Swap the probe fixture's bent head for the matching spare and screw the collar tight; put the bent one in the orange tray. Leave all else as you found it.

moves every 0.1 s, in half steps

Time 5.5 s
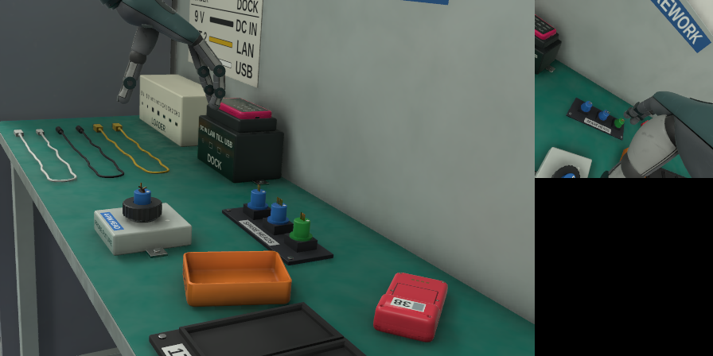C517 R474544473500600499599500517096t515488623i521606624m504606625e365458452

hold
R496506496506508497500
R489516489515520494500
R484522484521528492500
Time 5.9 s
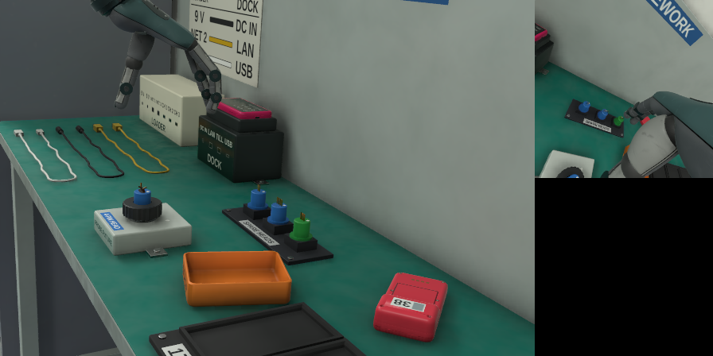C517 R472546472503600506600497508096t515488623i521606624m504606625e364457451

R482526484523530491500
R482528484523530491500
R482526484525530491500
R480526482525528491500
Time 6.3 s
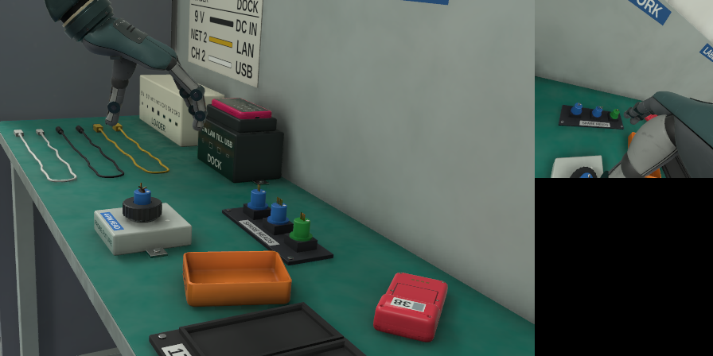C517 R469551469512597522598491485096t515488623i521606624m504606625e361456450

R480528482525528491500
R482528484525528491500
R482526484527526491500
R482528484527526491500
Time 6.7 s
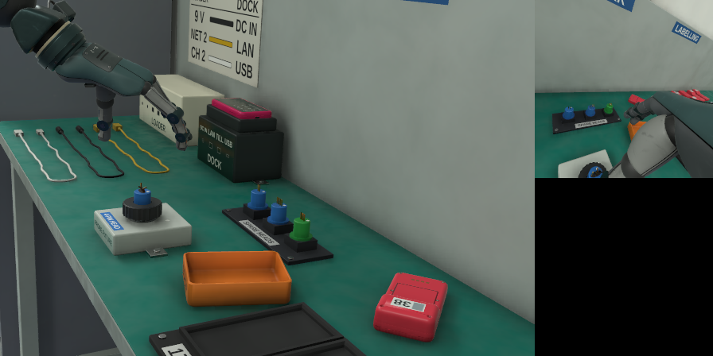C517 R466557466524590536593489464096t515488623i521606624m504606625e360455448

R480528484527526491500
R480530484529526491500
R480528484529524489500
R482530484529524489500
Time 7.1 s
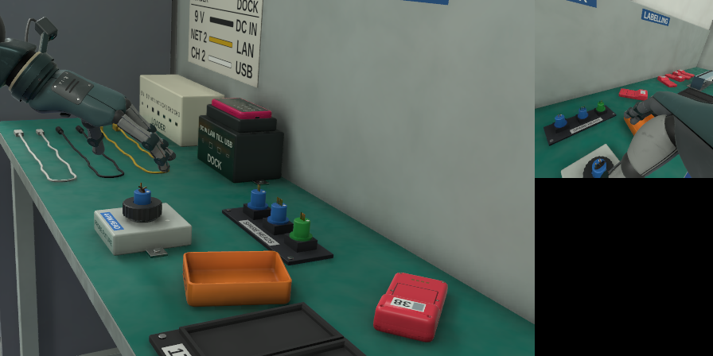C517 R462562464538579548584492446096t515488623i521606624m504606625e361456448

R482530484529524491500
R482530484531522490500
R480530484531522488500
R484524488523516491500
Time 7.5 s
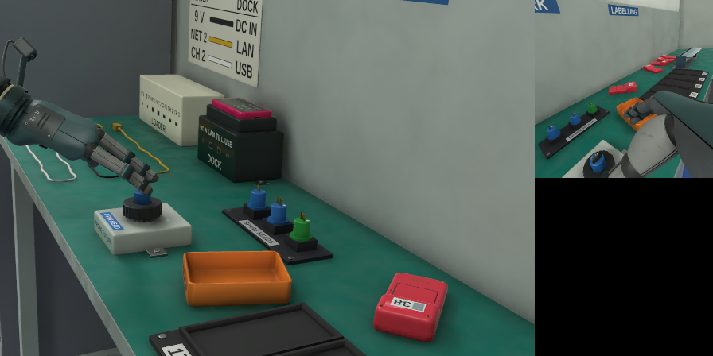C517 R459568461552564556574499433096t515488623i521606624m504606625e366459447

hold
hold
R502502502t500501500i500499500m500499500
R512520517493492507500t500512501i500488501m500488500
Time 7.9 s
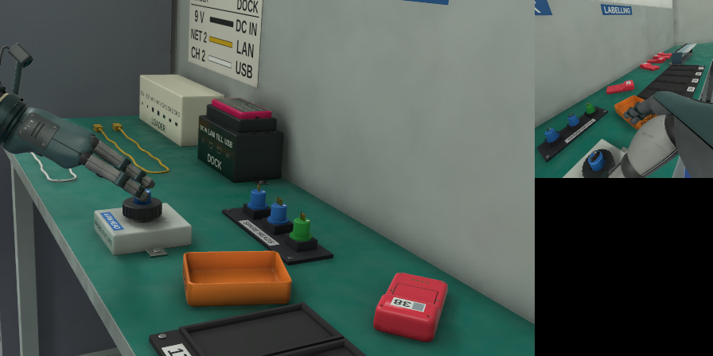C517 R459569461553563557573500432096t515489623i521604625m504606625e368460447

R522540532485484512500t500511501i500486501
R526548537482482514500t500514501i500487501m500488500
R526546535482482514500t500513500i500488500m500488500
R522536530485484512500t500512500i500489500m500488500
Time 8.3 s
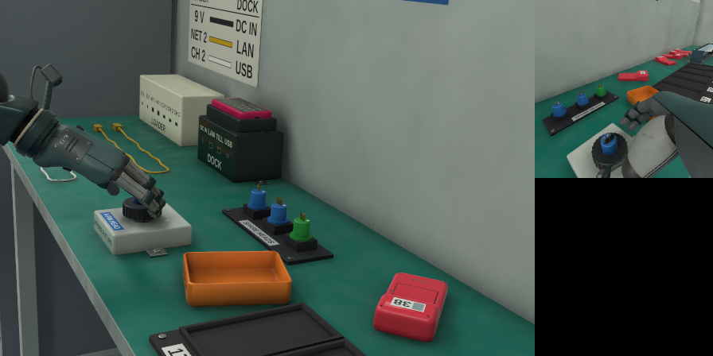C517 R464579468539574554581500442066t515506625i521586626m504589625e374464450

R515526522491490507500t500512500i500490500m500488500
R507514511495494505500t500511500i500489500m500488500
R502506504t500510500i500493500m500489500
Ri500494499m500499499
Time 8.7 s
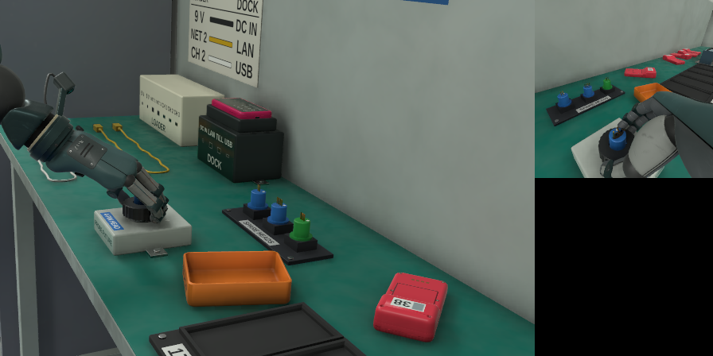C517 R465581470535577553583500445049t515514625i521578626m504578626e377467451

Rt502528493i499481495m500493497
Rt504547482i499469490m500486495
Rt505551478i499465488m500483495
R500500500498498500500t505553476i499461486m501480494
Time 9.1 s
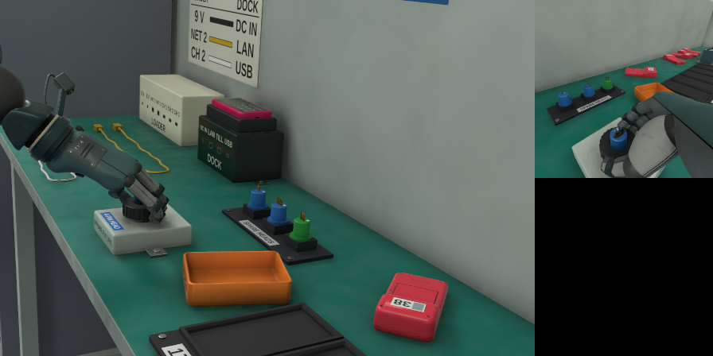C517 R465582471535578553584500445045t516518624i522577625m504577624e377467451

R502498500491492505500m501479494
R502498502481486512500t504550478i499463488m501481495
R502498502478480515500t503546482i503467490m501483496
R502498502476478515500t501541485i504471492m502486497
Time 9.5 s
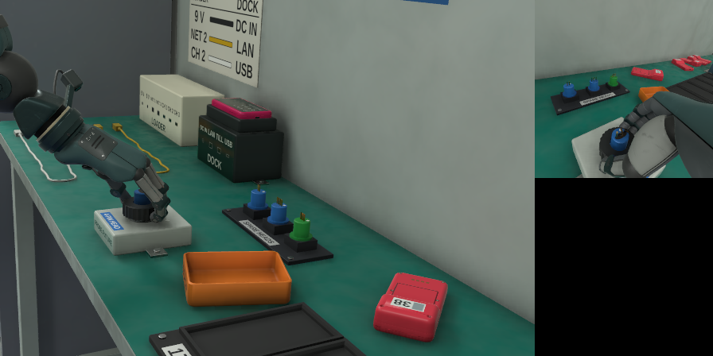C517 R465581470524586545589500454045t519517625i520577625m503576625e376466451

R502498504475478513500t498535489i502475494m502489498
R503496506477476511500t495530491i499479495m501491498
R503496506477474509500t494527493i499482496m501492498
R503498506477472509500t493524494i499483497m501493498
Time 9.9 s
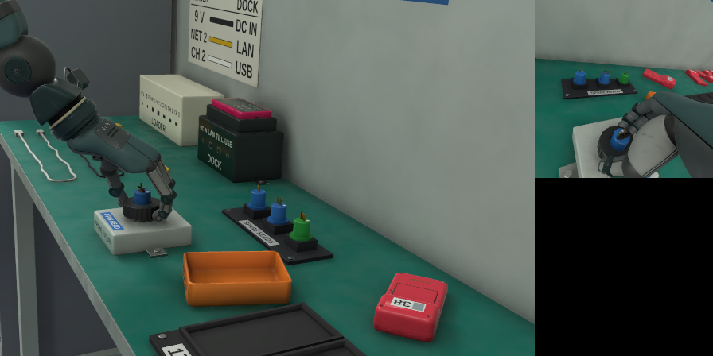C517 R465581470511594533595500470046t519516625i522577625m504576625e375466451

R503498508477472507500t494527493i499481496m501492498
R501498508476470505500t497533491i499478495m501491497
R501500508476470503500t498538488i499474493m501489497
R501500508478470503500t499543485i499471492m501487496
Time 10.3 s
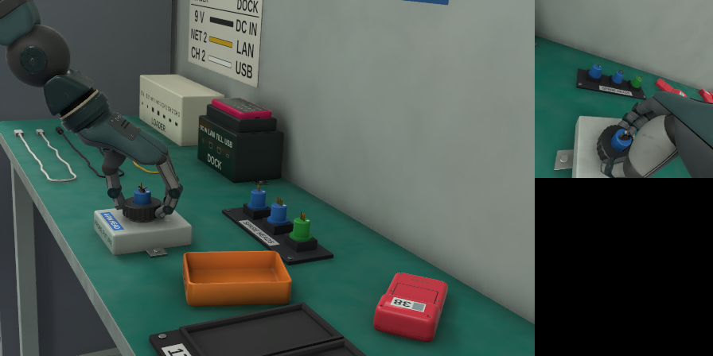C517 R465581471502598519599500489045t516516624i521577625m504576625e376466452

R501500508478470503500i499470492m501486496
R501500508478470501500
R499500506480470500500t503542486i498471492
R498500504480472498500t506539488i498473493m500486496
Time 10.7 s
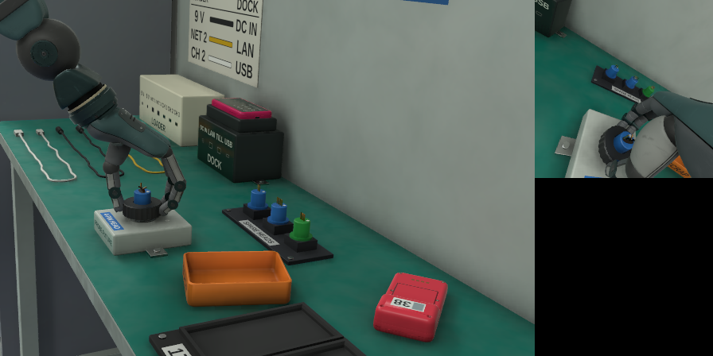C517 R465581472500600504599500510045t509517624i522576625m505577626e376466453

R500502500488482499500t507533491i498478495m500488496
Rt507525495i499483497m500491497
R500502498
Rt507528493i499481496m500490497
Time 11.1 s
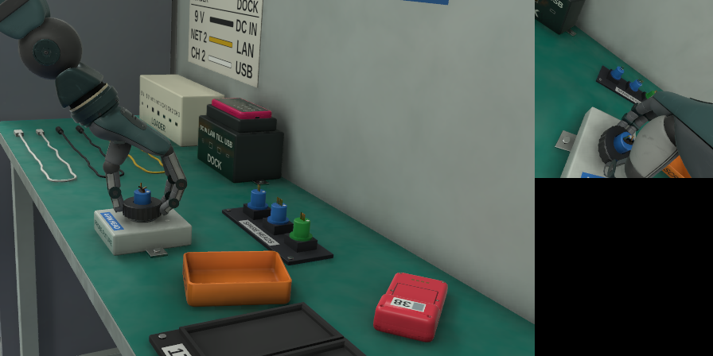C517 R465581471500600500599500515045t511516624i522576625m504577626e376466453

R500502498500500500500t505523496i499485498m500492498
R502502498500500498500t501508499i499495499m500497499
R506502497500500496500t499499500i500501500m500501500
R513502492501502494500t500497500i500503500m500504500
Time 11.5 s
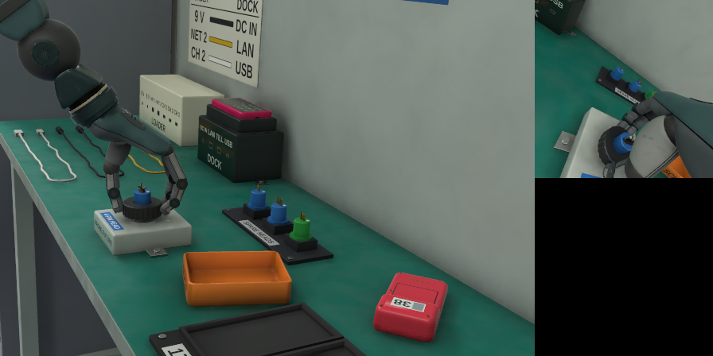C517 R466581471502600500599498516049t511513624i522577625m504577626e376466453

R521500490501502490500t500496500i500506500m500506500
R528498483501504490500t502489500i500514500m500513500
R536498478501506492500t503492500i499510500m500509500
R542498477501506494500t504497500
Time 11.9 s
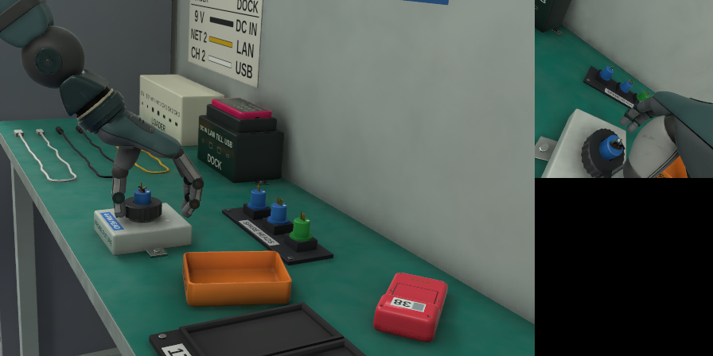C517 R472581468507600501599493513076t513498624i521589625m504588626e378468452

R543498485t504502500
R544498497t505506500
R544498511t507508501
R537498524502498500500t511508501
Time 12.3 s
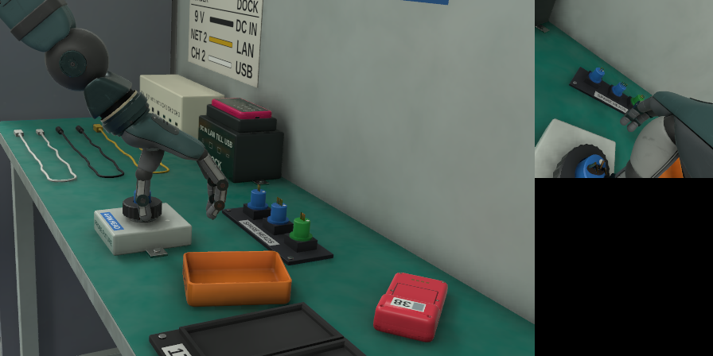C517 R480581468508600501599492513072t505502623i521589625m504589626e382472452

R526498533502496500500t515507501
R509500541502494500500t517503501
R493502541502494500500t515497501
R480504533502496500500t510493500
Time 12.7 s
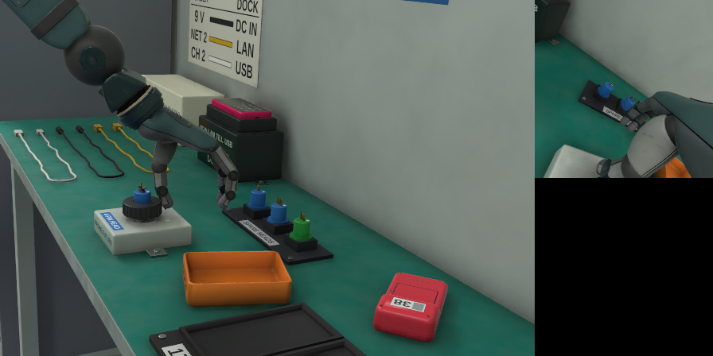C517 R482581477508600501598491517062t522512624i521589625m504589626e383474455

R471502526500496500500t505492500
R461500514500496500500t500492500
R458498505t497492500
R461500490t494495500
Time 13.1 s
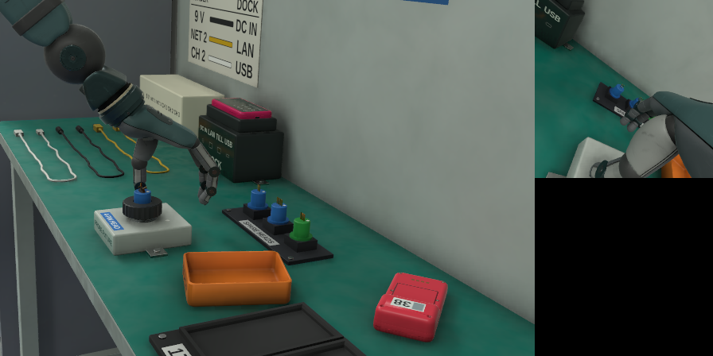C517 R474581479509600502598491519069t524505624i521589625m504589626e380471456

R467500478500502500500t493496500
R478500466500506500500t491498500
R489498459500508500500t489499500
R505498457500508500500t488502500
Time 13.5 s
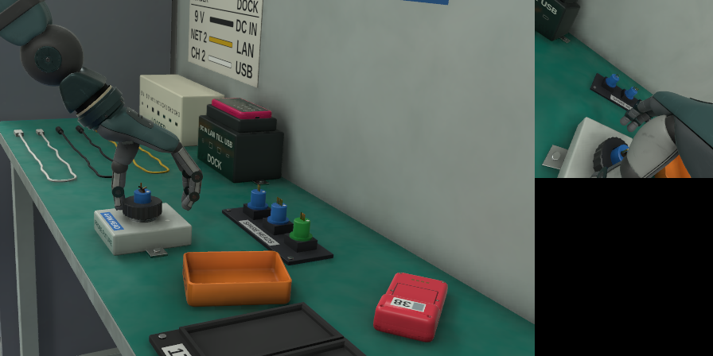C517 R470581472509600502598491515076t519497624i521589625m504589626e377467454

R519498459500508500500t489506500
R533498470t493509500
R540498481500504500500t497511500
R544498495t501511500
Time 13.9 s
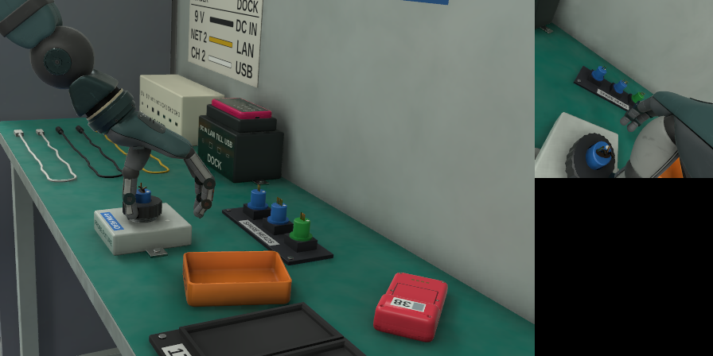C517 R476581466508600501599492511072t507502623i521589625m504589626e379469452

R543498509500500500500t505510501
R535498524500496500500t507508501
R526500535500494500500t510505501
R511500541500494498500t512501501
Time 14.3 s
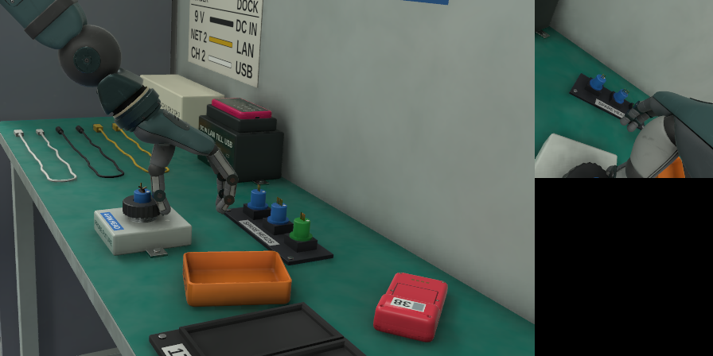C517 R482580472508600501599492514060t509514623i521589625m504589626e383473453

R497500541500494500500t512496501
R480502537500494500500t510493501
R469502530500494500500t507490501
R462502519t503488500
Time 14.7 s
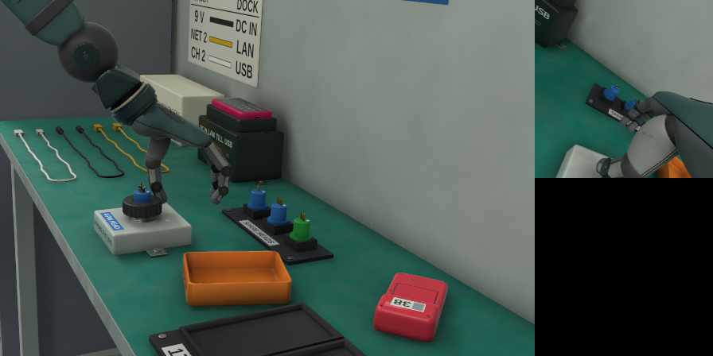C517 R478580479508600501598492519061t522513625i521589625m504589626e382472456

R458502505t499487500
R459502491t496488499
R465500478500502500500t493490499
R478500466500506500500t491494499
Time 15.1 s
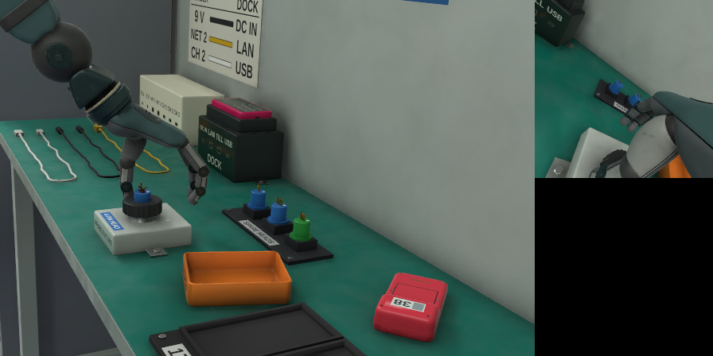C517 R471580476508600502598491518074t522500624i521589625m504589626e378468455

R489500459500508500500t490498500
R505498459500508500500t490502500
R520498461500506500500t492505500
R533498470500506500500t494507500
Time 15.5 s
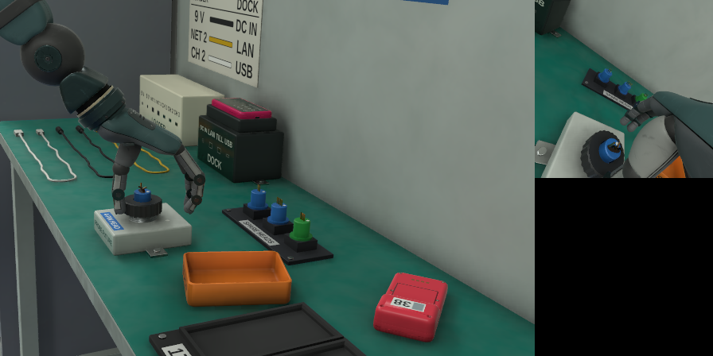C517 R472580468508600501599492512077t512497624i521589625m504589626e377468452

R540498481t497509501
R544498495t501509501
R543498509t505510501
R537498524500496498500t508509501
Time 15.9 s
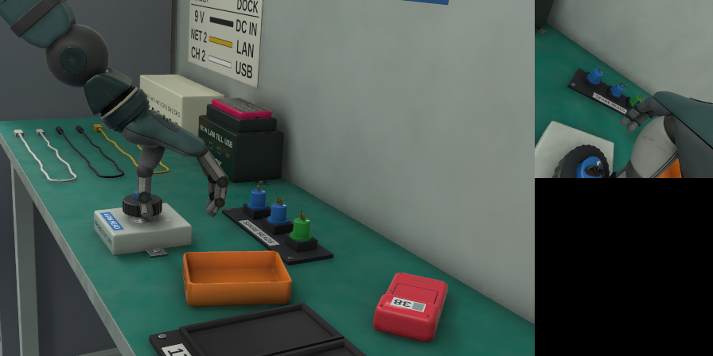C517 R480580468508600501599492512069t505505623i521589625m504589626e381471452

R526498535500494500500t511507501
R509500541500494500500t513502501
R495502543500494500500t513498501
R480502537502494500500t511493501
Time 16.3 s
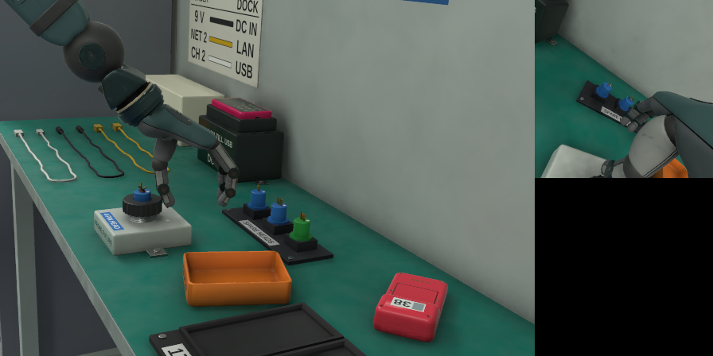C517 R482579476508600501598492517059t517515624i521589625m504589626e383473455

R471502528500496500500t507490500
R462502517500496500500t503489500
R458502505t499489500
R461502490500500500500t496489500
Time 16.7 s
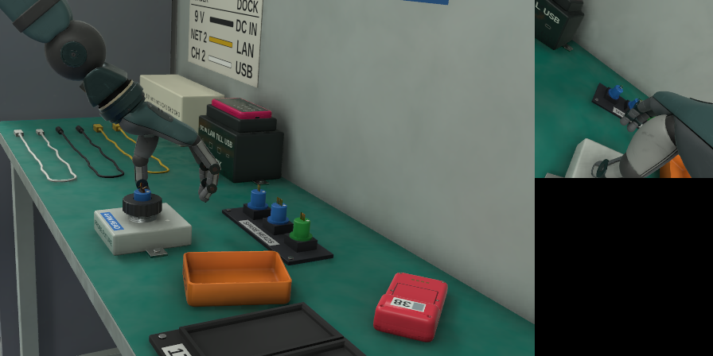C517 R474580479508600502598492520067t524507625i521589625m504589626e380470456

R465500478500504500500t493491499
R478500466500506500500t492494499
R487500459500508500500t490497499
R496500464504512502500t490501500
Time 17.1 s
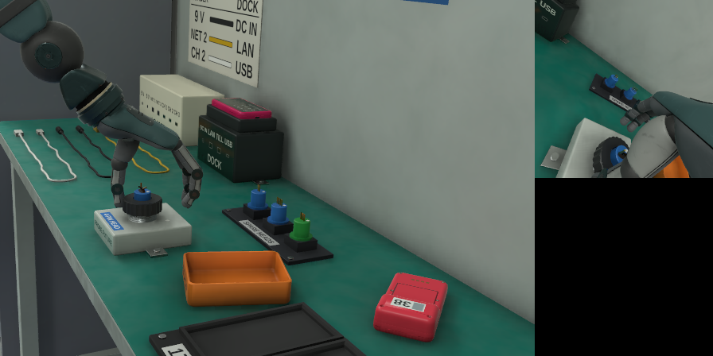C517 R470580472508600502599492515076t518497624i521589625m504589626e377467454

R499500470508516503500t491504500
R499502472510518503500t494506500
R497500476512520503500t496507500
R493500489517522504500t501505501
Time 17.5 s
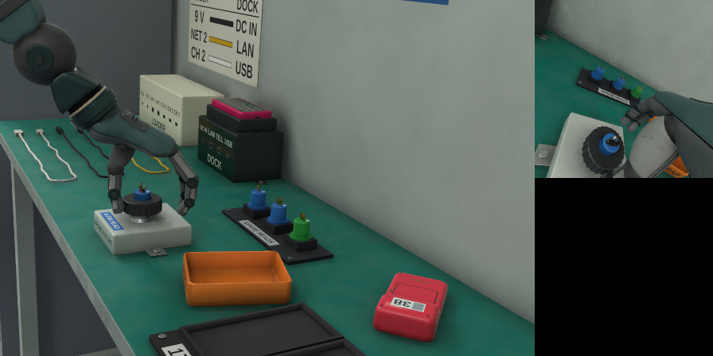C517 R469580467507599509600493500070t511503624i521589625m504589626e376466451

R490498501519522504500t504502501
R489498509521522504500
R487498512521524504500
R487498512521524504500
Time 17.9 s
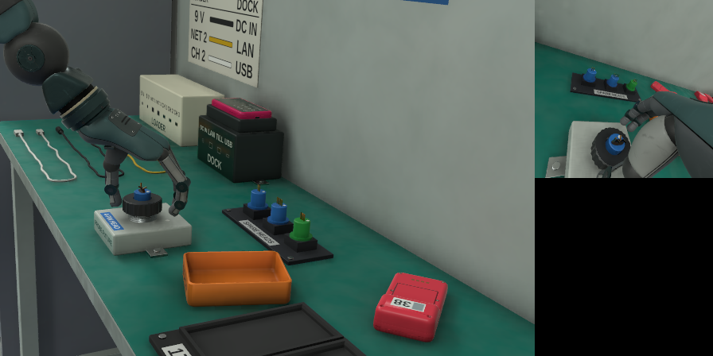C517 R467579470507597523599497483069t515504625i521589625m504589626e375465451

R487498510521522504500
R491500507512514503500
hold
hold
R500500500500500500500
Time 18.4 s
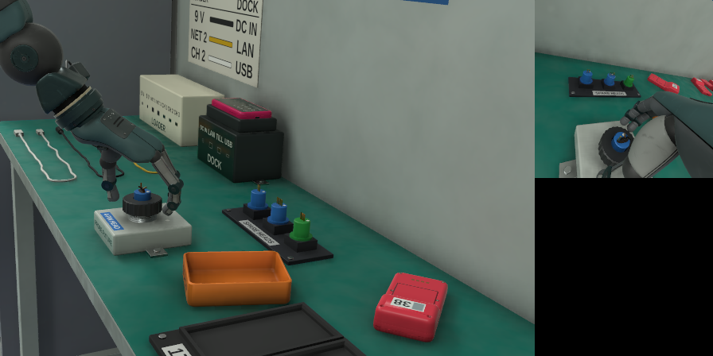C517 R465579471508595529597500475069t515504625i521589625m504589626e374465452

Rt500504500i500494500m500494500
Rt500510500i500488500m500488500
Rt500511500i500488500m500488500
Rt500510500i500495500m500494500
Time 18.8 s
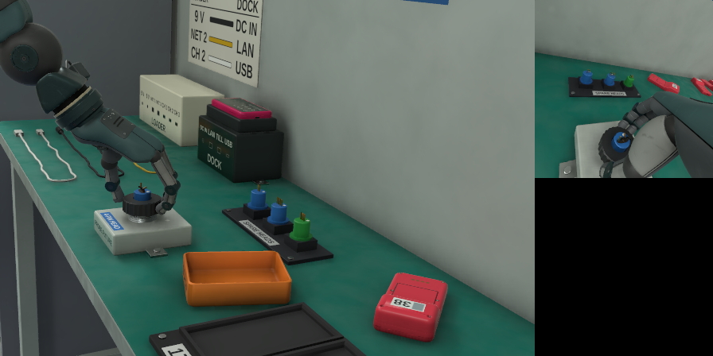C517 R465579471508595530597500475050t515514625i521579625m504579626e374465452

Rt500503500i500501500m500499500
Rt501506499i500493499m500495498
R500500500t502528494i499479496m500488497
Rt504545483i499467490m500481494
R500498500t504545483
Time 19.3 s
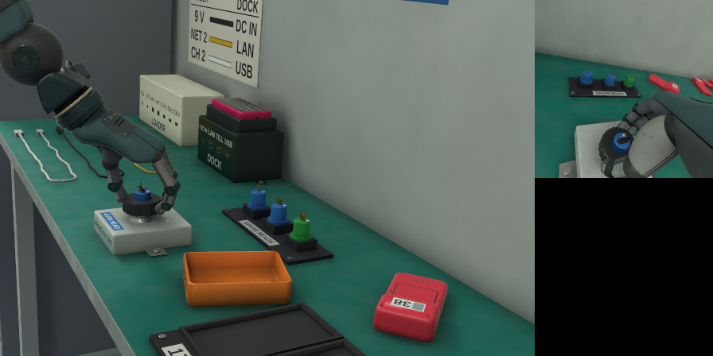C517 R465579471508595529597500475045t516517624i521576625m503577625e374465452

R500486498t503541486i499470492m501482495
R500468498t502534490i499475494m501484496
R500440504t501527493i499480496m501487497
R504416516500498498500t501520496i499485497m501490498
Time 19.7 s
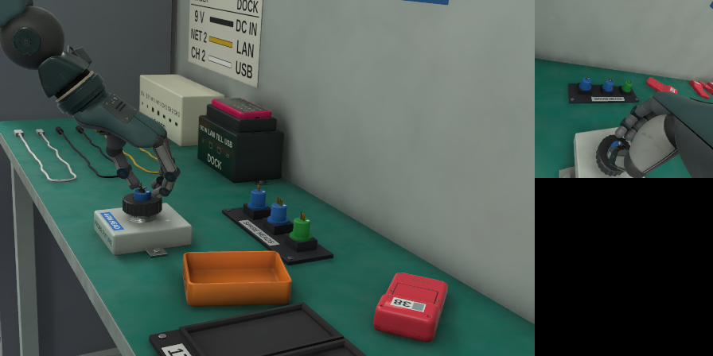C517 R465572472508595530597500475010t517538620i520559622m504567623e371462451

R514442549500490500500t499487503i501513503m501504501
R530482585500484500500m500509502
R530506585500486500500t499483503i501512502
R513504547
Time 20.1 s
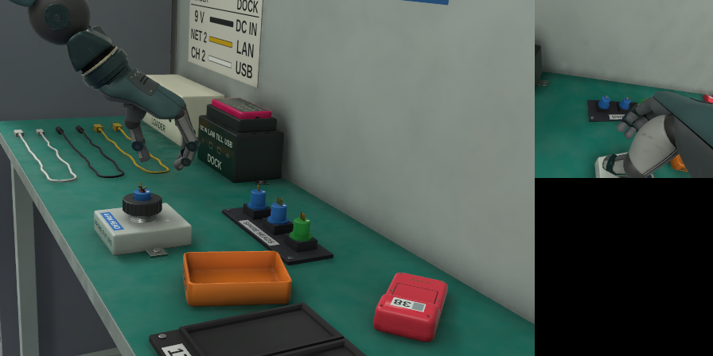C517 R470568486505595530599500484040t515520625i521575626m504575625e371463455

R502500514500498500500
hold
hold
R497500490490490497500t500492500i500508500m500508500
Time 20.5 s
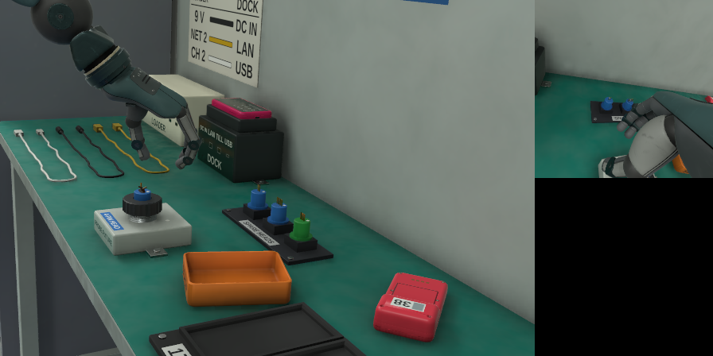C517 R470568486505595530599500484042t515518624i521575625m504575625e372463456

R492498479479478494500t500487500i500514500m500514500
R489498473475472493500t500488500
R489500475475472491500
R491506475475474493500
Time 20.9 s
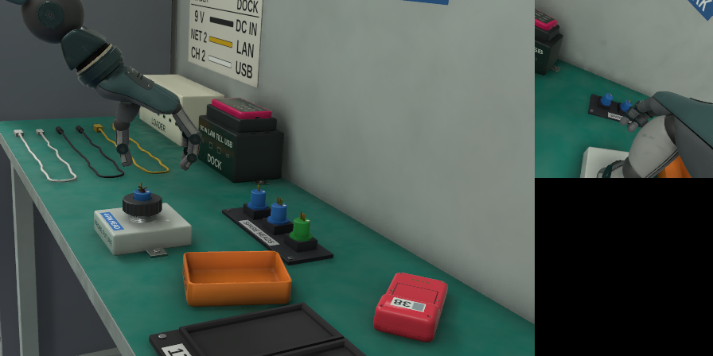C517 R468568480506599513600493505068t515506624i521589625m504588625e370462455

R491514475475476493500
R495536478481480494500
R498556482488488497500
R503554490494494499500
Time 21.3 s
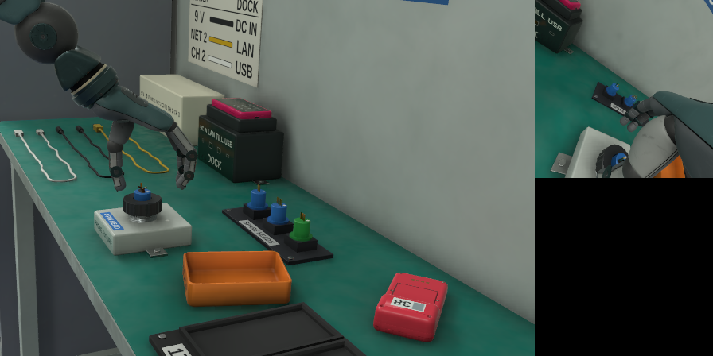C517 R467576476508600502598492518069t515505624i521589625m504589625e373464454

R505540491
R508520483500502500500
R515506470500506500500
R522500463500508500500
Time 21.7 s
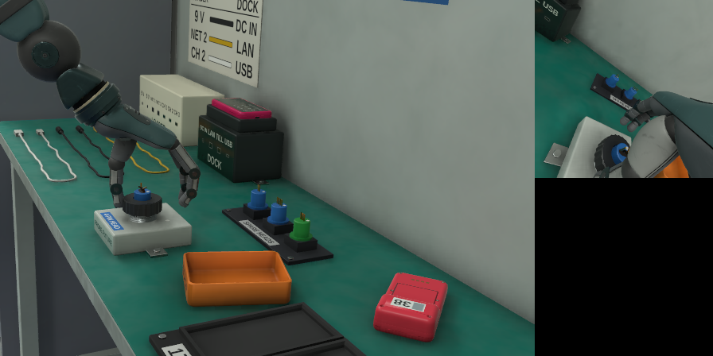C517 R469580472508600501598492516074t518500624i521589625m504589625e376466454

R528500463500508500500t497505500
R537500470500506498500t496508500
R544500481500504498500t499510501
R544500497t504510501
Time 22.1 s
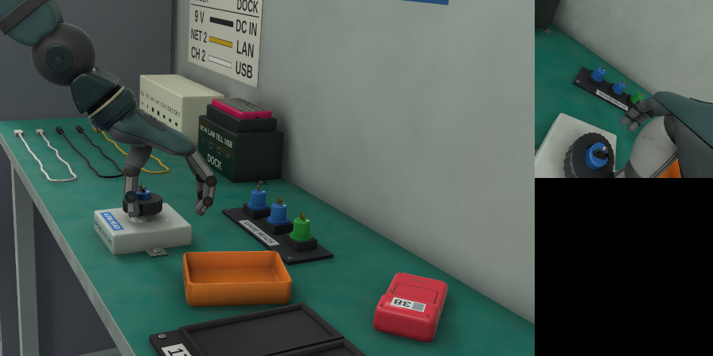C517 R476580466508600501599492512071t508502624i521589625m504589625e379469451

R540498511t507509501
R533500524500498500500t510507501
R524500533500496500500t512502501
R508502537500494500500t511497501
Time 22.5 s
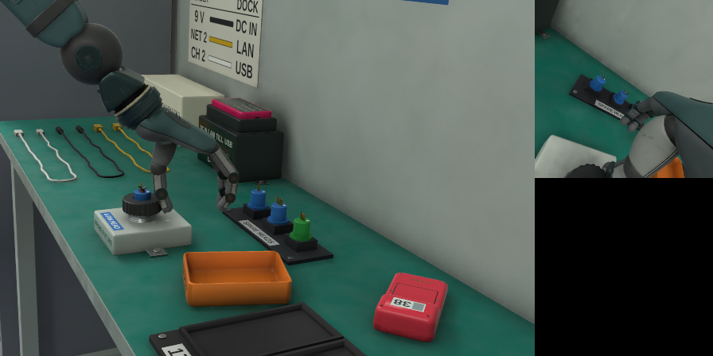C517 R483580472508600501599492515060t515514624i521589625m504589625e383473453

R495500541502494498500t508494500
R480500537502494500500t504492500
R469500532500494500500t501491500
R462500518t498491500
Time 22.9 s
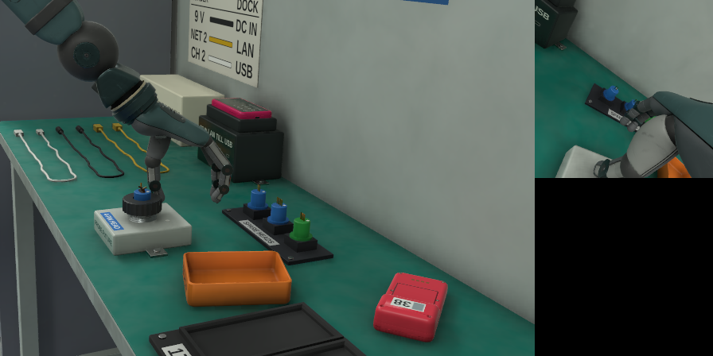C517 R480579478508600501598492519064t522510625i521589625m504589625e382472456

R456502505t496492499
R459500491t493492499
R465500478500502500500t491494499
R478500466500506500500t490498499
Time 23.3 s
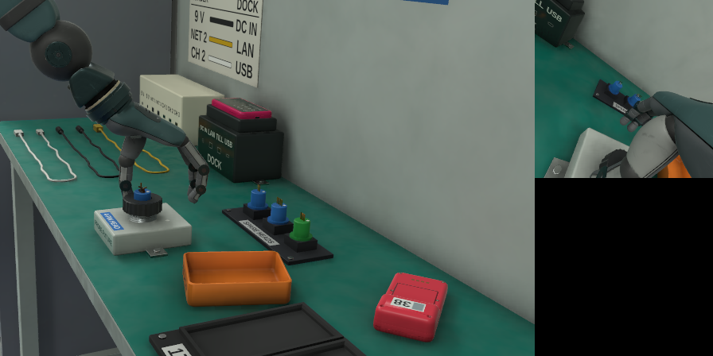C517 R472580477509600501598491519074t522499624i521589625m504589625e378468455

R487500461502508500500t490502500
R496500466504512502500t490504500
R499500472508516503500t493506500
R499500474511518505500t497508500
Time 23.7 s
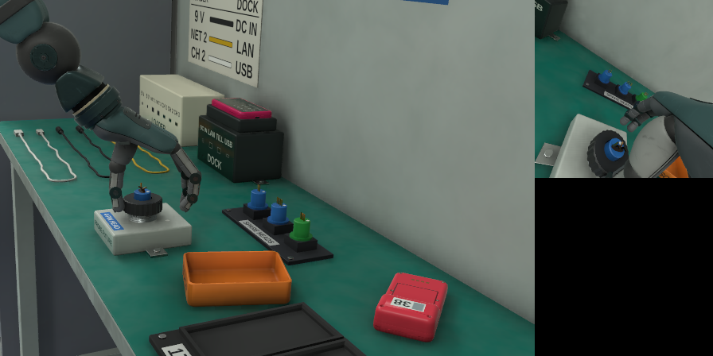C517 R470580469507600505599492508073t510500623i521589625m504589625e376467452

R497500476512520503500t500507500
R494500487516522502500t501506501
R490498501519522504500t502504501
R487498510521522506500t503503501
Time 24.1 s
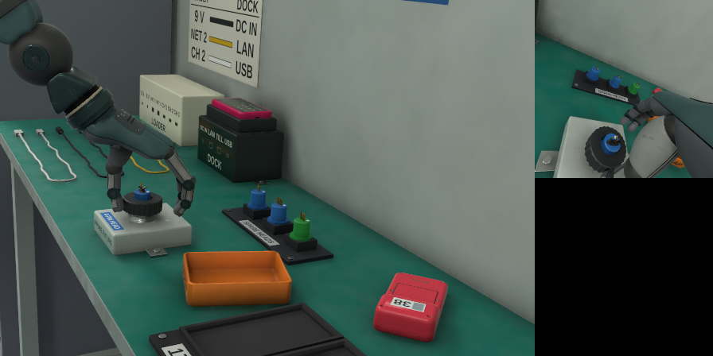C517 R468580468506599516600495492068t511506624i521589625m504589625e376466451

R487498512521524504500t504503501
R487498510523524503500t504502500
R487498510521522504500t503499500
R491500507512514503500t501498500
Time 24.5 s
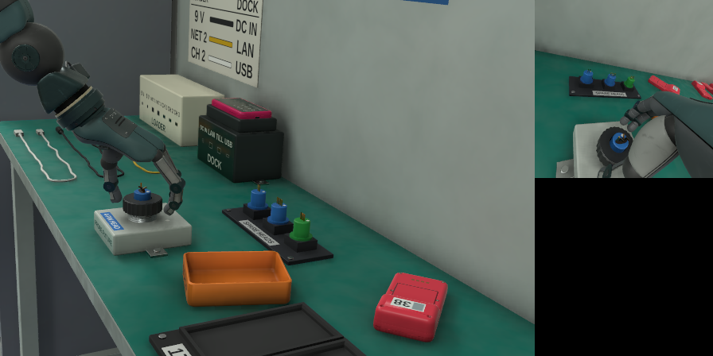C517 R465579471508595529597500476067t515507625i521589625m504589625e374465452

Rt500497500
hold
hold
Rt500505500i500494500m500494500
Rt500511500i500488500m500488500
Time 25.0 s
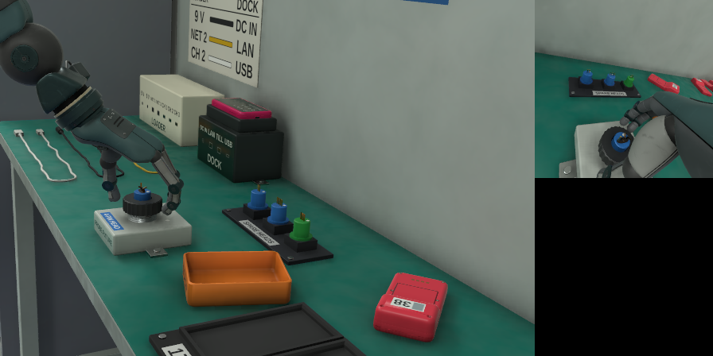C517 R465579471508595529597500475063t515507625i521586625m504586625e374465452

Rt500511500i500488500m500488500
Rt500500499i500499500m500499500
Rt501512498i499492499m500497499
Rt503533492i499479495m500490497
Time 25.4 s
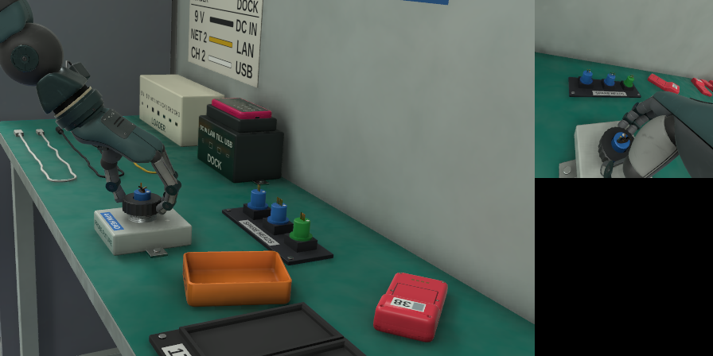C517 R465579471508595529597500475048t515516624i521578625m504579625e374465452

Rt505551480i499465489m501481494
Rm501482495
R500496498t504545482i499468490m501482495
R500486498t503539487i498473493m500484497
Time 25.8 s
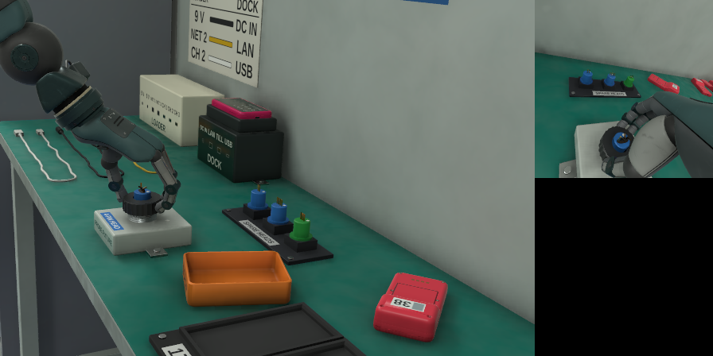C517 R465579471508595529597500475044t516518624i523576625m504578625e374464452

R500470500t502532491i498477495m500487498
R503446506t502525494i497483497m500489498
R506432517500498500500t501517497i498488498m501492498
R516450551500490500500t500511499i499491499m501494499
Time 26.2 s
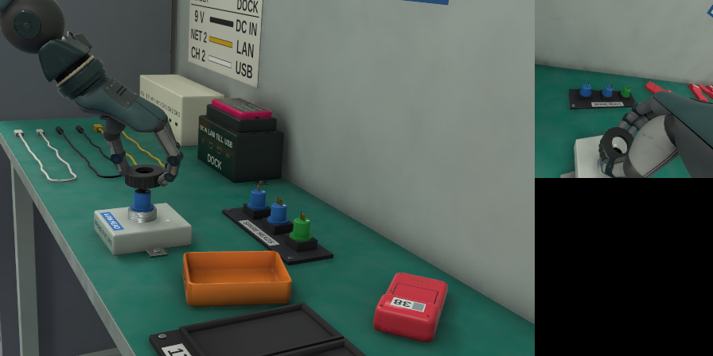C517 R466568473507595530597500476046t515516624i521577625m504577625e369461451

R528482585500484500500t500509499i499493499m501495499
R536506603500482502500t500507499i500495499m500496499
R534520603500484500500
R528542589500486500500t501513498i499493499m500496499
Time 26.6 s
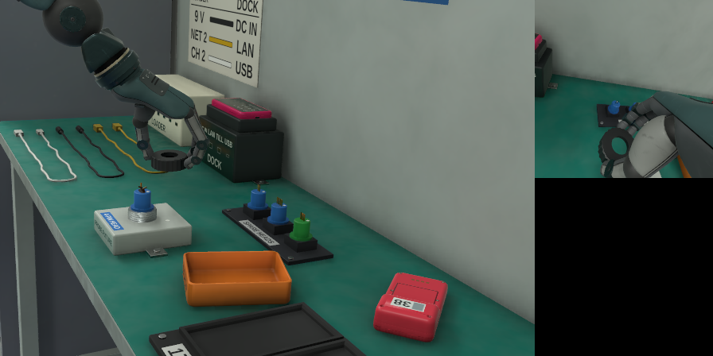C517 R473570493503595530599500488047t515515624i522576625m504577625e374465458

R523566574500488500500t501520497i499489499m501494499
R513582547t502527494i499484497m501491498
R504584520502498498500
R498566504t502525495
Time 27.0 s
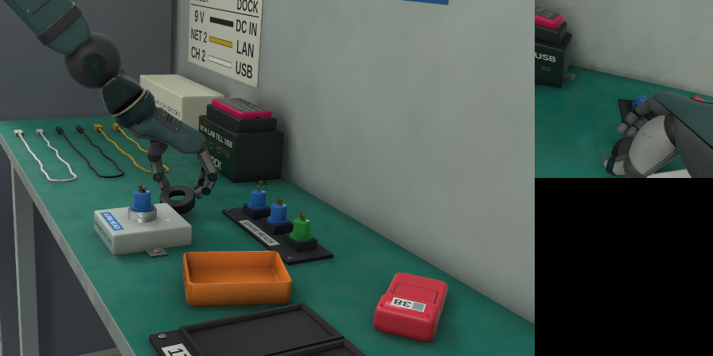C517 R475586501502595530600500492023t516531622i521565623m504572624e383476464

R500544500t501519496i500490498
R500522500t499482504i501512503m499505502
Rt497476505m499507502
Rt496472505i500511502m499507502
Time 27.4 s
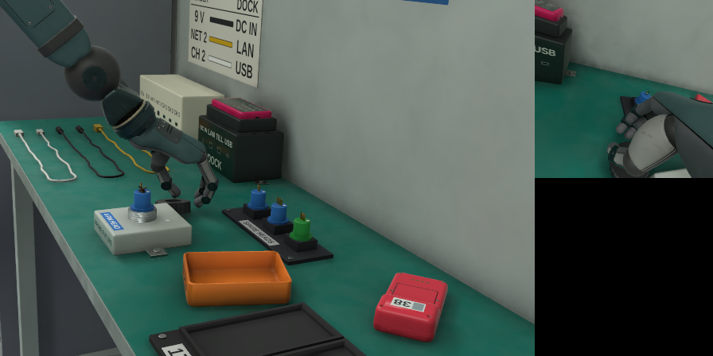C517 R476588501503595531600499492022t520535621i521571625m504574625e385478465

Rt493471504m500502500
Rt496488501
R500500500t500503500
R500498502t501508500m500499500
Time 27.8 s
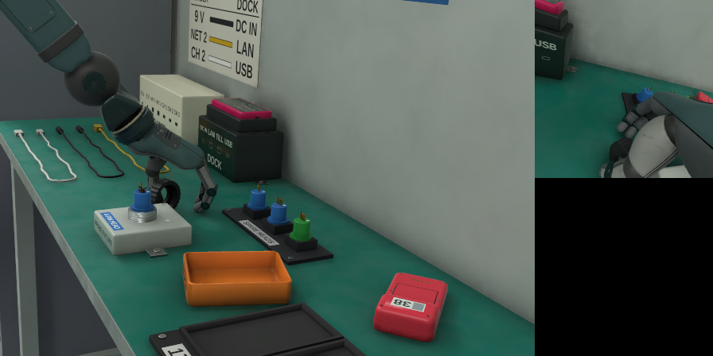C517 R475590501502595530600500492047t515513625i521575626m504575625e385479465

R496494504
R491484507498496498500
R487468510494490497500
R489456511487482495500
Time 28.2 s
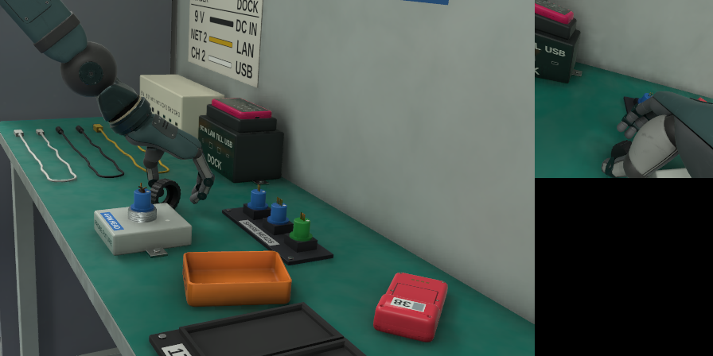C517 R473585503502596528600498497042t515518625i521575626m504575625e383477465

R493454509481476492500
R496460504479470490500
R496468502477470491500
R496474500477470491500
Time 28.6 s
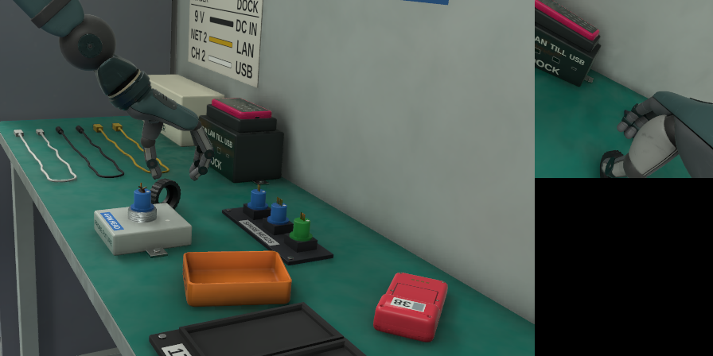C517 R473578503505599513598493518042t515518625i521575626m504575625e379472465

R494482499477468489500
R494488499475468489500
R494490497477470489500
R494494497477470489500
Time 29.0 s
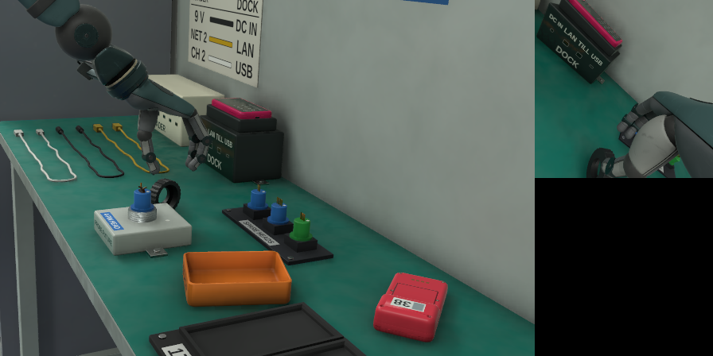C517 R472575502510599499592491538042t515518625i521575626m504575625e377470465

R491496495477470489500
R491496495475470489500
R491496495475470489500
R491498495477470489500
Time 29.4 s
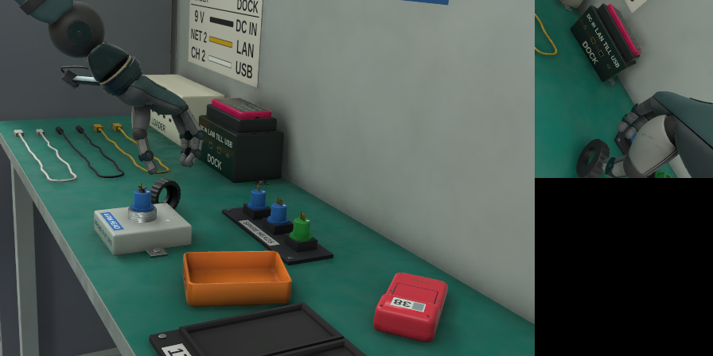C517 R470574500522596484579492561042t515518625i521575626m504575625e375468465

R489502495477470489500
R489502493475470489500
R491500493475472489500
R493500495481476490500
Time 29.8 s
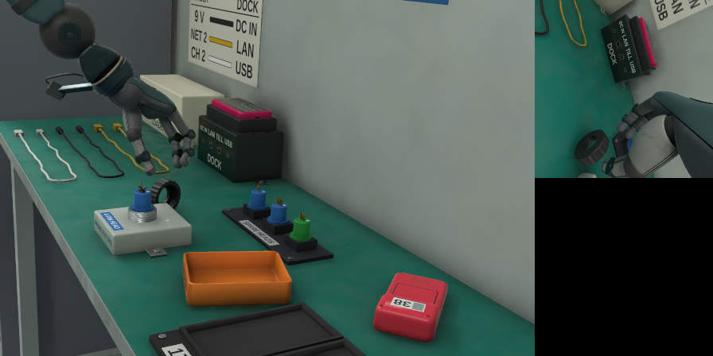C517 R469574499534590473564499577042t515518625i521575626m504575625e374467465

R496500496489488495500
hold
R500500500500500500500
hold
R500500500
Ri500502500
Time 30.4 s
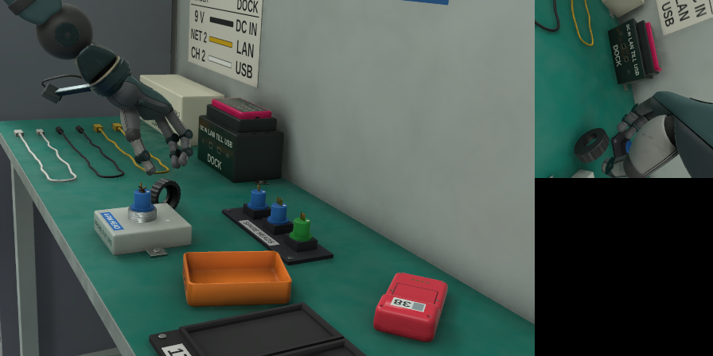C517 R469574498536589472561500579042t515518625i521575626m504575625e373467465

Rt500494500i499508501m500491495
Rt500484501i497519501m501475479
Rt500475500i495525499m502472464
Rt500476498i495522497m502481460
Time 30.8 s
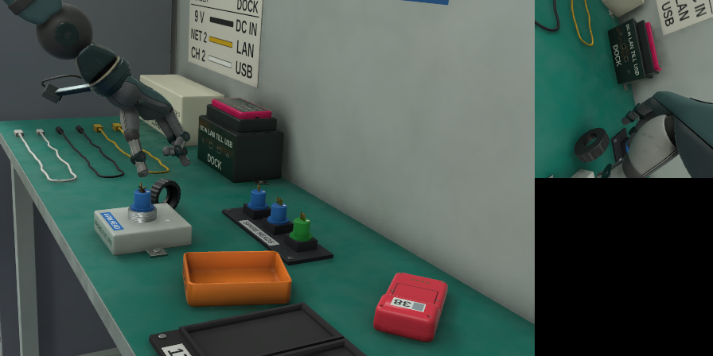C517 R469574498536589472561500579054t515503626i518594627m505551604e373467465

Ri497512497m501492474
Rm500499487
Rm500499494
Rm500500496
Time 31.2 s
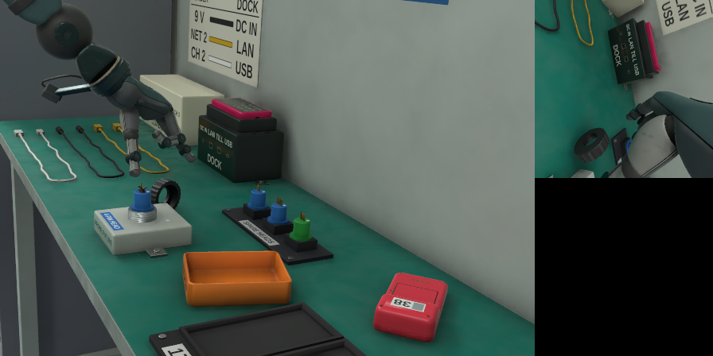C517 R469574498536589472561500579071t515488623i515605624m506544576e373467465

R500508500t500514501i500490501
R500528500t500516501i500489501
R500544500498498498500t500514501i500486501
R500548500t500507500i500491500
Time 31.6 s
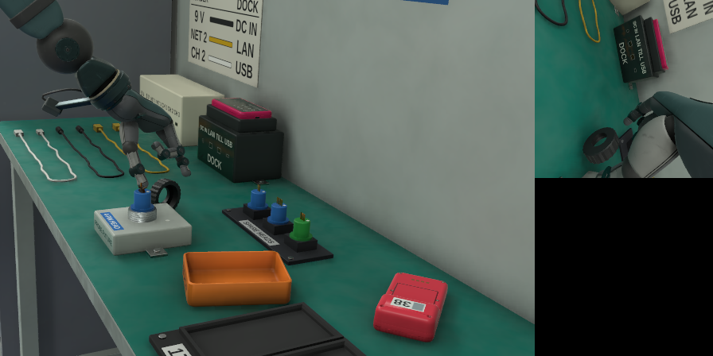C517 R469580498537588472560500580049t515504625i515592625m506544575e376469466

R498540500498498498500t500513500i500485501m500500498
R498530500500498498500t500504500i500497500m500500499
R498520500t501514499i501486499
R500512500t500498500i500501500m500500501
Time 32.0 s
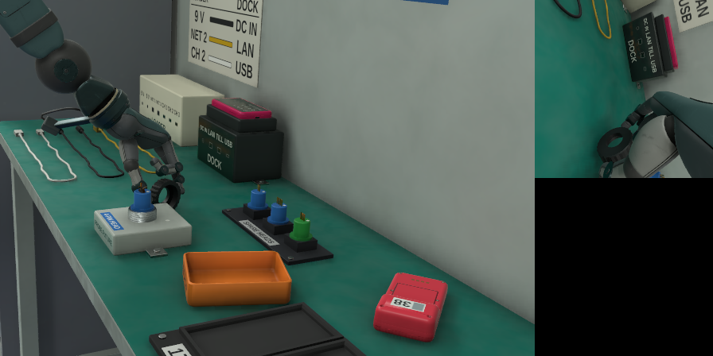C517 R468586498538588472560500580032t515514624i516579625m506544574e379472467

hold
Rt500494500i499506500
Ri500503500
Rt500499500i500501500
hold
Rt500505500i500496500
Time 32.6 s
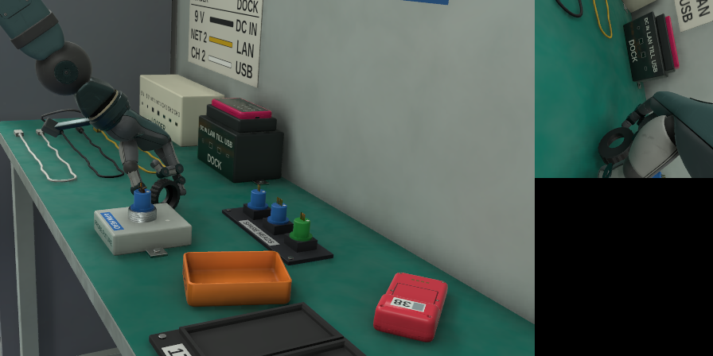C517 R469587498538588472560500580040t515509625i515585626m506544574e379473467

hold
Ri500496500
Rt500503500i500496500
Rt500503500i500495500
Rt500503500i500495500
Rt500501500i500498500
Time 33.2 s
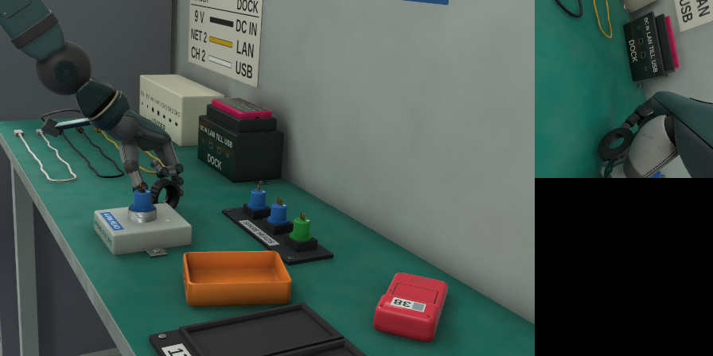C517 R469586498538588472560500580032t515514625i515578626m506544574e379473467

Rt500505499i500495499m500500498
Rt501506499i501494499m500500497
Rt501508499i501493499
R500498502m500500497
R500492502i500493499m500500497
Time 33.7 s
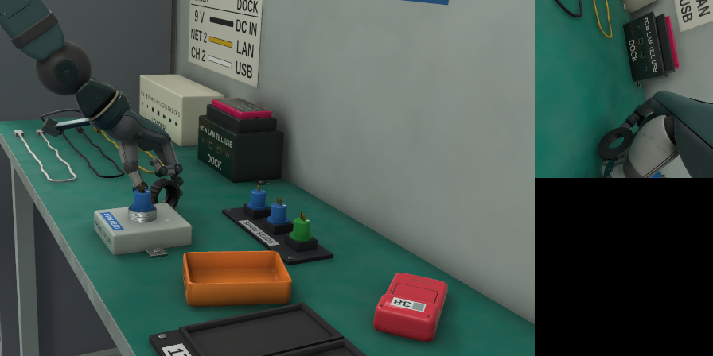C517 R469586498538588472560500580031t515515624i516578625m506544571e379473467

R502488500502504504500m500500497
R506488499509514511500m500500497
R508492501516524518500
R510496501518528520500t500507500m501500497
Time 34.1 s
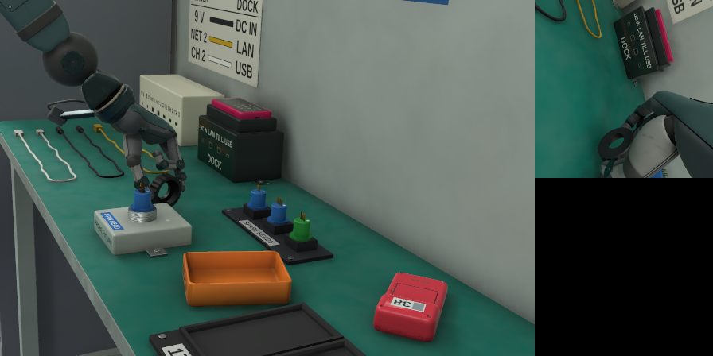C517 R469584499530592474567500574031t515515624i515577625m506544567e379472467

R508498501518528518500
R508498501518528516500
R508498501518530514500
R508498499520530514500
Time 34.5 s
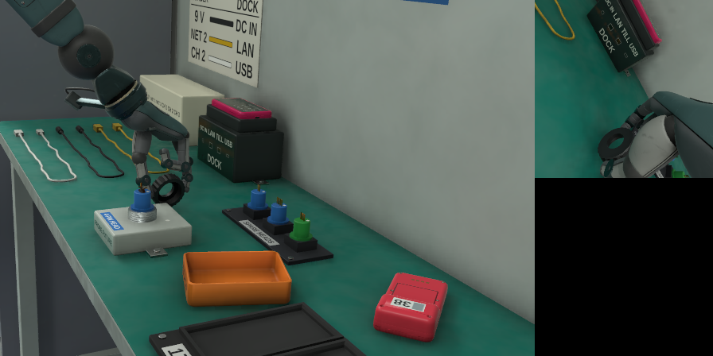C517 R470584499513598482581500559031t515514625i515577625m507544565e380474466

R506500499519530512500
R506500499519530510500
R506500499519530510500
R506500499521530510500
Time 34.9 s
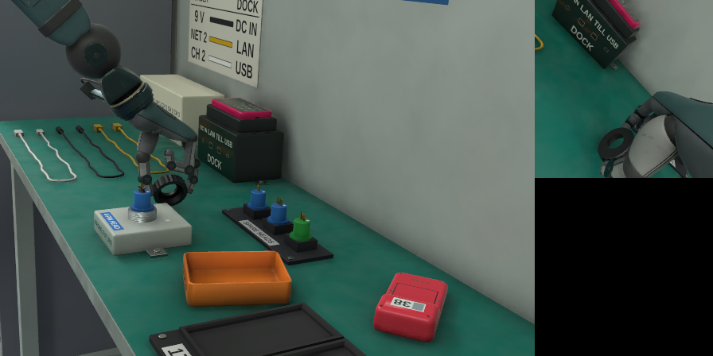C517 R471584500504600493590500543031t515514625i515577625m507544565e381475466

R506500499521532508500
R506500499521530506500
R506500499521530504500
R504502498523530503500
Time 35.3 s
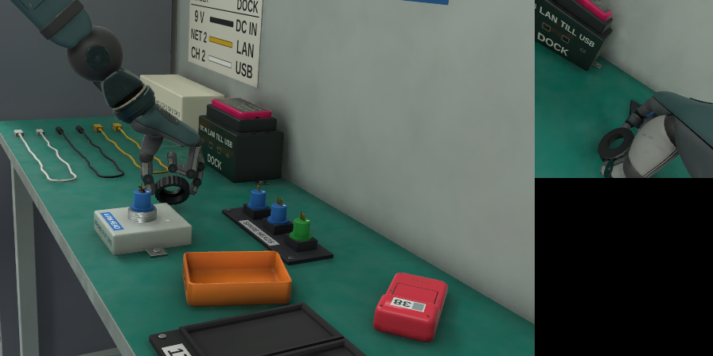C517 R472585500498600510598500519031t515514625i515577625m507544565e382475465

R504502498523530503500
R502502498522530501500
R504504498524530499500
R502504498524528499500
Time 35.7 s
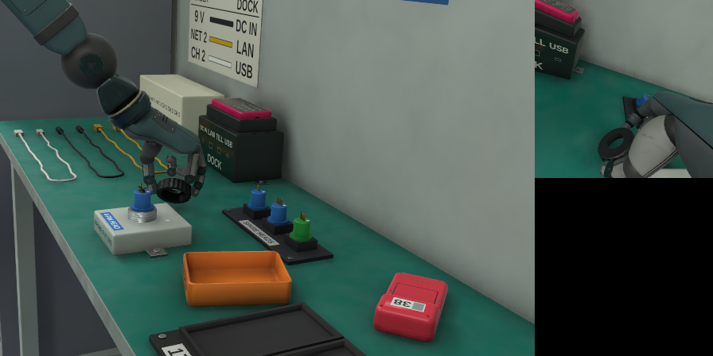C517 R473585501500597524600500500031t515514625i515577625m507544565e382475464

R502506498524528497500
R502506500526526497500
R500508500526526495500
R502508500527524493500
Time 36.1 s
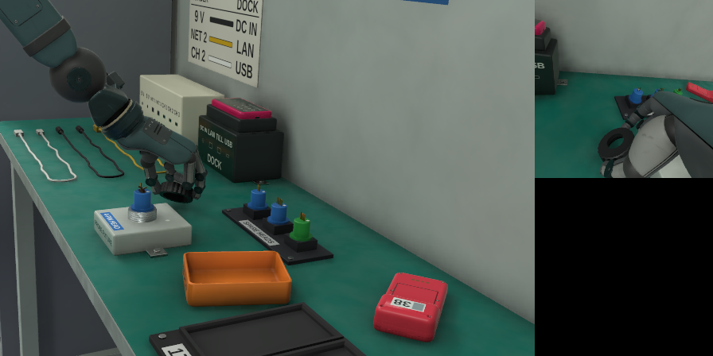C517 R474586501510590542598500478031t515514625i515577625m507544565e383476464

R500508498521520493500
R500504498512510497500
hold
hold
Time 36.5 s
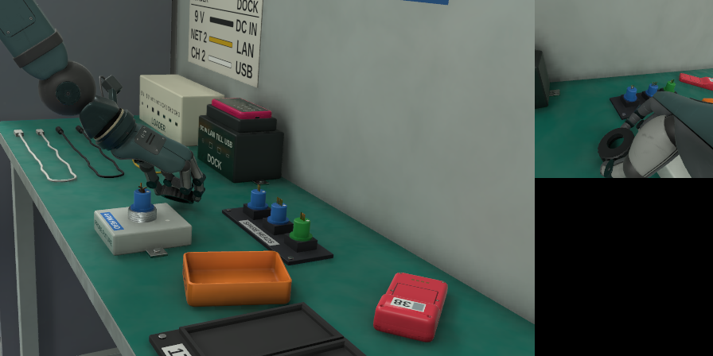C517 R474587501516585550595500470031t515514625i515577625m507544565e383476464

R500506500
R500512498
R500512496
R499510494500502500500
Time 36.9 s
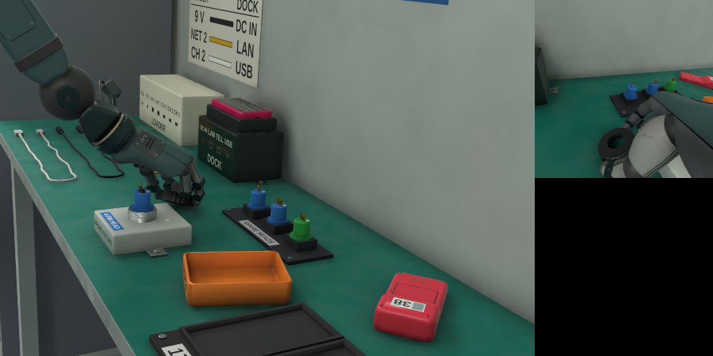C517 R474589501516585550595500470031t515514625i515577625m507544565e384477464

R497510492
R497510494
R500508496
R500506496
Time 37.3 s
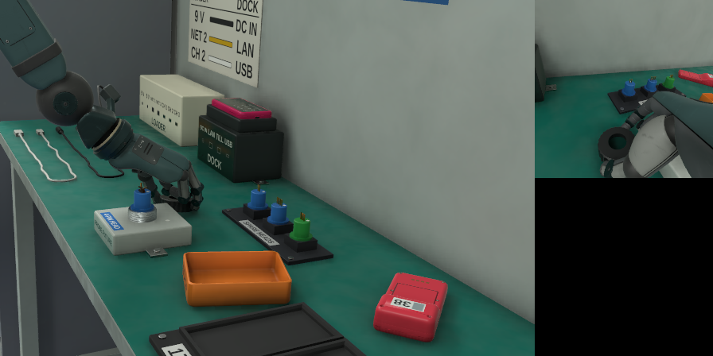C517 R474590500517585550595500469031t515514625i515577625m507544565e385478464

hold
hold
hold
Rt499504500i500497500
Rt500499500i500499500
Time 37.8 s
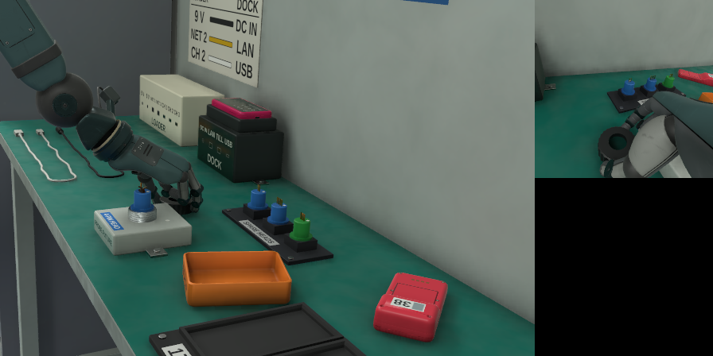C517 R474591500517585550595500469031t515514625i515577625m507544565e385478464

Rt500498500i500502500
Rt500496500i500504500
Rt500490500i500511500m500500502
Rt499487499i500511500m500500505
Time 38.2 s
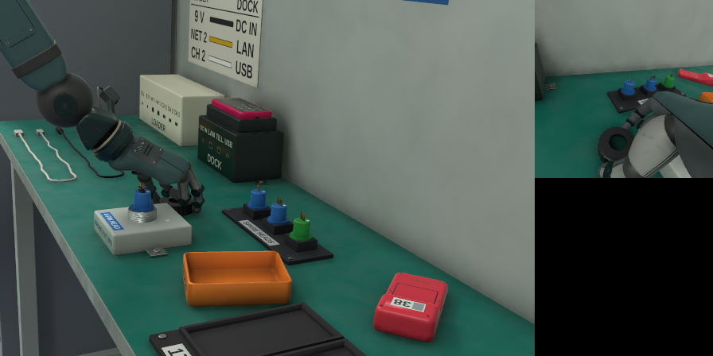C517 R474591500517585550595500469035t516512625i515581625m507544565e385478464

Rt499488499m499500506
Rt499494499m499500506
Rt500501500
R500496500t500503500m500500503
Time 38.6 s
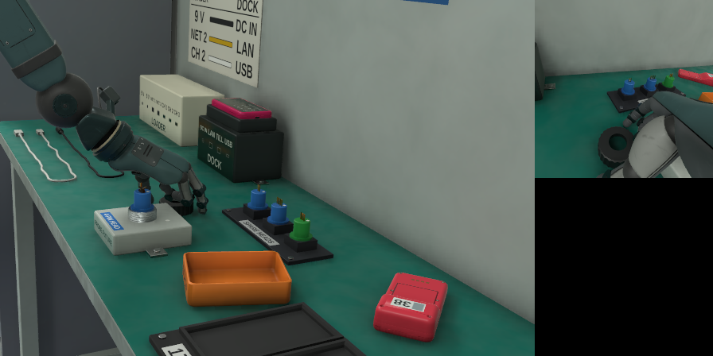C517 R474591500517585550595500469052t515500624i515590625m506544573e385478464

R500476500498498500500t500503500
R500446500494496501500
R500416496490492503500
R497398490486490504500
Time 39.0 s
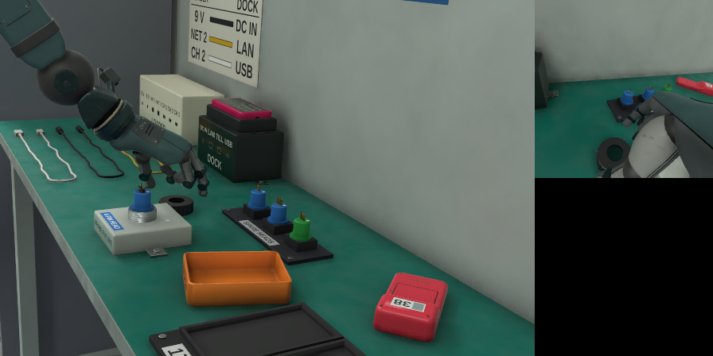C517 R473581499514587547596499472049t515503624i515590625m506544574e380472462

R492404469484490504500
R482430436482494504500
R473460408483498506500
R470484399485502506500
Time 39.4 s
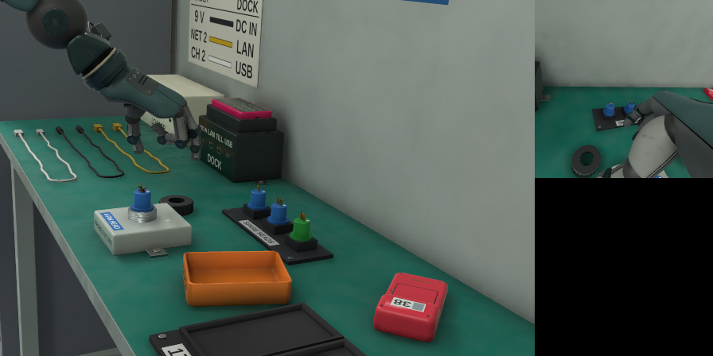C517 R470566487510592537597499476049t515503624i515590625m506544574e370462456

R473496404487502506500
R479502420488502503500
R486502445492502503500
R493502473
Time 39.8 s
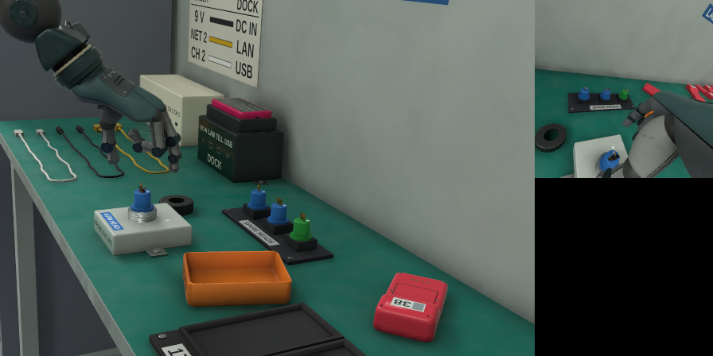C517 R465566471508595530597500475049t515503624i515590625m506544574e366459451

hold
hold
hold
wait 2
Rt500499500i501502500m500500504
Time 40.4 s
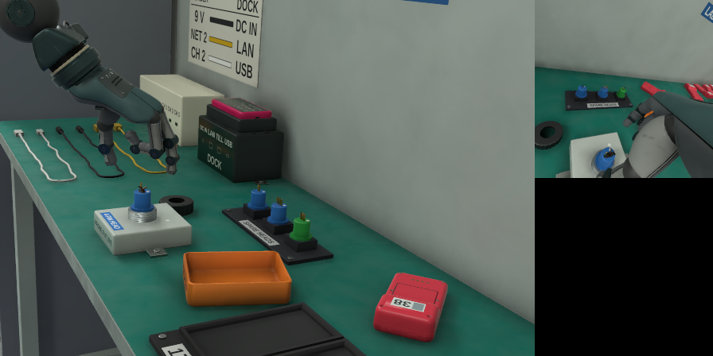C517 R465566470508595529597500474049t515503624i515590625m506544574e366459450

Rt500494501i503507501m499505523
Rt500489500i505512500m498528544
Rt501487499i505512499m498552544
Rm499552526
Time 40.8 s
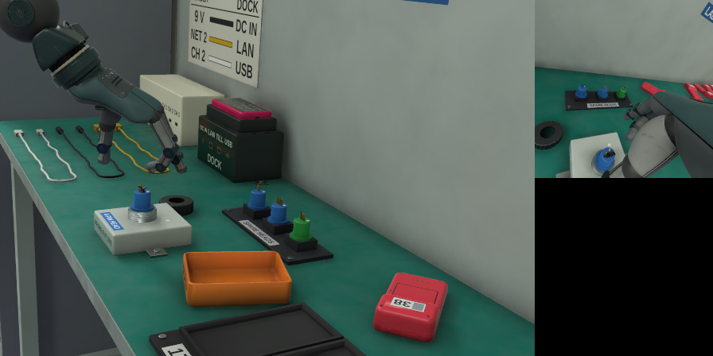C517 R465566470508595530597500474086t515490624i520604625m504579623e366459450

Rm500537507
Rm500518500
hold
R500502500t500505502i500495501m500493500
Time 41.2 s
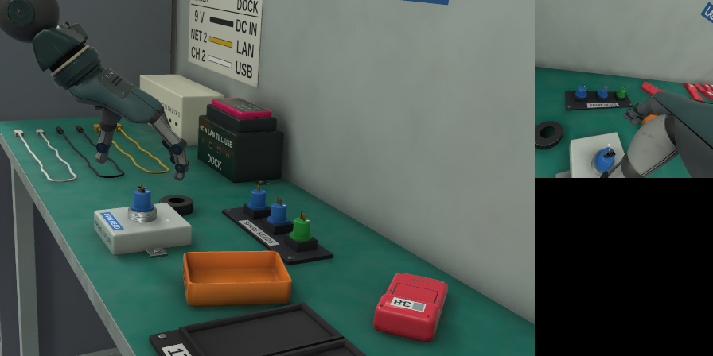C517 R465566470508595530597500474096t516488623i521603625m504606625e366459450

R500522502t500511501i500489500m500488500
R500542502t500511501m500488500
R502550504t500511500i500493499m500488500
R500544504i500491499m500488500
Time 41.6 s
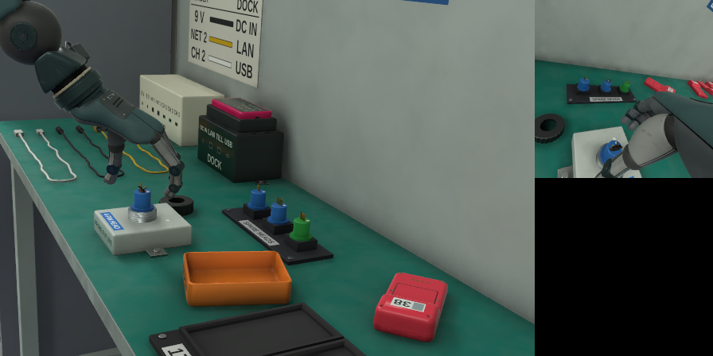C517 R465574471508595530597500474073t516502627i521591625m504589625e370462451

R500528502i500488500m500488500
R500516500t499503498i500489500m500488500
R500506500t499509500i500488500m500488500
Rt500512500i500488500m500488500
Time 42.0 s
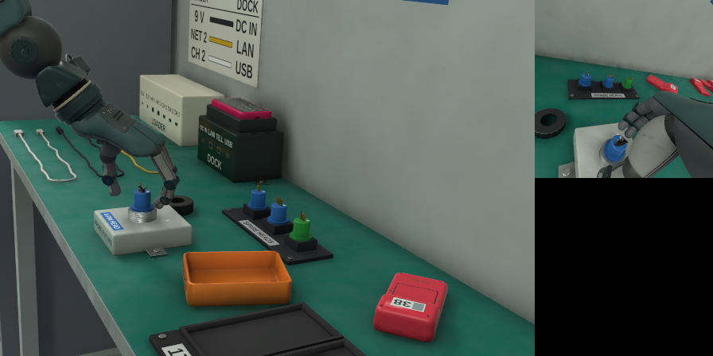C517 R465577471508595530597500474051t515509625i521576626m504574626e373464451

Rt500511500i500488500m500488500
Rt500510500i500488500m500487500
Rt500511500i500487500m500489500
Rt500511500i500494500m500494500
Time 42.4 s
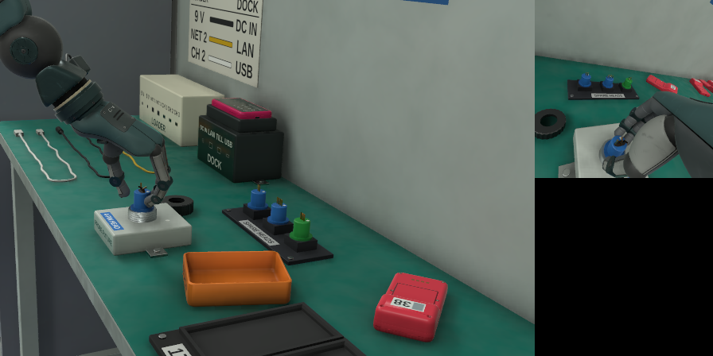C517 R465577471508595530597500474025t515522625i521563626m504561626e373463451

Rt500512499i500500499m500500499
Rt500512500
Rt500502499i500493498m500496498
R500494500t501506498i500487498m501492498
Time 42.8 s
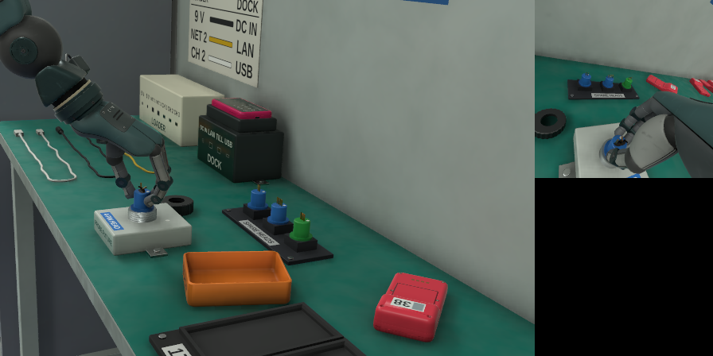C517 R465577471508595530597500474018t515530625i521563626m504562626e373463451

R500488500t501513495i499482495m501489497
R498480500t502517494
R498474500t502520493i499483494m500490497
R504462496
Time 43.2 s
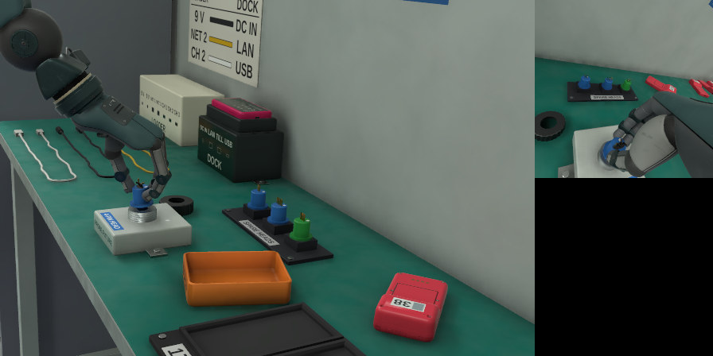C517 R465574471507595530597500474015t514529624i521559626m504559626e371462451

R511444489t503520493
R528452467500506500500i499485494
R554484441500512500500
R572504425500514500500t502516496i498488496m501494497
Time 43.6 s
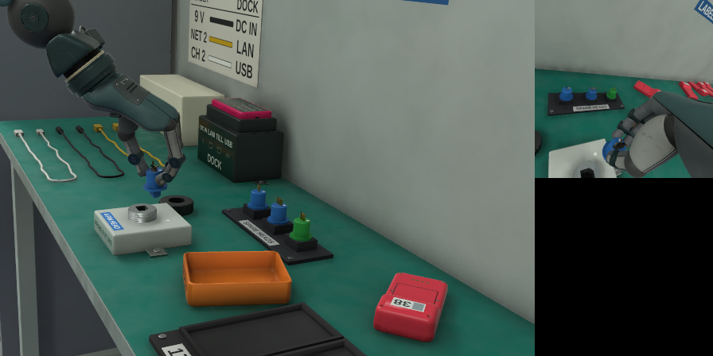C517 R471567464509595529596500470015t515528624i522558626m504557626e370461449

R577504419500516500500t502514496i498490496
R575500417500516500500t503517495i498489496
R575502417500514500500t502520494i499487495m500493497
R575508419500514498500t502522494i499485495
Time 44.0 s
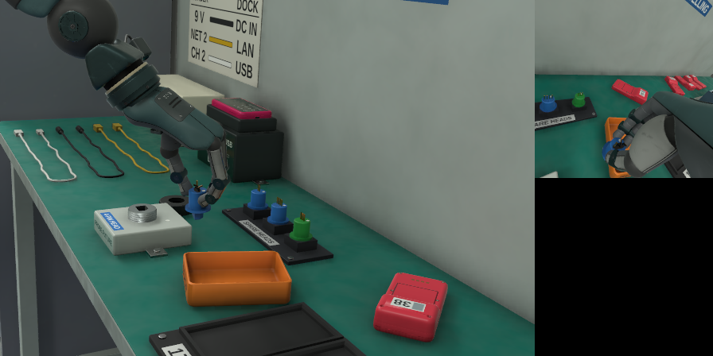C517 R487568448511595528592501460015t516528624i521558626m504557626e380469443

R571512419500512498500t502522493
R553526437500510498500t502521493i499485494
R532542462m501492496
R514538482t501520494
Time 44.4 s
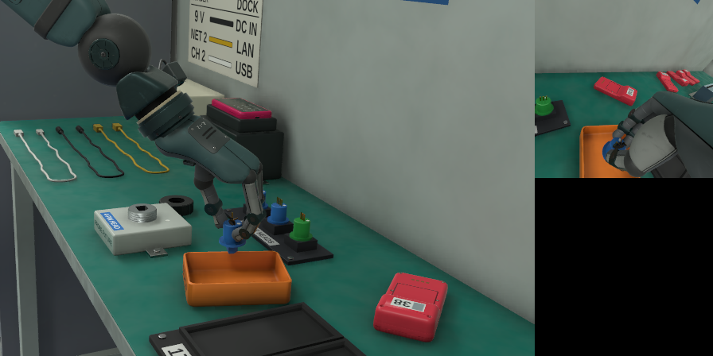C517 R499574436514595527589500454014t516528624i522558626m503557626e388479438

Rt501513496i499489496m501494497
R498502496500500500500
Rt501515496m501495498
R500500500t501514496i499490496
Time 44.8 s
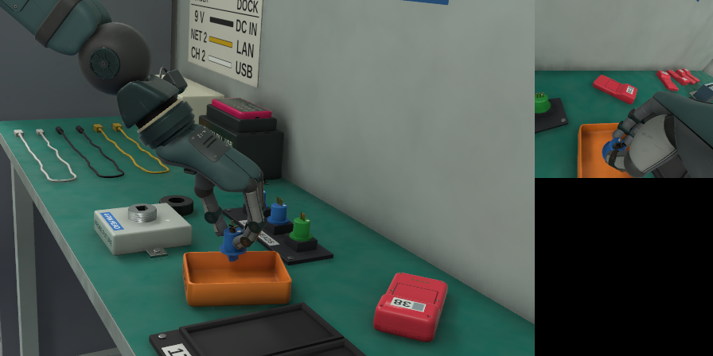C517 R499575435514595527589500454015t516528624i522558626m504557626e389480438

R500514502t500506499i499496499m500498499
R498532502t500499500i500501500m499500500
R496538504t500497500i500503500m500502500
R498532504m500503500
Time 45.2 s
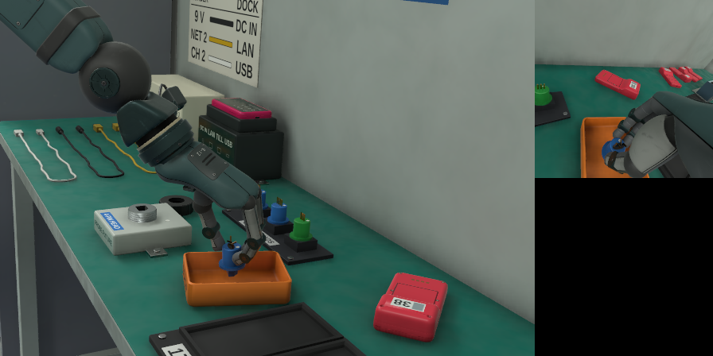C517 R499581436514595527589500454020t516525624i522560626m504559626e391483438

R498524502
R498518502i500503500m500503500
R498510500t500503500i500504500m500504500
Rt500504500
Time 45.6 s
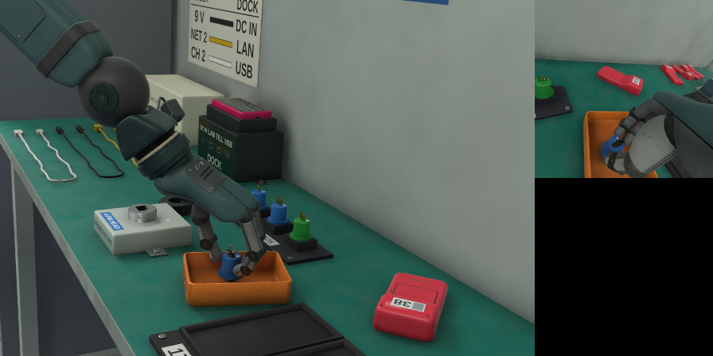C517 R498584436514595527589500454023t516526624i522564626m504563626e392484438

Rt500505500i499501499m500502499
R500500500
Ri500499500
Rt499492500i500508500m500508500
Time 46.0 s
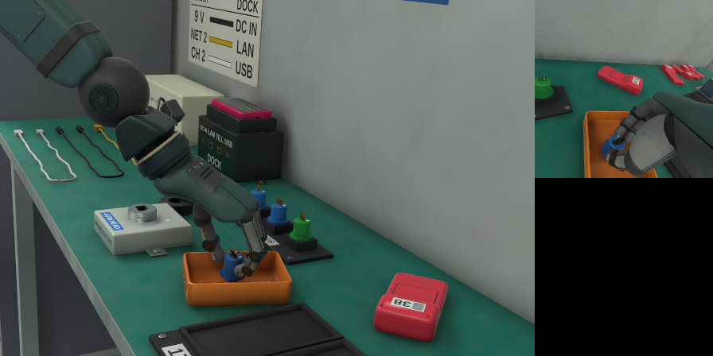C517 R498584436514595527589500454021t516529624i521565625m504564625e392484438

R500496500t499478500i500522500m500520501
R500486500t500473499i500527499m500524500
R500460500t500482500i500518500m500518500
R503438508500498500500i500507500
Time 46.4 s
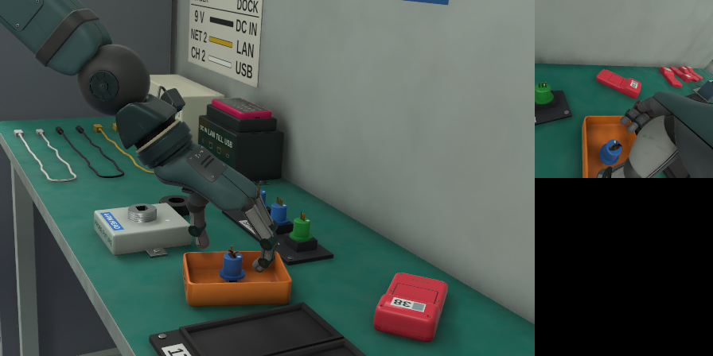C517 R498581436514595527589500454069t515505624i521590625m504587626e391483438

R512434537498492500500
R522448568498486500500i500499500
R529474593496482502500
R532490603496480502500
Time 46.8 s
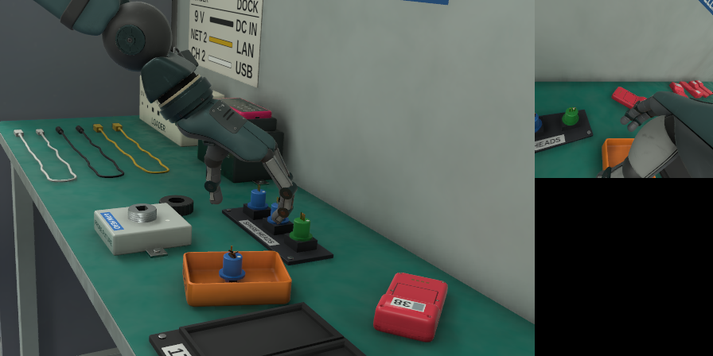C517 R503570450510596527593500464072t515503624i521590625m504590626e390481443

R535500609496480500500
R535500609496480500500
R535500609496480500500
R532502601498482500500
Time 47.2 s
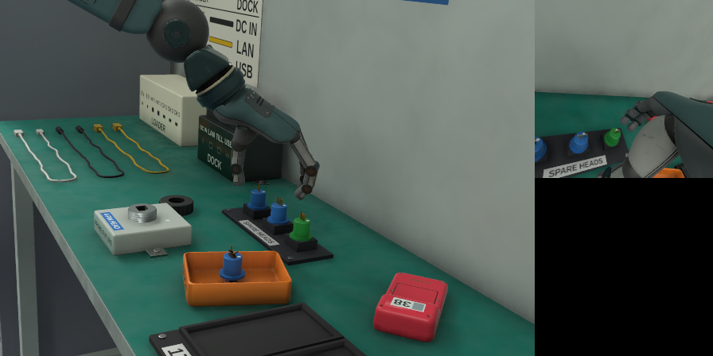C517 R510570472505597525598500478072t515503624i521590625m504590626e395489452

R525512580498486500500
R517520556498490500500
R507516529
hold
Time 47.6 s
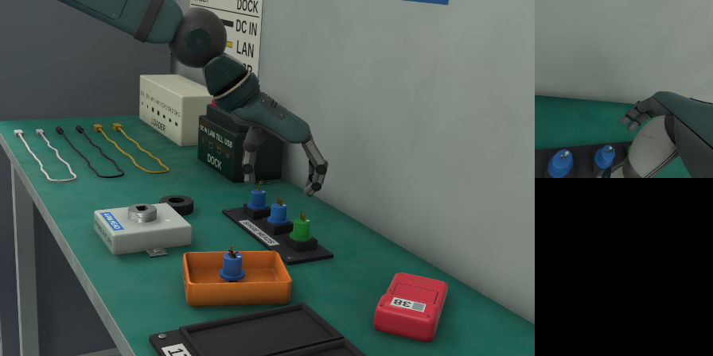C517 R513573482503597524599501484072t515503624i521590625m504590626e398498457

hold
hold
R500522502t500507500i500493500m500493500
R500542502t500512500i500488500m500488500
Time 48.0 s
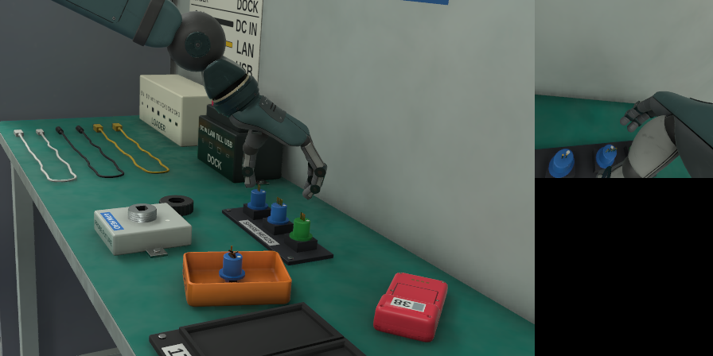C517 R513576482504597525599500484065t515506625i521586626m504586626e398498457

R500550502500500500500t500511500i500488500m500488500
R500540502t500510500i500488500m500488500
R500526502t500510500i500488500m500487500
R500514502t500509500i500488500m500487500
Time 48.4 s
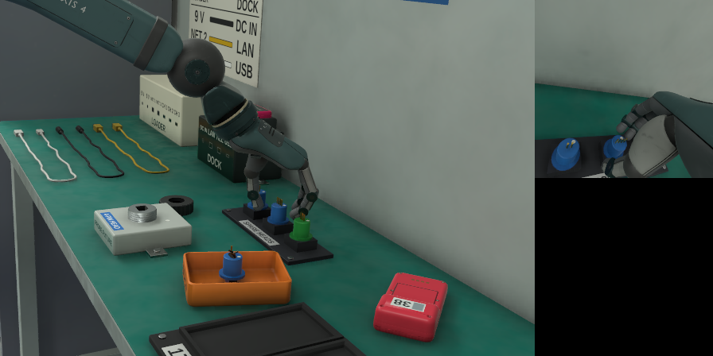C517 R513583482504597525599500484036t515519625i521571626m504570626e400502457

R500506500t500510500i500487500m500487500
Rt500511500m500494500
Rt500511500i500494500m500494500
Rt500501499i500498499m501498499
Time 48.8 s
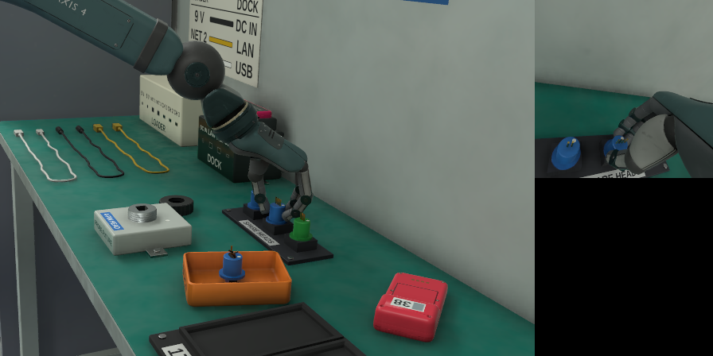C517 R513584482504597525599500484018t515529625i521562626m504561626e400503457

Rt501504498i499494498m501496498
Rt501509496i499491496m501495497
R500498500t501511497i499493498
R500488500t501512497i500492498m500495499
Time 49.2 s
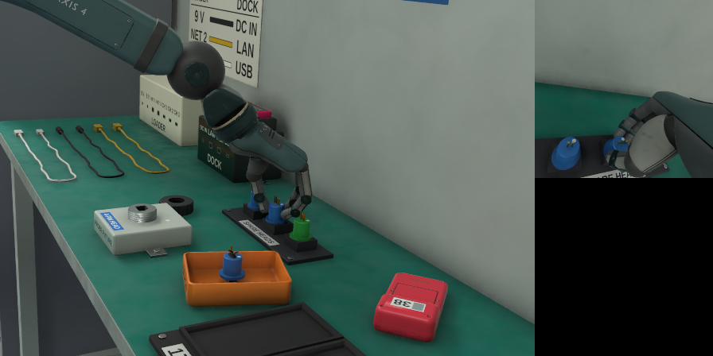C517 R513583482504597525599500484016t515528624i521560625m505560625e400503457

R500474500
R500456500
R496446498t501512497i499492497
R471442493
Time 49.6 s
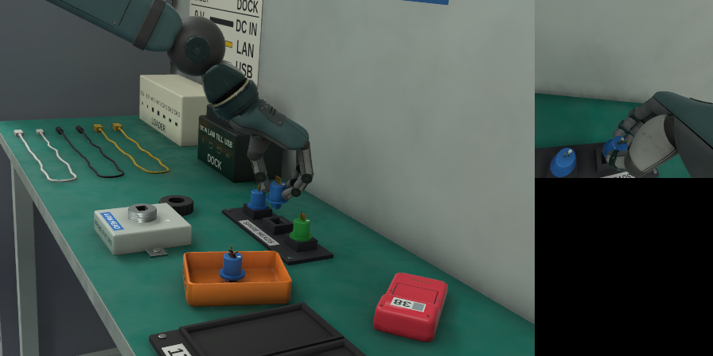C517 R512574482504597525599500484016t515528624i521559625m504559626e399498457

R442450487
R417468479t501513496
R405488477498500502500t501515496i500491497m500495498
R400500475t502517495i500490496m500494497
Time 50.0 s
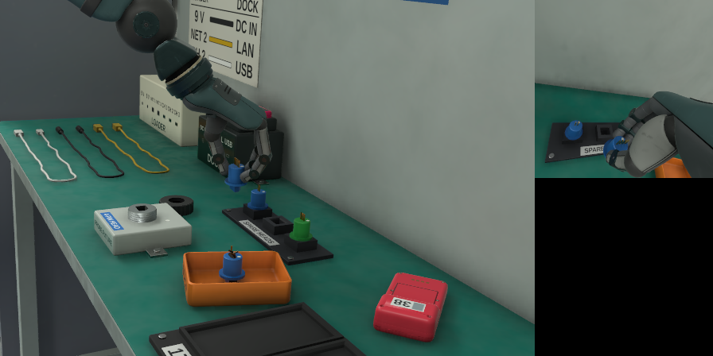C517 R495569478504597524599500484016t515529624i521559625m504559626e388480455

R400502475498502504500
R400502475
R401502477
R411506478
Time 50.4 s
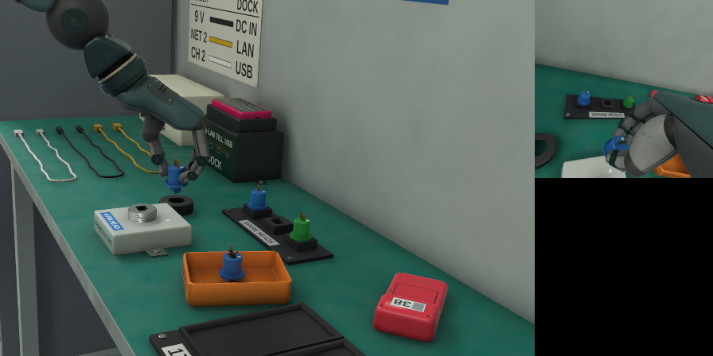C517 R475569473503597524598501483015t515529624i522559625m504559625e376466452

R425510482
R452518489500500504500
R475522495
R492516497500500502500
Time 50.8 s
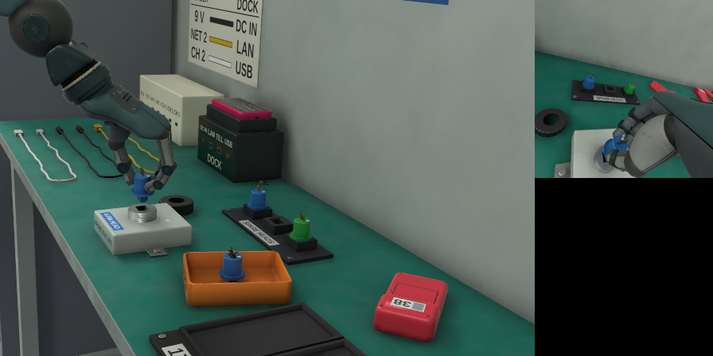C517 R466573471502597524598502482015t515529624i522559625m504559625e371462451

hold
hold
hold
R502506502496496502500
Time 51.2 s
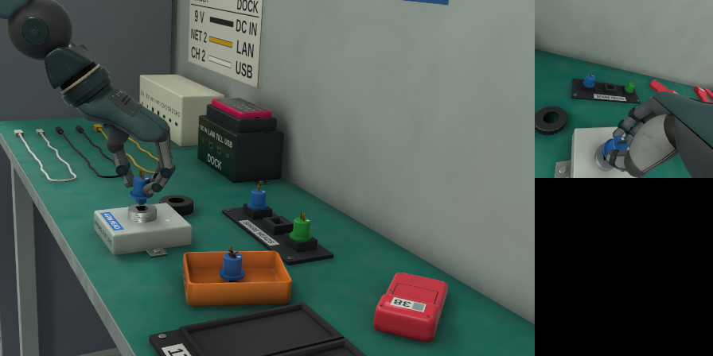C517 R466573471502597524598502482015t515529624i522559625m504559625e371462451

R502510502494492503500
R502510502
R502508502498496500500
R500510500
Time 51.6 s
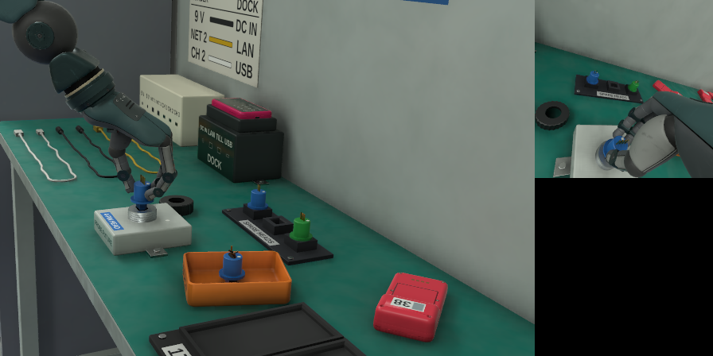C517 R466575471500598521599503486015t515529624i522559625m504559625e373463452

R500512500
R500512500
R500516500t501514496i498491497m500496498
R500520500t501516495i498490497m500495498
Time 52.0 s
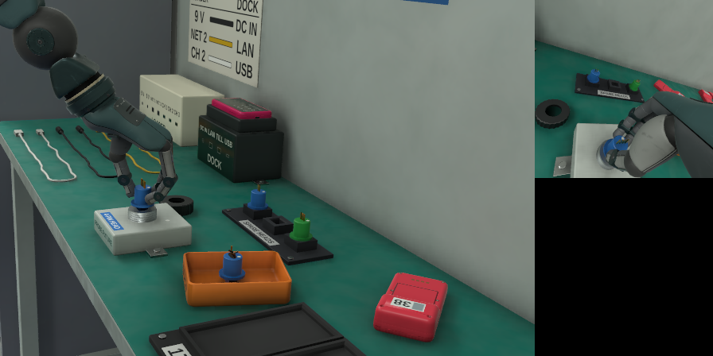C517 R466577471501598521599502486015t516529624i521559625m504558625e374464452

R500522500
R498526500
R498526500t500515496
hold
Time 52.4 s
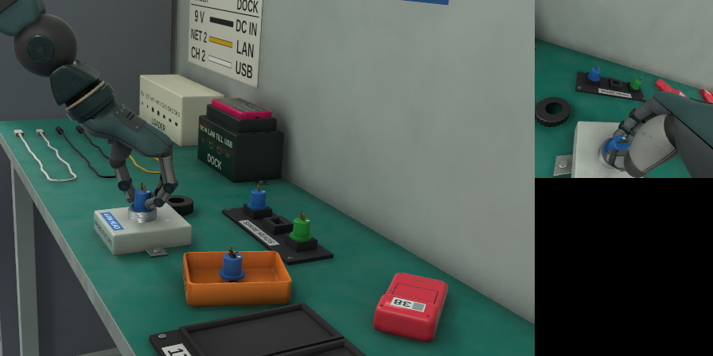C517 R466579471501598521599502486015t516528624i521559625m503558624e375465452

hold
R498510500t500508498i500495498m500498500
R498496500t500501500i500501500m500500501
R498472500t500498500i500502500m500502500
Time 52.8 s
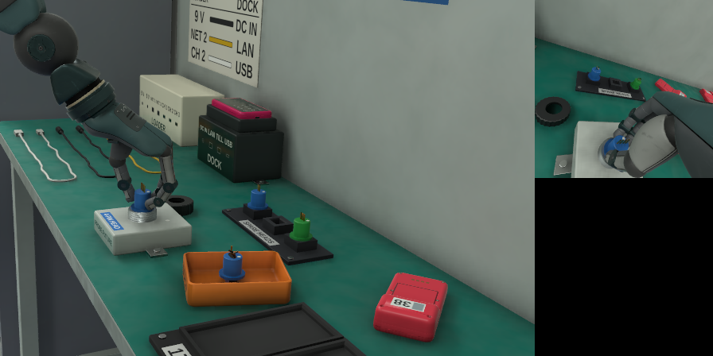C517 R466578471500598520599503486017t516527624i521560625m503559625e375465452

R501448506t500496500i500504500m500504500
R508446535504498498500t500490500i500513500m500514500
R518464568508496497500t499479500i500525500m500526500
R525488592510494497500t499470500i500533500m500532501
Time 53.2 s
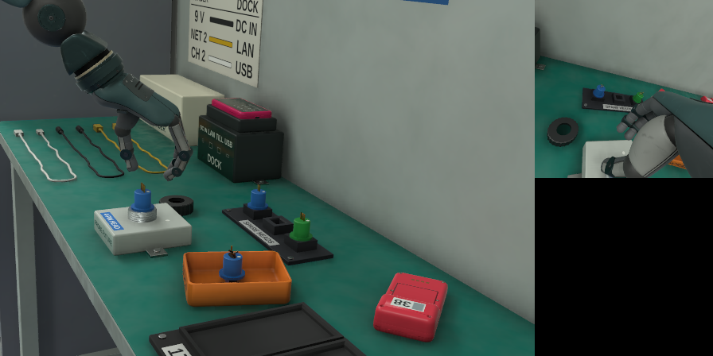C517 R468570478501597523599502488041t516517624i521573626m503572625e371463454

R525504598510494497500t499470498i500531499m501531500
R523524590510496497500t500482499m501521500
R519542578510496497500i500509499
R512552553
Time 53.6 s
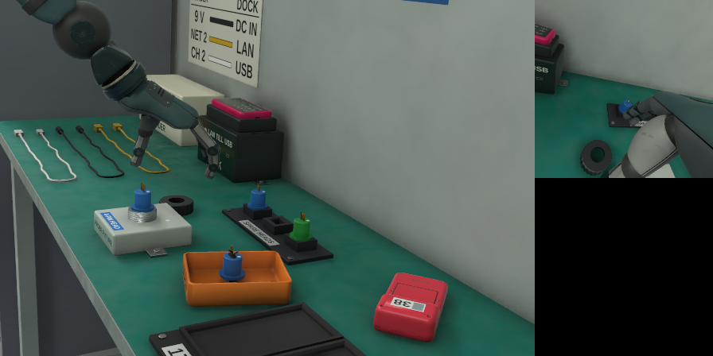C517 R473575498502596529600501491096t515489623i521605625m504604625e377469461

R505550528
R501532508
hold
hold
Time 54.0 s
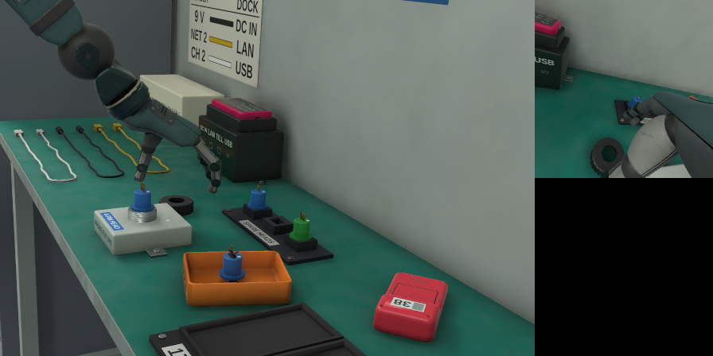C517 R474581499502595530600500492096t515489623i521605625m504604625e380473463

hold
R500520502t500515501i500486501m500489500
R500538504
R501544506t500513500i500488500m500489500
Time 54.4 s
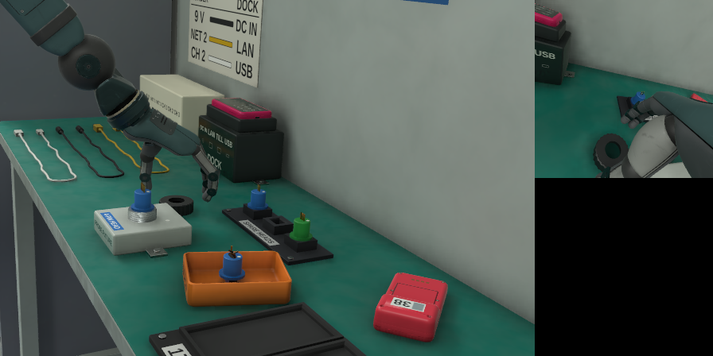C517 R474585500502595530600501492076t515502625i521591626m504595625e382475464

R500536504t500510500i500491500m500488500
R500524502t500512500i500489500m500488500
R500514500500500498500t500513500i500489500m500488500
Rt500504500i500495500
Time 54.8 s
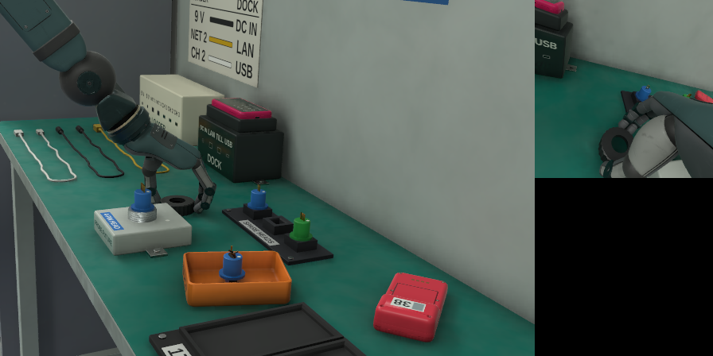C517 R474590500503595530600500492050t515515625i521580626m504581626e384478465

R498502500500500500500t500512498i500493499m500495499
Rt502532492i499480496m500490498
Rt505549480i499468490m500484495
R500496500t505546482i499469491
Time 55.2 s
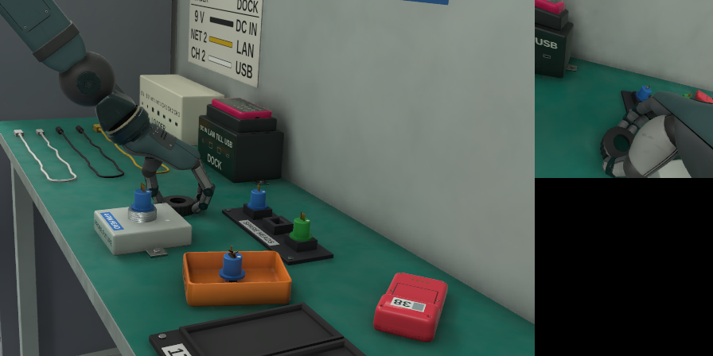C517 R474590501502595530600500492044t515519624i521578625m504579625e384478465

R500470500t505543483m501481495
R500440498t504537487i499474493m501484496
R497414490t503530491i499478495m501487497
R493406477500504500500t501523494i500484497m501490498
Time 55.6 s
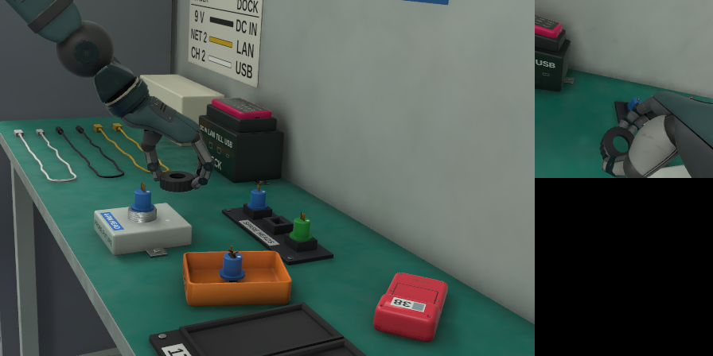C517 R473577499503595530600500492045t516519624i521578625m504579625e380472463

R486420449500508500500t500516497i500489499m501493499
R477444424500512500500t500511498i500492499m500494499
R473470406500516500500t500508499i499494500m500495500
R472488401500516502500
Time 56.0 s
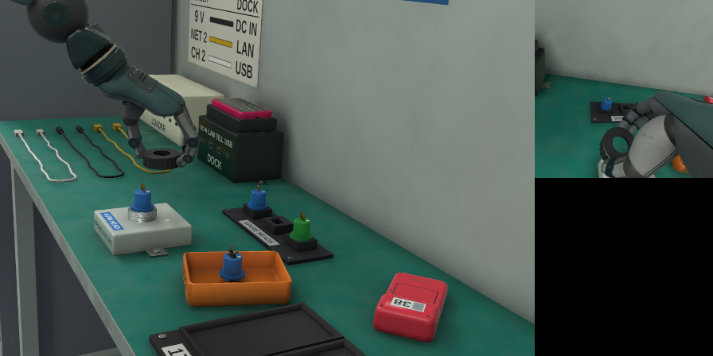C517 R469567484506595530598499482047t515517624i521578626m504579626e371463456

R475506410500516502500t501513498i499491499m500494499
R480520428500512500500t502520496i499487498m500492498
R489530457498506500500t502522496
R496532480t502522495i500486497m501492498
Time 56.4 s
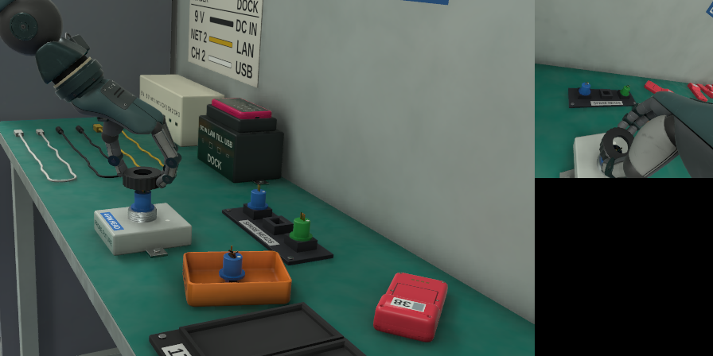C517 R465571471508595529597500475046t515517624i521577626m503578625e369461451

R499520494
hold
hold
hold
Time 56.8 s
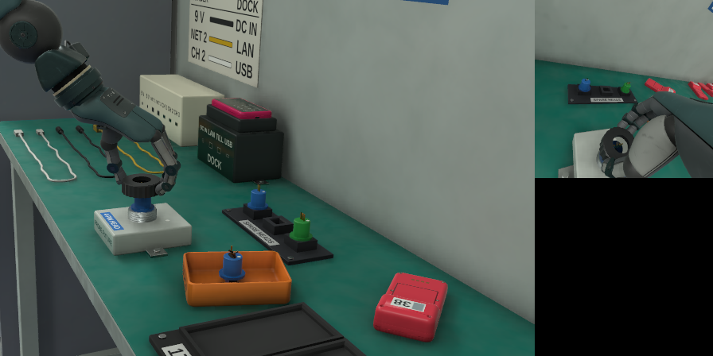C517 R465573471507595529597500475045t515517624i522577625m504578625e370462451

R500508502
R500514504
R500516504
R500514502
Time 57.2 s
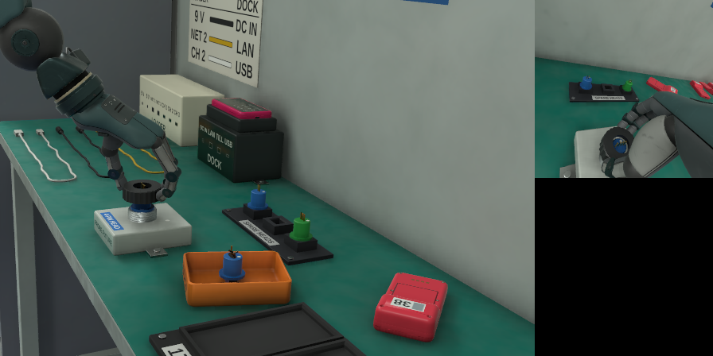C517 R465575471507595529597500476045t515517624i522577625m504578625e372463451

R500516502
R500518500
R500518500
R500516500
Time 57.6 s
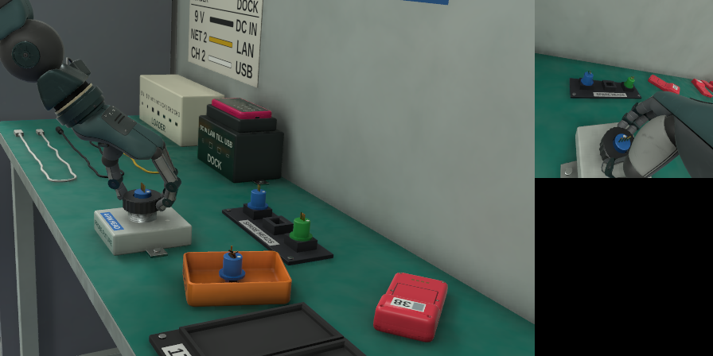C517 R465579472507595529597500476045t515517624i522577625m504578625e374464452

R500510500
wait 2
Rt501511498i499494499m500496499
R500500500t499500500i500499500m500499500
R502500500492490499500t500498500i500502500m500502500
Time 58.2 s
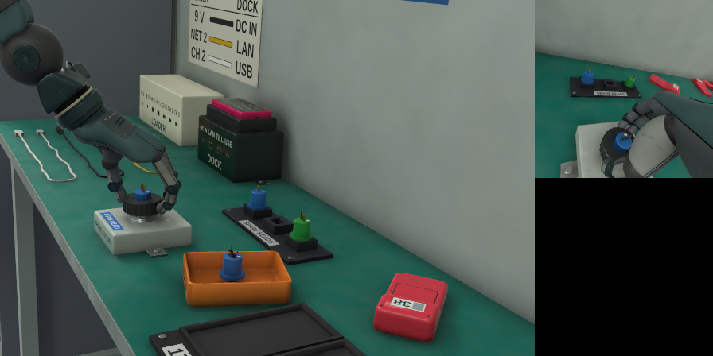C517 R465579472507595529597500476047t515516624i522577625m504579625e374465452

R504500498483480496500t500496500i500504500m500504500
R506500497479474494500t500490500i500510500m500511500
R508498497477474495500t499489500i500510500m500509500
R508498497477474495500t499490500
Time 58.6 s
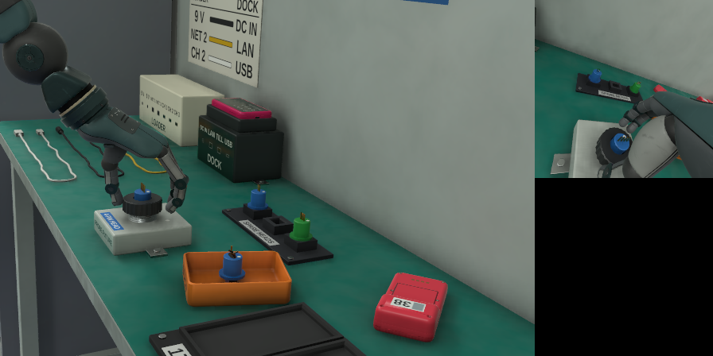C517 R466579471507598517600495492065t516507624i522586625m504588625e375465452

R506500499477474495500t500497500i499502500m500501500
R506500499479474494500t500501500
R508500501479476496500
R510500515488482497500
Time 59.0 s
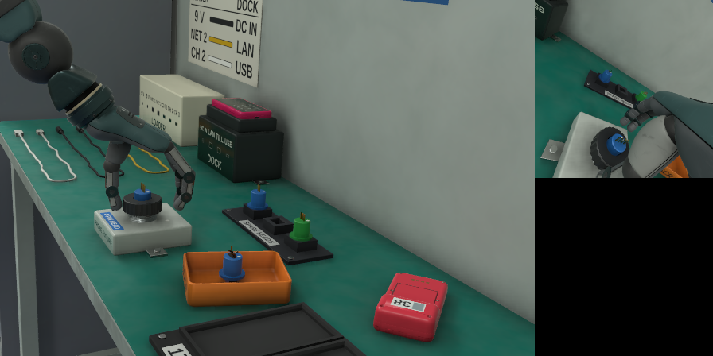C517 R468580470508600503599491511070t515504624i521588625m504589625e375466452

R514500531496488498500
R519500538500492500500
R523500540500494500500t501506501
R532498535t501509501
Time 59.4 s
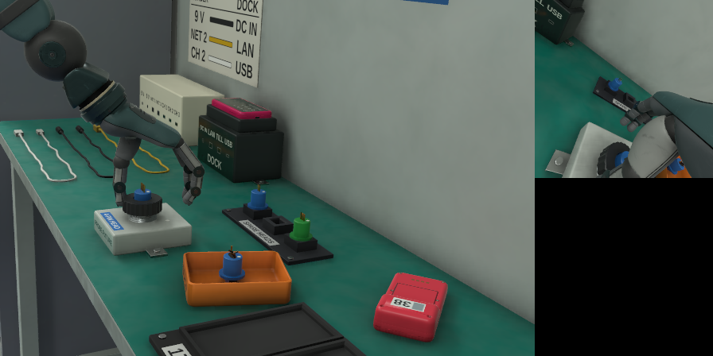C517 R470580476508600501598492519076t517497624i521588625m504589625e377468455

R539500524t498511501
R543500507t496513501
R543500493t492513500
R536502480500504500500t490509499
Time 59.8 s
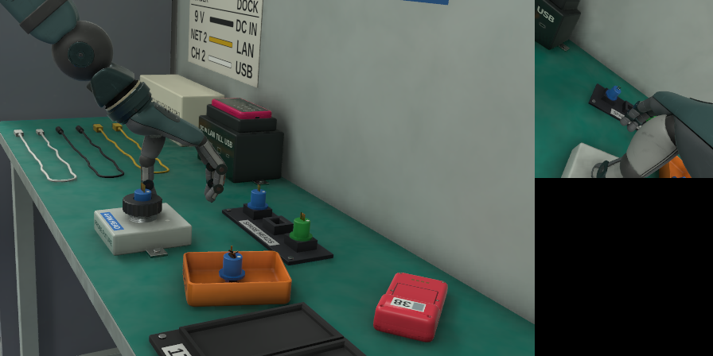C517 R479580479508600501598492519064t522509625i521588625m504589625e381472456

R527502469500506500500t489503499
R512500460500508500500t491498499
R501500458500508498500t493494500
R485502459500506500500t495491500
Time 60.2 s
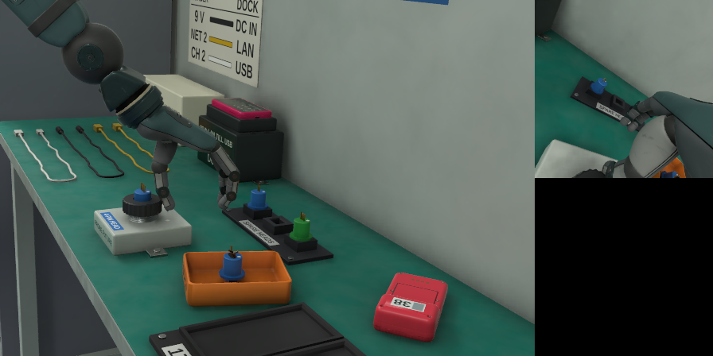C517 R483579472508600501599492515058t513515624i521588625m504589625e383473453

R474502467500506500500t498490500
R463502478t500489500
R456502489t504489500
R456502505500498500500t506489500
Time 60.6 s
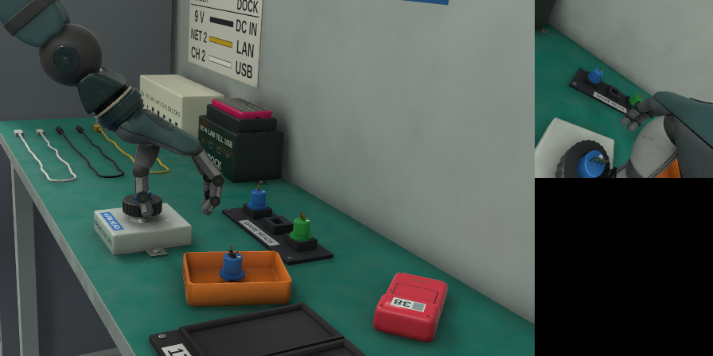C517 R476580466509600501599491512066t506508624i521588625m504589625e380469451

R462502519500496500500t509492500
R472502534500494502500t512496501
R485502540500494502500t513500501
R503500542502494500500t512503501
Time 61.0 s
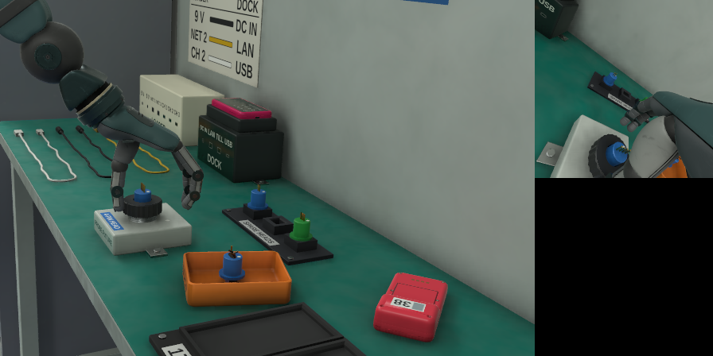C517 R470580473508600501598492517077t513496624i521588625m504589625e377467454

R517500538502496500500t509506501
R528500531502496500500t504508501
R535502522t500509501
R539502508t497510500
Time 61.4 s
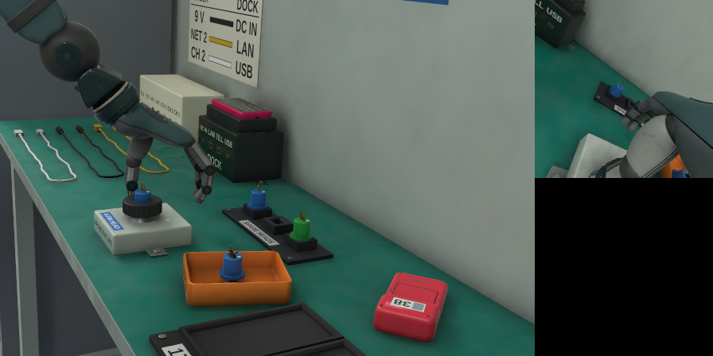C517 R474580479508600502598492520074t523500624i521588625m504589625e379470456

R540502493500502500500t495509500
R536500478500504500500t493507500
R526500467500506498500t491504500
R514502460500508498500t489500500
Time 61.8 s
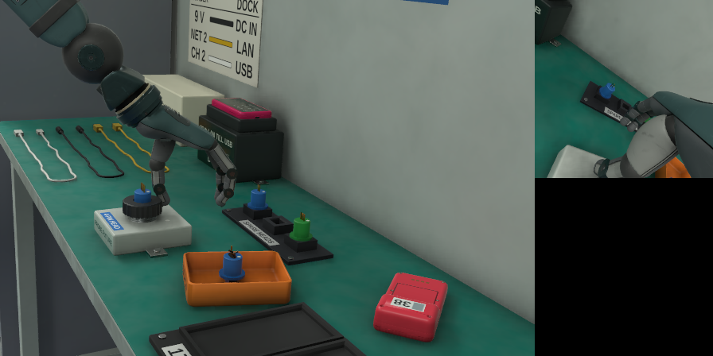C517 R482580476508600501598492517061t522512624i521588625m504589625e383473455

R499502458500508500500t490496500
R483504460500506500500t492492500
R472504465500506500500t495490500
R461504478t498489499
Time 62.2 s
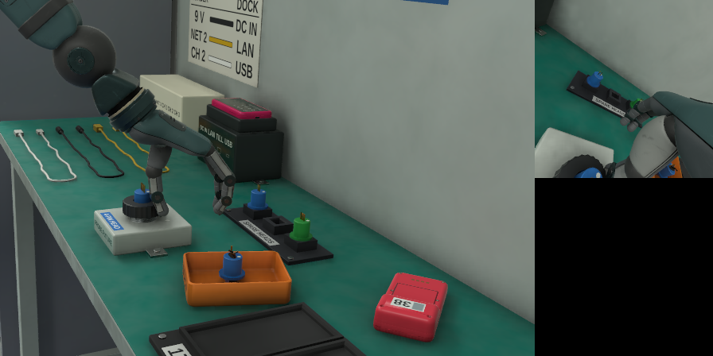C517 R480580468509600501599491512061t509513624i521588625m504589625e382472452

R457504491t502488499
R456502505500498500500t505489500
R462502519500496500500t509491500
R472500534500494500500t511495501
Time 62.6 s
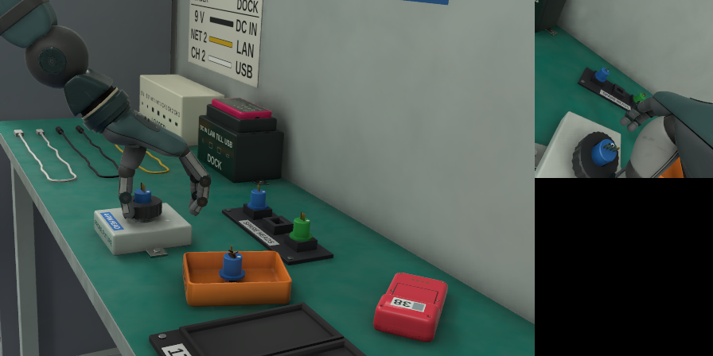C517 R472580468509600501599491514074t506499623i521588625m504589625e378468452

R485500540500494502500t512500501
R501500542500494500500t512504501
R515502539500494500500t508507501
R526500533t504509501
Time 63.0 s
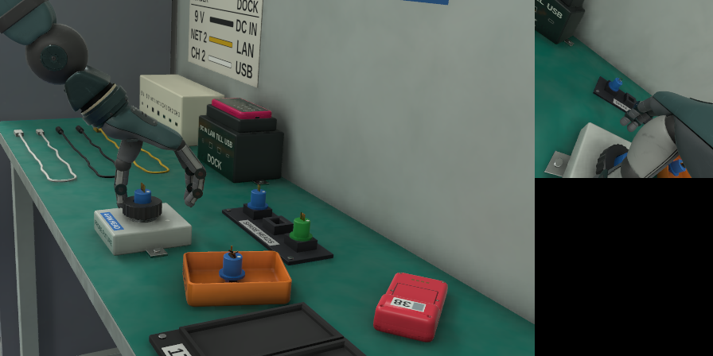C517 R471581477509600501598491519077t520497624i521588625m504589625e378468455

R535500522502498500500t500509500
R541500507t498510500
R541500493500502500500t495509500
R536500480500506500500t493507500
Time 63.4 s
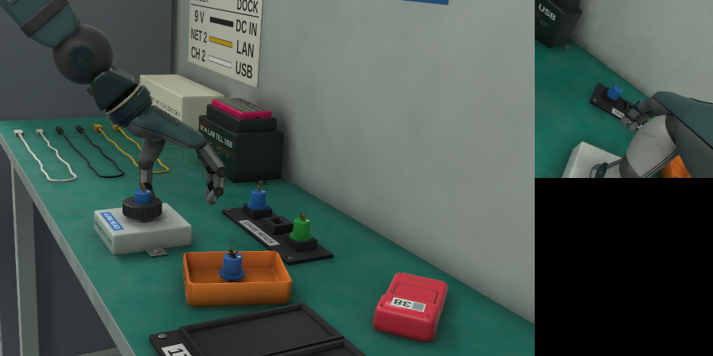C517 R478581479509600501598491519069t524505624i521588625m504589625e382472456

R526502467500506500500t490503500
R512502460500508500500t490500500
R499504458500508500500t490496500
R483504460500506500500t492492500
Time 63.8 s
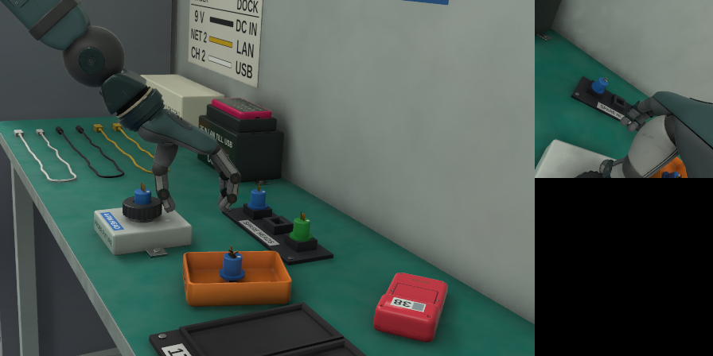C517 R483580471508600501599491514059t515515624i521588625m504589625e383474453

R472504465500504500500t495490500
R461502476t498488500
R456502489t502488500
R456502505t505489500
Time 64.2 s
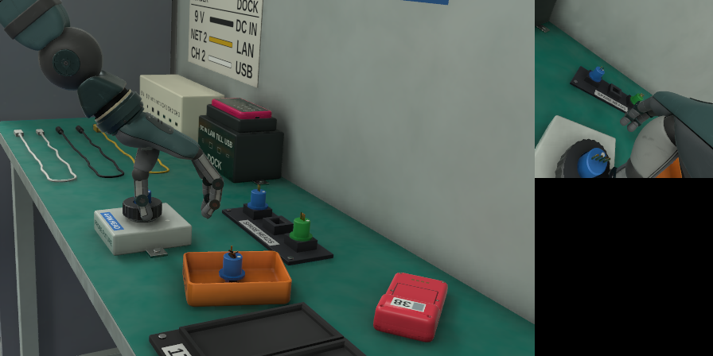C517 R476581466509600501599491512066t506507624i521588625m504589625e380470451

R462502517500498500500t508491500
R476502515500498500500t511494501
R491500507t513498501
Rt511502501
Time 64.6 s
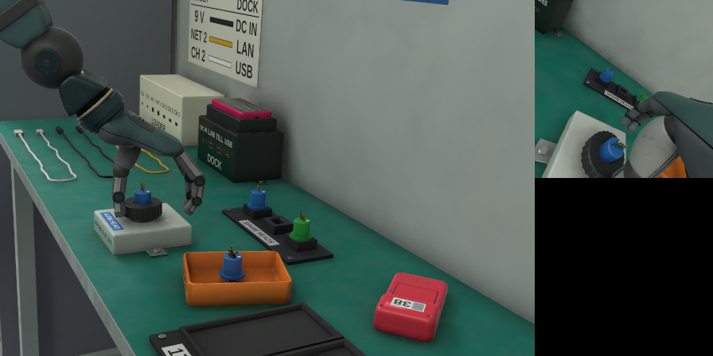C517 R471581469509600501599491514078t512496624i521588625m504589625e378468452

R502500498t509506501
R500500500500500500500t507508501
R489500507496494502500t506510501
R479500512491486507500t505511501
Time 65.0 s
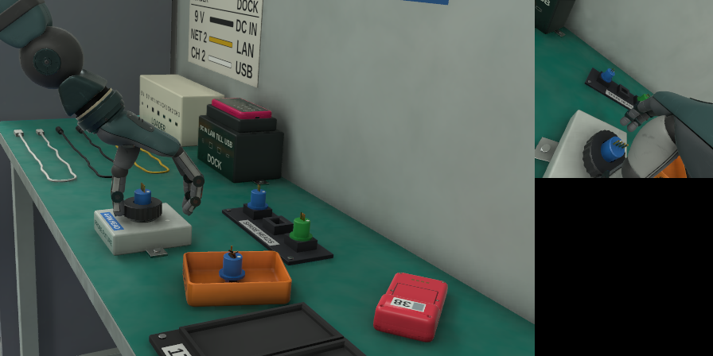C517 R470581470508600500598492516076t517498624i521588625m504589625e377468453

R473502513485480508500t504511501
R475502511483476508500t502509500
R485502506489484507500t499504500
R494500503494494505500t496498500
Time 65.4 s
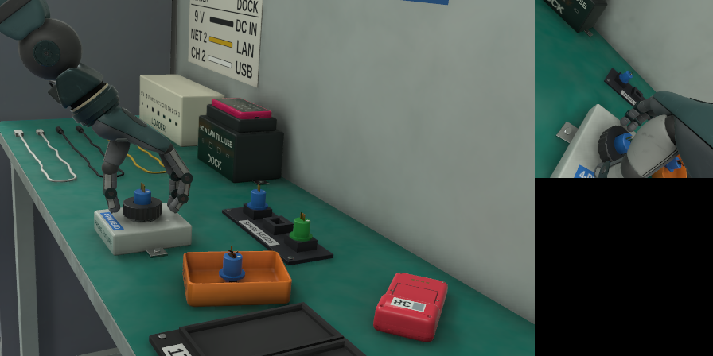C517 R465581472504599490595500530064t520509625i521588625m504589625e376466454

Rt495496500
R498500500500500500500
hold
hold
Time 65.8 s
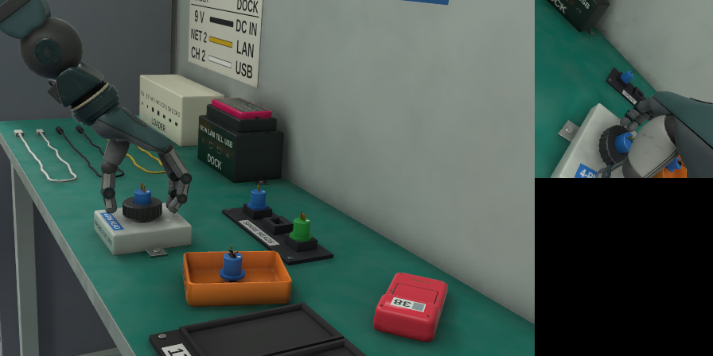C517 R465581472503599490595500530068t515506625i521588625m504589625e376466454

Rt500505500i500494500m500494500
Rt500511500i500488500m500488500
Rt500511500i500488500m500488500
Rt500510500i500489500m500488500
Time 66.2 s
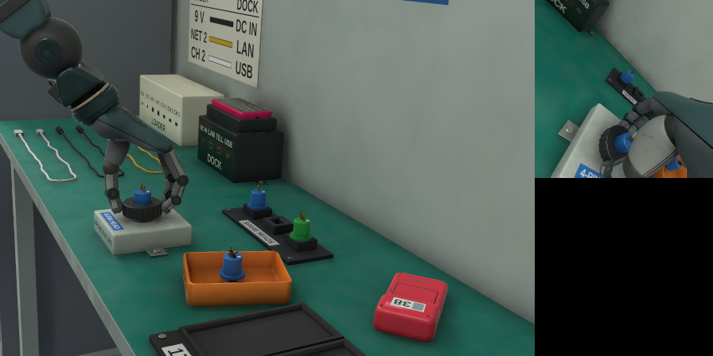C517 R465581472503599490595500530049t515514625i521578626m504578625e376466454

Rt499500500i500499500m500499500
Rt501519497i500487498m500494498
Rt503540488i499474493m500488496
Rt506552477i499464487m501481493
R500500500502502500500t506551478m501482494
R502500498508512501500t507553476i499461486m501478493
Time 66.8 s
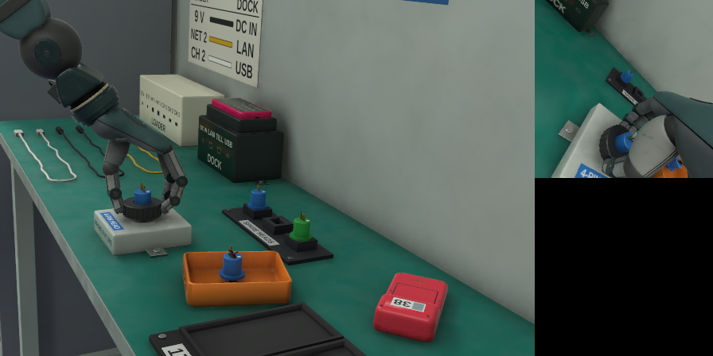C517 R465582472503599490595500530045t515517624i520577625m504577625e376466454

R502500498517524504500t506551477i500462487m501479494
R502500496521530506500t506547481i498466489m500481495
R502500496523532503500t507541485i497471491m500484496
R501500494522532501500t507535490i501475494m501486497
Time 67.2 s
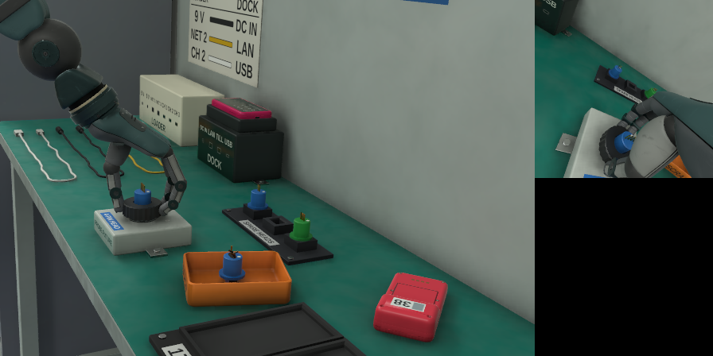C517 R465581472500600505600500509045t511517624i522576625m504576625e376466453

R499502494522530501500t508527494i498481496m501489498
R500502496514520500500t508523495i498483497m500490498
Rt508520496i499485497m500491498
Rt509521496
R500500498t509528493i498480495m501489497
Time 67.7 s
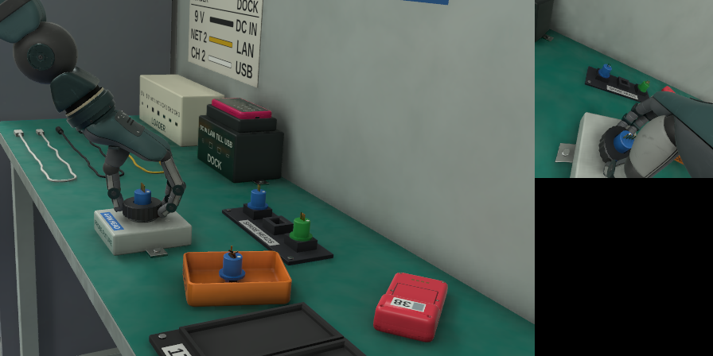C517 R465582471500599513600500498046t512516624i522576626m504576625e376466453

R500500498502502500500t510541487i498472492m501485496
R500500498506508499500t511545484i498469490m501483496
R500500496512516499500t511547482i499468489m500482495
R500500496514520500500
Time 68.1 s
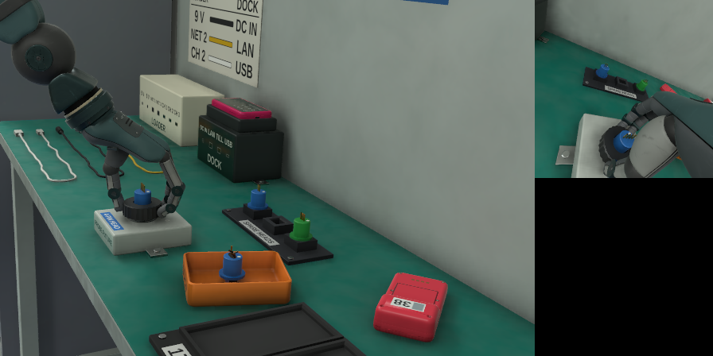C517 R465582471502599517600500493044t512516624i522576626m504576625e376466452

R500500496514518498500t512544484i498470490m501484495
R500500496510512499500t512540487i496472491m501485496
R500500498t513535490i496476493m501487497
Rt512531491i497478494m500488497
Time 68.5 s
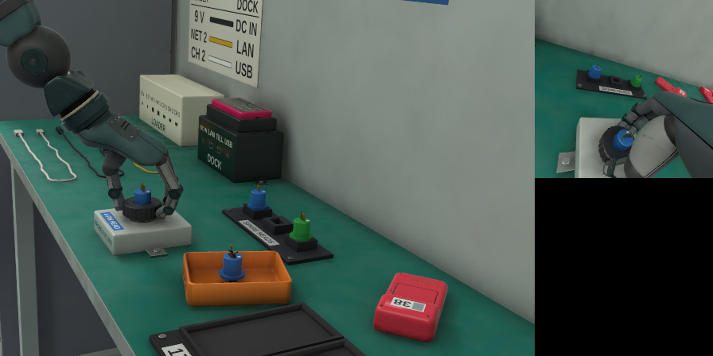C517 R465582471503597522599500485045t513516624i521576626m504576625e376466452

Rt511529493i498480495m500489498
R500500498502502500500t511527493i498481495m500490498
R498500498506508499500t511529493i499480495
R498502496512516497500t512530493i499479495m501489498
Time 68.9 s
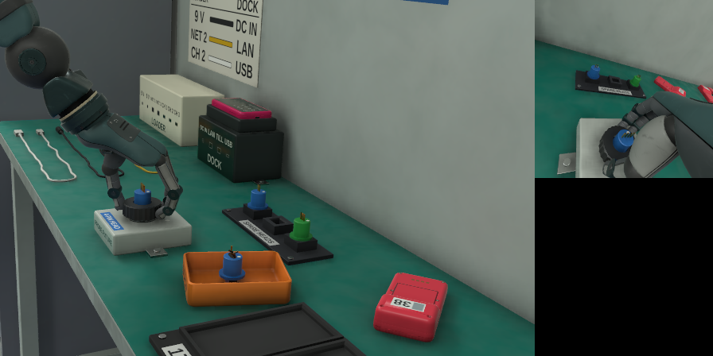C517 R465582471505597524598500482045t513516624i521577626m503577625e376466452

R498502496516520496500t512534490i499476493m501487497
R498502496516520496500t513537489i498474493m501486497
Rt514538488i498473492m501485496
R499500494506508499500t516540487i498471492m501483496
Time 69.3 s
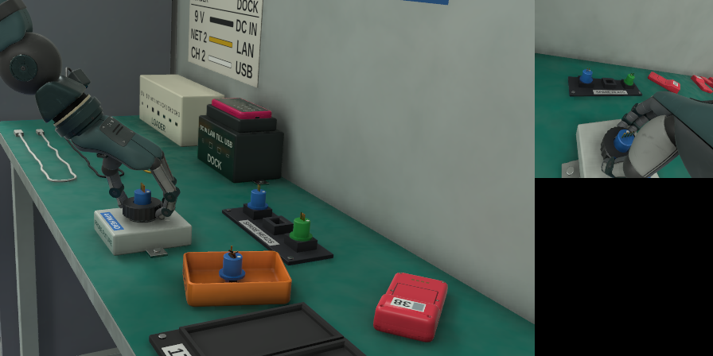C517 R466582472509594531596499473044t518518624i521575626m504577625e375466452

Rt510539487
R497500494t506538487i498473491
Rt505529493i498480495m500488498
Rt502510499i499493499m500496500
Rt500499500i500501500m500501500
Rt501497500i500503500m500503500
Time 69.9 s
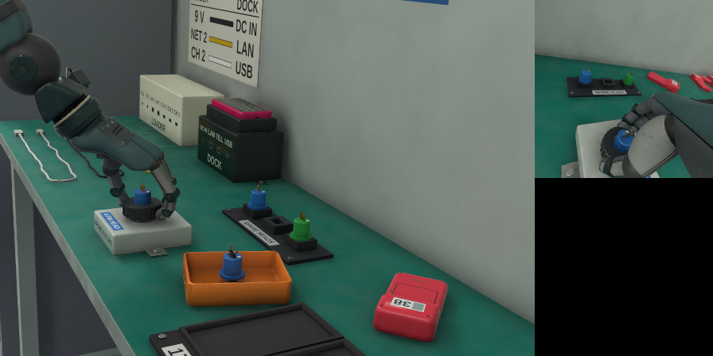C517 R466582472510594532596500472046t518516625i522577626m504578625e376466452

Rt501496500i500505500m500505500
Rt499492500i500507500m500508500
Rt497494500i499507499
Rt497497500i499503499m500501500
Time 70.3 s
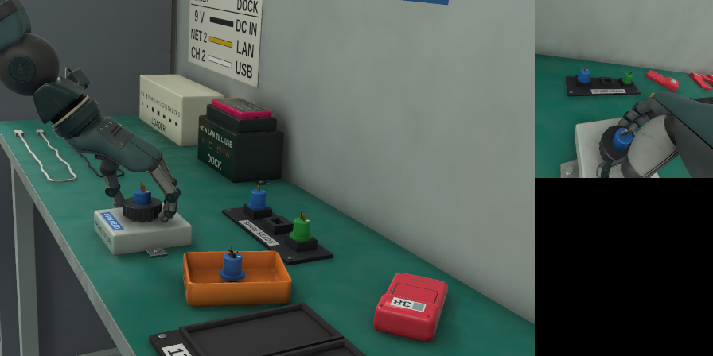C517 R465582471510594532596500471060t518509625i522584626m504586625e375466452

R502498500498498500500t498500500i500500499
R502498502490488503500t499501500i500498500
R502500504480476504500t499501500
R502500504476470505500
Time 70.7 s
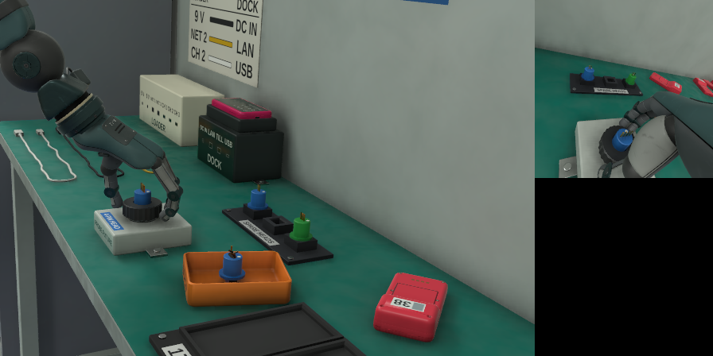C517 R465582471506596526598500479059t516510625i521584625m504584625e376466452

R502498504476468503500
R500498504476468503500
R500500504478470501500
R500500504486480500500
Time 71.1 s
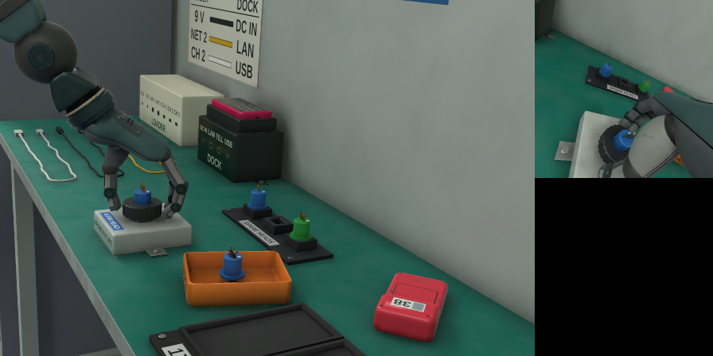C517 R465582471500599510600500501059t515510625i521583625m504584625e376466453

hold
hold
hold
Rt500512500i500488500m500488500
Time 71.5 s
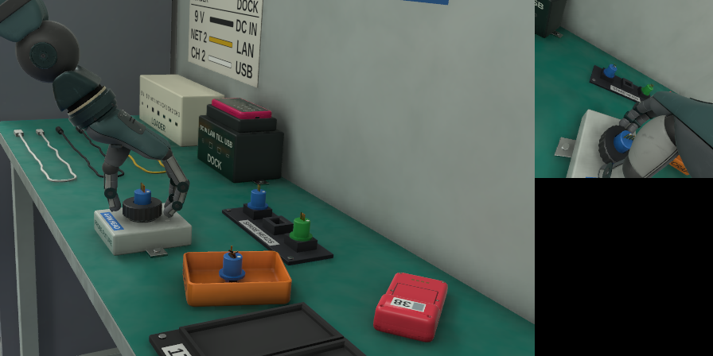C517 R465582471500600508600500505058t515510625i521583625m504584625e376466453

hold
Rt500502500i500497500m500496500
Rt501519496i499489498m501497498
Rt503540487i499476493m501490496
Rt506553477i499465488m501483494
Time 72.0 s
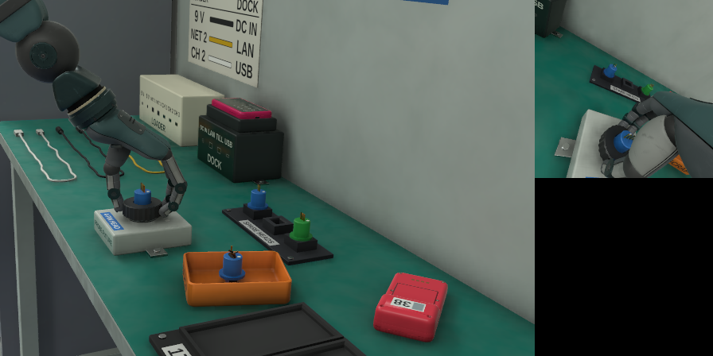C517 R465582471500600508600500505046t515517624i521578625m504578625e376466453

R500500498506508499500t506550478
R502500498514520500500t506552476i499462486m501479494
R502500496520528500500i498462487
R499500494522530499500t508548480i500465489m501481495
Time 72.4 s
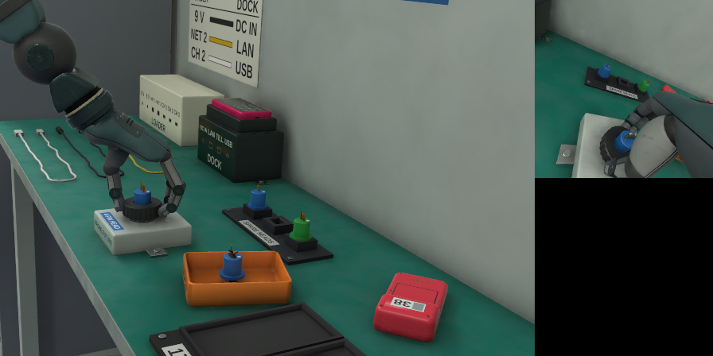C517 R465582472501599516600500494045t510517624i515577625m504577625e376466453

R499500492518526498500t510544484i505470492m501484496
R499500492510514499500t512538488i503474494m500486497
Rt513533491i501478495m500488497
Rt513528494i499481496m499489498
Rt513524495i499483497m500490498
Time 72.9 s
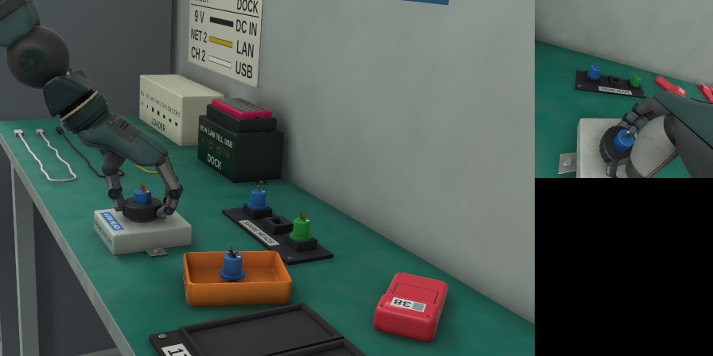C517 R465582471504597524599500483045t509517624i521577626m504578625e376466452

R500500496506506497500t513523495m500491498
R499500494512516497500t513525494i499482496m500491498
R499502494518522496500t514533491i499477494m500488497
R499502494521524493500t514540487i498472492m500485496
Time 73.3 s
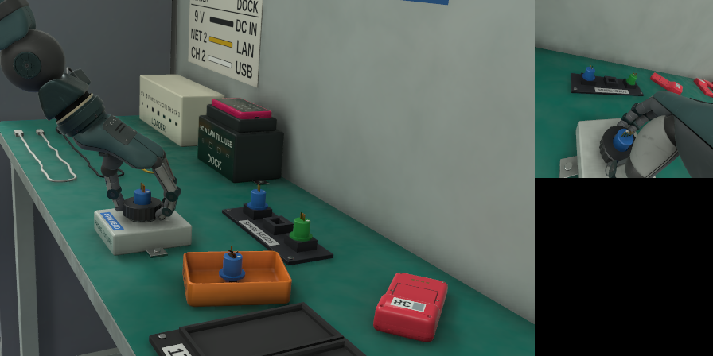C517 R465582471507595530597500475045t509517624i523577626m504578625e376466452

R499500492517520494500t516544484i497470490m500483495
R499500492510512497500t518544484i497470490
Rt520543484
Rt521542485i498471491
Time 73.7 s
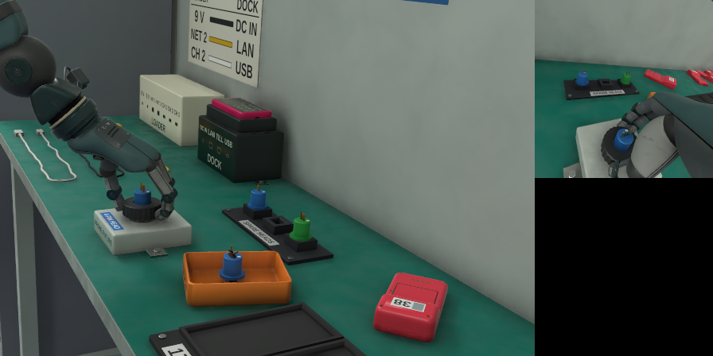C517 R465581472512593535595500468044t506518623i522577626m504579625e375466452

Rt522539487i498472492m500483496
Rt512521496i499486497m500491498
R501500492t499500500i499500500m500499500
R501484492506508497500t500498500i500502500m500502500
R499456490509512495500t501496500i500504500m500503500
R494428487515518492500t504488500i500509500m500509500
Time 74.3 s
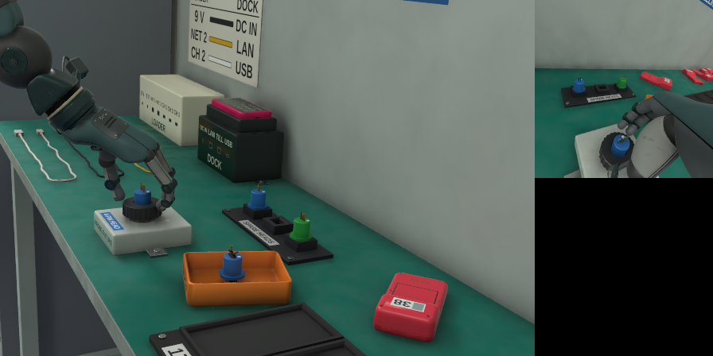C517 R465576471516591539593499463051t506515623i522580626m504582626e373464451

R488414479519522490500t507477500i499520500m500521500
R480416468521526490500t507473499i499522499m500523500
R471424457521526490500t506482499
R469438455519524490500i500508498
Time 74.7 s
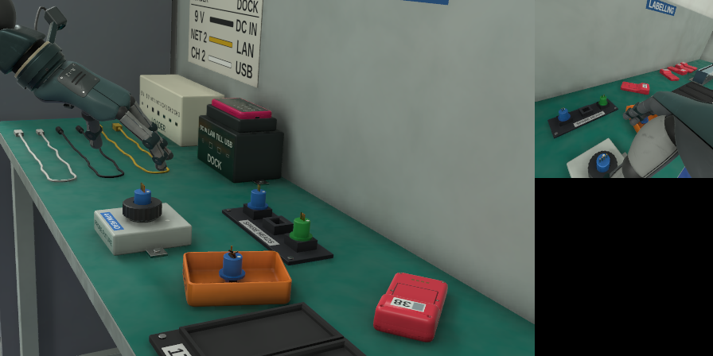C517 R461559465531582548585499447096t513488623i521604625m504606626e360455448

R471452461517522490500t502499500
R481468472511516493500
R492484485506508497500
R500496496
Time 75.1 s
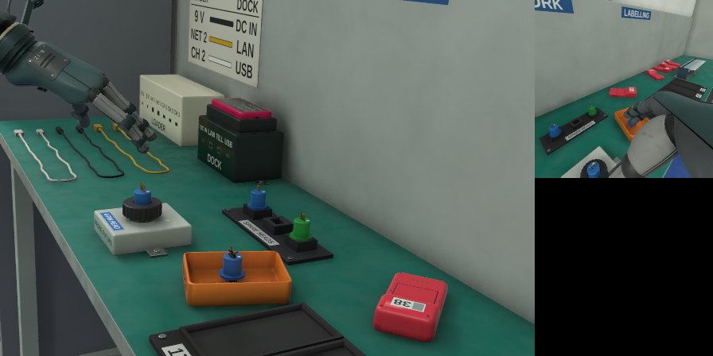C517 R458553460539577550579500439096t515487623i522606624m504606626e352451446

hold
hold
hold
hold
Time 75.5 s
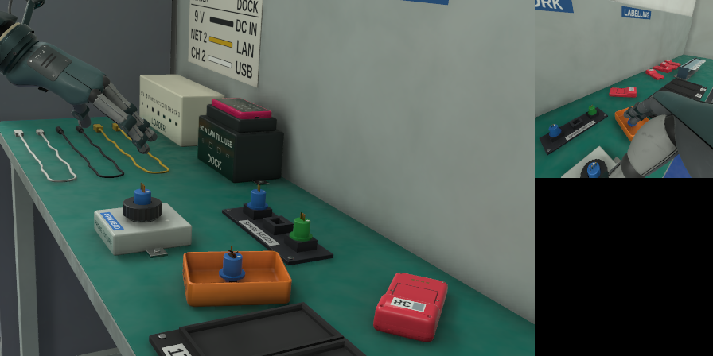C517 R458553460538577550579500439096t515488623i522606624m504606626e352451446

hold
hold
hold
hold
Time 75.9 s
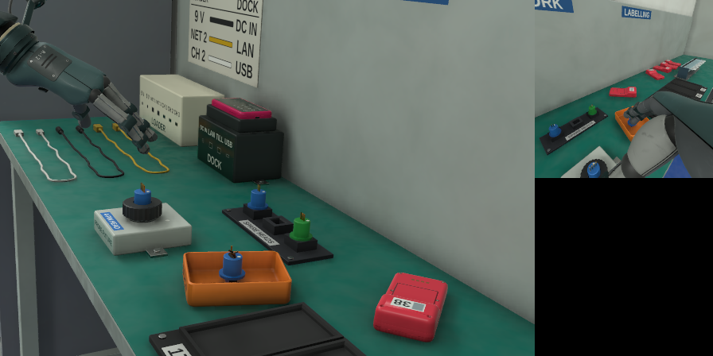C517 R458553460538577550579500439096t515488623i522606624m504606626e352451446

done
